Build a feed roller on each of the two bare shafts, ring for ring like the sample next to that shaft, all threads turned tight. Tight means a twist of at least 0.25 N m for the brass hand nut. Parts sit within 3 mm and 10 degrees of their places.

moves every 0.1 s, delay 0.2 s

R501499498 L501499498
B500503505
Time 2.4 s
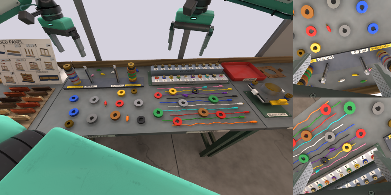C550 R539558356501600500406501534110e605518291 L421565364500600500406500534110e358538300 E520549

B500512517
L498499499 B499523533
B499532548
R493499500 B498539559
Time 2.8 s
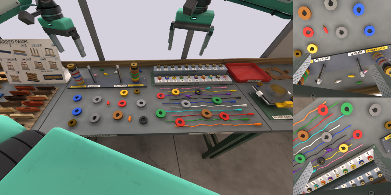C550 R539558356500600500406500534110e604518290 L420565364499600500406499534110e358538302 E520549

B498544565
B497545567
B497542563
B498536555
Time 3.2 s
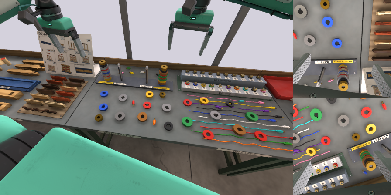C550 R539558356501600500406501534110e608518287 L420566364500600500406500534110e363539302 E520549

B499528543
B499518527
B500507511
hold
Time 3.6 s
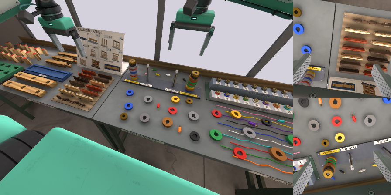C550 R540558356501600500406501534110e608518289 L421566364501600500406501534110e362538301 E520549

hold
hold
hold
hold
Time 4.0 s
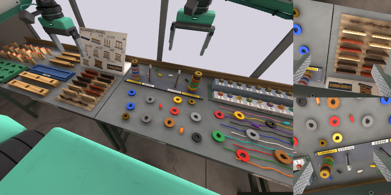C550 R540558356500600500406500535110e604518291 L421565364500600500406500534110e357538300 E520549

hold
hold
hold
hold
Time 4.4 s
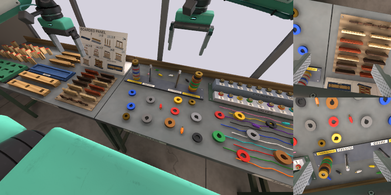C550 R539558356501600500406501534110e605518291 L421565364500600500406500534110e358538300 E520549

E497500
E479500
E449500
E420500
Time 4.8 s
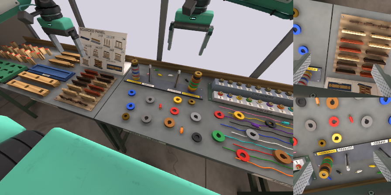C550 R538558356501600500406501534110e604518292 L419565363500600500406500533110e358538299 E520549

E403500
E408501
E433501
hold
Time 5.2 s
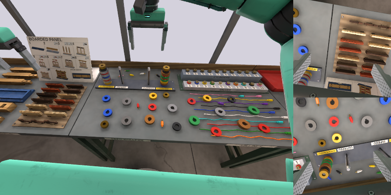C550 R495558361501600501400501501110e578518322 L380565329500600500400500501110e343538248 E501549

hold
hold
hold
hold
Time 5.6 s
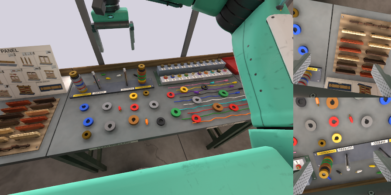C550 R472558358501600501401501484110e561518334 L365565307500600500401500483110e342538221 E491549

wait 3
L501500502501501501500
L502502505503502502500
L502505509504502503500
L502507514506503504500
L503508518508506505500
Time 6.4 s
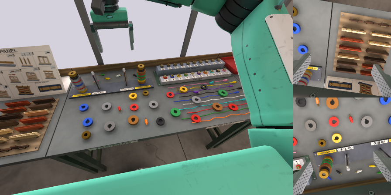C550 R472558358501600501401501483110e560518334 L365566308499600502401499484110e342538220 E491549

L504509522509508507500
L505510526511509508500
L507510529513511509500
L509510532514513510500
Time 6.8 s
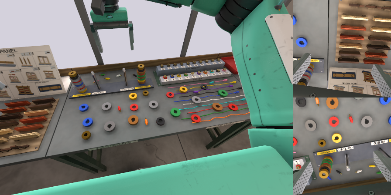C550 R472558358501600501401501483110e560518334 L365570316492599513401493492110e342538222 E491549

L513509534515516511500
L518509536517520511500
L524507537518523512500
L530505538519525513500
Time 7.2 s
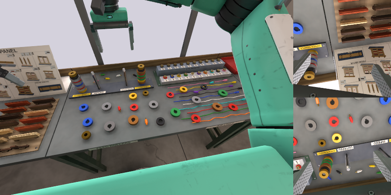C550 R472558358501600501401501483110e560518334 L369575330482592535403478509110e342537226 E491549

L534502538520527513500
L534499537522529514500
L531495537523529515500e498512510
L528493534524529516500e498516510
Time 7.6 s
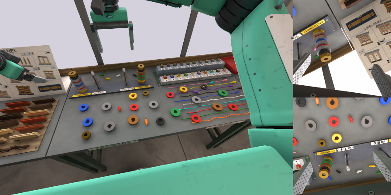C550 R472558358501600501401501483110e560518334 L381578347485575564417455533110e342538230 E491549

L527492530524529518500e497519508
L529493522524530520500e498519507
L533497514524531521500e498517505
L538502504523532523500e498519505
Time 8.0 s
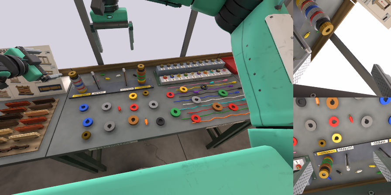C550 R472558358501600501401501483110e560518334 L393576362504547588450425542110e341544234 E491549

L544506496523535527500
L549507490525538531500
L553506485527540534500
L555507481529541537500
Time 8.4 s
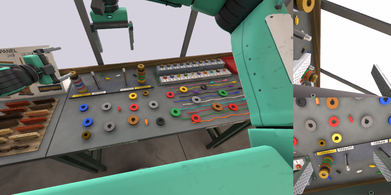C550 R472558358501600501401501483110e560518334 L409577365537523590498403525110e341551237 E491549

L552510478532542537500
L546516473533542535500
L538524469533543533500e507502527
L528528467531542530500e509499528
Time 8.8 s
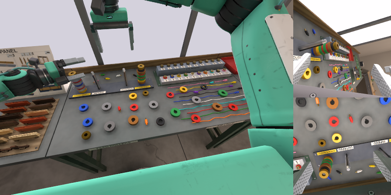C550 R472558358501600501401501483110e560518334 L432581357575519563548418468110e342554245 E491549

L519533466529543528500e509501527
L510536467526543525500e508505525
L501536469523542522500
L494535472520540519500
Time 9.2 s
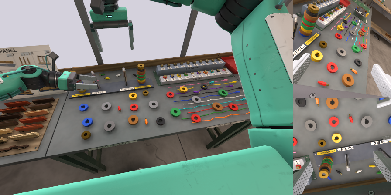C550 R472558358501600501401501484110e560518334 L444593343590538521533471410110e345554255 E491549

L488533475518539517500
L483530479515537515500e509508520
L480526482511535514500e509508519
L478522486508532512500e509506518
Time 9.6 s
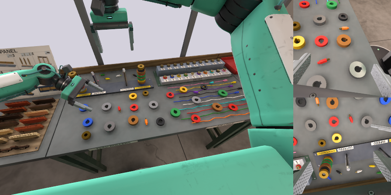C550 R472558358501600501401501483110e560518334 L442610331576563485477505403110e348556264 E491549

L478518489506529510500e509505517
L479514491504527509500e508505515
L481511494503523508500e507506513
L483509495502519507500e506505511
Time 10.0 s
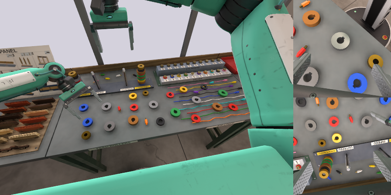C550 R472558358501600501401501484110e560518334 L432620325551578462432509427110e352559271 E491549

L485506496501516506500e506503511
L488503497500513504500e505502509
L491502498500510503500e504502508
L494501499500506502500e503502505
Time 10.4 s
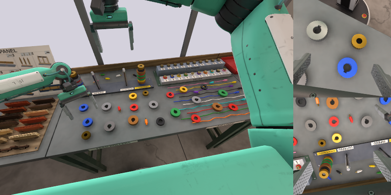C550 R472558358501600501401501483110e560518334 L423625323529583453413503451110e354561275 E491549

L498499499500503502500e502501504
L500499499500501501500
hold
hold
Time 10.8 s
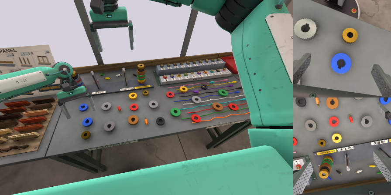C550 R472558358501600501401501483110e560518334 L420625323521584450408500461110e355561276 E491549

hold
hold
L502498499
L503498498
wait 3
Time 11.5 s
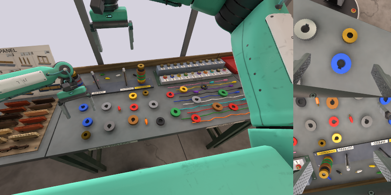C550 R472558358501600501401501483110e560518334 L421625323521584450408500461110e355561276 E491549

L501506494
L500515490
L500524492
L500529497
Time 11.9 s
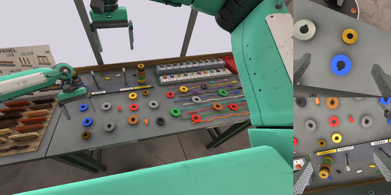C550 R472558358501600501401501483110e560518334 L421627321521584450408500461110e354561276 E491549

L501530499
L501526499
L501517499
L501509499
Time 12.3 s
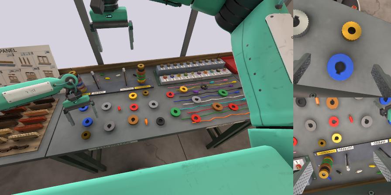C550 R472558358501600501401501483110e560518334 L420640320522584450408500461110e355567276 E491549

L501504499
hold
hold
L501498500500500500460
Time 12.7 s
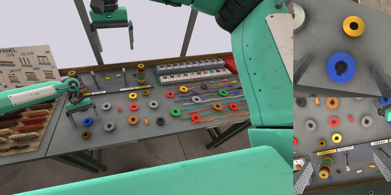C550 R472558358501600501401501483110e560518334 L421644320521584450408500461110e355569276 E491549

L501499500500500500460
L501499499500500500460
L501499499500500500460
L501499499500500500460
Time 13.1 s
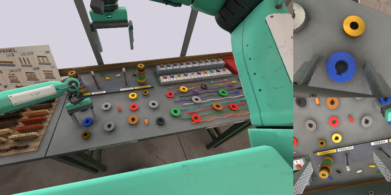C550 R472558358501600501401501484110e560518334 L421644320522584450408500461072e355569276 E491549

L501499499500500500490
L501499499500500500490
L501499499501500501490
hold
L501499499500500500500
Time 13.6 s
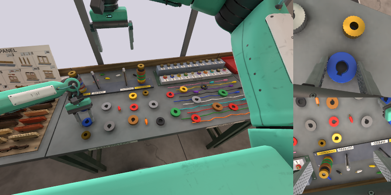C550 R472558358501600501401501483110e560518334 L421644320522584450408500461050e355569276 E491549

hold
hold
hold
R511503498499503500462 L502495500500496500500
R522507497498507500500 L502491501500492500500e497494496
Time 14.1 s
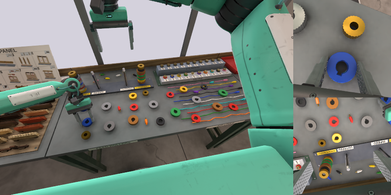C550 R472558358501600501401501483110e560518334 L421644320522584450408500461050e355569276 E491549

R535513496496512501500 L504486503500487500500
R544519495495515501500 L507483505500483500500
R547523495494515500500 L508482507500482500500
R546522495494515500500e543513497 L508482509500482500500
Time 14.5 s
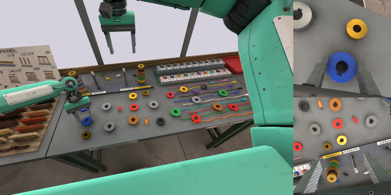C550 R480562357500600498400500494072e569520335 L421641321527584453413500451050e354568274 E491549

R546523495494516500500 L509484510500481500500
R547523495494516501500 L510485510500481500500
R547523495495516501500 L510485511500482500500
R547523496495515501500 L511485511500482500500
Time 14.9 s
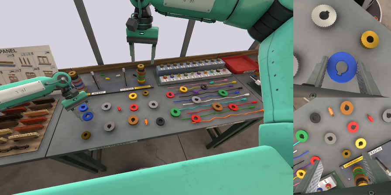C550 R500572355498599489402500517072e589526333 L424634325539584462430500428050e352566271 E491549

R546524496495515502500e543517484 L511486511500481500500e499493498
R545524495495516502500e542516481 L511487512500481500500
R545523495495516502500e543519478 L511487513501482500500
R546524496495516503500e539521477 L511488512501482500500
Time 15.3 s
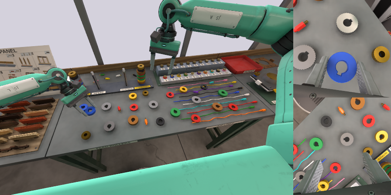C550 R520583354492598483408499540072e610534327 L429628330548584474453499412050e350564268 E491549

R546524496495515503500e539519473 L510488513500482500500
R545523495496515503500 L511488513500482499500
R544524495496516503500 L511488512500481499500
R545524496496516503500 L511488513501481500500
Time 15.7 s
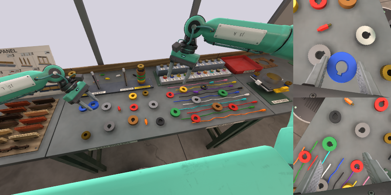C550 R539594352483596478421500561072e628542316 L433623336553584488479500402050e350561268 E491549

R545524496497515504500 L511488513501482500500
R545525496497516504500 L511489513500482500500
R544525496497516504500 L510490513500482500500
R544524496497515504500 L510490513500482500500
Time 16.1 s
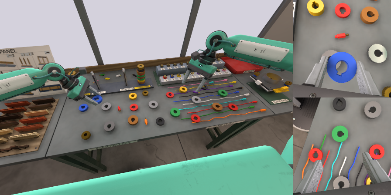C550 R559605351472594478438499578072e644551301 L438618342554584504508500400050e350559268 E491549

R544525496497515505500 L510490513500481500500e505487508
R543525496498516505500 L510489513500481500500
R543525496499516504500 L511490513500482500500
R543525497499515504500 L511491513500482500500
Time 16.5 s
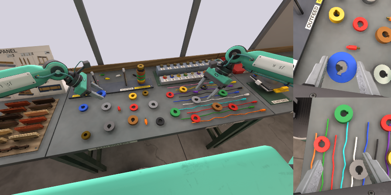C550 R578616350460590482458500591072e654558284 L442614349551584519535500406050e351554271 E491549

R542527497499515505500 L510491514501481499500
R540526497499515505500 L510491513501481499500
R530521497499513504500 L510490513500482500500
R519515498500509502500 L510491513500482500500
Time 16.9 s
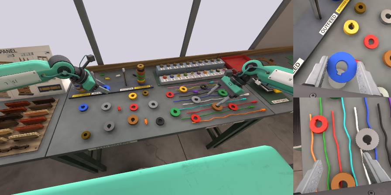C550 R597628349450586490480500598072e658562270 L447611355544584532560500420050e354549275 E491549

R508508499500505501500 L510491514500481500500e517486519
L510492514500481500500
L510491514500481500500
L510492513500482499500
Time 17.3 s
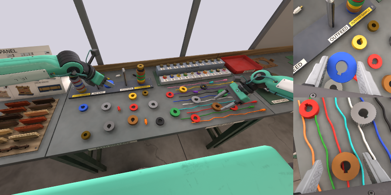C550 R606635348445584497495500600072e660562264 L452607361533584543579500439050e360544282 E491549

L510492513500482499500
L511493513500481500500
L511493513500481500500
L511493513500481500500e527490521
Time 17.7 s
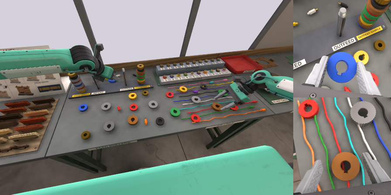C550 R606635348445584497495500600072e660562264 L456604368520584550593500464050e368540291 E491549

L510494514501481500500e528490520
L510494513501482500500
L510495513500482500500
L510496514500482500500
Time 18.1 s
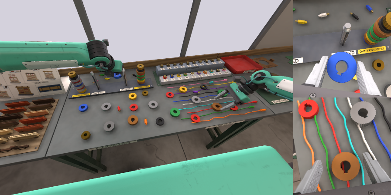C550 R606635348446584497495500600072e660562264 L461602374505584554600500492050e379537299 E491549

L511498514500481500500
L511499513500482500500
L508500509500486500500
L504500505500490500500
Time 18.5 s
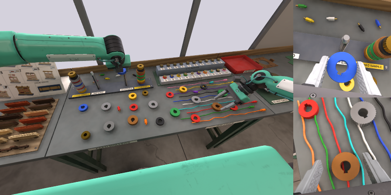C550 R606635348446584497495500600072e660562264 L466600381489584553598500520050e392535307 E491549

L501500502501495500500
hold
hold
L499499498500500500500
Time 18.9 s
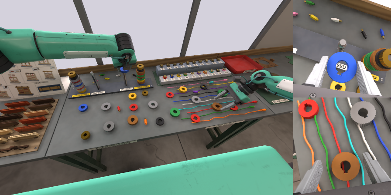C550 R606635348446584497495500600072e659562263 L469601384481584551594500535050e399536311 E491549

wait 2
R499498498
R498498498 L498498499
hold
L498499498
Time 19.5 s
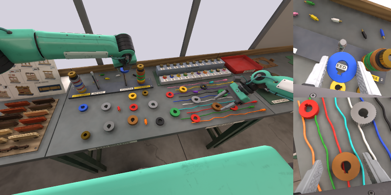C550 R606635348446584497495500600072e660562263 L469601384481584551594500535050e399536311 E491549

hold
L499499499
R500502500 L498499501
R503508502 L497499506
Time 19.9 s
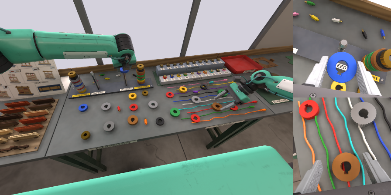C550 R606635348446584497495500600072e660562263 L468601384481584551594500535050e399536311 E491549

R503513502 L495500511500499500500
R501515501 L493502515e505503503
R500514500 L492504517e505503503
R499509499 L491505517500499500500
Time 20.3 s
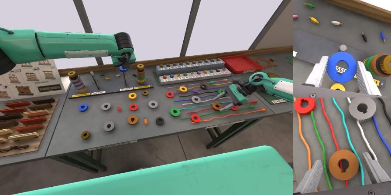C550 R607640349445584497495500600072e659562265 L467601388480584551593500536050e399536312 E491549

R499504498501500500460 L492506515
R500501499501500500460 L494505511
R500499499500500500460 L496503506501500500500
R499499499500500500490 L498504502
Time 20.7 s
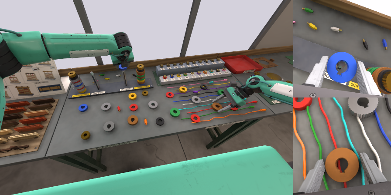C550 R607644349445584498495500600057e659563267 L464604395480584550593501537050e401539313 E491549

R499499499500500500490 L499506499
R499499498500500499490 L500509499
L500511499
R500499499500500500500 L499512499
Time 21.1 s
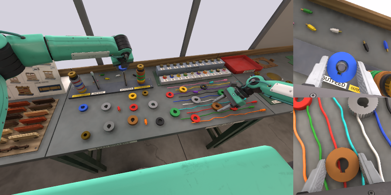C550 R607644349445584497495500600057e659563267 L463607397480584551593500537050e401540313 E491549

L499513498
R499499499 L499516498
L499522499
L499528499
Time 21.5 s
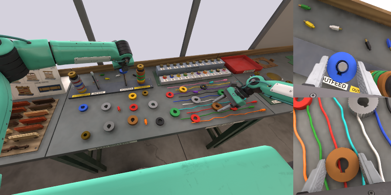C550 R607644349445584497495500600057e659563267 L463613397480584551593500537050e402543314 E491549

L499534499
L499535499e506518504
L499534498
L499531498
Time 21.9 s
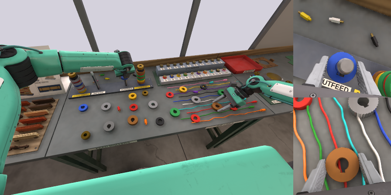C550 R607644349445584497495500600057e659563267 L463626397480584550593500537050e403550316 E491549

L499526498
L499518498
L499510498
hold
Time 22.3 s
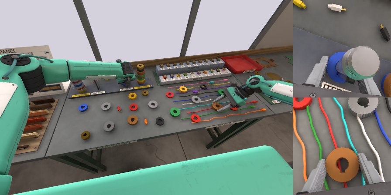C550 R607643349445584497495500600057e659563266 L463639397480584551593500537050e404557317 E491549

hold
R495490500500502500500 L499499499499500500518
R488481502500506500500 L499497498
R476475506500509500500 L499491492500501500500
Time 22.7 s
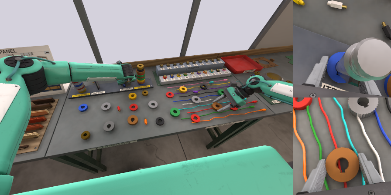C550 R607643349445584498495500600057e659563266 L463641397480584551593500537050e405559317 E491549

R464471509500511500500 L499484485500502500500
R457472510500512500500 L494476477500503499500
R454476511500512500500 L487469472500505499500e473476487
R454478511500512501500 L479468470500506500500
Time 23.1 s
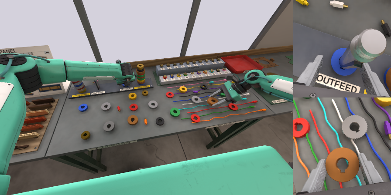C550 R595633352446584505510500600057e659562266 L463636392481584551594500535068e402557316 E491549

R453479511500512501500e493494524 L473470471500505500500e481488488
R453481511500512500500e491492527 L470473472500505500500e463482475
R453481512501512500500 L467474473500506499500e460481470
R453483510500512500500 L464475474500506500500e460485467
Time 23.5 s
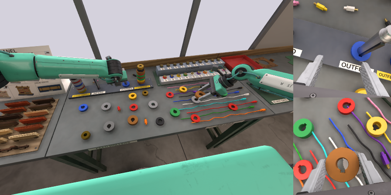C550 R575624357447584515528500596057e657561273 L454623380484584552596501528068e388547308 E491549

R453484510500513500500 L463478475500505500500e463489466
R453484511500513500500 L462481475499505500500e463493463
R452484511500512500500 L463485477499505500500e468495464
R452485511500512500500 L471492483500504500500
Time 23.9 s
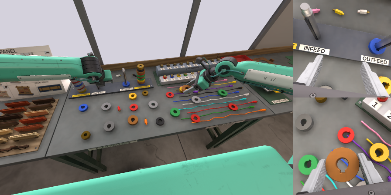C550 R555617363452584525545500589057e652557287 L439614369490584554598500519068e371540294 E491549

R453486511500513501500 L481499489500503500500
R453487512500513501500 L491502494
R453487512500512500500 L497501497
R452487511500512500500
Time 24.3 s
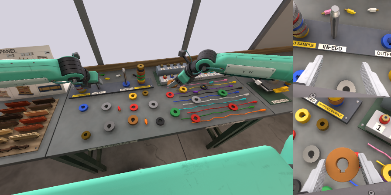C550 R534611368457584533561500579057e641552305 L428611363493584554599500514068e360539281 E491549

R452487511500513500500e454486538
R452488511500513500500e451485535
R452488511501512500500e449488532
R452489511501512500500e447491529
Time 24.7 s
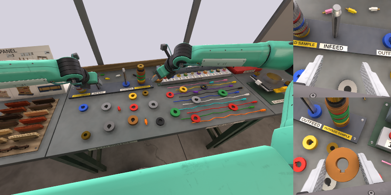C550 R513606374464584540575500566057e623547322 L428611362493584554599500514068e359540280 E491549

R453489511500512500500e446492525
R452490511500512500500e443493522
R452491511501512500500e443494518
R453493511501512501500e443495514
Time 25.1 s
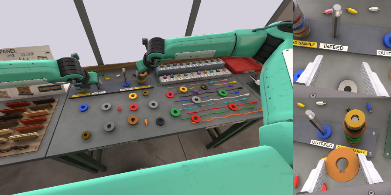C550 R492602379472584546586500552057e600542334 L428611362493584554599500514068e359540280 E491549

R455495510500512501500
R465498508500510500500
R477500505501507500500
R490500502
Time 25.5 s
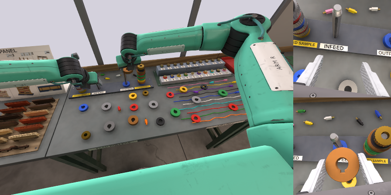C550 R472599384481584551594500535057e576539340 L428611362493584554599500514068e360540280 E491549

hold
hold
hold
hold
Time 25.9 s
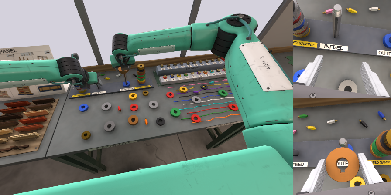C550 R468600385483584552595500531057e567539341 L428611362493584554599500514068e360540280 E491549

hold
R502499499 L502499500
R503499499
hold
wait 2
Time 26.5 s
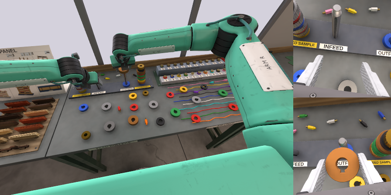C550 R468600385483584552595500531057e568540341 L428611363493584554599500514068e360540280 E491549

R499499507500501500500
R497501515
R495505521
R494507524
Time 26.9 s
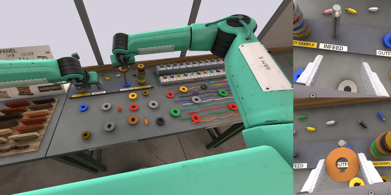C550 R467600388483584552595500530057e567540341 L428611363493584554599500514068e360540280 E491549

R495507520
R498506513
R500505505500501500500
R501505501
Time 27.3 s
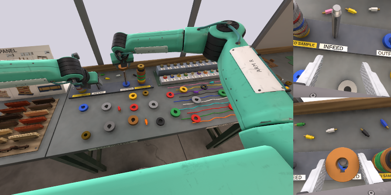C550 R465604397484584552595500530057e563544342 L428611363493584554599500514068e360540280 E491549

R501507499
R501509499
R501511499
R501513499
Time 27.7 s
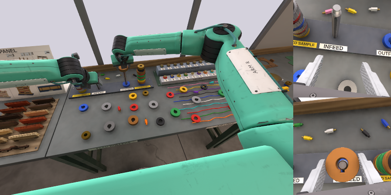C550 R465607398484584552596500529057e561546343 L428611363493584554599500514068e360540280 E491549

R501517499
R501524500e497512501
R501534500500500500500e494518502
R501541500e493523502
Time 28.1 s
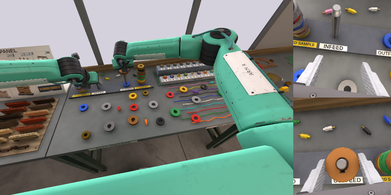C550 R465613398484584552596500529057e561549343 L428611363493584554599500514068e360540280 E491549

R501540500e494524501
R501536499e494523501
R501525499e495516500
R501514499
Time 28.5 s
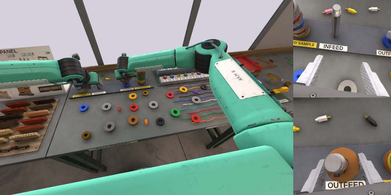C550 R465631398484584552596500530057e559557344 L428612363493584554599500514068e360540280 E491549

R501505499
hold
hold
R501502499499500500515
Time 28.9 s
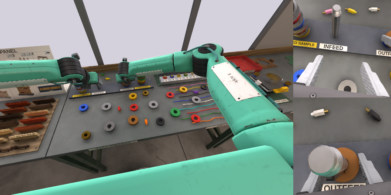C550 R465637398484583553596500529057e558562344 L428612363493584554599500514068e360540280 E491549

R501500498499499500500
R503494493499496500500
R508486485500492500500 L503499499
R516479476500488500500 L511500499
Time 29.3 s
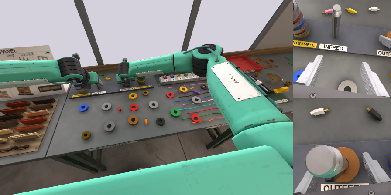C550 R465637397483584552595500531072e558562343 L428612363493584554599500514068e360540280 E491549

R524475471500484501500 L522502501
R532477472500482501500 L536508504
R538480475500482500500e552483491 L547514505e533504537
R542485480499482500500e552485487 L551518505e538506539
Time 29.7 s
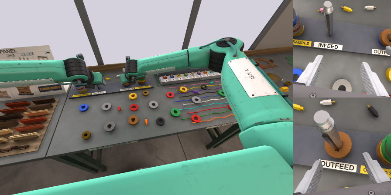C550 R473628387473583548587500549072e571556343 L435613363493584554599500514068e363540284 E491549

R544488484499482500500 L550519505e540508537
R547492488500482500500 L549521504
R548494492500482500500 L548521504
R548497495500482500500 L547523504
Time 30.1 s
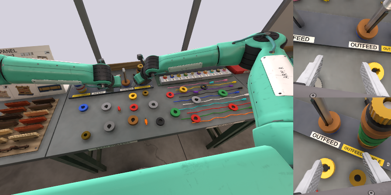C550 R490622379461584539571500571072e594550338 L456621366492584554599500514068e377542299 E491549

R548500497500482500500 L543524504e539517524
R548502499500482500500 L531521502
R547503500500482500500 L519516501
R546504501500482499500 L507508500
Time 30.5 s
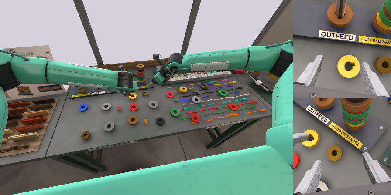C550 R511622378452583527549500587072e616550327 L475632368492584554599500514068e395550312 E491549

R546505503500482499500e524514480 L501502499
R546507504500482500500e520513482
R546509505500482500500e515514486
R546510506500481500500e511514490
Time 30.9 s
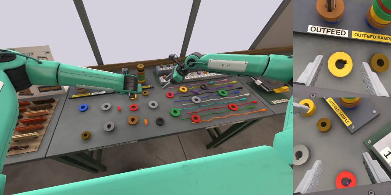C550 R532624379447584513524500597072e630556316 L478635368492584554599500514068e400553314 E491549

R545511506501481500500e506510494
R544513507501482499500
R541513507501483499500
R530513505500485500500
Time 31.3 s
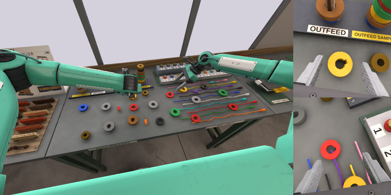C550 R552629382445583498497500600072e636561310 L478635368492584554599500514068e399553314 E491549

R519511503500489500500 L499499499
R508506501
hold
R499499498
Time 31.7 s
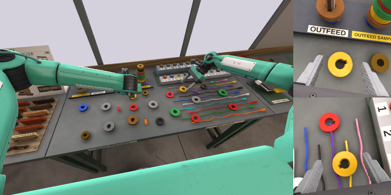C550 R564635384446583488478500598072e635565311 L478635368492584554599500514068e399553314 E491549

hold
hold
hold
R498499499 L499499499
R497498499 L498499499
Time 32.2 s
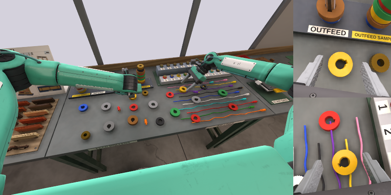C550 R564635384446584488478500598072e635565311 L478635368492584554599500514068e399553314 E491549

hold
hold
hold
L499507501
L499515504
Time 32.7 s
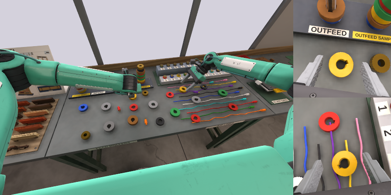C550 R564635384447584488478500598072e635565311 L478635368493584554599500514068e399553314 E491549

L499518503
L499516500
L499512499
L500507499e505503502
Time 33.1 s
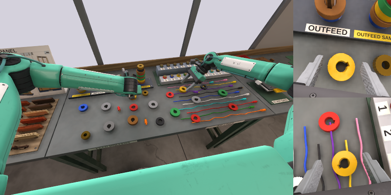C550 R564635384447584488478500598072e635565311 L478640370492584554599500514068e400557315 E491549

Le502500501
R500499499
hold
L499500498500500500460
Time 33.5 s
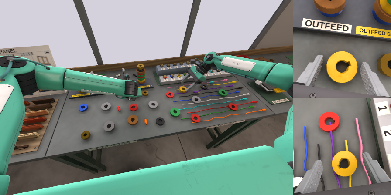C550 R564635384447584488478500598072e635565311 L478644370493584554599500514068e401559315 E491549

L499499499500500500460
L499499499500500500460
L499499499500500500490
L499499499500500500490
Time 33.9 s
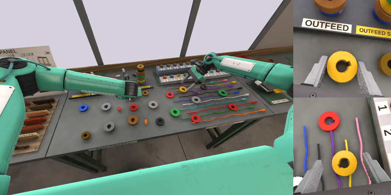C550 R564635384447584488478500598072e635565311 L478645370493584554599500514051e401559315 E491549

L499499499500500500490
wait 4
L500495499500504500500
L500491499500509500500
L500485499501513500500
L499481500501517500500
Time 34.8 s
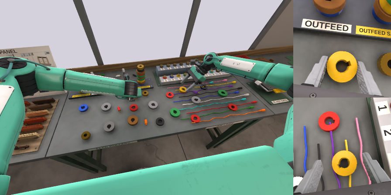C550 R564635384447584488478500598072e635565311 L478644370494584554599500511051e400559315 E491549

L499479500500519500500e484481491
L499479500500519499500
L499479501500518499500
L499479502500519500500
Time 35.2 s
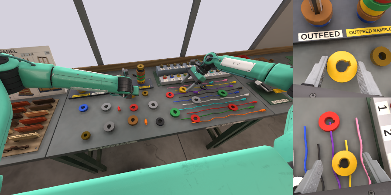C550 R564635384447584488478500598072e635565311 L478637370507584554599500487051e394552312 E491549

L499480502500519500500
L498480503500518500500e491485492
L498480503501518500500e492485492
L497480504501519500500
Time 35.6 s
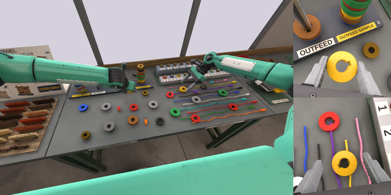C550 R564635384447584488478500598072e635565311 L478628371522584550592500460051e388545307 E491549

L496481505500519500500
L496481505500519500500
L496482505500519500500
L496482506500519500500
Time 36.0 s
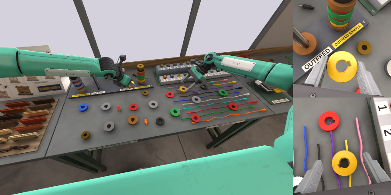C550 R564635384447584488478500598072e635565311 L477620373535584542577500436051e384540304 E491549

L495482507500519500500
L494483508501519500500
L494485509501519500500
L494486509500518500500
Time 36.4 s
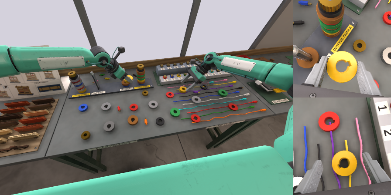C550 R564635384447584488478500598072e635565311 L475612377545584530556500417051e380543302 E491549

L493487510500519500500
L493488511500519500500
L492489513501519500500
L491491514501519500500
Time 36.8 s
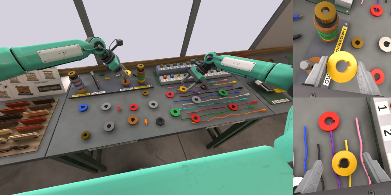C550 R564635384447584488478500598072e635565311 L473606381552584516530499405051e381550304 E491549

L491494514500518500500
L491496514500518500500
L490499514501519501500
L490501514501518501500
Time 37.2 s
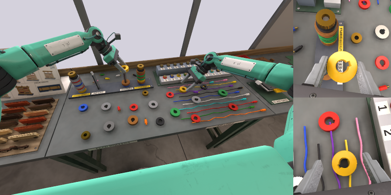C550 R564635384447584488478500598072e635565311 L469603388555584501502499400051e388554308 E491549

L493501510500514500500
L495501506500511500500
hold
L499500499
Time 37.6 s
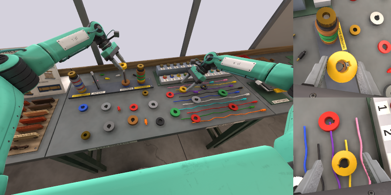C550 R564635384447584488478500598072e635565311 L466603394553584487476500403051e400557314 E491549

hold
hold
R498506500 L500504498
R497514500 L501508498500501500500
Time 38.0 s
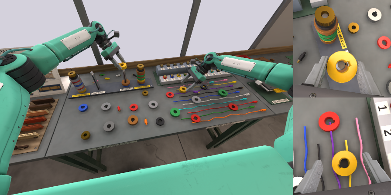C550 R564635384447584488478500598072e635565311 L465603395552584484471500404051e403557316 E491549

R497517500 L501511498
R498515499 L500512498
R499510499 L499512498
R500505499500499500460 L499513498
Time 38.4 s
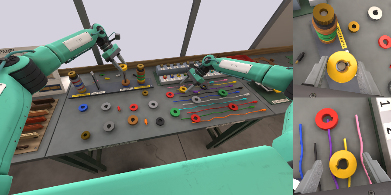C550 R563640385446584488478500598072e634567312 L466607395552584484470500404051e403559316 E491549

R500502499500499500460 L499516498
R499501499500500499460 L499519498
R499500499501501499490 L499526498
R499500499501500500490 L499533498e508516502
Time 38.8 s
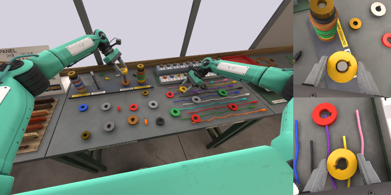C550 R563643385446583487477500597051e633569313 L466613394552584484471500404051e403563316 E491549

R499500498500500500490 L499534498e509516502
L499530498
L499522498
L499513498
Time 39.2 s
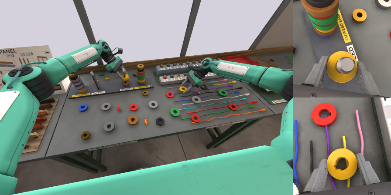C550 R563643385447584488477500597051e633569313 L466627395552584484471500404051e404569316 E491549

L499505498
hold
hold
R494491499 L499502498500500500521
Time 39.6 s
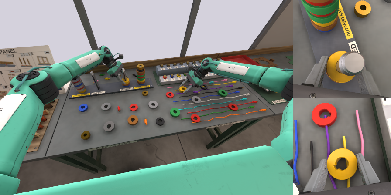C550 R563643385447584488478500597051e633569313 L466633395552584484471500404051e406572316 E491549

R487482498500502500500 L497500498
R474474496500503500500e496488505 L491494499501498500500
R462470493500504500500e493486508 L483484500501496500500
R454471492500504500500e488487513 L471476495500493500500
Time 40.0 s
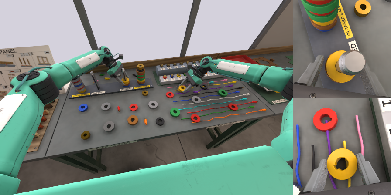C550 R561640384447584488479500598051e633567313 L465633394552584483471499404072e405572316 E491549

R452476492500504500500 L462472488500491500500
R450478493500504500500 L459472480500491500500
R450479493500504500500 L461474472500491500500
R451480493500504500500 L464479466500491500500
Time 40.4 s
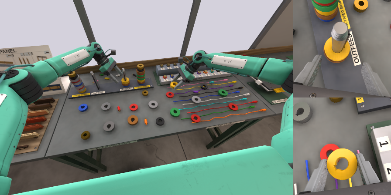C550 R542629382446584492485500599051e630561317 L454625393553584489480500402072e392567311 E491549

R450481494500504501500 L465481463500491499500e454488463
R450482494500504501500 L467485461500491499500e457489461
R450484494501504500500 L468486459500491500500e461491458
R450485494501504500500 L470489456499491500500e464495455
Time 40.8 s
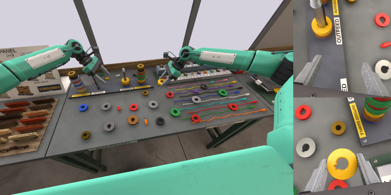C550 R521621379446584495491500600051e621557324 L438616379554584497494500400072e370562295 E491549

R450484495500504500500 L471490456499491500500e468495454
R450486495500504500500 L472492455500491500500e471496452
R450485496500504500500 L474494454500492500500
R449486496500504501500 L475496453499492499500
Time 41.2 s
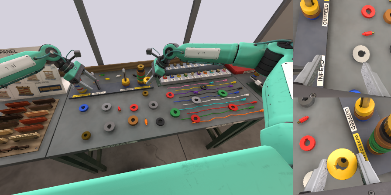C550 R499615377446584498497500600051e608552332 L425611361554584505509500400072e353558274 E491549

R450486497501504501500 L477500456499491499500
R450487498501504500500e454486511 L483503466500493500500
R450488498500504500500 L490506478500495500500
R450489499500505500500 L496504490
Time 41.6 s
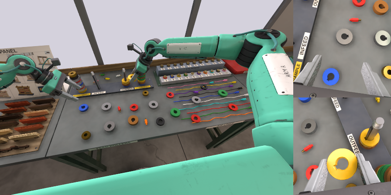C550 R476609376445584502503500600051e591547339 L414610341553584512522500403072e343558251 E491549

R450490500500505501500 L500501497
R450489502500504501500
R450490503501504500500
R450491504501504500500
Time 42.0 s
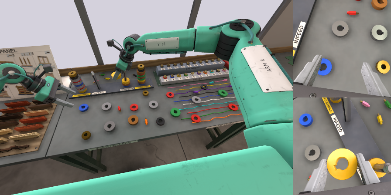C550 R454605376446584505510500600051e570542342 L411612336553583515527500404072e342559243 E491549

R450493507501504501500
R453497513500504501500
R457501519500504501500
R471504520501504500500
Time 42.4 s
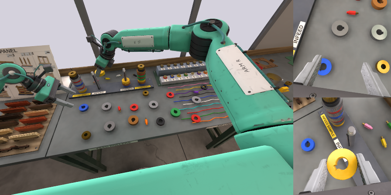C550 R431601379446584508516500599051e547543341 L411612336553584515526500404072e342559243 E491549

R486505517501503500500
R497502510
hold
hold
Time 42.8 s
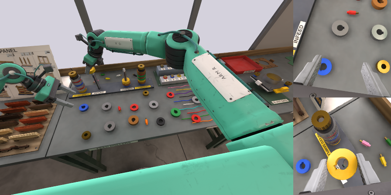C550 R418603387447584511521500598051e529549337 L412612336553584515526500404072e342559243 E491549

hold
hold
hold
L502499499
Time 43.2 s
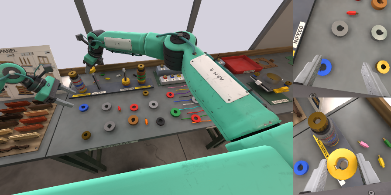C550 R417603388447584511521500598051e528550337 L411611336553584515526500404072e342559243 E491549

R503498499 L503499499
hold
R503499499
R502499498
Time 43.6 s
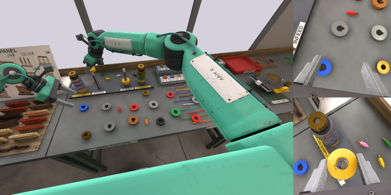C550 R418603388447584511521500598051e529550337 L412612336553584515527500404072e342559244 E491549

hold
R501500499
R501503499
R501507498
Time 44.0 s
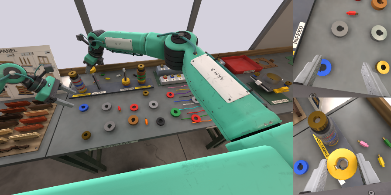C550 R418603388447584511521500598051e529549337 L412612336553584515526500404072e342559244 E491549

R502510499
R502511499
R502512499
R501514499
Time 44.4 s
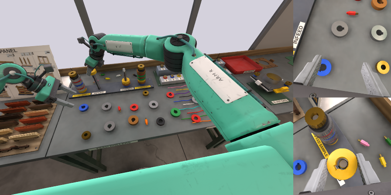C550 R418607388447584511521500598051e529551337 L412612336553584515526500404072e342559244 E491549

R501517498
R501521498
R501527498
R502533498
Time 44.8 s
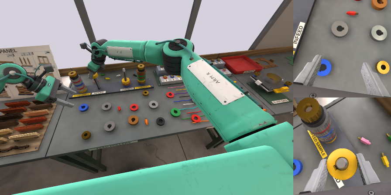C550 R418614388447584511521500598051e529555338 L412612336553584515526500404072e342559244 E491549

R502535498e493520497
R501534498
R501531498 L501498499
R501525498
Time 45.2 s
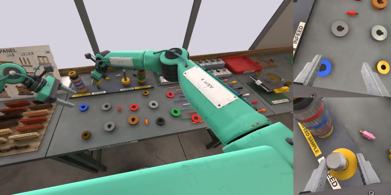C550 R418629388447584511521500598051e527562337 L412611336553584515526500404072e342559243 E491549

R501517498
R501509498
hold
R501499498
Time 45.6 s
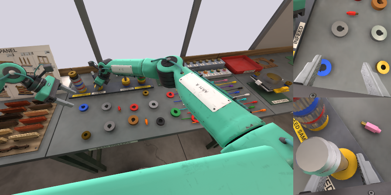C550 R418640388447584511521500598051e525569336 L412611336553584515526500404072e342559244 E491549

hold
hold
R501498498500500500517
R503497497500501500500
R509491495500503500500
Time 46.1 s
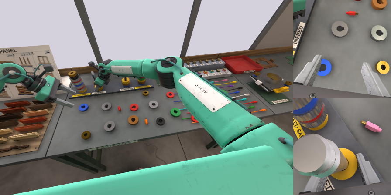C550 R418640388447584512521500598052e525570336 L412611336553584515526500404072e342559244 E491549

R517485491500506500500
R530479485500510501500
R541477482500512500500
R548479481500513500500
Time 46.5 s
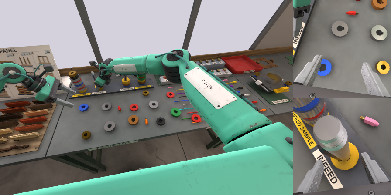C550 R422636385448584515528500596068e530564338 L412611336553583515526500404072e342559244 E491549

R550483482500514500500 L502499499
R552486484499514500500 L510499499500502501500
R554488486499514499500e535467496 L522499499500505501500e504496518
R555490487499514499500e541481498 L537501500500509500500e508496528
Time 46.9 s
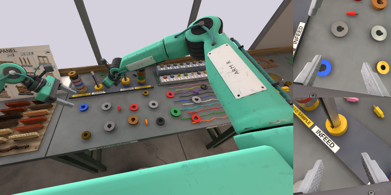C550 R443628377451583526547499588068e547541341 L412611336553584515526500404072e342559244 E491549

R555492488499514500500e544489498 L548503500500511500500
R554494489500514500500e548501499 L553505500500512500500
R554494489500514499500e549504497 L553506499500512500500
R555495489500514499500e545501494 L553506499500512500500
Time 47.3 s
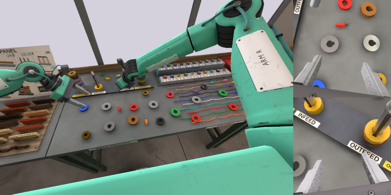C550 R466624372457584535564501577068e564530339 L429613336554584507513500401072e344558254 E491549

R555496490500513499500e542498491 L552506499500512500500
R555497490500514499500e542498489 L552506499500512500500
R555498491500514500500e546509488 L553507499500511500500
R555499491500514500500e551516486 L553507499501511500500
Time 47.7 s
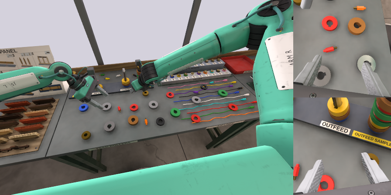C550 R489623368466584543578500562068e585530336 L451616336554584496494500400072e352558272 E491549

R555499492500514499500 L552507500501512500500
R555499492500514499500 L551507499500512500500
R554500492500514500500e547517477 L551507499500511499500
R554500492500514500500e547520474 L552507499500512499500
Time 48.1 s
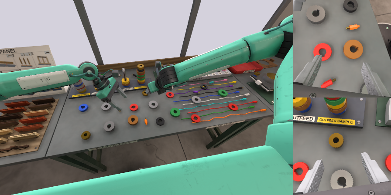C550 R513622364476584549590500544068e606534330 L474619336552584487476500403072e365560290 E491549

R554501492500514499500 L551507499500512500500
R554502492500514499500e541521469 L550508499501511500500
R553502492500514499500 L550509499501511500500
R554502492500514500500 L550509499500512500500e550509524
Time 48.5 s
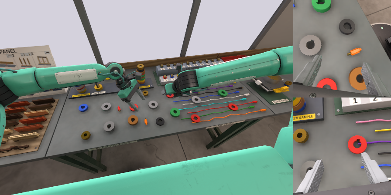C550 R536623361487584553597500524068e626541318 L496623336549584477459499409072e383563306 E491549

R553502492500513500500 L550508499500512500500e553509521
R553503493500513499500e531519458 L549509499501511500500e553511516
R553503493500514499500 L549510499501511499500e556513514
R554504493500514500500 L548512499500512499500e556512510
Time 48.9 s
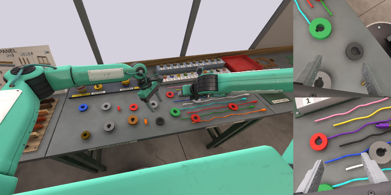C550 R560624358498584555600501504068e643549301 L519627336544584469443499418072e405567317 E491549

R553503493500514500500 L546512499500511500500e558511507
R553504493500514499500 L534511499501509500500
R553504493500514499500 L521509499501506500500
R552504493500514500500 L509505499500503499500
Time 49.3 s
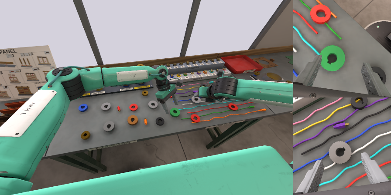C550 R584626355509584554598501482068e654557281 L539633336538584461430499429072e429572322 E491549

R552504493500514500500
R553506493500514499500 L499499499501500500500
R553507493500514499500
R553508494500514499500 L499499499
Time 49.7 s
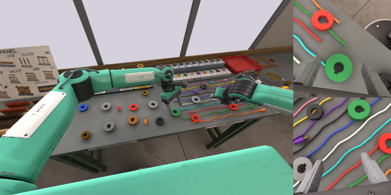C550 R607629352520584550592501462068e660563262 L543635336537584460427500432072e437574322 E491549

R550509494500513499500e501508478
R538508496500511500500
R524507497501508500500
R511504498
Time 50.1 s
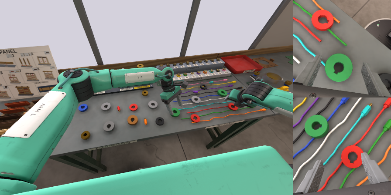C550 R630633350530584545583500444068e661567249 L543635336537584460427500432072e437574322 E491549

R502500498500501499500
R499498499
hold
hold
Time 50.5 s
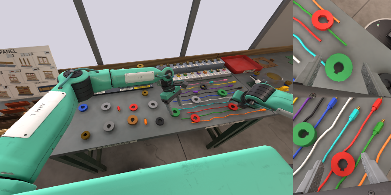C550 R634635350533584544580500440068e661567247 L543635336537584460427500432072e437574322 E491549

hold
R498498499 L498499499
R497498499
hold
L499499499
R499499499
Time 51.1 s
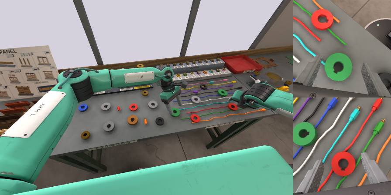C550 R634635350533584544580500440068e661567248 L542635336537584460427500432072e437574322 E491549

hold
L500503499
L501510500
L502515501
L501517500
L500516499
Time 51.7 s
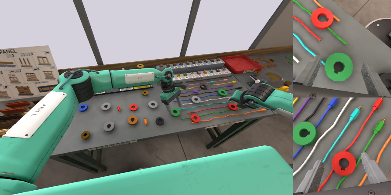C550 R634635350533584544580500440068e661567248 L543637336537584460427500432072e437575322 E491549

L500510499
L499505499
hold
hold
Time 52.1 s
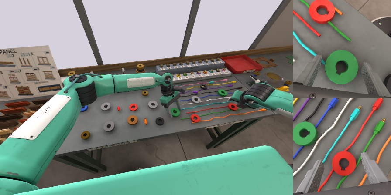C550 R634635350533584544580500440068e661567248 L543643337537584460427500432072e439579321 E491549

L499499499500500500460
L500499499500500500460
L500499499500500500460
L499499498500500500490
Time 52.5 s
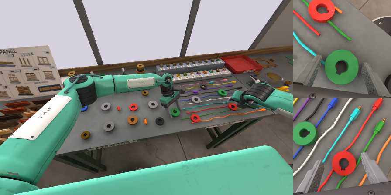C550 R634635350533584544580500440068e661567248 L543644337537584460427500432065e439580321 E491549

L499499499500500500490
L499499499500500500490
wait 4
L499495500500496500500
L497489501500491500500
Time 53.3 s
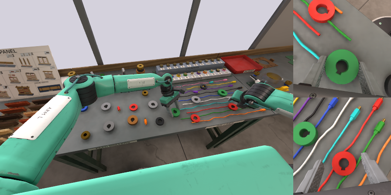C550 R634635350533584544580500440068e661567248 L543644337537584460427500432056e439580321 E491549

L493483504500486500500
L490479507500483499500
L487479509500482499500
L485481510500481500500
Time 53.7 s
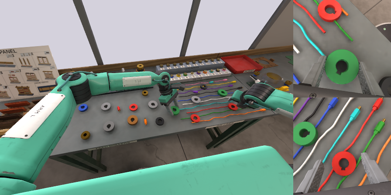C550 R633635350533584544580500440068e661567248 L541639338543584466439500421056e434577321 E491549

L484483511500481500500
L484484512500481500500
L483485512500481500500
L482485513500481500500
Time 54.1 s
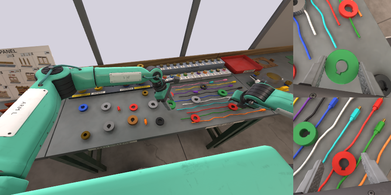C550 R634635350533584544580500440068e661567248 L535632343551584480464500407056e423570321 E491549

L482486513500481499500e482479497
L482486513500481499500
L482487513500481500500
L481488512500481500500
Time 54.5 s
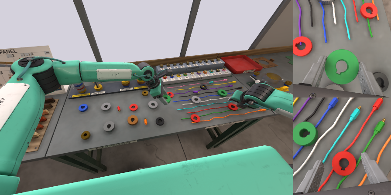C550 R634635350533584544580500440068e661567248 L528626349555584496492500400056e413561320 E491549

L481487512500482500500
L481488513500481500500
L481489513500481500500
L481489513500481500500
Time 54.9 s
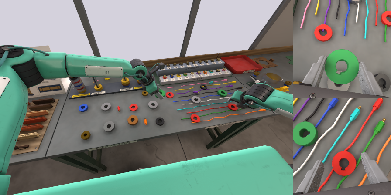C550 R634635350533584544580500440068e661567248 L520621355554584511521500402056e407551317 E491549

L480489514500481500500
L481489513500481500500e499479495
L480489513500481500500e500480495
L480489513500481500500
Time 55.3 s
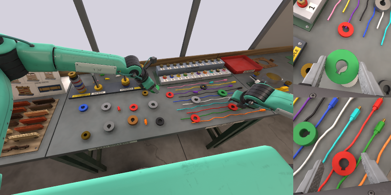C550 R634635350533584544580500440068e661567248 L512617362548584526548500412056e403542315 E491549

L480490513500481500500
L479491514500481500500
L479491514500481500500
L480490514500481500500
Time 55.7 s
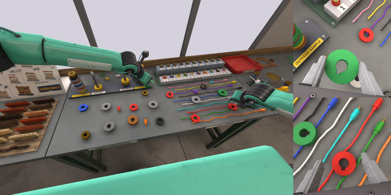C550 R634635350533584544580500440068e661567248 L503613368538584539571500430056e402534312 E491549

L480491513500481500500e504489498
L480491513500481500500
L479491513501481501500
L479493513500481501500
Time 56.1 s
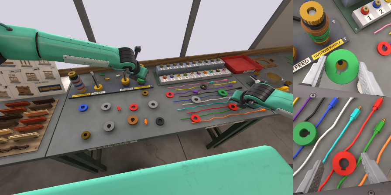C550 R634635350533584544580500440068e661567248 L494610375526584548589500454056e402530311 E491549

L479492513500481500500
L479492513500481500500
L479492513500481500500
L479493513500481500500e508495501
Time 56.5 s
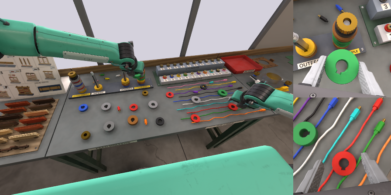C550 R634635350533584544580500440068e661567248 L486606381510584553598500481056e403527310 E491549

L479494513501481500500
L478494513501481500500
L478495513500481500500
L478496513500481500500
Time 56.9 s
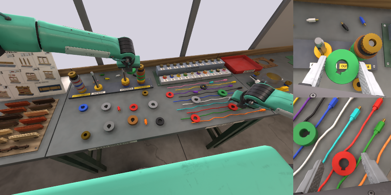C550 R634635350533584544580500440068e661567248 L477604387495584554599500510056e405525310 E491549

L479497513500481500500
L480498513500481500500
L484500509500485500500
L489501505500490500500
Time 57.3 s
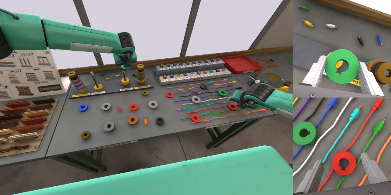C550 R634635350533584544580500440068e661567248 L467603394479584550592500538056e408525311 E491549

L494500502501494500500
hold
hold
R500506500 L500503498500501500500e504500501
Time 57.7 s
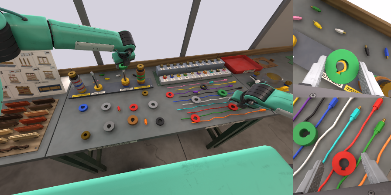C550 R634635350533584544580500440068e661567248 L464604396472584547586500551056e411527313 E491549

R501513500 L499508499
R501516500 L499510499500501500500
R500515500 L499512499
R499511499 L499512498
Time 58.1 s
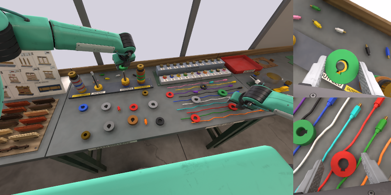C550 R634639350533584544580500440068e661567249 L464606396473584547586500550056e412527313 E491549

R499506498500500500460 L499513498
R500502498500500500460 L499517498
R500500499500500500460 L500523499
R500500500500500500490 L500531499
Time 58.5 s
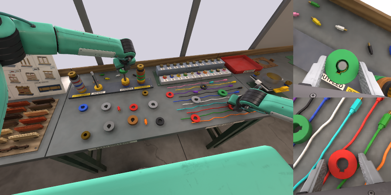C550 R634644350533584544580500440050e661566251 L464612396473584548587500550056e412530314 E491549

R500500499500500500490 L500535498
R500500499500500500490 L500528499
L500517499
L500507499
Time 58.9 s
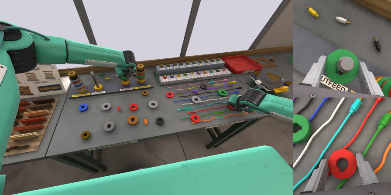C550 R634644350533584544580500440049e661566251 L464626396473584548587500550056e413537317 E491549

L500501499500500500500
hold
hold
R494491501500499500500 L500498499500500500516
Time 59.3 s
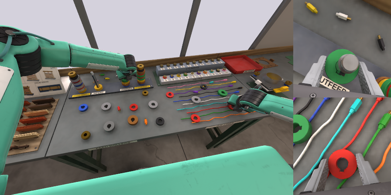C550 R634644350533584544580500440049e661566251 L464629396473584547587500550056e414540318 E491549

R487482503500496500500 L501496497
R474475506500494500500 L502492491500499500500e503492499
R461472509500492500500 L504487483500497499500
R454473512500492500500 L506482471500495499500
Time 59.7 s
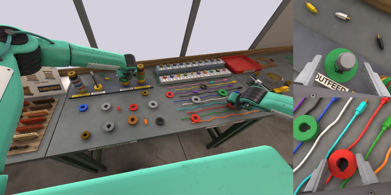C550 R630639351531584545582500443049e661566251 L464628395472584547587500550072e414540317 E491549

R452476513500491500500 L506481459500494500500
R452479513500491500500 L503485452500494500500
R451481512501491501500 L498490449500493500500e493482492
R450482513501492500500 L493495449500493500500e493484492
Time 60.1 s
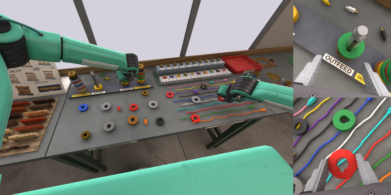C550 R611628357525584548589500454049e660563263 L467621382470584545583500556072e413532315 E491549

R450482513500492500500 L491499448499493500500e492489493
R450483513500491500500 L489503449499493500500e491492494
R450484513500491501500 L487506450500493500500
R449484513500491500500 L486508450500493500500
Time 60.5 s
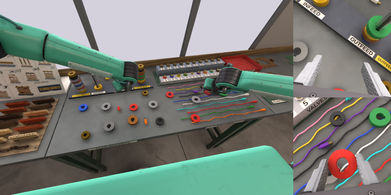C550 R590621363519584551594500466049e655558280 L464620360465584542577500564072e409525311 E491549

R449486512500491500500e474485542 L484511451499493500500
R449486513500491500500e471485541 L483514452499493500500
R450486513500492500500e469486539 L482515453499493500500
R449487512500492501500e467487537 L482517454499493500500e482527502
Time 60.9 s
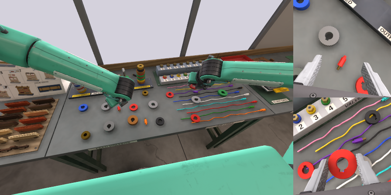C550 R568615369512584553598500479049e645552299 L458624339461584538570499572072e404524309 E491549

R449487513501491501500e467489534 L483520458499493500500e474546503
R449487513501491500500e465490532 L486519469500494500500e481541503
R449488512500491500500e462492530 L491514481500496500500e489529502
R450489513500491500500e461493528 L497507491e494517501
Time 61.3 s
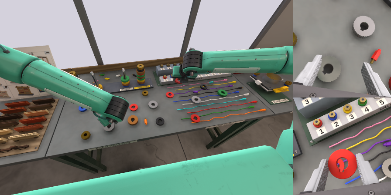C550 R546610375504584554600500492049e631546314 L451632320458584534562500578072e397534310 E491549

R450490513500491500500e461493526 L499502497
R449489512501492501500e461493523
R449490512501492501500e460495521
R449491513500491501500e458498520
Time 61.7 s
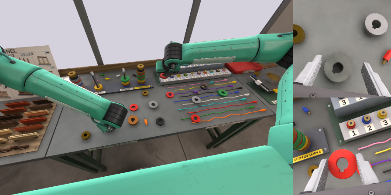C550 R524605381498584554600500505049e615542327 L450635317457584533560500580072e394542310 E491549

R448491513500491500500e459498518
R449492513501491500500e458499516
R449494513501491500500e458502514
R449496512501492501500e458504512
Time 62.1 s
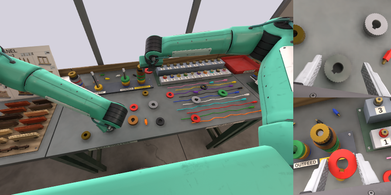C550 R501602387491584553598500518049e597540335 L450635317457584533560500580072e394542310 E491549

R449497512501492501500e457504510
R450499513500491500500
R452502512500491500500
R463505509501493501500
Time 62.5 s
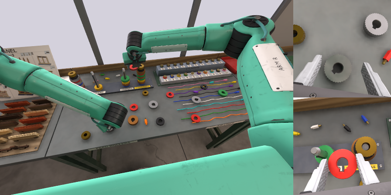C550 R479600393484584552595500530049e578540340 L450635317457584533560500580072e394542310 E491549

R476505506501495501500
R490503503
R498500500
hold
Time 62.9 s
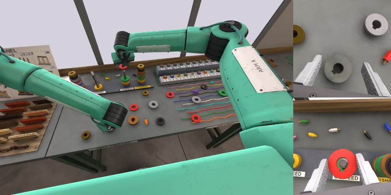C550 R464603397479584550592500539049e564544342 L450635317457584533560500580072e394542310 E491549

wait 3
R502499499 L501500499
hold
R502499499
L501499499
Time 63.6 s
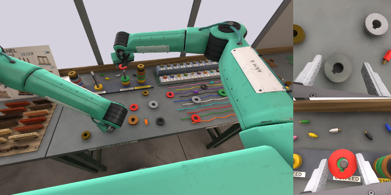C550 R464603397479584550592500539049e564544342 L450635317457584533560500580072e394542310 E491549

hold
L500500499
R500503499 L500507497
R499507499500499500500 L500514495e498522502
R500510499 L500518496e494532501
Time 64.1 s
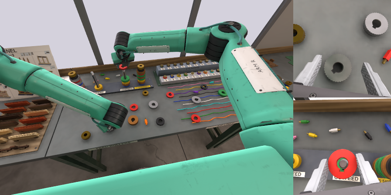C550 R465603397479584550592500539049e564544342 L450635317457584533560500580072e394542310 E491549

R500512499 L499518498
R500513498 L499513499
R501513498 L500507499500500501460
R500515498 L501502499500500501460
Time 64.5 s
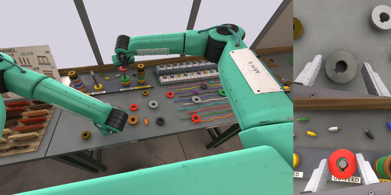C550 R464607397478584550592500540049e564546343 L450642316457584533560500580072e393552311 E491549

R500518499 L501500499500500500460
R500523499e497511501 L501500499500500500490
R500526498 L501500499500500500490
R500521498 L500500499500500500490
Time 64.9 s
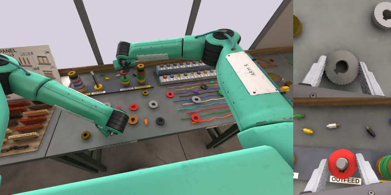C550 R464614397478584550592500540049e563550343 L450644316456584533560500580056e394554311 E491549

R500514498 L500500499
R500505499
R500502498
hold
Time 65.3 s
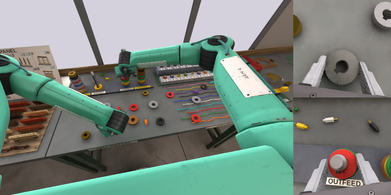C550 R464624397478584550592500540049e562555343 L450644316456584533560500580056e394554311 E491549

hold
R500501499500500500523 L499490502
R501500497 L497479507
R505494491 L492468517
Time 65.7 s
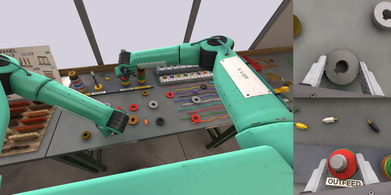C550 R464624398479584550592500540049e562555344 L450644316456584532560500580056e394554312 E491549

R511485485 L487461527501500500500
R523479477 L484460534e478469481
R535478472 L483464538e481473482
R543481474 L483469540e486480485
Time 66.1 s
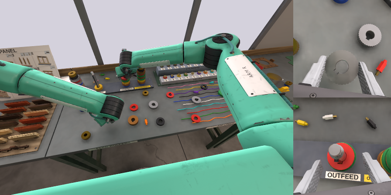C550 R468620393478584550592500540072e565553343 L446630325457584533560500580056e388545307 E491549

R548486478 L482471542e488485487
R552490482499500500500 L480473543e490489489
R553494485 L480474543501501500500e493491491
R554496487 L480476543e496493494
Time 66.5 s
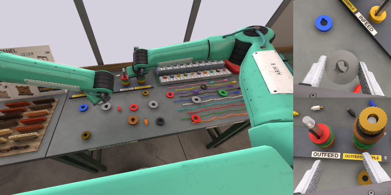C550 R486613382478583551592500540072e584546340 L437618343457584532560500580056e380535300 E491549

R555498489 L480477544e499497498
R555500491 L479480544e502499501
R554501493 L479482545e505500504
R555502494 L479485546e508502507
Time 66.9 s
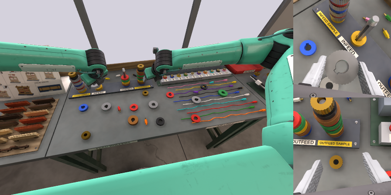C550 R510612377478584550592500540072e607545332 L428608363457584533561500580056e378532296 E491549

R554503495 L480489544e510505510
R554505496 L484495534e509508510
R554505496 L489500522e507507508
R553505497 L495501510e505504505
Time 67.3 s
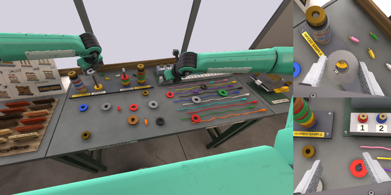C550 R534614375478584550592500540072e628548318 L419603383457584533561500580056e380532298 E491549

R553506497
R554507498
R554508499500501500500
R553508500
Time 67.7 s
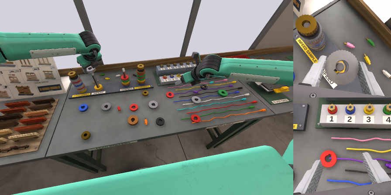C550 R557617374478584550592501540072e644552300 L417603387457584533561500579056e381534300 E491549

R553508500
R553509501
R553510501
R553510501
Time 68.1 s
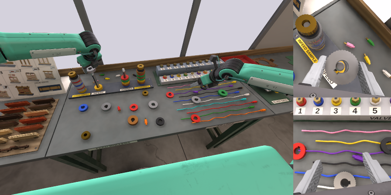C550 R581621375478584550592501539072e654558282 L417603387457584533561500579056e381534300 E491549

R552511501
R552511502
R551512502501500499500
R551513502
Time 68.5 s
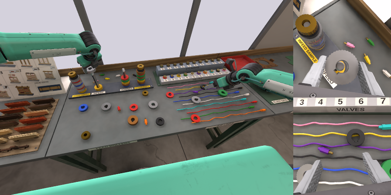C550 R604626376478584550592501539072e658561269 L417603387457584533561500579056e381534300 E491549

R548514502
R537513502500501500500
R523511501
R510505500
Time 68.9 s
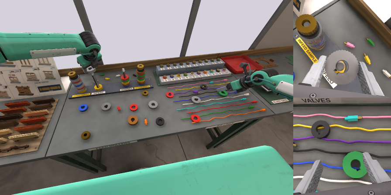C550 R625633377478584550592500539072e660562263 L417603387457584533561500579056e381534300 E491549

hold
hold
hold
hold
hold
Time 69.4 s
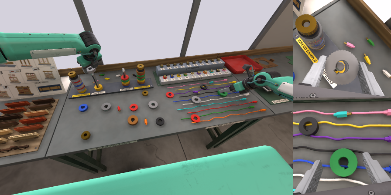C550 R630635378478584550592500539072e660562263 L417603387457584533561500579056e381534300 E491549

R498499499 L499498499
R497499499
L499498498
hold
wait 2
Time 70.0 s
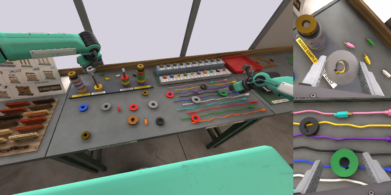C550 R629635378479584550592500539072e660562263 L417603387457584533561500579056e381534300 E491549

R500505501 L499503499
R500513502 L498509500
R500516502 L498512500
R499515500 L499512499
R499511498 L500511498
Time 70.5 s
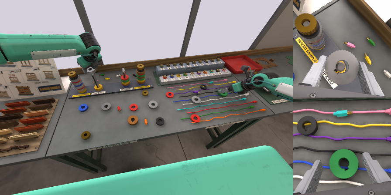C550 R629638379478584550592500539072e659562265 L416605388457584533561500579056e381535301 E491549

R500506498501500500460 L500512498
R500501499501500500460 L499516498500501500500
R499500499500500500460 L499522499
R499499499500500500490 L499530499
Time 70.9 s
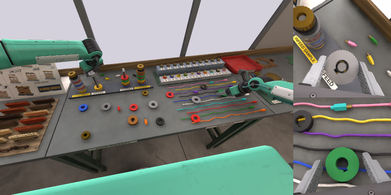C550 R629644379478584550592500539063e659563267 L417611387457584533561500579056e381538301 E491549

R499499499500500500490 L499537499e507518509
R499499499500500500490 L499538499
L499534499
L499526498
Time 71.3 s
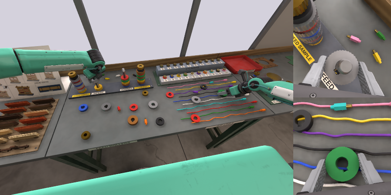C550 R629644379478584550592500539056e659563267 L416625388457584533561500579056e382544304 E491549

L499515499
L499505499
hold
hold
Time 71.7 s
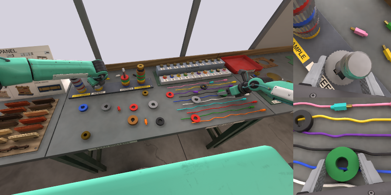C550 R629644379478584550592500539056e659563266 L417636388457584533561500579056e383551305 E491549

R494490499500501500500 L499499498500500500516
R486481499500502500500 L500497498
R471474499500503499500 L503490493500501500500
R458472498500504500500 L507482487500503500500
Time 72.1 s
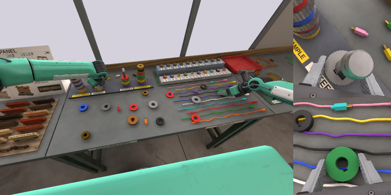C550 R628643379479584550592501538056e659563266 L416637388457584533561500579059e383551305 E491549

R450473498500504500500 L505471478500506500500
R448476498500504500500 L500463469500508500500e479473479
R448479498500505500500 L491461464500508500500
R448480499500505500500 L483464463500507500500
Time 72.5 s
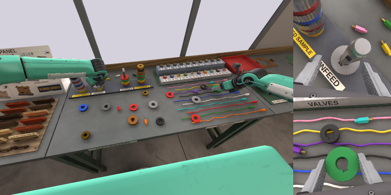C550 R612632378482584551594500533056e659562268 L419629382459584535565500576072e380546302 E491549

R447482499500504500500 L475469463500508500500
R446483499500504501500 L472475465499508500500
R446484499500504501500 L476487472499506499500
R447484500500505500500e479487543 L483498482500504500500e488502483
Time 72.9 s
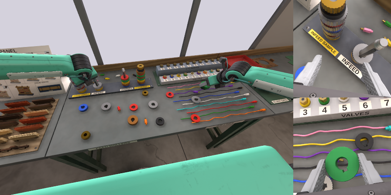C550 R590624378486584553596500526056e655561279 L412614367463583541574500567072e366536287 E491549

R447485501500505500500e475484545 L491502491500502500500e494500491
R447485501500504500500e471487545
R447487499500504500500
R447486500500505500500
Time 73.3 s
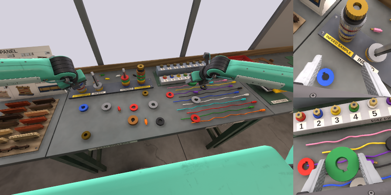C550 R567617379489584554598500519056e647557296 L405611359466584543578500562072e358536276 E491549

R447487501500505500500
R446487502500504500500e456490542
R446488502500504500500e454490539
R446488502500504500500e451490536
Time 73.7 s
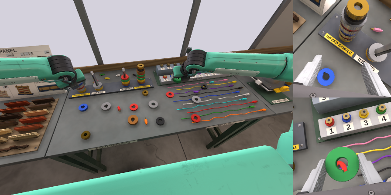C550 R544611379493584554599500512056e632553315 L405610358466584543578500562072e358535275 E491549

R447489502500504500500e450493532
R447488503501505500500e446493529
R447489504501505501500e445493525
R447490506500504501500
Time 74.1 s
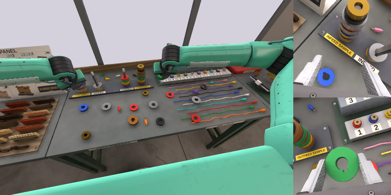C550 R520607381497584554600500506056e611549330 L405611358466584543578500562072e358535275 E491549

R448491507500504500500
R447492508500504500500 L501499499
R448493510501504500500
R448495512501504500500
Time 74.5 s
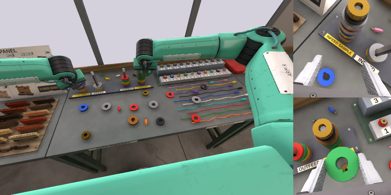C550 R497603383501584554600500499056e587546339 L405611358466584543578500562072e358535275 E491549

R451498517501505501500e441503504
R456500521500505501500e447503500
R470503521
R485504518501502501500
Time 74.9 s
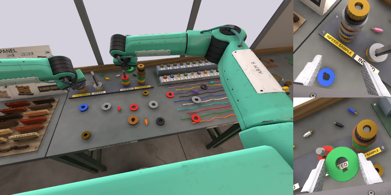C550 R474601389505584554600500491056e562547343 L405611358466584543578500562072e358535275 E491549

R497502511
R502500503
hold
R501499499
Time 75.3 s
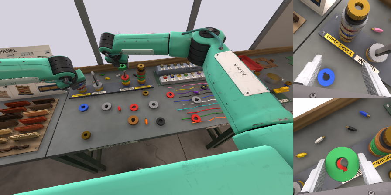C550 R465603397506584554599500488056e551548342 L406611358467584543578500562072e358535275 E491549

hold
hold
R502499499
R504499500 L502499500
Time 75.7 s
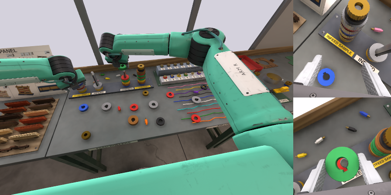C550 R465603397506584554599501488056e551549342 L405611358467584543578500562072e358535275 E491549

hold
hold
hold
R500502499
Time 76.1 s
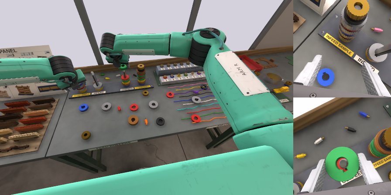C550 R465603397506584554599501488056e551549342 L406611358466584543578500562072e358535275 E491549

R500506499
R501510499
R502511499
R502512499
R501512499
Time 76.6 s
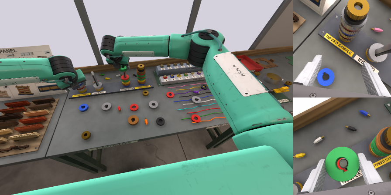C550 R465606397506584554599501488056e551550342 L406611358467584543578500562072e358535276 E491549

R500513499
R500514499
R501518499500500500500
R501521498
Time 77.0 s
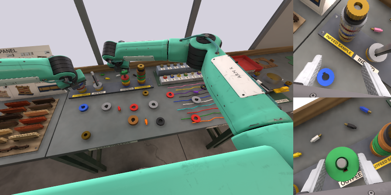C550 R465612398506584554599500488056e550553343 L406611358467584543578500562072e358535276 E491549

R501518498
R500510499
R500504499
hold
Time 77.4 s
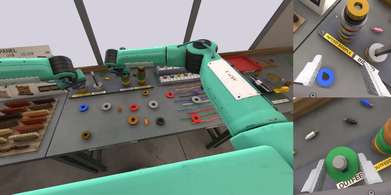C550 R465621397507584554599500487056e550558343 L406611358467584543578500562072e358535275 E491549

L501499499
hold
R501501499500500500516 L503499499500501500496
L511498498500504500500
R501499498500499500500 L522499496500507500500
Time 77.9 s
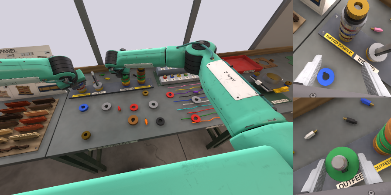C550 R465621398507584554599500487056e549559343 L406611358466584543578500562072e358535276 E491549

R501496494500495500500 L536500494500512501500
R502491488500491500500 L548502491500516501500e513497517
R508486482500487500500 L552503490500518500500e516496519
R515484477500483500500 L553503490500518500500e518498521
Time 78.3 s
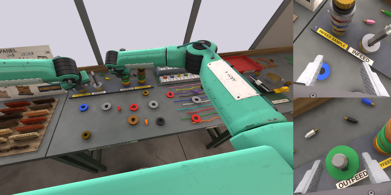C550 R465621397505584555600500491072e551558343 L415611357471584546585500553068e360535278 E491549

R520486477500481501500 L553504490500518500500e517501521
R525491480499481501500 L554505489500518499500e520502522
R528494483499481500500 L553505490500517499500e523501523
R530495484500481500500 L552505490500517500500e523501523
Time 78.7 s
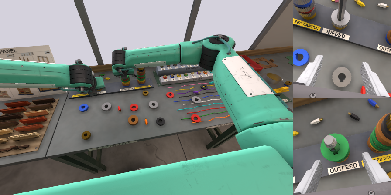C550 R470616388492583555599500514072e565554344 L437613353484584552596500528068e367534287 E491549

R531497485500481500500 L552505490500518500500e525503523
R531499487500481500500 L552505490500518500500e525502522
R531500488500481500500 L552505490500518500500e527504522
R531501489500481500500 L552505489500518500500e528505521
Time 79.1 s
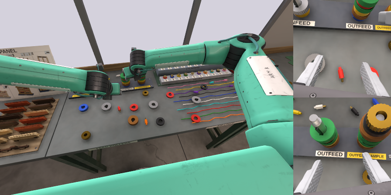C550 R482614381477584550591500542072e585552341 L459616349498584554600500502068e377534297 E491549

R532501490500481500500 L552506489500518499500e530505520
R532502490499481500500 L551506490500517499500e531505519
R532502490500481500500 L551505490500517500500e532507519
R531503491500481500500 L551506489500518500500e531506517
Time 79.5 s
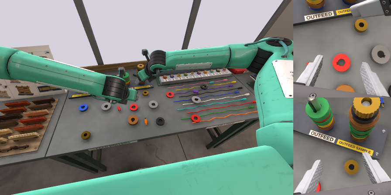C550 R496614376464584541575500566072e605553334 L482619345513584553597500475068e390535306 E491549

R531504491500481500500 L550506489501518499500e533506515
R531504492500481500500 L550506489501518499500e534507514
R531504492500481500500 L550506489500517500500e535507513
R531504492500481500500 L550507489500517500500e536506511
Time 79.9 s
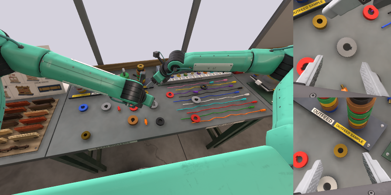C550 R510616373453584529553500585072e621554324 L504622341527584547587500450068e405537314 E491549

R532505492500481500500 L550506489500518499500e536507509
R532505493500481500500 L550506489500518499500e537508508
R531505493501480500500 L550506489500517499500e537509507
R531506493501480500500 L550507488500518500500e540509505
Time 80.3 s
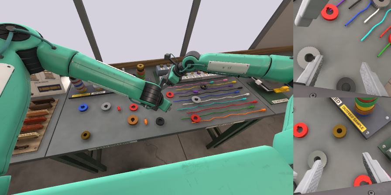C550 R524618370447584514527500596072e632557315 L526625336538584538571500429068e421539319 E491549

R531506493500481499500 L549507489501518500500e540508503
R531506493500481499500 L549508489501517499500e541509501
R531506494500481500500 L548509489500517499500
R531507494500481500500 L545510489500517500500
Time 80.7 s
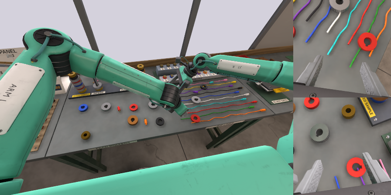C550 R538622367445584499498500600072e638561308 L549629332547584527549500413068e438543321 E491549

R532507494501480500500 L535509492500514500500
R531508494501480500500 L522508494500510499500
R530507494500481499500 L509504497501505499500
R531508494500481499500
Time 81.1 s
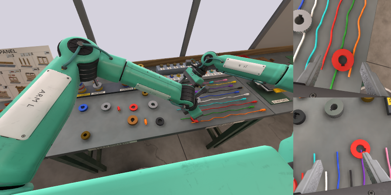C550 R552625365448583483469500595072e640563305 L568633328552584514527500404068e454549321 E491549

R531508495500481500500e498500503
R532509495500481500500
R531510495501481499500
R529511495500482499500
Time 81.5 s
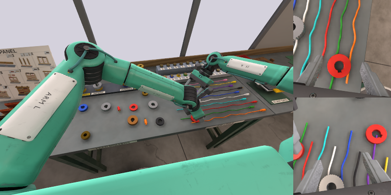C550 R566629363455583469443500582072e641564304 L571634328553584512522500403068e456551321 E491549

R521510497500485500500
R512508498500489500500
R505504498500494499500
hold
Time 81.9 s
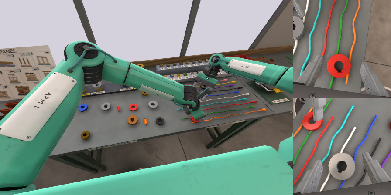C550 R578633361464584458424499565072e640565305 L571634328553584513523500403068e456551320 E491549

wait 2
R500499499
R499499499
L498499498
hold
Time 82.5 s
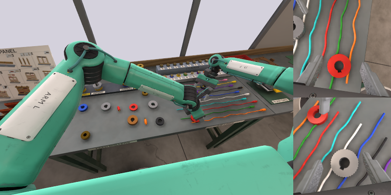C550 R580635361467584456420500560072e640566305 L571634328553584513523500403068e456551320 E491549

hold
hold
L501507501
L502515503e504520501
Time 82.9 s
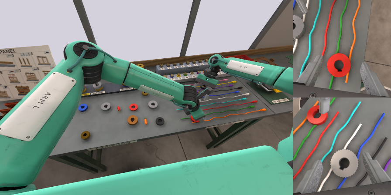C550 R580635361467584456420500560072e640566305 L570634327553584513523500403068e455551321 E491549

L501519502e499530502
L500518500
L499513498500500500500
L499507498
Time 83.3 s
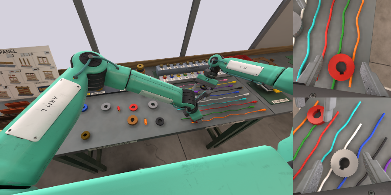C550 R580635361467584456420500560072e640566305 L571642328553584512523500403068e455558321 E491549

hold
L499500499
L499499499500500500460
L499499499500500500460
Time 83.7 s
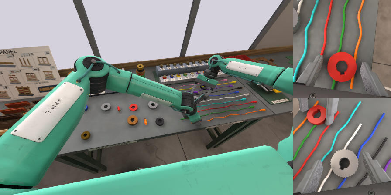C550 R580635361467584456420500560072e640566305 L571645328553584512522500403068e456562321 E491549

L500499499500500500460
L500500499500500500490
L499500498500500500490
L499499498500500500490
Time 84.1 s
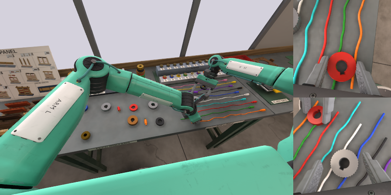C550 R580635361467584456420500560072e640566305 L571645329553584512522500403049e456562321 E491549

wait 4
L494491501500498500500
L488481504500495500500
L475474509500492500500
L463472512500490500500
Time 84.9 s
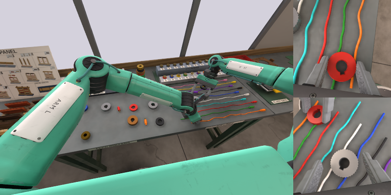C550 R580635361467584456420500560072e640566305 L570644329553584512524500403049e455561321 E491549

L456473515500489500500
L455475516500489500500e461478499
L455478517500489500500e462479497
L454480517500489500500
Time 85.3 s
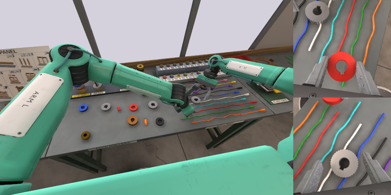C550 R580635361467584456420500560072e640566305 L556632334551584520537500407049e441552322 E491549

L452481517500489500500
L452483517500489500500
L452483518500489500500e463486490
L452484517500489500500e464485488
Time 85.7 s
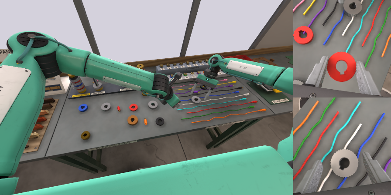C550 R580635361467584456420500560072e640566305 L536623342547584528552500415049e423544320 E491549

L451484518500489501500
L452485517500489501500
L452485518500489500500
L451486518500488500500e467492483
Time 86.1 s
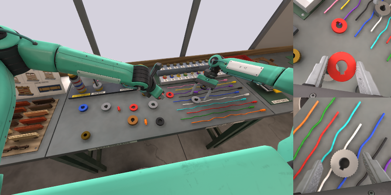C550 R580635361467584456420500560072e640566305 L515617350541584536566500425049e406538315 E491549

L451487518500488500500e469491482
L451487517500489500500e472493482
L450488517500489500500e471496481
L450488518500489500500e475497482
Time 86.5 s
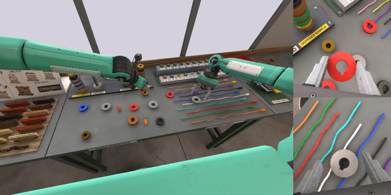C550 R580635361467584456420500560072e640566305 L494611358534584542578500438049e392534307 E491549

L450489518501489501500e476498482
L451490518501489501500e478499483
L450491518500489500500e479501483
L449491518500489500500e481501483
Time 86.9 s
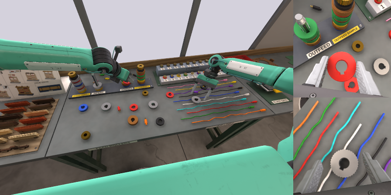C550 R580635361467584456420500560072e640566305 L473606367527584548587500451049e379532298 E491549

L449492517500488500500e484501485
L450493518500488500500e485502486
L450495518500489500500e487504488
L449497518500489500500e488505489
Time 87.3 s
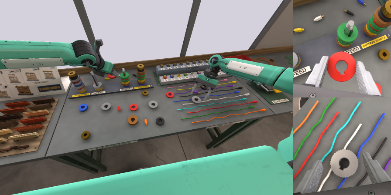C550 R580635361467584456420500560072e640566305 L451602375518584551594500467049e370532290 E491549

L449499518501489501500e490505491
L453502516501489501500e493505494
L463505512500491500500
L476505508500494500500
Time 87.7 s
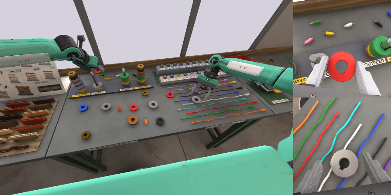C550 R580635361467584456420500560072e641566305 L429601383509584554599500483049e365534284 E491549

L488503503500496500500
L496500500
hold
hold
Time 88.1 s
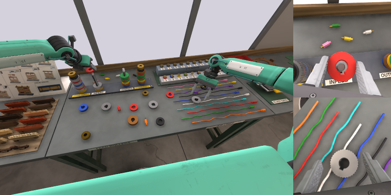C550 R580635361467584456420500560072e641566305 L418603388504584554600500493049e363536283 E491549

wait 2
R498506498 L501504498
R497514497 L502510498
R498517498 L501513498
R499516499 L500513499
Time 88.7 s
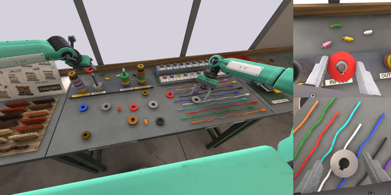C550 R580636361467584456420500560072e640566306 L418604388504584554600500494049e363536283 E491549

R499512499 L500512499
R499506499501500500460 L500512499
R500502499501500500460 L500516498500501500500
R500501499500500500460 L500520499
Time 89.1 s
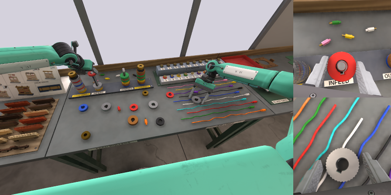C550 R580643361467584456420500560072e639569306 L418610388504584554600500494049e363539284 E491549

R500500499500500500490 L500525499e504511508
R500500499500500500490 L500531499e505512509
R500500499500500500490 L500531498
L500528498
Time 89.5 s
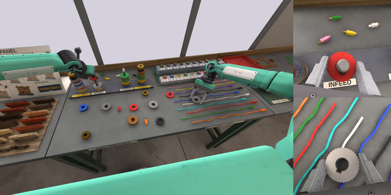C550 R580644361467584457420500560057e639569307 L418619388504584554600500493049e364543286 E491549

L500521499
L500513499
L500505498
hold
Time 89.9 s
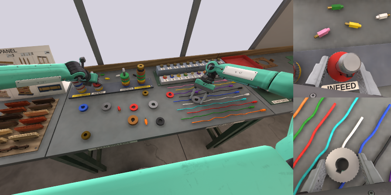C550 R580644361467584457420500560057e640569306 L418631388504584554600500493049e365548289 E491549

hold
R494491500500503500500 L500501498500500500519
R487483501500507500500 L500500497
R473475504500511500500 L498493491500501500500
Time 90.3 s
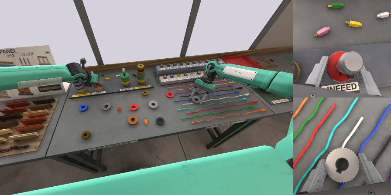C550 R579644361467584457421500561057e639569307 L418632388504584554600500493050e365549289 E491549

R460471506500514500500e494491508 L496486481500503500500
R452472507500514500500e489491514 L492482467500505500500
R450476507500515500500e488494515 L488484455500507500500e474491463
R450480507500515500500e488496515 L484492449500508500500e473496458
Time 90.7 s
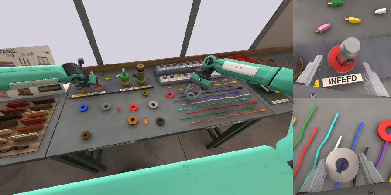C550 R566634363460584463433500574057e639567307 L417629382505584554599500490068e362548285 E491549

R450481507500515501500e485496516 L482500448500508500500e473503454
R450483507500515501500e483496518 L481510450500507500500e474515453
R449483508500515500500e481495520 L481517455500507500500e478523456
R449484508500515500500e477494521 L486519468499506500500
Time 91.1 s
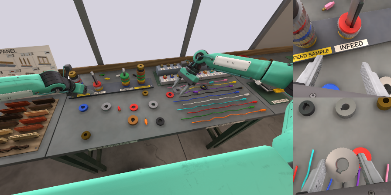C550 R544626367452584473451500587057e634564313 L411627361511584554598501479068e350546267 E491549

R450485508500515500500e476493521 L492516481499505500500
R451486508501516501500e475492520 L497509492
R450486508501516501500 L500503497
R450485508500515500500
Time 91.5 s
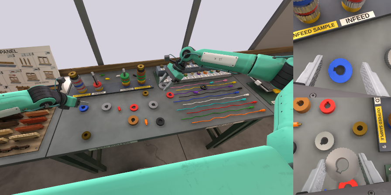C550 R522620371448584484472501596057e625561322 L406635349516584552596500471068e344553253 E491549

R450487507500515500500
R449488508500515500500
R450487508500515500500e461485519
R450487508501515500500e457483518
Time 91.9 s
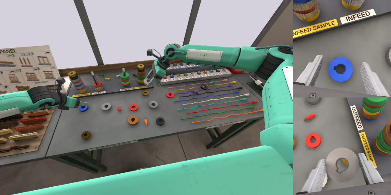C550 R500615374446584497495500600057e612557330 L406635349516584552596500471068e344553252 E491549

R450488508501515500500e455482516
R450489508500515500500e452483514
R450489508500516500500
R450489508501516500500
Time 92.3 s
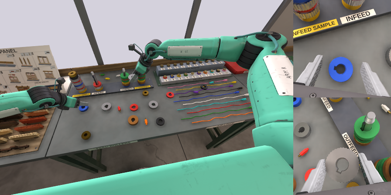C550 R477610378447584509518500598057e594550338 L406635349516584552596500471068e344553252 E491549

R451490508501515500500
R451490508501515501500
R451490508501515500500
R450491508500515500500e439492496
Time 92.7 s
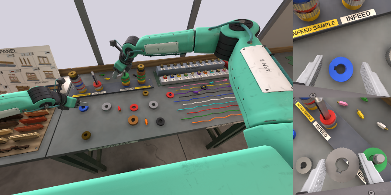C550 R455606382450584521540500592057e572543342 L406635349516584552596500471068e344553252 E491549

R450492508500516500500
R450494509501516500500
R453495509501515500500
R465497506501512500500
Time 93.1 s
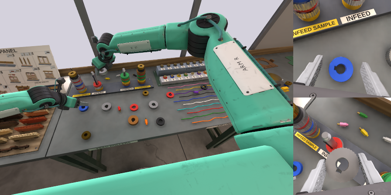C550 R432603385457584532560501580057e546539340 L406635349516584552596500471068e344553252 E491549

R478499503501509500500
R491499502
R499499501
R502498500
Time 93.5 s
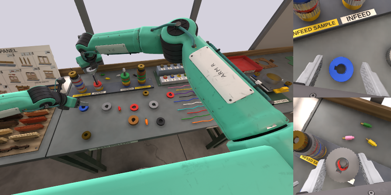C550 R418603388463584539572500569057e526541334 L406635349516584552596500471068e345553252 E491549

hold
hold
hold
R502498499
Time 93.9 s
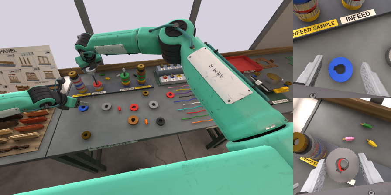C550 R418603388463584539572500569057e524541334 L406635349516584552596500471068e344553252 E491549

R503498499 L502499499
hold
hold
hold
R501502500 L502507497
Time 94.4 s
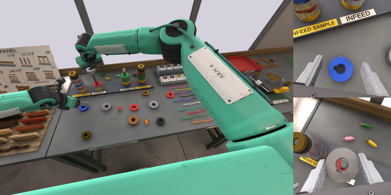C550 R418603388463584539572500569057e525541334 L406635349516584552596500471068e344553252 E491549

R501506501 L502514495
R501509500 L501518497
R501510499 L501517499
R501512498 L501512499
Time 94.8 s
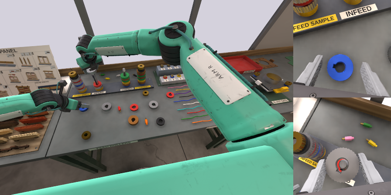C550 R418606389463584539572500569057e524542334 L407639348516584552596500471068e344555253 E491549

R501513498 L501506499501500500460
R501516498 L501502499501500500460
R501521499 L501500498500500500460
R501531499 L501499499500500500490
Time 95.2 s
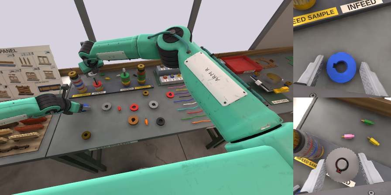C550 R418612389463584539572500569057e524545334 L407644348516584552596500471054e345557254 E491549

R501536499 L501499499500500500490
R501529498 L501499499500500500490
R502517498
R502507498
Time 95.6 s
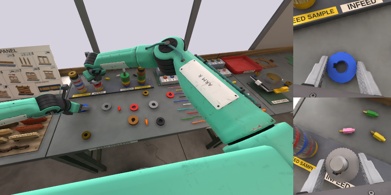C550 R418626389463584539572500569057e522553335 L406644348516584552596500471051e344558254 E491549

hold
hold
hold
hold
R501499499500500501515 L501495500500496500500
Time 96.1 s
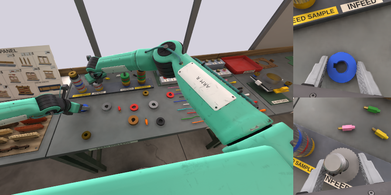C550 R418629389463584540572499569057e521556335 L406644348516584552596500471051e345558254 E491549

R502497498 L501491500500492500500
R507492493500497500500 L501485501500487500500
R514486488500494500500 L501480501500484500500e503495507
R526481482500490501500e532479511 L502477501500482500500
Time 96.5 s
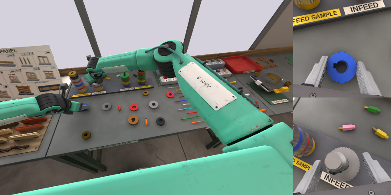C550 R418629388462584539572500570072e522556335 L406642348512584553598500479051e345558254 E491549

R536478478500487500500 L502477502500482500500
R543479479500486500500 L502478504500482500500
R546483481499486500500 L502479505500482500500
R548488485499486500500 L502480506500482501500
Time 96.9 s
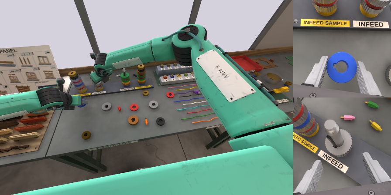C550 R430621381456584533560499580072e536546339 L406633349497584554600499505051e345556256 E491549

R550491487500485500500 L502480506500482501500
R552494489500485500500 L503480507500482500500e511491522
R553496491500485500500 L503480508500482500500e512488523
R553500492499486500500 L504481509500482500500e515488525
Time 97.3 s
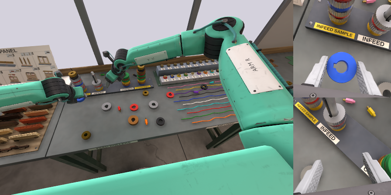C550 R451616374450583523541499591072e561541342 L407625352482584552595500532051e348553263 E491549

R552502494499486500500 L504482510500482500500
R552504496500485500500 L504482511500482500500
R552504497500485500500e547516488 L504483512500482500500
R552506497500486499500 L504485512500482500500
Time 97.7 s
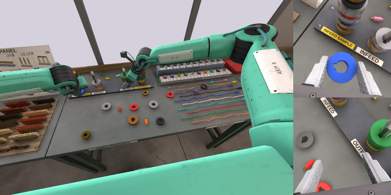C550 R473616371446583512521500598072e585545340 L408617356469584545582500557051e354548273 E491549

R552507498500486499500 L505484512500482501500
R551509499500486500500 L505486513500482501500
R551510500500486500500 L505486515500482500500
R551511501500485500500 L505488515500482500500
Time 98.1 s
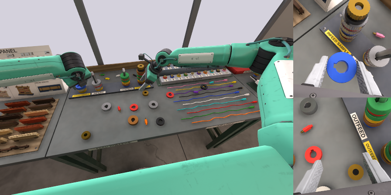C550 R495619371446584500499499600072e605552334 L409610362458584534564500577051e361545283 E491549

R549512501500485500500e523514485 L505489515501482500500
R549513502500486500500e520510487 L505490515501482500500
R549514502500486500500 L505490516500483500500
R548516503500486500500 L506492516500483500500
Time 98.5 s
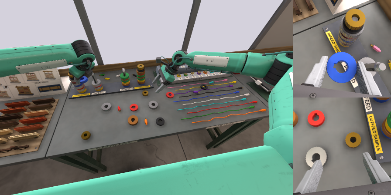C550 R517625371446584488478500597072e619560326 L411606369450584522540500592051e370544293 E491549

R545517503500486499500 L506493517500482500500
R533516502500488499500 L505495517500482500500e529500521
R520513501500492500500 L505497517501482500500
R509507500500496500500 L505499517501483501500
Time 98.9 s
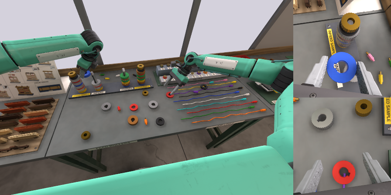C550 R537632373450584477458500591072e626564320 L414603377446584507513501599051e380544302 E491549

L505501516500483500500e533503519
L504502512500486500500e529500515
L502501507501490500500e520501510
L501500502e511502506
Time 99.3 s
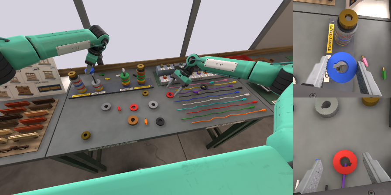C550 R541635373451583474453500588072e627566319 L416603384446584492487501599051e393544310 E491549

Le506500503
L499499499500500500500
hold
hold
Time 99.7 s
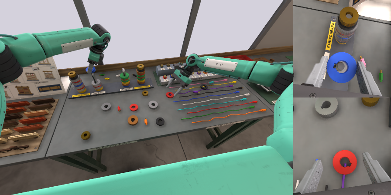C550 R541635373452584474453500588072e627566319 L417603386446584490481500598051e398543312 E491549

L499499498
hold
R498499499
R497499499
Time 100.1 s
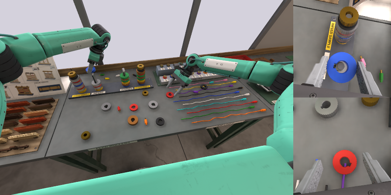C550 R541635373452584474453500588072e627566319 L417603386446584490481500598051e398543312 E491549

hold
hold
hold
R498506498 L499504499
R497513498 L498509499500499500500
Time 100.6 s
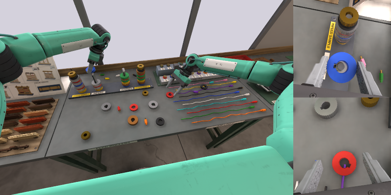C550 R540635373452584474453500588072e626566320 L417603386446584490481500598051e398543312 E491549

R497516499 L498512499
R498516499 L499512499
R499511498 L499512499
R500506498501500500460 L499513498
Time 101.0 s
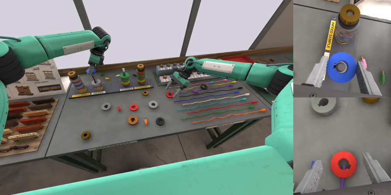C550 R539640373452584474453500588072e625569320 L416607386447584489480500598051e398545312 E491549

R500502499501500500460 L499515498
R500501499500500499460 L499520499
R499499499500500499460 L499525499
R499499499500500500490 L499529499
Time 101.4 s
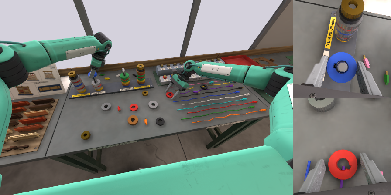C550 R539644373451584475453500588052e625570321 L416613386447584489480500598051e398549313 E491549

R499499499500500500490 L499523499
R500499499500500500490 L499514499
L499505499
hold
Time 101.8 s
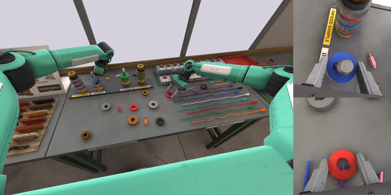C550 R539644373452584474453500588051e625570321 L416625386447584489480500598051e399555314 E491549

hold
hold
hold
R498495499500504500500e500494501 L499500499501500500521
R497490500500509500500e503493498 L500499499501501500500
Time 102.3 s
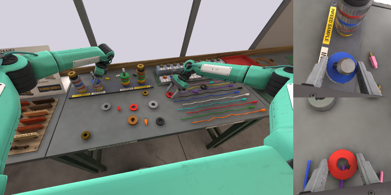C550 R539644373452584474453500588051e625570321 L416626386446584489480500598051e399556314 E491549

R494484500500513500500 L504495499500504500500
R490480499500516500500 L511489500500508499500
R487480499500518500500 L519485498500513499500
R485480500500519500500 L524482496500517500500
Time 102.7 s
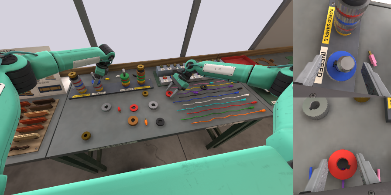C550 R538640373448584482467500594051e627568319 L418626386446584491484500599072e399555314 E491549

R484482500500518500500 L526484489501518500500
R483483500500518500500 L526488483501518500500
R482483500500518500500 L522494476500518500500
R482484500500518500500e495484504 L517500472499518500500e493497497
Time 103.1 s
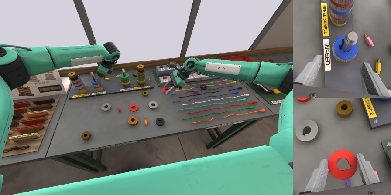C550 R531632374445584497494500600051e629564317 L428619383446584505509499600072e398550313 E491549

R482485500500519500500e494483505 L513505470499518500500
R481485500500519500500 L510509469500518499500
R481486500500518500500 L508511469500517499500
R481486501500518499500 L506514469500518500500
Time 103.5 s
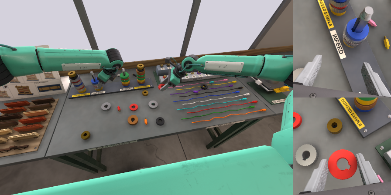C550 R524625374446584512522500597051e628556318 L436619372449584520536500593072e392545310 E491549

R481487501500519499500 L503516469500518500500
R480487501500519500500 L502517470500518500500
R480487501500519500500 L501519471499518500500e484504490
R481488501500518500500 L501519475500517500500
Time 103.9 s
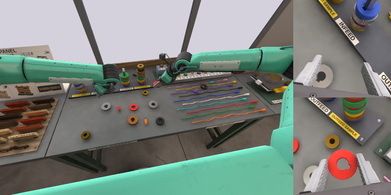C550 R515619375452584527548500588051e623550322 L438625359456584533560500580072e384546305 E491549

R481488502500519500500 L500516482500514500500
R480489502500519500500 L500513489500510500500
R480489502500518500500 L500507495
R481489502500518500500
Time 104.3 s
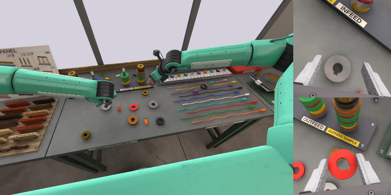C550 R507614377462584539571500571051e615545327 L439633350465584542577500564072e378548301 E491549

R481489502500519500500e468491514
R481489502500519500500e467490513
R480490502500519500500e466491512
R480491503500518500500
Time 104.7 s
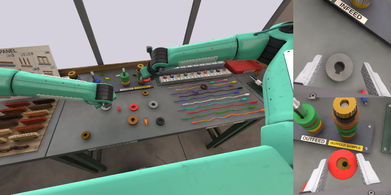C550 R498610378474584548588500548051e603542333 L439635349466584543579500562072e377549300 E491549

R480490504500518500500
R481490504500518500500
R481491504500519500500
R480492505500519500500
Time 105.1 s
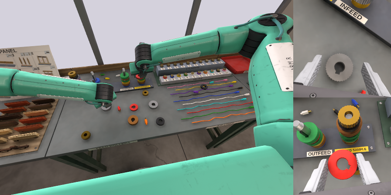C550 R490606380488584553597500522051e588538338 L439635349466584543579500562072e377549300 E491549

R480492505500518500500
R481493506500518500500
R482494507500518500500e459499502
R482494508500518500500
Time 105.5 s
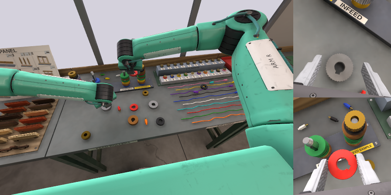C550 R481603382503584554600500494051e571537340 L439635349466584543579500562072e377549300 E491549

R482495509501518500500
R483497510501518500500
R484498512500518500500
R486499514500518500500
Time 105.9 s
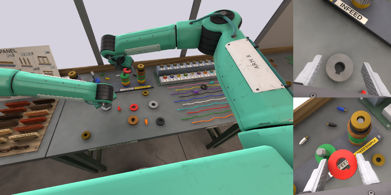C550 R473601387518584551594500466051e555537341 L439635349466584543579500562072e377549300 E491549

R488501516501518500500
R491503516501517500500
R495504513500514500500
R498503509500510500500
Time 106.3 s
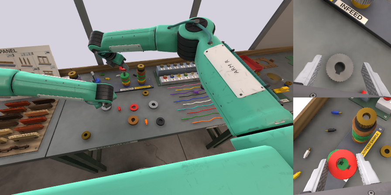C550 R467602394531584544581500442051e538541339 L439635349466584543579500562072e377549300 E491549

R500501504501505500500 L502499499500501500500
R501499500501502500500
hold
hold
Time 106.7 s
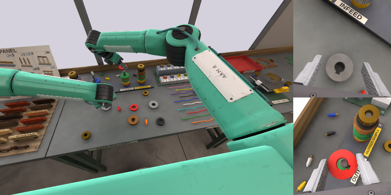C550 R466603397537584540573500432051e529545337 L439635349467584543579500561072e377549300 E491549

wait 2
R503499499
hold
R503498500
hold
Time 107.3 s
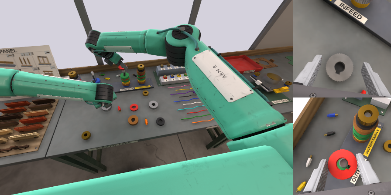C550 R466604397537584540573500432051e529545337 L439635349467584543579500561072e377549300 E491549

hold
hold
R501502499 L500507499
R501506499 L499515499
R501510499 L499518499
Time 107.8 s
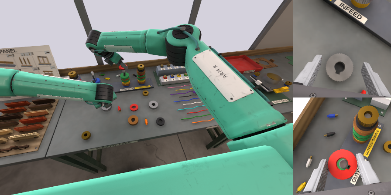C550 R466603397537584540573500432051e530545337 L439635349467584543579500561072e377549300 E491549

R501512499 L501517499e504511504
R502513499 L502512499e504505504
R502513499 L501507499500500500460e502504502
R501513499 L501503499500500500460
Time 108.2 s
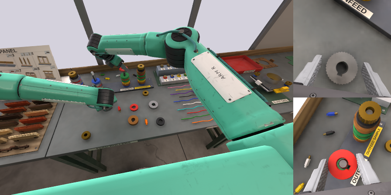C550 R466608397537584540573500432051e529547337 L439642349467584543579500561072e378554301 E491549

R501515499 L501501499500500500460
R501515499 L501501499500500500490
R501513499 L501501499500500500490
R501507499 L501501499499500500490
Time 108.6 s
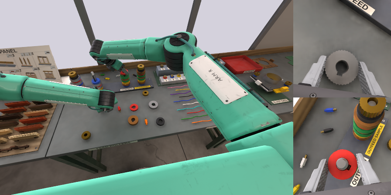C550 R466614397537584540573500432051e529551337 L439644349467584543579500561057e378555302 E491549

hold
hold
hold
hold
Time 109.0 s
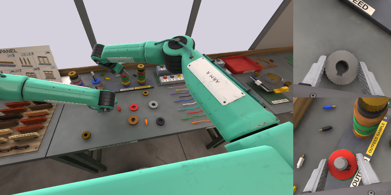C550 R466618398537584540573500432051e528553338 L439644349467584543579500561057e378555302 E491549

R501500499500500500517 L494493498500501500500
R500499498 L486485497500502500500
R497493492500497501500 L477473498500503500500
R494486484500494501500 L471464499500504500500e474477472
R499481472500492500500 L468460501500505500500e471475466
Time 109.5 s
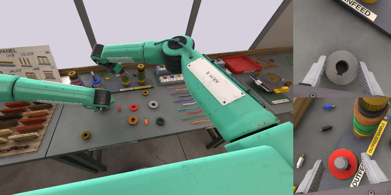C550 R466618397537584540573500432068e528553337 L435641348468584544580500560057e375553298 E491549

R507482462500490500500 L468461504500505500500e473479465
R520491461500489500500 L469463509501504501500e479483469
R531502463499488500500 L470463514501504501500e483486472
R537510466499488500500 L471465519500505501500e486490476
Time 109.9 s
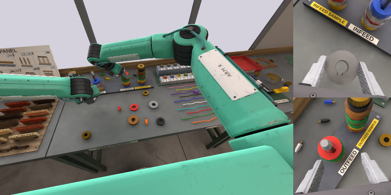C550 R466611384531584545582501443068e536546339 L420624350471584546584499554057e363543284 E491549

R538515468499489500500 L473466524500505500500e491490482
R537519470499489500500 L479468530500504500500e498491493
R535522471500489500500 L486471536501504500500e505492504
R531526470500489500500 L498478541501505501500e513493517
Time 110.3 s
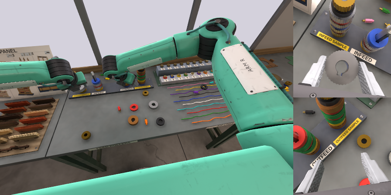C550 R481616370522584550591500458068e555542342 L408610359475584548588500548057e356538273 E491549

R524530469499488500500 L509484544501505501500e520495527
R505530471499488500500 L521492541501504500500e525498533
R487527474500489500500 L528498536501504500500e527500533
R479518482500491500500 L527502525501504500500
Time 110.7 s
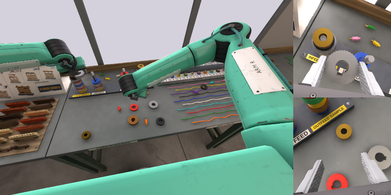C550 R492628357513584553597501476068e568545342 L408602378478584549591500541057e361534279 E491549

R480508490500494500500e482505501 L520502514500503500500
R489501496500497500500 L512499505
R497499498
hold
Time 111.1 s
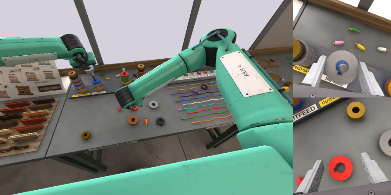C550 R484635351507584554599500487068e561550343 L417603388480584550593500537057e370534289 E491549

L501499499
hold
hold
R499507497 L502503499
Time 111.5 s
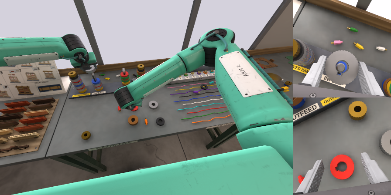C550 R483635351507584554599500488068e560549343 L418603388480584550593500537057e370534290 E491549

R497514496 L503508499501501501500
R497517497 L502512499
R499515499 L501512499500500500500
R501511499 L501511498
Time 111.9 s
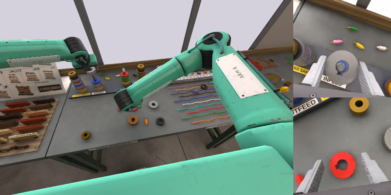C550 R482639350507584554599500487068e559552343 L418606388480584551593500536057e370535291 E491549

R501506499500500500460 L501511498
R501503499500500500460 L501512499
R501501499500500500460 L501514499
R501500499500500500460 L501518499
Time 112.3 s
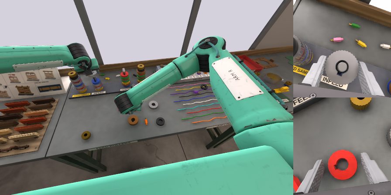C550 R482644350507584554599500487056e558556343 L418612388480584551593500536056e370538292 E491549

R501500499500500500490 L501520499e504509506
R501500499500500500490 L501516499
R501500499500500500490 L502509499
L501504499
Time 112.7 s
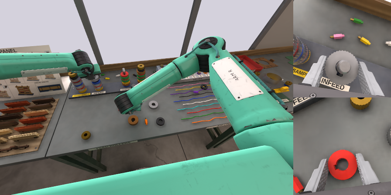C550 R482644350507584554599500487050e558556343 L418620388480584551593500536056e371542293 E491549

hold
hold
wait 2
R500493500500496500500 L501500499500500500516
R498486501500492500500e507487500 L501498498
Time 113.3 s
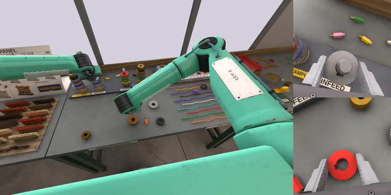C550 R482644350507584554599500487050e557556344 L418622388480584551593500536056e371543294 E491549

R492478505500487500500e508480499 L503492491500499500500
R486473508500484500500e507479498 L504485482500497500500
R482472509500483501500e508482498 L502479468500494500500
R479473511501482501500e506483498 L499476457500492500500
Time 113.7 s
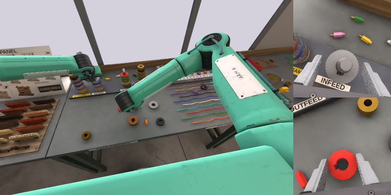C550 R480639351501584554600500499050e559551343 L418622386480584551593500537072e371543293 E491549

R478477513501482501500e504487498 L496479451500492500500
R477478514500482500500e502489498 L493483448500492500500
R476479514500482500500e501490498 L489487447499492500500
R476480514500482501500e499492498 L487491447499492500500
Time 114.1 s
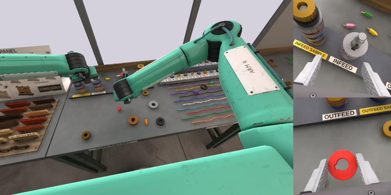C550 R471628356486584553597500526050e561543342 L418613370475584549589500546072e365537285 E491549

R476481514500482501500 L486496448499492500500
R475481514501483501500 L486500451499492500500e483503473
R474482515501483501500 L489505462499493500500e488504481
R474484515500482501500 L494508477500495500500e494505491
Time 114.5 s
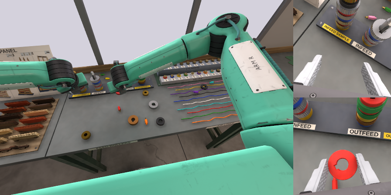C550 R460619363472584546586500551050e561539341 L412608347470584546583500556072e356535272 E491549

R475485515500482501500 L498507489
R475485515500482500500
R474485515501482500500
R473485514501482501500
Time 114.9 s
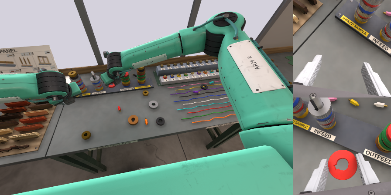C550 R449612370461584538570501572050e558539341 L409611336467584543578499562072e352537265 E491549

R474487514501482501500
R473488515501482501500 L501499499
R473490516500482500500
R472490516500482500500
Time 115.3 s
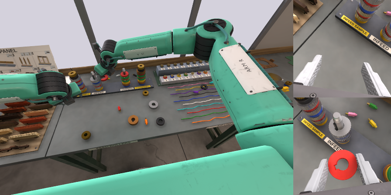C550 R437606376452584526548500588050e552543342 L409611336466584543578500562072e352537265 E491549

R472492516501482501500
R474495515501483501500
R481499511501486500500
R487501506501490500500
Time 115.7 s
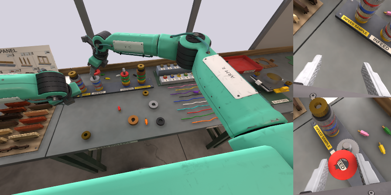C550 R424603384447584511522501598050e538553340 L409611336466584543578500562072e352537265 E491549

R495500503501495501500
R500499500
hold
hold
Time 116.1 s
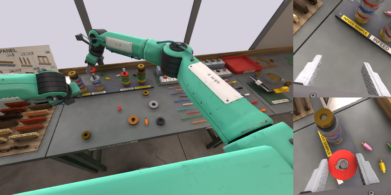C550 R417603387446584503506500600050e527558337 L409611336467584543578500562072e352537265 E491549

R501502499
R501505499
R502509499
R502511499
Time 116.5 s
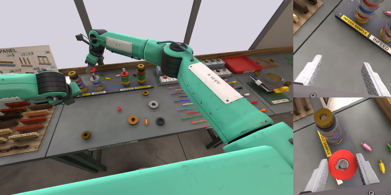C550 R417604388445584503507500600050e527558337 L409611336467584543578500562072e352537265 E491549

R502512499
R501512499
R501514499
R501515498
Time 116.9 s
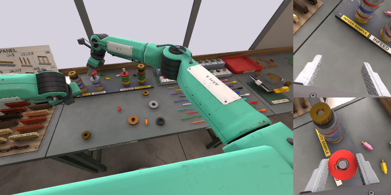C550 R417609388445584503507500600050e527561337 L409611336466584543578500562072e352537265 E491549

R501514498
R501513498500499500500
R501507499
R501501499
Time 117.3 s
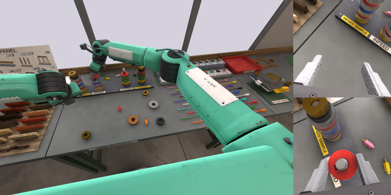C550 R417615388446584504507500600050e527564337 L409611336467584543578500562072e352537265 E491549

hold
hold
R501498498500500500523 L511499501500502500500
R503497498 L524500503500504500500
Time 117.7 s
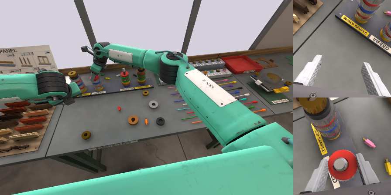C550 R417618388446584503506500600050e526566337 L409611336466584543578500562072e352537265 E491549

R510492498 L539503505500506500500
R520486499 L550506507500508501500e527496542
R533481498 L555507508500509501500e533496545
R544480496 L556508507500509500500e536498543
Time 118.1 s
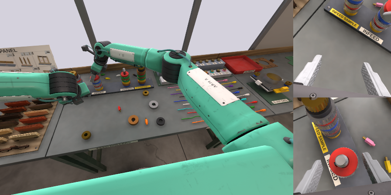C550 R420616387446584503506500600073e529565338 L421613338470584545583500556072e357536273 E491549

R549482495 L555508507500509499500e537501539
R550484494 L555509507500509500500e538505538
R552488494 L554510507500509500500e541507536
R553491495 L554510508500509500500e540507532
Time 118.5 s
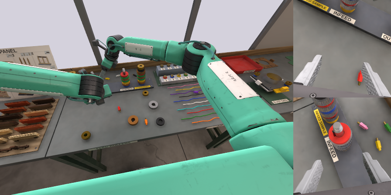C550 R438608386445584504506500600073e548559343 L444617342476584549589500545072e372535292 E491549

R553493495 L554510507500510499500e540509528
R552494494 L554511507500510499500e542511526
R552496494 L553510507501509500500e543511524
R552498494 L553511507501509500500e542512521
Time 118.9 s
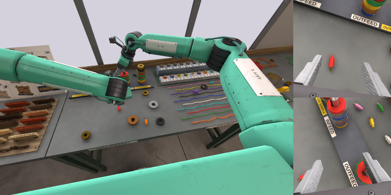C550 R460605384445584504506500600073e572556343 L468622345483584551595500532072e390538307 E491549

R553499495e545500488 L553512507500509500500e542513518
R552499495 L553513507500509500500e542514516
R551501494 L551514507501509499500e541515513
R550503493 L548515506501509499500
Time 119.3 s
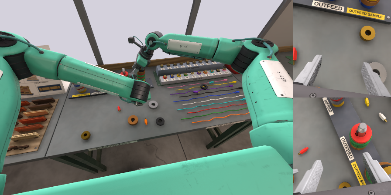C550 R483604382445584504506500600073e593555338 L491627349489584553598501519072e409543316 E491549

R550505494 L536513504500508500500
R551505494 L522511502500505500500
R549507494 L509506501
R545509494 L502501499500501499500
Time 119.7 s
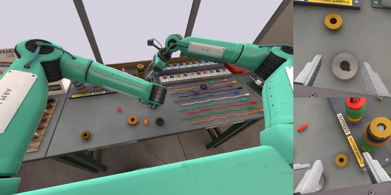C550 R505606380445584503506500600073e612557330 L509634352496584554600501507072e425549321 E491549

R535510495
R522509497
R509506498
R502502499
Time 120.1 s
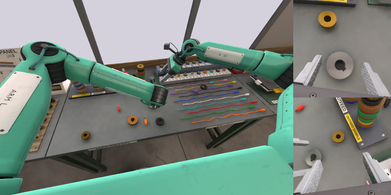C550 R523610378445584503506500600073e626560320 L511635352497584554600500505072e427551321 E491549

hold
L499499499
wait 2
R498498499
R497498499 L498499500
hold
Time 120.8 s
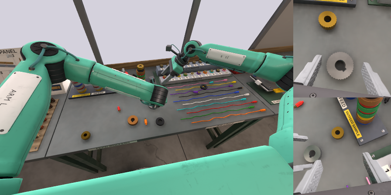C550 R525612378445584503506500600073e627561319 L511635352497584554600500505072e427551321 E491549

hold
hold
R499499498 L499508500
L500516501
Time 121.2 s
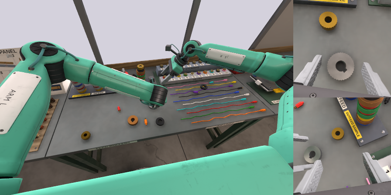C550 R524611378445584503506500600073e627561319 L510635352497584554600500505072e427551321 E491549

L500519500
L499518499e505510501
Re500498501 L499513499
L499507499
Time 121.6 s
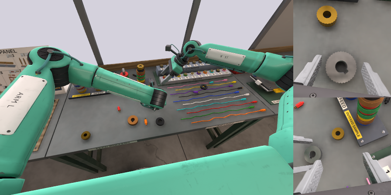C550 R524611378445584503506500600073e627561319 L511642353497584554600500505072e428555322 E491549

L500503498
hold
hold
L500500498500500500460
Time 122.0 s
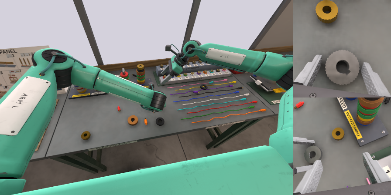C550 R524611378445584503506500600073e627560319 L510645353497584554600500506072e429557322 E491549

L500500498500500500460
L499500499500500500460
L499500499500500500490
L499500499500500500490
L499500499500500500490
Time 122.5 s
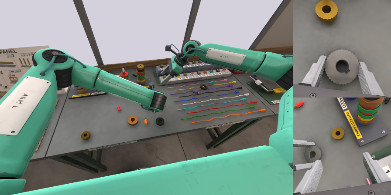C550 R524611378445584503506500600073e627560319 L511645353497584555600500506057e429557322 E491549

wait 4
R495499494500504500500 L495491500500502500500
R490500488500509500500 L490480500500505500500
R483502480500513500500 L478469502500507500500
R478505474500517500500 L466463503500509500500
R476507473500519500500 L458464505500510500500e449471484
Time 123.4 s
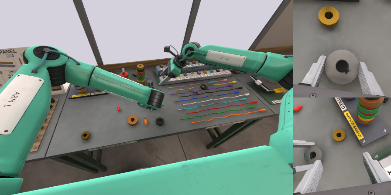C550 R521612374446584508515500599073e627560318 L508640353500584554600500500057e425554321 E491549

R476509473500519500500 L455467507501510500500e450474480
R477510472500519500500 L454470508501510500500e449478476
R477510473500518499500 L454473508500509500500e450480473
R477510473499519499500 L453475509500509500500e452483470
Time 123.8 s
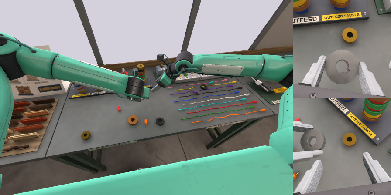C550 R512616363450584523542500591073e626558320 L490625356508584554599500486057e405542315 E491549

R477510473499519500500 L452476509500510500500e454486467
R477511472500519500500 L451477510500510500500e456489465
R478511473500519500500 L451478511500509500500e462491466
R478511473500519500500 L452480512501509500500e466495467
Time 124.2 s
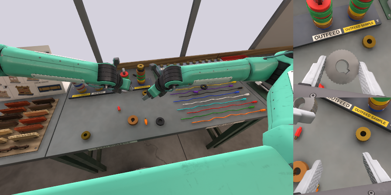C550 R502620352459584535565500576073e617559327 L470615360516584552596500471057e383534301 E491549

R478512473500519500500 L452480514501510500500e469499468
R478513473500519500500 L451482515500510501500e473503471
R479513474500519500500 L451484517500510501500e477508476
R480514474500519500500 L453487520501510501500e482511482
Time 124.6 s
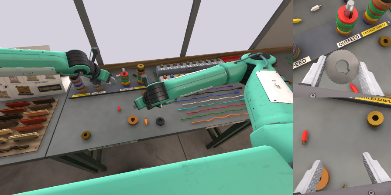C550 R492626341470584546584500554073e600566336 L448606366524584549591500457057e367531286 E491549

R482515476500518500500 L454489523501510500500e487513488
R487514482500515500500 L458494528501510500500e493518498
R493511489500511500500 L464498531501509501500
R498506495 L477503527500507501500
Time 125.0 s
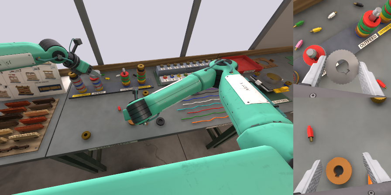C550 R484632330484584552596500529073e578575342 L428602376531584545583499444057e359535277 E491549

L489504520501506501500
R502499499500500500500 L497502510
hold
hold
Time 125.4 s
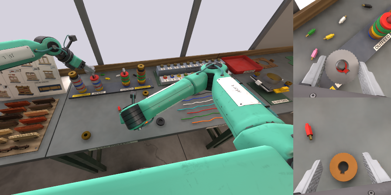C550 R483635329487584553597500522073e571579341 L419604387535584542577500436057e360542280 E491549

L501498499500500500500
hold
L502498499
hold
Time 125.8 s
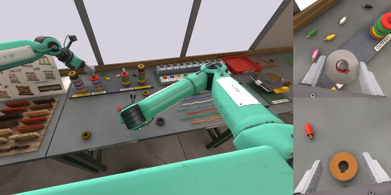C550 R483635329487584553597500522073e571579342 L419604387535584542577500436057e360543281 E491549

R502500499 L502497498
R503500500 L503497498
R503500500 L503497499
hold
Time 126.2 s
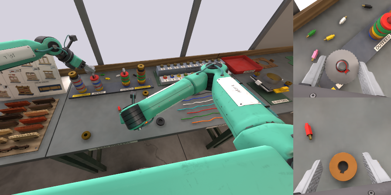C550 R483635329487584553597500522073e571579342 L419604387535584542577500436057e360542281 E491549

hold
hold
R499506496 L502503499
R498514495 L502509499
R499517496 L502512499
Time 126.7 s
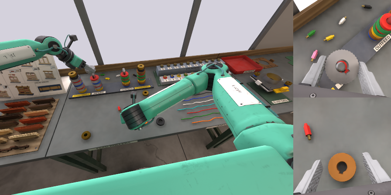C550 R483635329487584553597500522073e572579341 L419603387535584542577500436057e360542281 E491549

R500515498500500500500 L502512499
R501512498 L502512498
R501507499500500500460 L501511498
R501502499500500500460 L501510499
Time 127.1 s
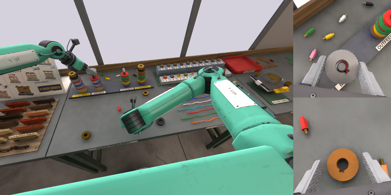C550 R483642328488584553597500522073e570584341 L420609387535584542577500436057e360545281 E491549

R501500499500500500460 L501509499
R501500499500500500490 L501508499
R501500499500500500490 L501507499
R501500499500500500490
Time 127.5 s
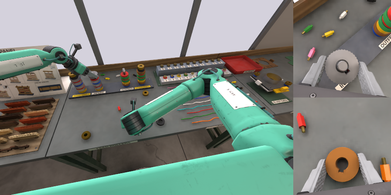C550 R482644328488584553597500522055e570585340 L420614387535584542577500436057e360547282 E491549

hold
hold
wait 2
R500491502500499500500e502492502 L502500499500501500515
R499480506500498500500e504483504 L501498498
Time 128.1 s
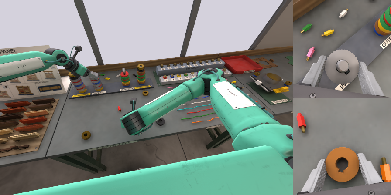C550 R482644328488584553597500522055e570585340 L420616388535584542577500436057e360548283 E491549

R497469517500497500500e507476504 L497491492500500501500
R495463526500497500500e510473504 L495483484
R492463532500496501500e511473503 L499478471e488486479
R491466536501496501500 L506478459e486485474
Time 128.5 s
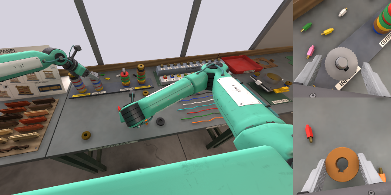C550 R481635333486584552597500526055e571579341 L419614385535584542576500435072e359548281 E491549

R491468540501496500500 L518486455e487488475
R491471541500496500500 L528498458500500500492e493492485
R490474542500496501500 L526507470
R490476543501496501500 L517511483
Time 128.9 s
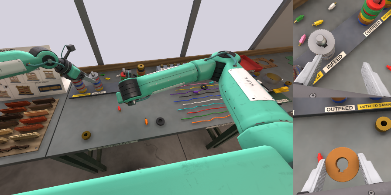C550 R477620349483584552595500531055e575568343 L423608369535584542577501436070e353542271 E491549

R490477544501496500500 L508507492
R489478544500496500500
R489480544500496501500
R489482545501496501500e490492501 L501499499
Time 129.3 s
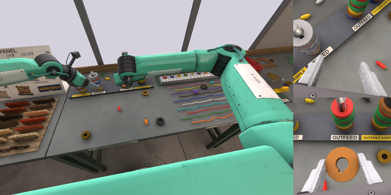C550 R472610369480584550593500537055e576562343 L429611362535584542577501436064e353541269 E491549

R490486545501496500500
R490490544501496500500
R492496534501497501500
R495500523501498501500
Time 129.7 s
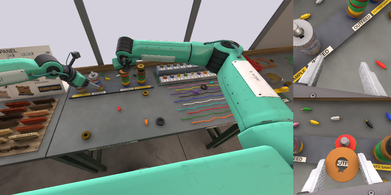C550 R467604389477584549590500543055e571558343 L429611362535584542577501436064e353541269 E491549

R498500510
hold
R502499499
hold
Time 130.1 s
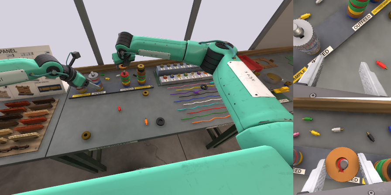C550 R464603397475584549589500545055e567559343 L429611362535584542577500436064e353541268 E491549

hold
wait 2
L500500500
hold
hold
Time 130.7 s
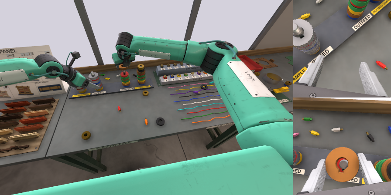C550 R465604397475584549589500545055e567559344 L429611362535584542577500436064e353541269 E491549

hold
R501502499500499500500
R501506499
R501509499
R501511499
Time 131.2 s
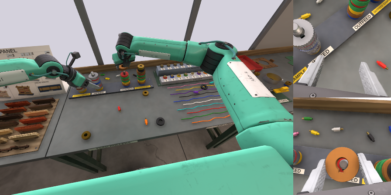C550 R465605397475584548589500546055e567560344 L429611362535584542577500436064e353541269 E491549

R501512499
R501512499
R501511498
R501511499
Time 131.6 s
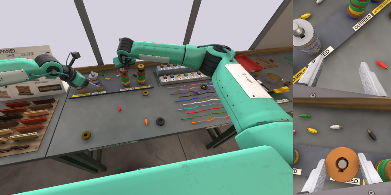C550 R465610398475584548589500546055e567562344 L429611362535584542577500436064e353541269 E491549

R501509499
R501507499
R501504499
hold
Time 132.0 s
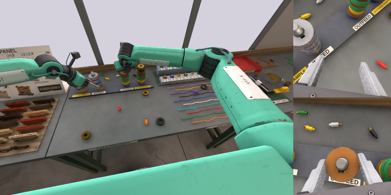C550 R465615397475584548589500546055e567565343 L429611362535584542577500436064e353541269 E491549

hold
R501500499500500500517 L511500495500498500500
R501499497 L522500491500495500500
R506493492 L535502486500492500500
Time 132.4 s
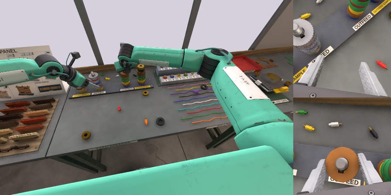C550 R465615398475584549589500546056e567566344 L429611362535584542577500436064e353541269 E491549

R513485485 L545505481500490500500
R525480478 L550507479500490500500e522492530
R536479474e537486495 L550508479500489499500e525496533
R545483477 L550508479500489499500e529502536
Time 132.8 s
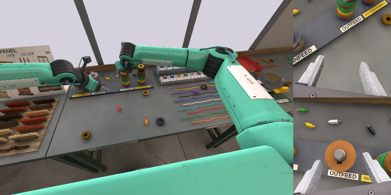C550 R468612393475584549589500546072e571564343 L445614355529584546584501446064e357538275 E491549

R550488481499501500492 L549509479499489500500e533506539
R553493486 L549510480499489500500e538508541
R554497490 L549511480500489500500e543510541
R555501494 L548511479500489500500e547510539
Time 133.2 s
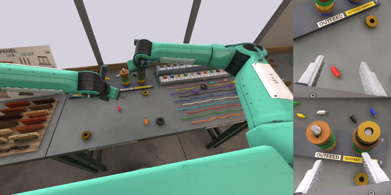C550 R487605384475584549589500545064e589559340 L466618347521584550592500461064e369538290 E491549

R555503496 L548511479500489499500e553513537
R554505498 L548511479500489499500e556515534
R554507499 L547512479500489500500e560516531
R553509501500501500500 L546513480500489500500e562517526
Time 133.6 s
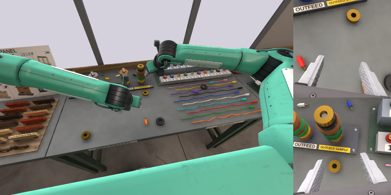C550 R511606382475584549589500545064e611560331 L486623338513584553597500476064e390542308 E491549

R552510502 L546513480500489500500e564519520
R552510503 L545515479500489500500e564522515
R552510504 L542515480500489500500e557522511
R551511504 L532513485500491499500e545519505
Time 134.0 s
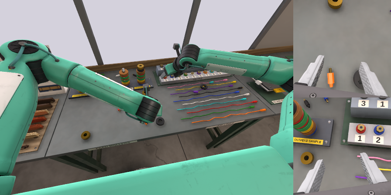C550 R534610383475584549590501544064e629561317 L507628330503584554600500493064e417549320 E491549

R550513505 L519511490500494499500
R550514506e520503472 L507507495
R550513507e518498473
R550515507500501499500
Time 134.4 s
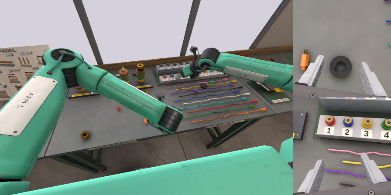C550 R557615385475584549590501544064e642563303 L519634324497584554600500505064e436556323 E491550

R550517508
R550517509501501500500 L500499500
R549517508
R548518508
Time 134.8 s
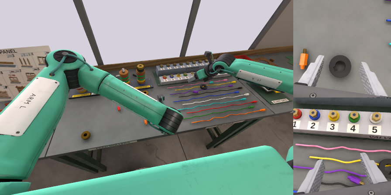C550 R579624389476584549590500544064e649564292 L519635324497584554600500505064e437557323 E491549

R544519508
R533517506
R521513504
R509506501
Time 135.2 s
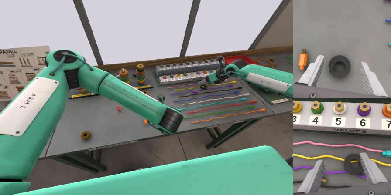C550 R599632393476584549590500544064e652566285 L519635325498584554600500505064e437557323 E491549

R502501499
hold
hold
hold
hold
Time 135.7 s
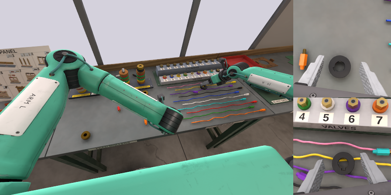C550 R603635394476584549590500544064e653566284 L519635325497584554600500505064e437557323 E491549

R497498499 L498499499
hold
hold
L499500499
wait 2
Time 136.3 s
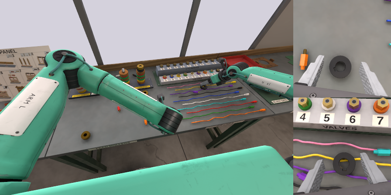C550 R603635394476584549590500544064e653566285 L519635325498584554600500505064e437557323 E491549

L499505499
L499512499
L499517500
L500518499
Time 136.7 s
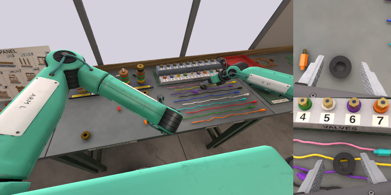C550 R603635394476584549590500544064e652566285 L519636325497584554600500505064e437558323 E491549

L500514499
L500509499
L499504499
hold
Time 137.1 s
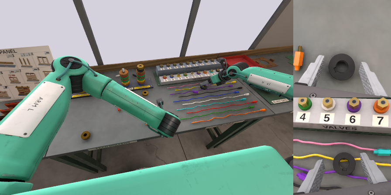C550 R603635394476584549590500544064e652566285 L519643325497584554600500505064e438563323 E491549

hold
L499499499500500500460
L499499499500500500460
L500500499500500500460
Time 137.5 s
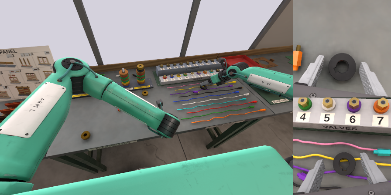C550 R603635394476584549590500544064e652566285 L519645325498584554600500505064e438564323 E491549

L500500499500500500490
L500500499500500500490
R499499499 L499500499500500500490
hold
hold
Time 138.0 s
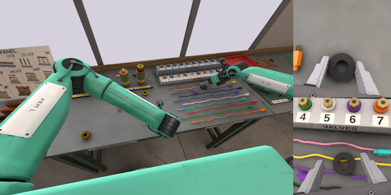C550 R603635394476584549590500543064e652566285 L519645325497584554600500505047e438564323 E491549

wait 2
L495490501500497500500
L490480505500494500500
L479472512500490500500
L467469519501488500500e472478498
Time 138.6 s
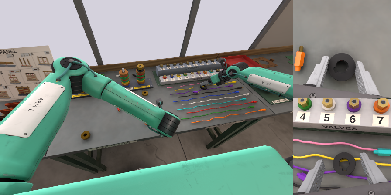C550 R603635394476584549590500544064e652566285 L517642325496584554600500508047e438563323 E491549

Re499498503 L460470523501487500500
L458472524500487500500
L457475525500487500500
L456478525500487500500
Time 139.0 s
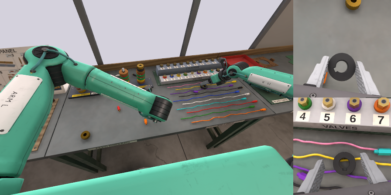C550 R603635394476584549590500544064e652566285 L503629334486584553597500526047e426555322 E491549

R499498499 L456479526500487500500
L455480526501487500500
L455481526501487500500
L455482526500487500500
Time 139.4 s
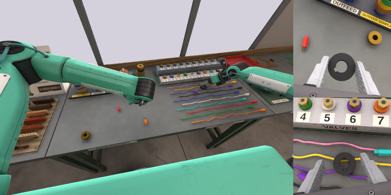C550 R603635394476584549590500544064e653566285 L484620346476584549590500544047e410549318 E491549

L455483526500487501500e475490488
L454484526500486501500
L455484526501486500500
L454484526501487500500
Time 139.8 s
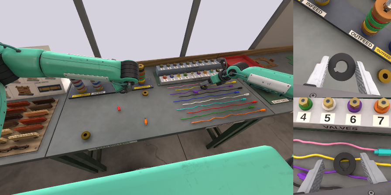C550 R603635394476584549590500544064e653566285 L465613358467584543579500561047e397545312 E491549

L454486526500488500500
L454487526500487500500
L454488526501487500500e490496493
L454489527501487501500
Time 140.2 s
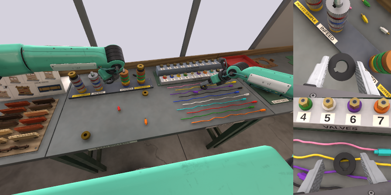C550 R603635394476584549590500544064e653566285 L445607370459584535566500576047e388543307 E491549

L454490527500487501500
L456493525500488500500
L465497519501490500500
L476500512501493500500
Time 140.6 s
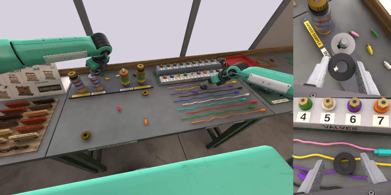C550 R603635394476584549590500543064e653566285 L425603382452584526549501587047e384542304 E491549

L489500505501496500500
hold
hold
hold
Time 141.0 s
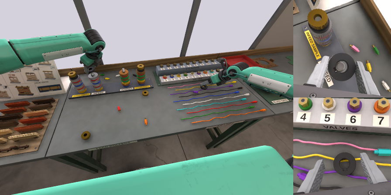C550 R603635394476584549590500544064e653566284 L417603387451584522541500591047e383544304 E491549

R500506500 L498505499500501500500
R500513501 L497510500
R500516501 L498513500
R499515500 L499512499
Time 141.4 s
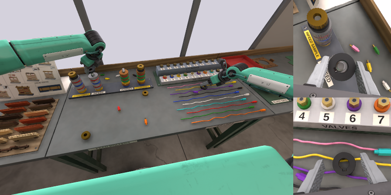C550 R603637394476584549590500544064e653566285 L417605387451584523541500591047e383544304 E491549

R499511498 L500511498
R499506498500501500460 L499509498
R500502499500501500460 L499507498
R499500499500500500460 L499506500
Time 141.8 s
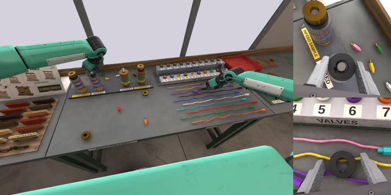C550 R603643394476584549590500543064e652568286 L417610387450584523541500591047e383547305 E491549

R500499499500500500460
R500499499500500500490
R499499499500500500490
R499499499500500500490 L499501499
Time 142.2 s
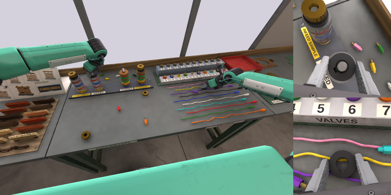C550 R603644395476584549590500543047e652568287 L417612387450584523541500591047e383548305 E491549

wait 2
R494490498 L499501499500500500515
R487480497 L500499498
R473472496500501500500 L505495494499501498500
R460469494500502500500 L512488488499501496500
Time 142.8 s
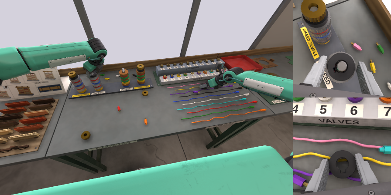C550 R602642394476584549590501543047e652568287 L417612387450584523542500591062e383548305 E491549

R452470492 L519484477498501495500
R450474492500502500500e490496520 L522486465497501493500e492491493
R449477493e487496524 L519492457496501492500
R449478493500501500500e485496526 L513499453496501492500
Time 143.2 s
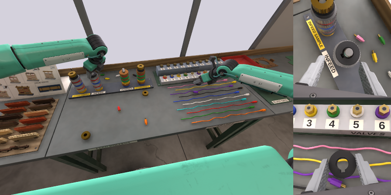C550 R585630392477584550591500541047e651566289 L423608380456587521543500590062e382546304 E491549

R448480493500501500500 L507506451496501492500
R448481494500502500500 L504510451496501492500
R448482494 L502513450495502492500
R447483494500501500500 L500515451495502492500
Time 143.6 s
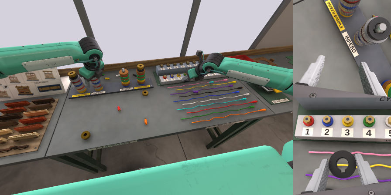C550 R563621389479584550592500538047e645564299 L428608360467593517545499590062e373545297 E491549

R447483494500502500500 L498517452496501492500e478510477
R447484494 L497519452496501492500e478510475
R448484495501501500500 L495520453495501493500
R447485496500502500500e461493533 L495521453495501493500
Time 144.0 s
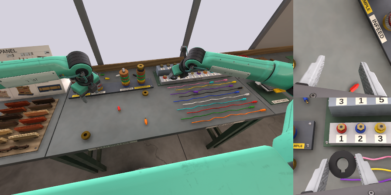C550 R540614387480584551593500536047e634564313 L429615340478597513547499588062e363549286 E491549

R446486497500502500500 L495522454496501492500
R447486497 L494522456496502492500
R448487498501501500500 L493524457495502493500
R448488499500502500500e452494524 L494524461495501493500e484512470
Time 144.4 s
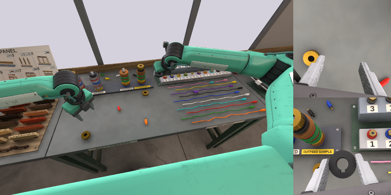C550 R517608386482584551594500534047e617561327 L427625320489599507548499588062e353555273 E491549

R447489500500502500500e449494522 L495521471496501494500
R447490502500502500500e446495519 L497516482498501496500
R447492505e447495515 L499508491
R448492508501501501500 L501502497
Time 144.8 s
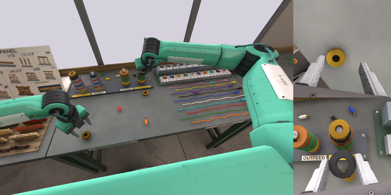C550 R494604386483584552595500531047e596559338 L424635306499600501550500586062e346561260 E491549

R451495513501502501500
R456499518
R469504519500501500500
R485505517
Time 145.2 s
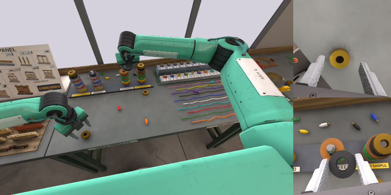C550 R471600391484584552596500529047e573556343 L424634304500600501550500586062e346562258 E491549

R496503510
R501500503501500501500
hold
L500499499
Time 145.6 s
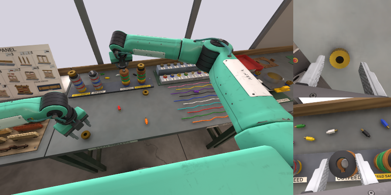C550 R464602397485584552596500528047e562557344 L425635304500600500550500586062e346562258 E491549

hold
hold
R503499499 L502499499
R504499499 Le501496503
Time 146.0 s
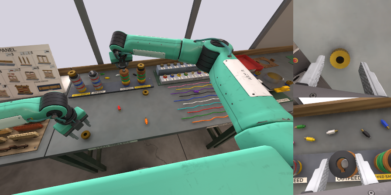C550 R464602397484584552596500528047e562557344 L424635304500600500550500586062e346562258 E491549

L502499500
L501499500500500500500
hold
hold
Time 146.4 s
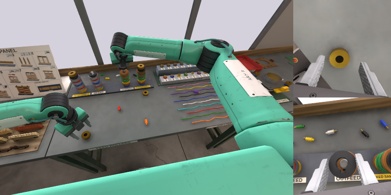C550 R465603397484584552596500528047e563558344 L425636304500600500550500586062e346562258 E491549

R501500500 L502506496
R502504500 L502514494
R502508500 L502518495
R501511500 L501516498
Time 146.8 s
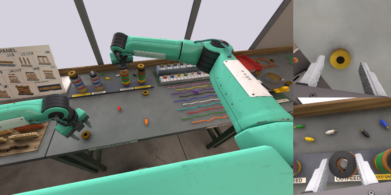C550 R465604398485584552596500528047e563558344 L425638303500600500550500586062e346562258 E491549

R501511499 L501512499
R501509498 L501507499500500500471
R501506499
R501505499 L501500500
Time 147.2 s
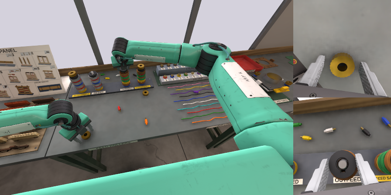C550 R465609398485584552596500528047e563561344 L425644303500600500550500586061e346565259 E491549

R501502499
hold
hold
R501500499499500500515 L501490503500496500500
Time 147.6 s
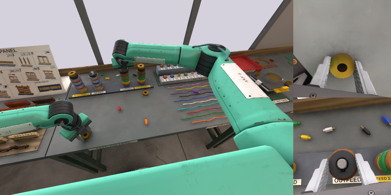C550 R465610398484583553596500528047e563562344 L425645303500600500550500586040e346566259 E491549

R501499499 L500480507500492500500
R501497497499497500500 L500470518500487500500
R502494494498492499500 L499464528500483500500e504484512
R504492492497487499500 L499463536500482500500
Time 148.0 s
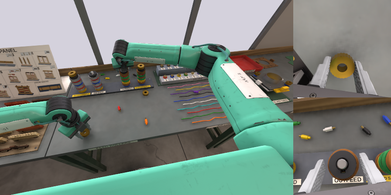C550 R465611398484584552596500528062e563562344 L425639305500600500543500590040e346565259 E491549

R505491490497484499500 L498467539500482500500
R506492488497483499500 L498471541500482500500
R506492487497482498500 L498473543501482500500
R506493487496482498500 L498473544501482500500e514488524
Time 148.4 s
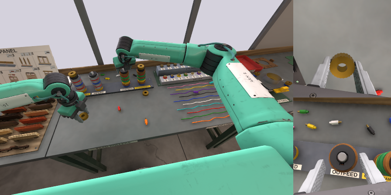C550 R466608394476586545588500547062e567561344 L423625321500600499517501599040e349559265 E491549

R507493487496482498500 L497475544500481500500e515486524
R509495487497482498500 L497477545500481501500
R510497487498482497500 L498478545501482501500
R511498488498482497500 L498478545501482500500
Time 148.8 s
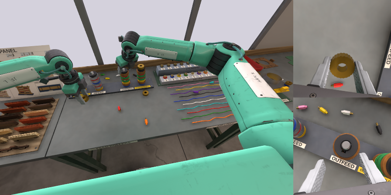C550 R468605389469589532572500569062e573560343 L422614341501600499488501599040e354553275 E491549

R512500488497482497500 L497480546501482500500
R512502489498483497500 L497482547501482500500
R512503490498483497500 L497484547501482501500
R512503492498482497500 L497487547500482501500
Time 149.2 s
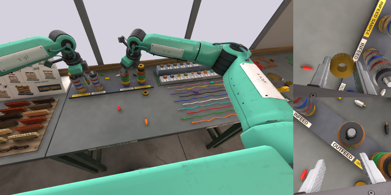C550 R473605384466592520550500586062e579561342 L420606362501600500461501592040e362550286 E491549

R512505492499482496500 L497490546500483500500
R512507492499482496500 L498496536501486500500
R513507493499482496500 L499500523501490501500
R512507494500482496500 L499500511501494501500
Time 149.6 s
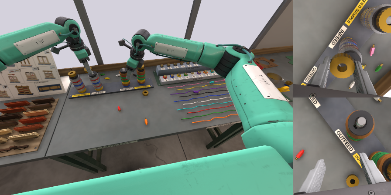C550 R478607380467594509525500597062e582562341 L419601382501600499439501579040e374548298 E491549

R512508494500483496500
R512509495500483496500e500500500
R512509496500482496500e498501500 Le502500501
R511509497500482496500
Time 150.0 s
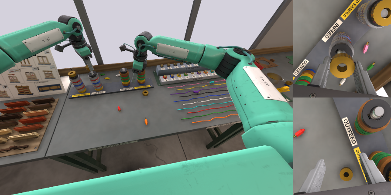C550 R483611378472596500499500600062e583564341 L419601387500600500433500574040e379548301 E491549

R511510496501482496500
R510510497502482497500
R511510497501482497500
R511510497501483496500
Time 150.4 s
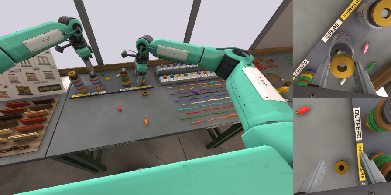C550 R488616377478597494471500596062e584565341 L418602387500600500433500574040e379548301 E491549

R510510498502483496500
R509511499503482497500
R510511499503482497500
R510511499503482497500
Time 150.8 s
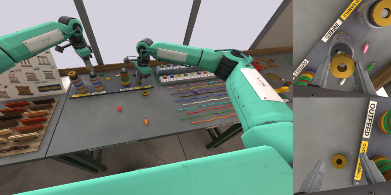C550 R492621376486599491447500585062e584566341 L418602387500600500433500574040e379548301 E491549

R510511499503483497500
R509511499503483497500
R509511499503482497500
R508511499503482498500
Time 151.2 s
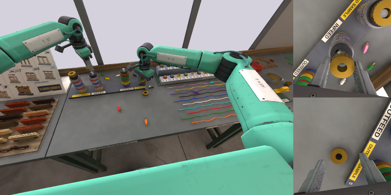C550 R496627377493599493426500567062e584568341 L418602387500600500433500574040e379548301 E491549

R508512500504482498500
R508512500504482498500
R507512500504483499500
R505509499503487499500
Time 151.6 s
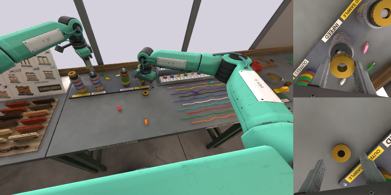C550 R499632377498600496410500544062e585569340 L418602387500600500433500574040e379548301 E491549

R502506499502491499500
R501502500501495500500
hold
R501499499500500500500
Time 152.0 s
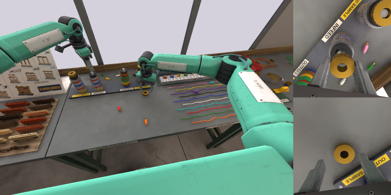C550 R501636377500600500404500527062e586570340 L418602387500600500433500574040e379548301 E491549

hold
R500499499
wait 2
R499498499
hold
R500499499
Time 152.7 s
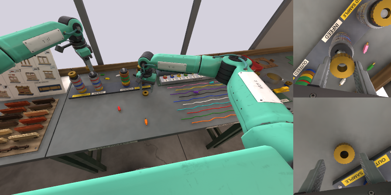C550 R501636377500600500404500527062e586570340 L418602387500600500433500574040e379548301 E491549

hold
hold
R499506498 L501501498
R497513498 L501504498
R498516498 L501507498
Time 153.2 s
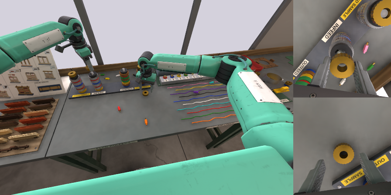C550 R501636377500600500404500527062e585570340 L418602387500600500433500574040e379548301 E491549

R499515499 L501509498
R500511499 L501509498
R500506499501500500471 L501507499
L501504499
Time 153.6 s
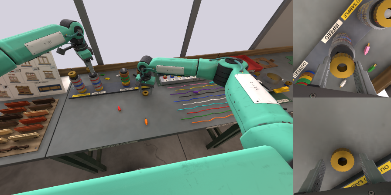C550 R500643377500600500404500527062e584574340 L419605386500600500433500574040e379550301 E491549

R501500498 L501503499
hold
hold
hold
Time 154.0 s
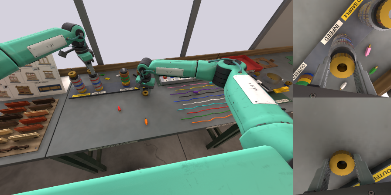C550 R500645377500600500404500527041e584575340 L419608387500600500433500574040e379551302 E491549

R499490500500498500500
R497479501500496500500
R492466505500494500500
R486457508500493500500
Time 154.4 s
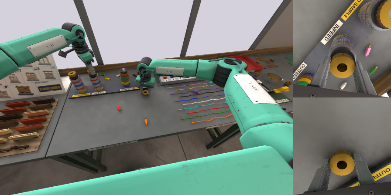C550 R499642377500600500403500525041e584574340 L419608387500600500433500574040e379551302 E491549

R482454510500493500500
R478456511500493500500
R475460513500492500500
R473461515500492500500
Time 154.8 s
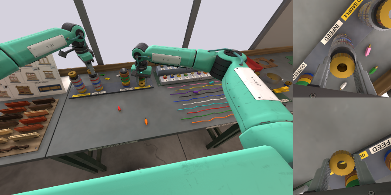C550 R493624381500600500401500515041e579566342 L419608387500600500433500574040e379551302 E491549

R471464517500493500500
R468467518501493501500
R465473519501492501500
R465480519501493500500
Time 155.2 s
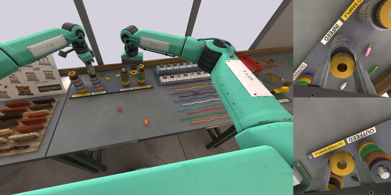C550 R480608388500600499400500504041e564558344 L419608387500600500433500574040e379551302 E491549

R471489516501494500500
R480498510501496500500
R492501505501498500500
hold
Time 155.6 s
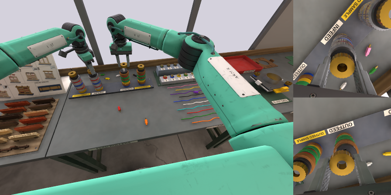C550 R466601395500600500400500493041e544553342 L419608387500600500433500574040e379551302 E491549

R502499500
hold
R501500499
R502505500
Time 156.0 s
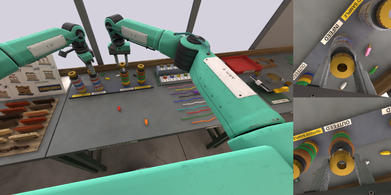C550 R465602396500600500400500492041e540553341 L419608387500600500433500574040e379551302 E491549

R502510500
R502511500
R501508499
R501505499
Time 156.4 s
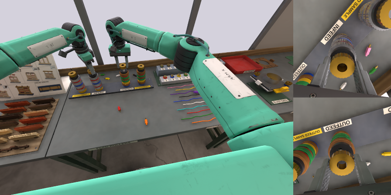C550 R465605397500600500400500492041e540555341 L419608387500600500433500574040e379551302 E491549

R501503499
hold
hold
R500501499500523500500 L501501499500524500500
R500501499500546500500 L501500499500547500500
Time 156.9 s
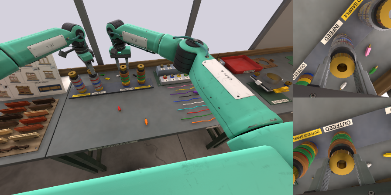C550 R465607397500600500400500492041e540556341 L419608387500600500433500574040e379551302 E491549

R500501499500554500500 L501500499500555500500
R500501499500555500500 L502500499501555500500
R499501499500556500500 L502500499501555500500
R499501500500556501500 L502500499500555501500
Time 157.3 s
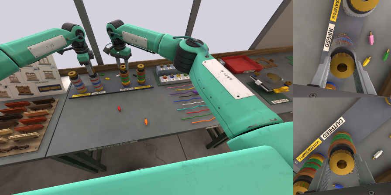C550 R465607397500600500410500544041e540556341 L419608387500600500482500598040e379552302 E491549

R498501500500556501500 L502500499501556500500e502500502
R498501501500556500500 L502500499500556500500
R498501501500556500500 L501500499500555500500
R498501502500557501500 L501500499500556500500
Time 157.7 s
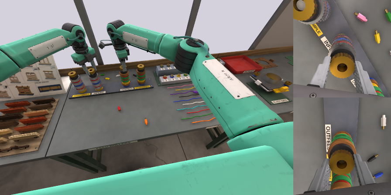C550 R466607397500600500473500596041e540556341 L419608387500600500561500579040e378553302 E491549

R498501502500557501500 L501500499500556500500
R499501502500557500500 L501500499500556500500
R500501502500556500500 L501500498500555501500
R500501502500556500500 L501500499500555501500
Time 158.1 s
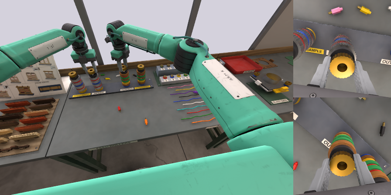C550 R465607397500600500554500584041e540556341 L419608387500600500600500508040e378554302 E491549

R500500502501556500500 L501500499500556501500
R500500502501556500500 L501500499500556500500
R500499502501556500500 L501499499500555500500
R500499502501556500500 L501498499500555501500
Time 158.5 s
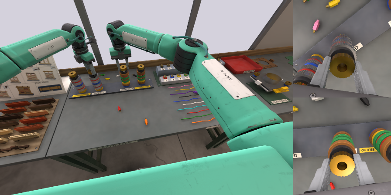C550 R465607397500600499598500517040e539556341 L418608386500600500573500431040e378555302 E491549

R500498502500557500500 L502497499500556500500
R501497502500557500500 L502497499500556500500
R500497502500556499500e494494497 L502496499500555500500e503498501
R500496502500556499500 L502496499500555500500e503498502
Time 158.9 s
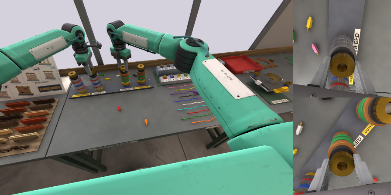C550 R465608396500600499579500438040e540556341 L418608386500600500498500400040e378556302 E491549

R500496502500557499500 L501495499500556500500e503499502
R500495502501553500500 L501495499500552500500
R500495502501533500500 L501495498500532500500
L501495498501511500500
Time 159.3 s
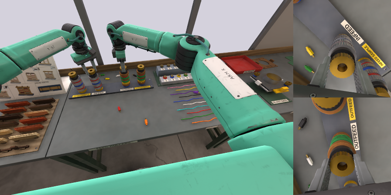C550 R465608396500600499507499400040e540554341 L418608387500600500424500434040e378555302 E491549

hold
R500495502501501501500 L501495498500500500500
hold
R500496502501497501510 L501495498500496500510
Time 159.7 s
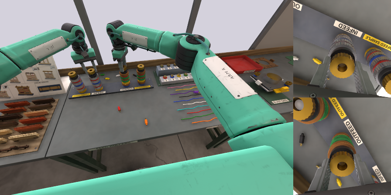C550 R465607396500600500479500402040e540553340 L419608386500600500409500459040e378555301 E491549

R500497502501478501500 L501496498500476500500
R500498500500457501500 L502497498500455500500
R501500498500446501500 L502500498500446500500
R502500499501444501500 L502500499500445500500
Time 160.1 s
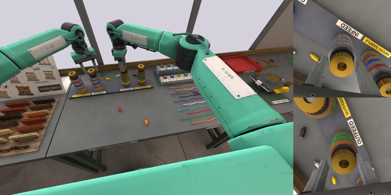C550 R465607397500600500501500400050e540553341 L419607386500600500421500438050e378555301 E491549

R502500499501445500500 L501500499500445499500
R501499499501445500500 L501499499500444499500
R500499498500445501500 L501499499500445500500e503497501
R501499499500444501500 L501498499500445500500
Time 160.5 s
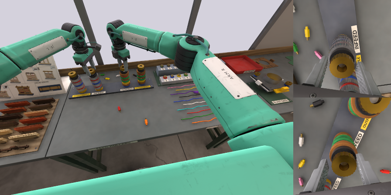C550 R465607397500600500575500434050e540554341 L419608386500600500493500400050e378555301 E491549

R502499499501445500500 L501498499500445500500
R502499499501445500500 L501499499500445500500
R501499499501444501500 L501499499500444500500
R501499499500445501500 L502499499500444500500
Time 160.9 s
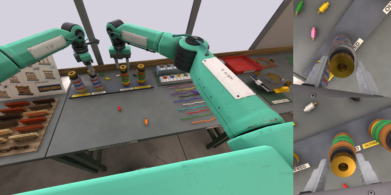C550 R465607397500600500599500511050e540554341 L419608386500600500569500428050e378554301 E491549

R502499499500445500500 L502498499500445500500
R501499498501445500500 L501498499501445500500
R501499498501445501500 L501499499501445500500e502497501
R502499498500444501500 L501499499500445500500
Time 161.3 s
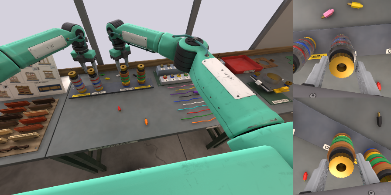C550 R465607397500600500558500581050e539555340 L419608386500600500600500503050e378554301 E491549

R502499499500445500500 L501498499500445500500
R501499499500445500500 L501499499500444500500
R501498499500444501500 L501499499500444500500
R501498499501445501500 L501499499500445499500
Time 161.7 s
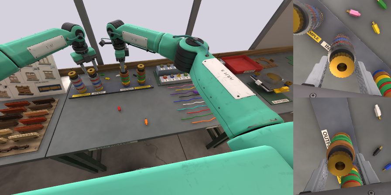C550 R465607397500600500479500598050e540555341 L419608386500600500565500576050e378552301 E491549

R502499499501445501500 L501498499500445499500
R502499498500444500500 L501498499500445500500
R501499499500445500500 L501499499500445500500e504497503
R501499499501452500483 L501499499500452500483
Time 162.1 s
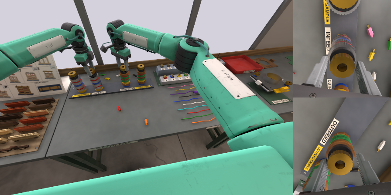C550 R465607397499600500413500550050e540555341 L419608386500600500487500599050e378552301 E491549

R502499499501491500500 L501499498500491500500
R501499499500533500500 L502499499500533500500
R500499498499552500500 L502499499500552500500
R499499498500556500500 L502499499500556500491
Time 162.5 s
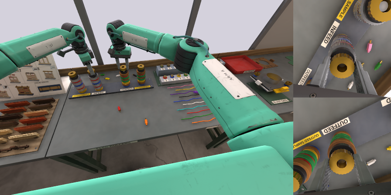C550 R465607397500600500401500516041e540556341 L419608386500600500453500588041e378551301 E491549

R499499499500556500492 L502499499500557501500
R498499499500556500500 L502499499500557501500
R498499500500556500500 L502499499500556500500
R497499500500557500500 L502499499500557500500
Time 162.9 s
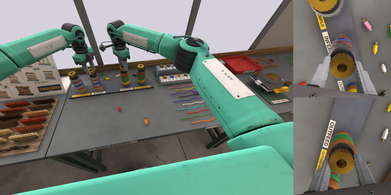C550 R466607397500600500444500583041e540556341 L418608386500600500532500595041e378553301 E491549

R497499501500556500500 L502499498500557500500
R497499502501556501500 L502499498499557500500
R499499502501557501500 L502499498499556500500e504499503
R499499502501557501500 L502499498500556500500
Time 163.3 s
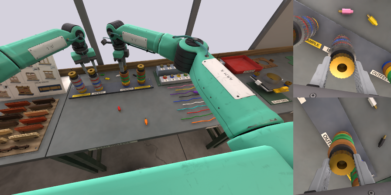C550 R465608396501600499524500597041e540555341 L419608387500600501592500539041e378554302 E491549

R499499502500557500500 L501499498500557501500
R499499503500556500500 L501498498500557501500
R499499503501556500500 L501498498499557501500
R500499503502557500500 L501498498499557501500
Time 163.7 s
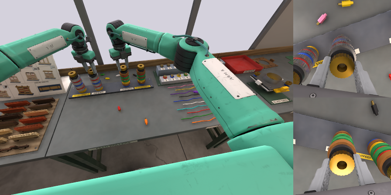C550 R465607396501600499588500547040e540555341 L419608387500600501591500458041e378553302 E491549

R500499503502557500500 L501498499500556501500
R500498503501557500500 L501498499500557500500
R500498503501556500500 L501498499500557501500
R501498503501556499500 L501498499500556501500
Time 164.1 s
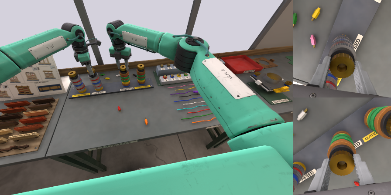C550 R465607396500600499594500466040e540555341 L419608387500600500530500405041e378554302 E491549

R501498503501557499500 L501498499500556500500
R501498502500557499500 L501498498500555500500
R501498502500557500500 L501498498500555500500e502500502
R501498502500553500500 L501498498500552500500
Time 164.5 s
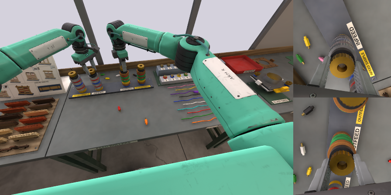C550 R465607396500600500538500408040e540554341 L419608387500600500448500415041e379555302 E491549

R501498502500533500500 L501498499500532500500
R501498502500512500500 L501498499500511500500
hold
hold
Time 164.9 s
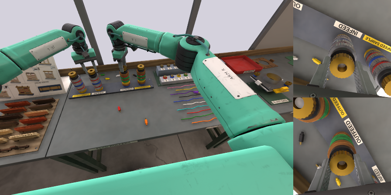C550 R465608396500600500480500402040e540554341 L419608386500600500409500458041e378556302 E491549

R501498502500478500510 L501498499500477500510
R501498502501455501500 L501498499500453500509
R501499500500445501500 L501498499500445500500
R501499498500444500500 L502499498500445500500
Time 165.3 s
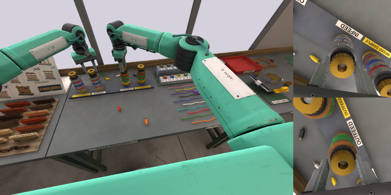C550 R465608397500600500501500400050e540554341 L419608386500600500421500439051e378556302 E491549

R501498498501445500500 L502499498500445500500e502497500
R502499499501445501500 L501499498501444500500
R502499499500445501500 L501498499501444500500
R501499499500445501500 L501499499500445499500
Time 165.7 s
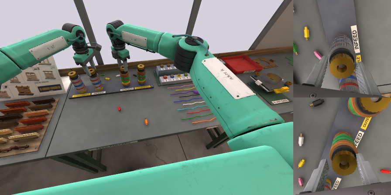C550 R465607397500600500575500434050e540554341 L419608386500600500493500400050e379555302 E491549

R501499499501445501500 L501499500500445499500
R502499499501445500500 L501499499500445500500
R502499498501445500500 L501499499500445500500
R501499498501444501500 L501499499500445500500
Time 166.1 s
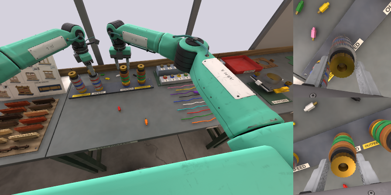C550 R465608397500600500599500511050e540555341 L419608386500600500569500428050e378554301 E491549

R501499499500445501500 L501499499500445500500
R501499499500445500500 L502499499500445500500e503496501
R501498498501445500500 L501498499500445500500
R501498498501445501500 L501497499500445500500
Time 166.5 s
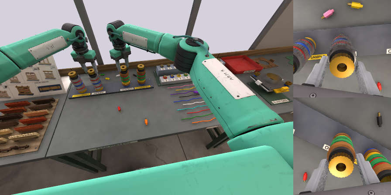C550 R465608397500600500558500581050e540555341 L419608386500600500600500503050e378554301 E491549

R502498499500444501500 L501498499500444500500
R502500499500445500500 L501499499500445500500
R501499499501445500500 L501499499500444500500
R501499499501444500500 L501499499500444500500
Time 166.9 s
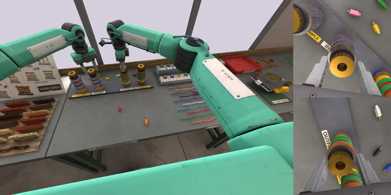C550 R465607397500600500479500598050e540555341 L419608386500600500565500576050e378552301 E491549

R502499499500445500500 L501499498500445500500
R501499498500445500500 L501499499500445500500
R501499499500444501500 L501499499500445500500
R501499499500453501483 L502499499500453500483e503497501
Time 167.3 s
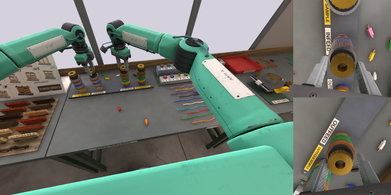C550 R465607397500600500413500550050e540556341 L419608386500600500487500599050e378552301 E491549

R502499499500491500500 L502499499500491500500
R500499498500533500500 L502498499500533500500
R500499498500552500500 L502498499500552500500
R499498498500556500492 L502498499500556500500
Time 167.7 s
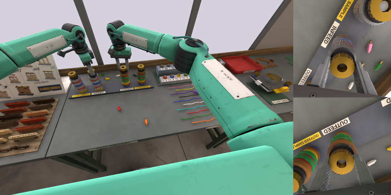C550 R465608397500600500401500516040e540556341 L419608386500600500453500588041e378551301 E491549

R499498499500556500500 L502498499500557500500
R498498499500556500500 L502498499500557500500
R498498499500557500500 L502498499500557500500
R497498500500556500500 L502498499500557500500
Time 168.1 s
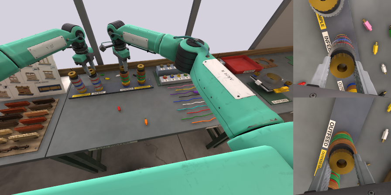C550 R466608397500600500444500583040e540556341 L418608386500600500532500595041e378553301 E491549

R497498501500556500500 L502498499500557500500
R497498502500557500500 L502498499500557500500
R497498502500557501500 L502498499500557500500
R497498503501557501500 L502498498500557500500
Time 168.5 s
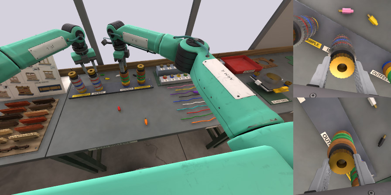C550 R466608396501600500524500597040e540556341 L418608387500600500592500539041e378554302 E491549

R497498504501557501500 L502498498500557501500e502499501
R498498504501556501500 L501498498500556501500
R499498503501557501500 L501498498500557501500
R500498503501556501500 L501498498500557501500
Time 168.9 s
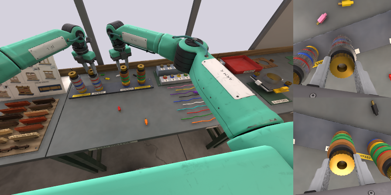C550 R465608396501600499588499547040e539555341 L419609387500600500591500458041e378554302 E491549

R500498503501556500500 L501498498500557501500
R500498503501557500500 L501498499500557501500
R500498503501557500500 L501498499500557501500
R500498503501557499500 L501498499500556501500
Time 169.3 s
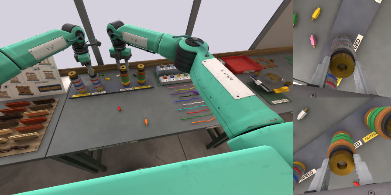C550 R465608396500600499594500467040e540555341 L419609386500600500530500405041e378555302 E491549

R501498502501557499500 L501498499500556500500
R501498502501557499500 L501498499500557500500
R501498502500557499500 L501498498500556500500
R501498502500552499500 L501498498500551500500
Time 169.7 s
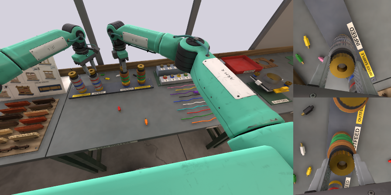C550 R465608396499600500538500407040e540555341 L419609386500600500449500414041e378556302 E491549

R501498502500533500500 L501498499500533500500e503498502
R501498502500513500500
hold
hold
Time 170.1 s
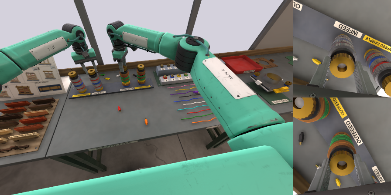C550 R465608396500600500480500402040e540554341 L419609386500600500409500458041e378556302 E491549

R501498502501478501510 L501498499500477500510
R501498502501454501500 L501498499500454500509
R501498500500445501500 L501498499500445500500
R501499498500445500500 L501498498500444500500
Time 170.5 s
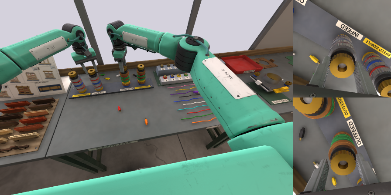C550 R465608397500600500501500400050e540554341 L419609386500600500421500439051e379555302 E491549

R501499498501445500500 L501498498501444500500
R501499498501444501500 L502499499501444500500
R502499499500445501500 L502499499500445500500
R502499499500445500500 L501499499500445500500e504497503
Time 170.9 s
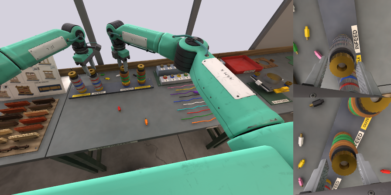C550 R465608397500600500575500434050e540555341 L419608386500600500493500400051e378555301 E491549

R501499499501445500500 L501499499500445500500
R501498499501445501500 L501499499500445499500
R501498499500444501500 L501498499500445499500
R501499499500444501500 L501498499500445500500
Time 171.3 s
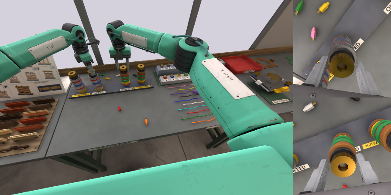C550 R465608397500600500599500511050e540555341 L419608386500600500569500428050e378554301 E491549

R501499498501445501500 L501499499500444500500
R502499498501445500500 L502499499500445500500
R502499499501445500500 L501499498500445500500
R501499499500445501500 L501498498500445500500
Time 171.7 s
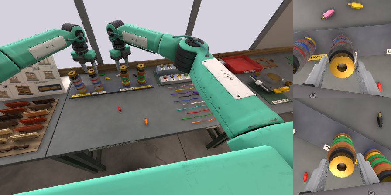C550 R465607397500600500558500581050e540555341 L419608386500600500600500503050e378554301 E491549

R502499499500445501500 L501498499500445500500e504496503
R502499499501444500500 L501499500500444500500
R502499499501445500500 L501499499500444500500
R501499498500445500500 L501499499500445500500
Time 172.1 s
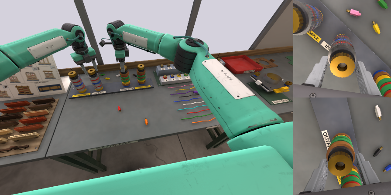C550 R465608397500600500479500598050e540556341 L419608386500600500565500576050e378553301 E491549

R500499498500444500500 L501498499500445500500
R501499499500444501500 L501499499500445500500
R502499499500445501500 L501499499500445500500
R502499499501453501483 L501499499500452500483
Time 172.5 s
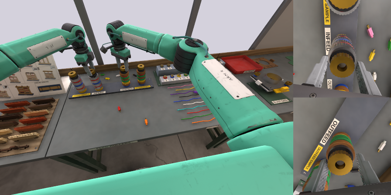C550 R465608397500600500413500549050e540556341 L419608386500600500487500599050e378552301 E491549

R501499498500491500500 L502499499500491500500
R501499498500532500500 L501499499500532500500
R500499498500552500500 L501499499500552500500e503500502
R499499498500556500500 L502499499500556500500
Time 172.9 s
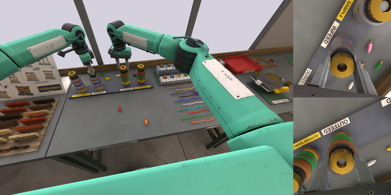C550 R465608397500600500401500515041e540556341 L419608386500600500453500588041e378552301 E491549

R499499499499556500492 L502499499500556500500
R498499499499557500500 L502499499500556500500
R498498499500557500500 L502499499500556501500
R497498500501556500500 L502499499500555501500
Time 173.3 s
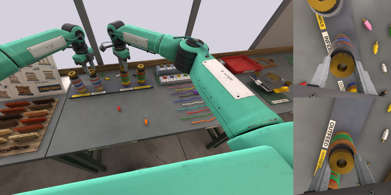C550 R466608397500600499444501583041e540556341 L418608386500600500534500594041e378552301 E491549

R498498501501557500500 L502499499500556500500
R498498502500556500500 L502499498500555500500
R498498502500557501500 L502499498500556500500
R498498502501557501500 L502499498499556500500
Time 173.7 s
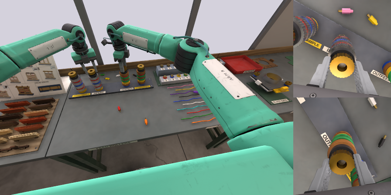C550 R466608396501600500524500597040e540556341 L418608387500600500592500538041e378554302 E491549

R498498503501557501500 L502499498499556501500
R499498503501556501500 L501499498500555501500
R499498503501557500500 L501499499500555501500
R500498503501557500500 L501499498500555501500
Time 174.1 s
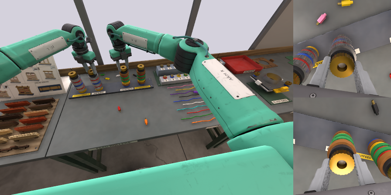C550 R465608396501600499588500547041e540556341 L419609387500600500590500457041e378555302 E491549

R500498503501556500500 L501499499500556501500e503499502
R500498503501556500500 L501499499500556501500
R500498503501557500500 L501499499500555501500
R501498503501557499500 L501499499500555501500
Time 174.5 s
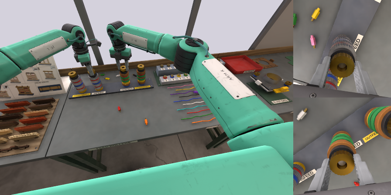C550 R465608396500600499594500466040e540556341 L419609387500600500529500404041e378555302 E491549

R501498503501556499500 L501499499500555500500
R501498502500557499500 L501499498500556500500
R501498502500557499500 L501499498500556500500
R501498502500552499500 L501499498500551500500
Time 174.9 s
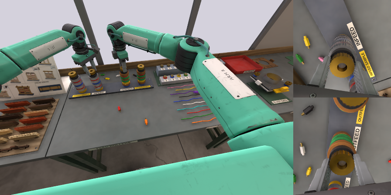C550 R465608396499600500538500407040e540555341 L419609387500600500448500414041e378556302 E491549

R501498502500533500500 L501499498500532500500
R501498502500513500500 L501499499500511500500
L501498499500502500500
hold
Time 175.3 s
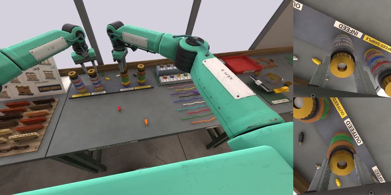C550 R465608396500600500480500402040e540555341 L419609386500600500409500458041e378556302 E491549

R501498502500497501510 L501498498500496500510
R501498502501477501500 L501498498500477500509
R501498500501456500500 L501498498500456500500
R501498498500447500500 L501498499500446500500e504497503
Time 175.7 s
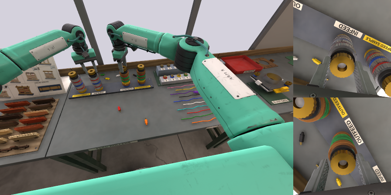C550 R465608397500600500485500401050e540555341 L419609386500600500412500453050e378556301 E491549

R502499498500446501500 L501499499500445500500
R502500498500445501500 L502499499500445500500
R502499499501445500500 L502499499500445500500
R500498499501445500500 L501499499500444500500
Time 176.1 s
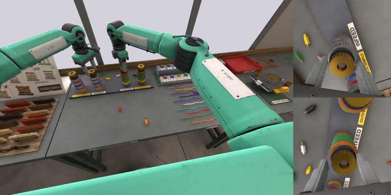C550 R465608397500600500559500420050e540555341 L419609386500600500472500404050e378555301 E491549

R501498499501444501500 L500499499501444500500
R501499498500445501500 L501499499501445500500
R502499499500445500500 L502499499500445500500
R501499499501445500500 L502499499500445499500e503497502
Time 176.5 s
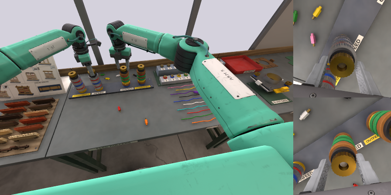C550 R465608397500600500600500491050e540555341 L419609386500600500553500415050e378555301 E491549

R501499499501444501500 L501499499500445500500
R502499498500444501500 L500498499500445500500
R502499499500445500500 L501498499500445500500
R501499499501445500500 L501498499500445500500
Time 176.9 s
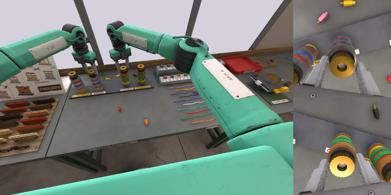C550 R465608397500600500573500568050e540556341 L419609386500600500598500482050e378554301 E491549

R501499499501445501500 L501499499500445500500
R502499499500445501500 L501499498500445500500
R502499499500445500500 L502498499500445500500
R501499498500445500500 L501498499500444500500
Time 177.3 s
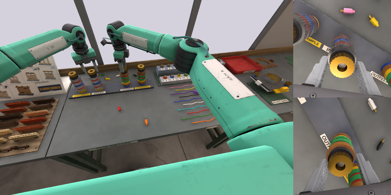C550 R465608397500600500499500600050e540556341 L419609386500600500579500561050e378554301 E491549

R501499498500445501500 L501499499500445500500e503497501
R501499499501445501500 L501499499500445500500
R502499499501445501500 L502498499500445500500
R502498499500445500500 L502499499500445500500
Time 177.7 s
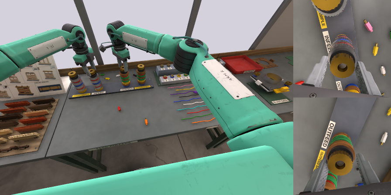C550 R465608397500600500425500566050e540556341 L419609386500600500508500600050e379553301 E491549

R501499498500453500483 L501499499500453500483
R500499498500491500500 L501499499500491500500
R500499499500533500500 L501499498500533500500
R500499499500552500500 L501499498500552500500
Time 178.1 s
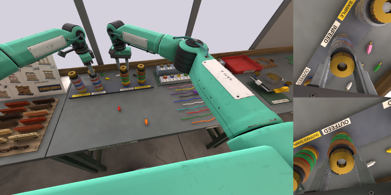C550 R465608397500600500400500503041e540556341 L419608386500600500442500581041e379552301 E491549

R500499498500556500492 L501499498500556500491
R499499498500556500500 L501499499500556500500
R498499499500556500500 L501499499500556500500
R498499499500557500500 L501499499500556500500
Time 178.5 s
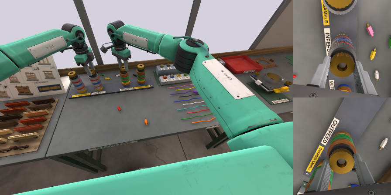C550 R466608397500600500428500570041e540556341 L419609386500600500512500599041e378553301 E491549

R497499500500557500500 L501499499500556501500e504499503
R497499501500556500500 L501499499500556501500
R497499502500557500500 L501499499500557500500
R497499502501557501500 L501499499500557500500
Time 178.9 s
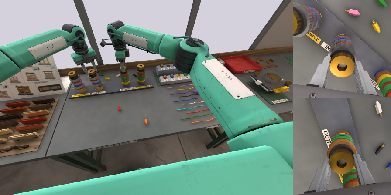C550 R466608397501600499503501600040e540556341 L418609387500600500582500558041e378553302 E491549

R497499503501557501500 L501499499500556500500
R498499503501557501500 L502499499500556500500
R499499502501557501500 L501499499500556501500
R500499502501557501500 L501499499500556501500
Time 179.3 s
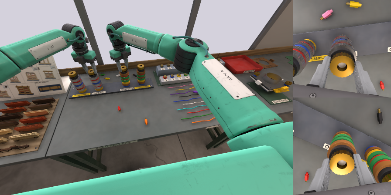C550 R465608396501600499576500565041e540556341 L419609387500600500597500477041e378554302 E491549

R500499502501557501500 L501499499500556501500
R500499502501556500500 L502499499500555501500
R500499502501556500500 L502499499500555501500
R500499502500557500500 L502499499500555500500
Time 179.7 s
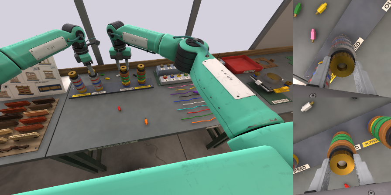C550 R465608396500600499599500487040e540556341 L419609386500600500548500412041e378555302 E491549

R500499502500557500500 L502499499500555500500e502499501
R500499502500557499500 L502499499500556500500
R500499502500557499500 L502499498500556500500
R501499502500557499500 L502499498500556500500
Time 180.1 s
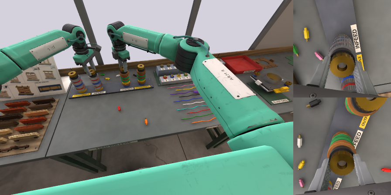C550 R465609396499600499557500418040e540556341 L419609387500600500468500405041e378556302 E491549

R501498502500552500500 L502499498500551500500
R501498502500533500500 L502499498500532500500
R501498502500513500500 L502498498500512500500
hold
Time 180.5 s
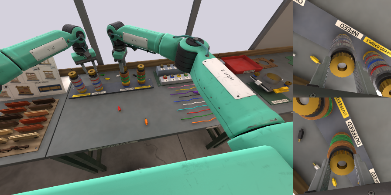C550 R465609396500600500484500401040e540555341 L419609387500600500411500454041e378556302 E491549

hold
R501498502501478501510 L502498498500476500510
R501498502501455501500 L502498498500453499509
R501499500500446501500 L501498498500445499500
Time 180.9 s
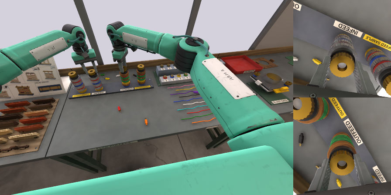C550 R465609396500600500483500401042e540555341 L419609386500600501411500455041e378556302 E491549

R501499498500445500500 L500499499500444500500
R501499498501445500500 L501499499500445500500e504497503
R501499499501445501500 L502499499500445500500
R502499499500445501500 L501498499500445500500
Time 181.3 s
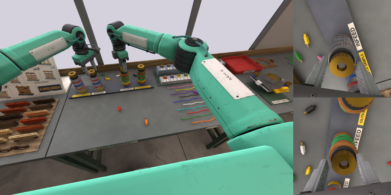C550 R465608397500600500560500420050e540555341 L419609386500600500472500404050e378556301 E491549

R502499499500445501500 L501499499500445500500
R501499499501445501500 L501499499500445499500
R501499499501444501500 L501499499500445499500
R501498498501445500500 L501499499500445500500
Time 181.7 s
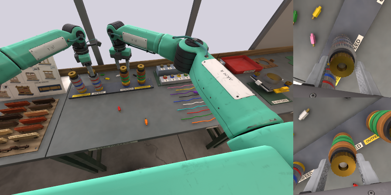C550 R465609397500600500600500490050e540556341 L419609386500600500553500415050e378555301 E491549

R501499498501445500500 L501499499500445500500
R501499499500445501500 L501499499500445500500
R502499499500445501500 L501498499500445500500e504496503
R502499499501444500500 L502499499500444500500
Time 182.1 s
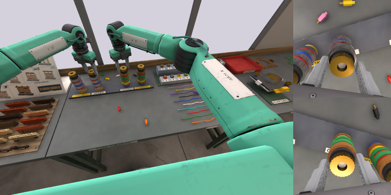C550 R465608397500600500574500567050e540556341 L419609386501600500598499482050e378555301 E491549

R502499499501445500500 L502498499500444500500
R501498498500445500500 L501498499500445500500
R501499499500445501500 L501498499500445500500
R501499499500445501500 L501499499500445500500
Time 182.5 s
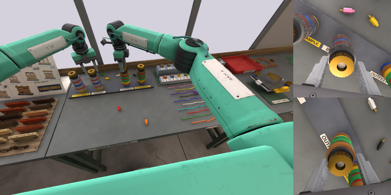C550 R465608397500600500499500600050e540556341 L419609386500600500579500561050e378553301 E491549

R502499499501444500500 L501499499500444500500
R502499498501444500500 L501499499500445500500
R502499499500453501483 L501498498500453500483
R501499499500492501500 L501498499500491500500
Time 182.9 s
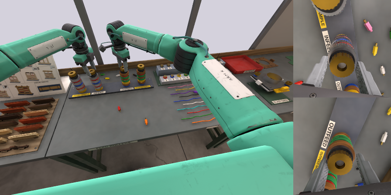C550 R465608397500600500425500566050e540556341 L419609386500600500507500600050e378553301 E491549

R501499498500533500500 L501499499500532500500
R499499499500552500500 L502499499500552500500
R498499499500555500500 L502499499500556500492e504499503
R498499499500557500500 L502499499500558501500
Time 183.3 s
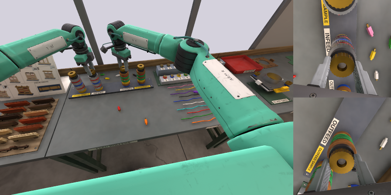C550 R466608397500600500428500570041e540556341 L418609386500600500511500599040e378553301 E491549

R497499500500557500500 L502499499500558501500
R497499501500557500500 L502499499500557500500
R497499501500557501500 L502499499500557500500
R497499502501557501500 L502499499500558500500
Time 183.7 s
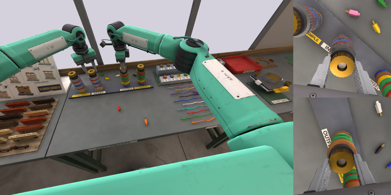C550 R466608396501600500503500600042e540556341 L418609387500600500581500558040e378553302 E491549

R500499502500557500500 L501499499500558500500
R500499501500557501500 L501499499500557500500
R500499501500557500500 L501499499500557500500
R500499501500558500500 L501499499500557501500
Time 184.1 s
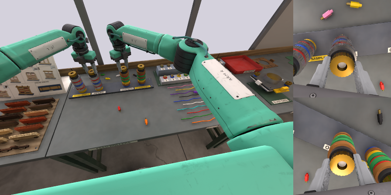C550 R465608397500600499576500565040e540556341 L419609386500600500598500478041e378554302 E491549

R501498499500558500500 L501499499500557501500
R501498498500557501500 L501499499500556501500
R500498498500557501500 L501499499500556500500
R499498498500557500500 L501499499500557500500
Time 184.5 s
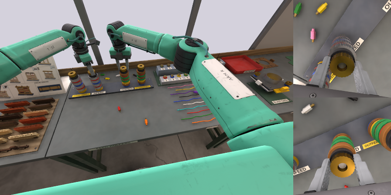C550 R465608397500600500599500486041e540556341 L419609386500600500549500413042e378555301 E491549

R499498498500553500500 L501499499501553501500
R498499499500533501500 L501499499500533500500
R498499500 L501499499500513500500
hold
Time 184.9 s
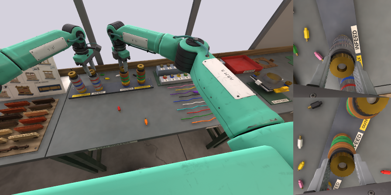C550 R466608397500600500562500421042e540555341 L419609386500600500475500403041e378556302 E491549

hold
R497499499500513500500 L500499499500513500500e503497502
R497499499500523500500 L500499499500523500500
R498499500500517501500 L500499499501518500500
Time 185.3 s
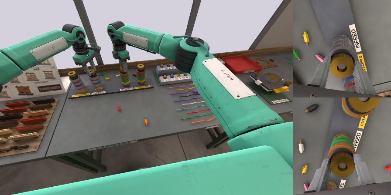C550 R466608397500600500556500417042e540555341 L419609386500600500468500405041e378556302 E491549

hold
L500499499500502500500
R499499501501502500500
hold
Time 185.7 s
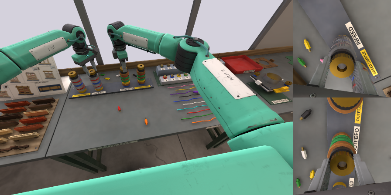C550 R465608396500600499540500408041e540555341 L419609386500600500451500413042e378555302 E491549

L500499499500501500500
R499499501501501501519 L500499499500501500518
hold
R500498500500501500500
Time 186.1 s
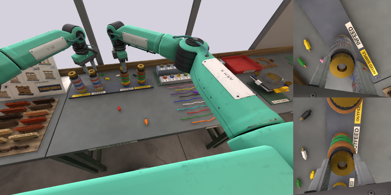C550 R465608397500600500539500408042e540555341 L419609386500600500450500413042e378555302 E491549

hold
R502496498 L502496498
R503490498 L501489498
R504481496 L500480496
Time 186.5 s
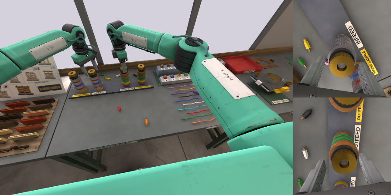C550 R465608397500600500538500408060e540555341 L419609386500600500450500414059e378555301 E491549

R509469490 L497469487
R516463482 L494462478
R522465474 L492465468
R525473467 L491473461
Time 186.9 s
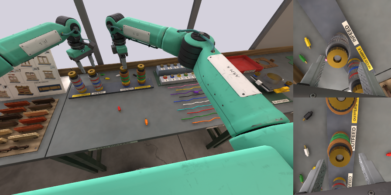C550 R468598394500600500538500408060e543551341 L418599382500600500450500414059e377552299 E491549

R526481463 L491481457
R524487462 L493487457
R517494468 L497493464
R510497477 L501497475
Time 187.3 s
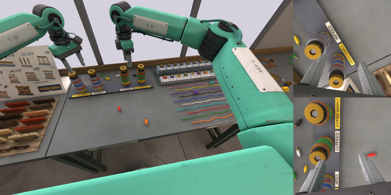C550 R478588380500600501538501408060e560544342 L413588366500600501450500414059e365547289 E491549

R505499488 L502499487
R502500496
hold
hold
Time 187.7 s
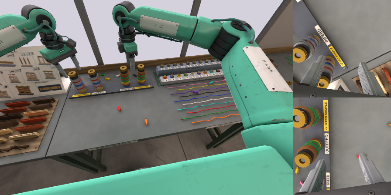C550 R481587372500600500538501408060e569543342 L413587357500600500450500414059e360547282 E491549

L501499499
hold
R502499498
hold
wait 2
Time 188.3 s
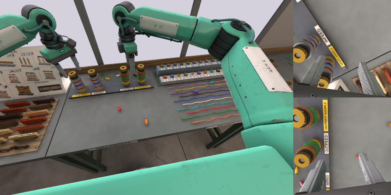C550 R481587372500600500538500408060e569544342 L413588357500600500450500414059e360547282 E491549

hold
hold
hold
hold
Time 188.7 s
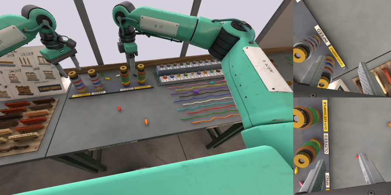C550 R481587372500600500538500408060e569543342 L413588357500600500450500414059e360547282 E491549

hold
hold
hold
hold
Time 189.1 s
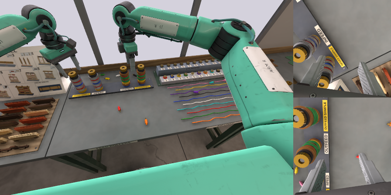C550 R481587372500600500538500408060e569543342 L413588357500600500450500414059e360547282 E491549

done
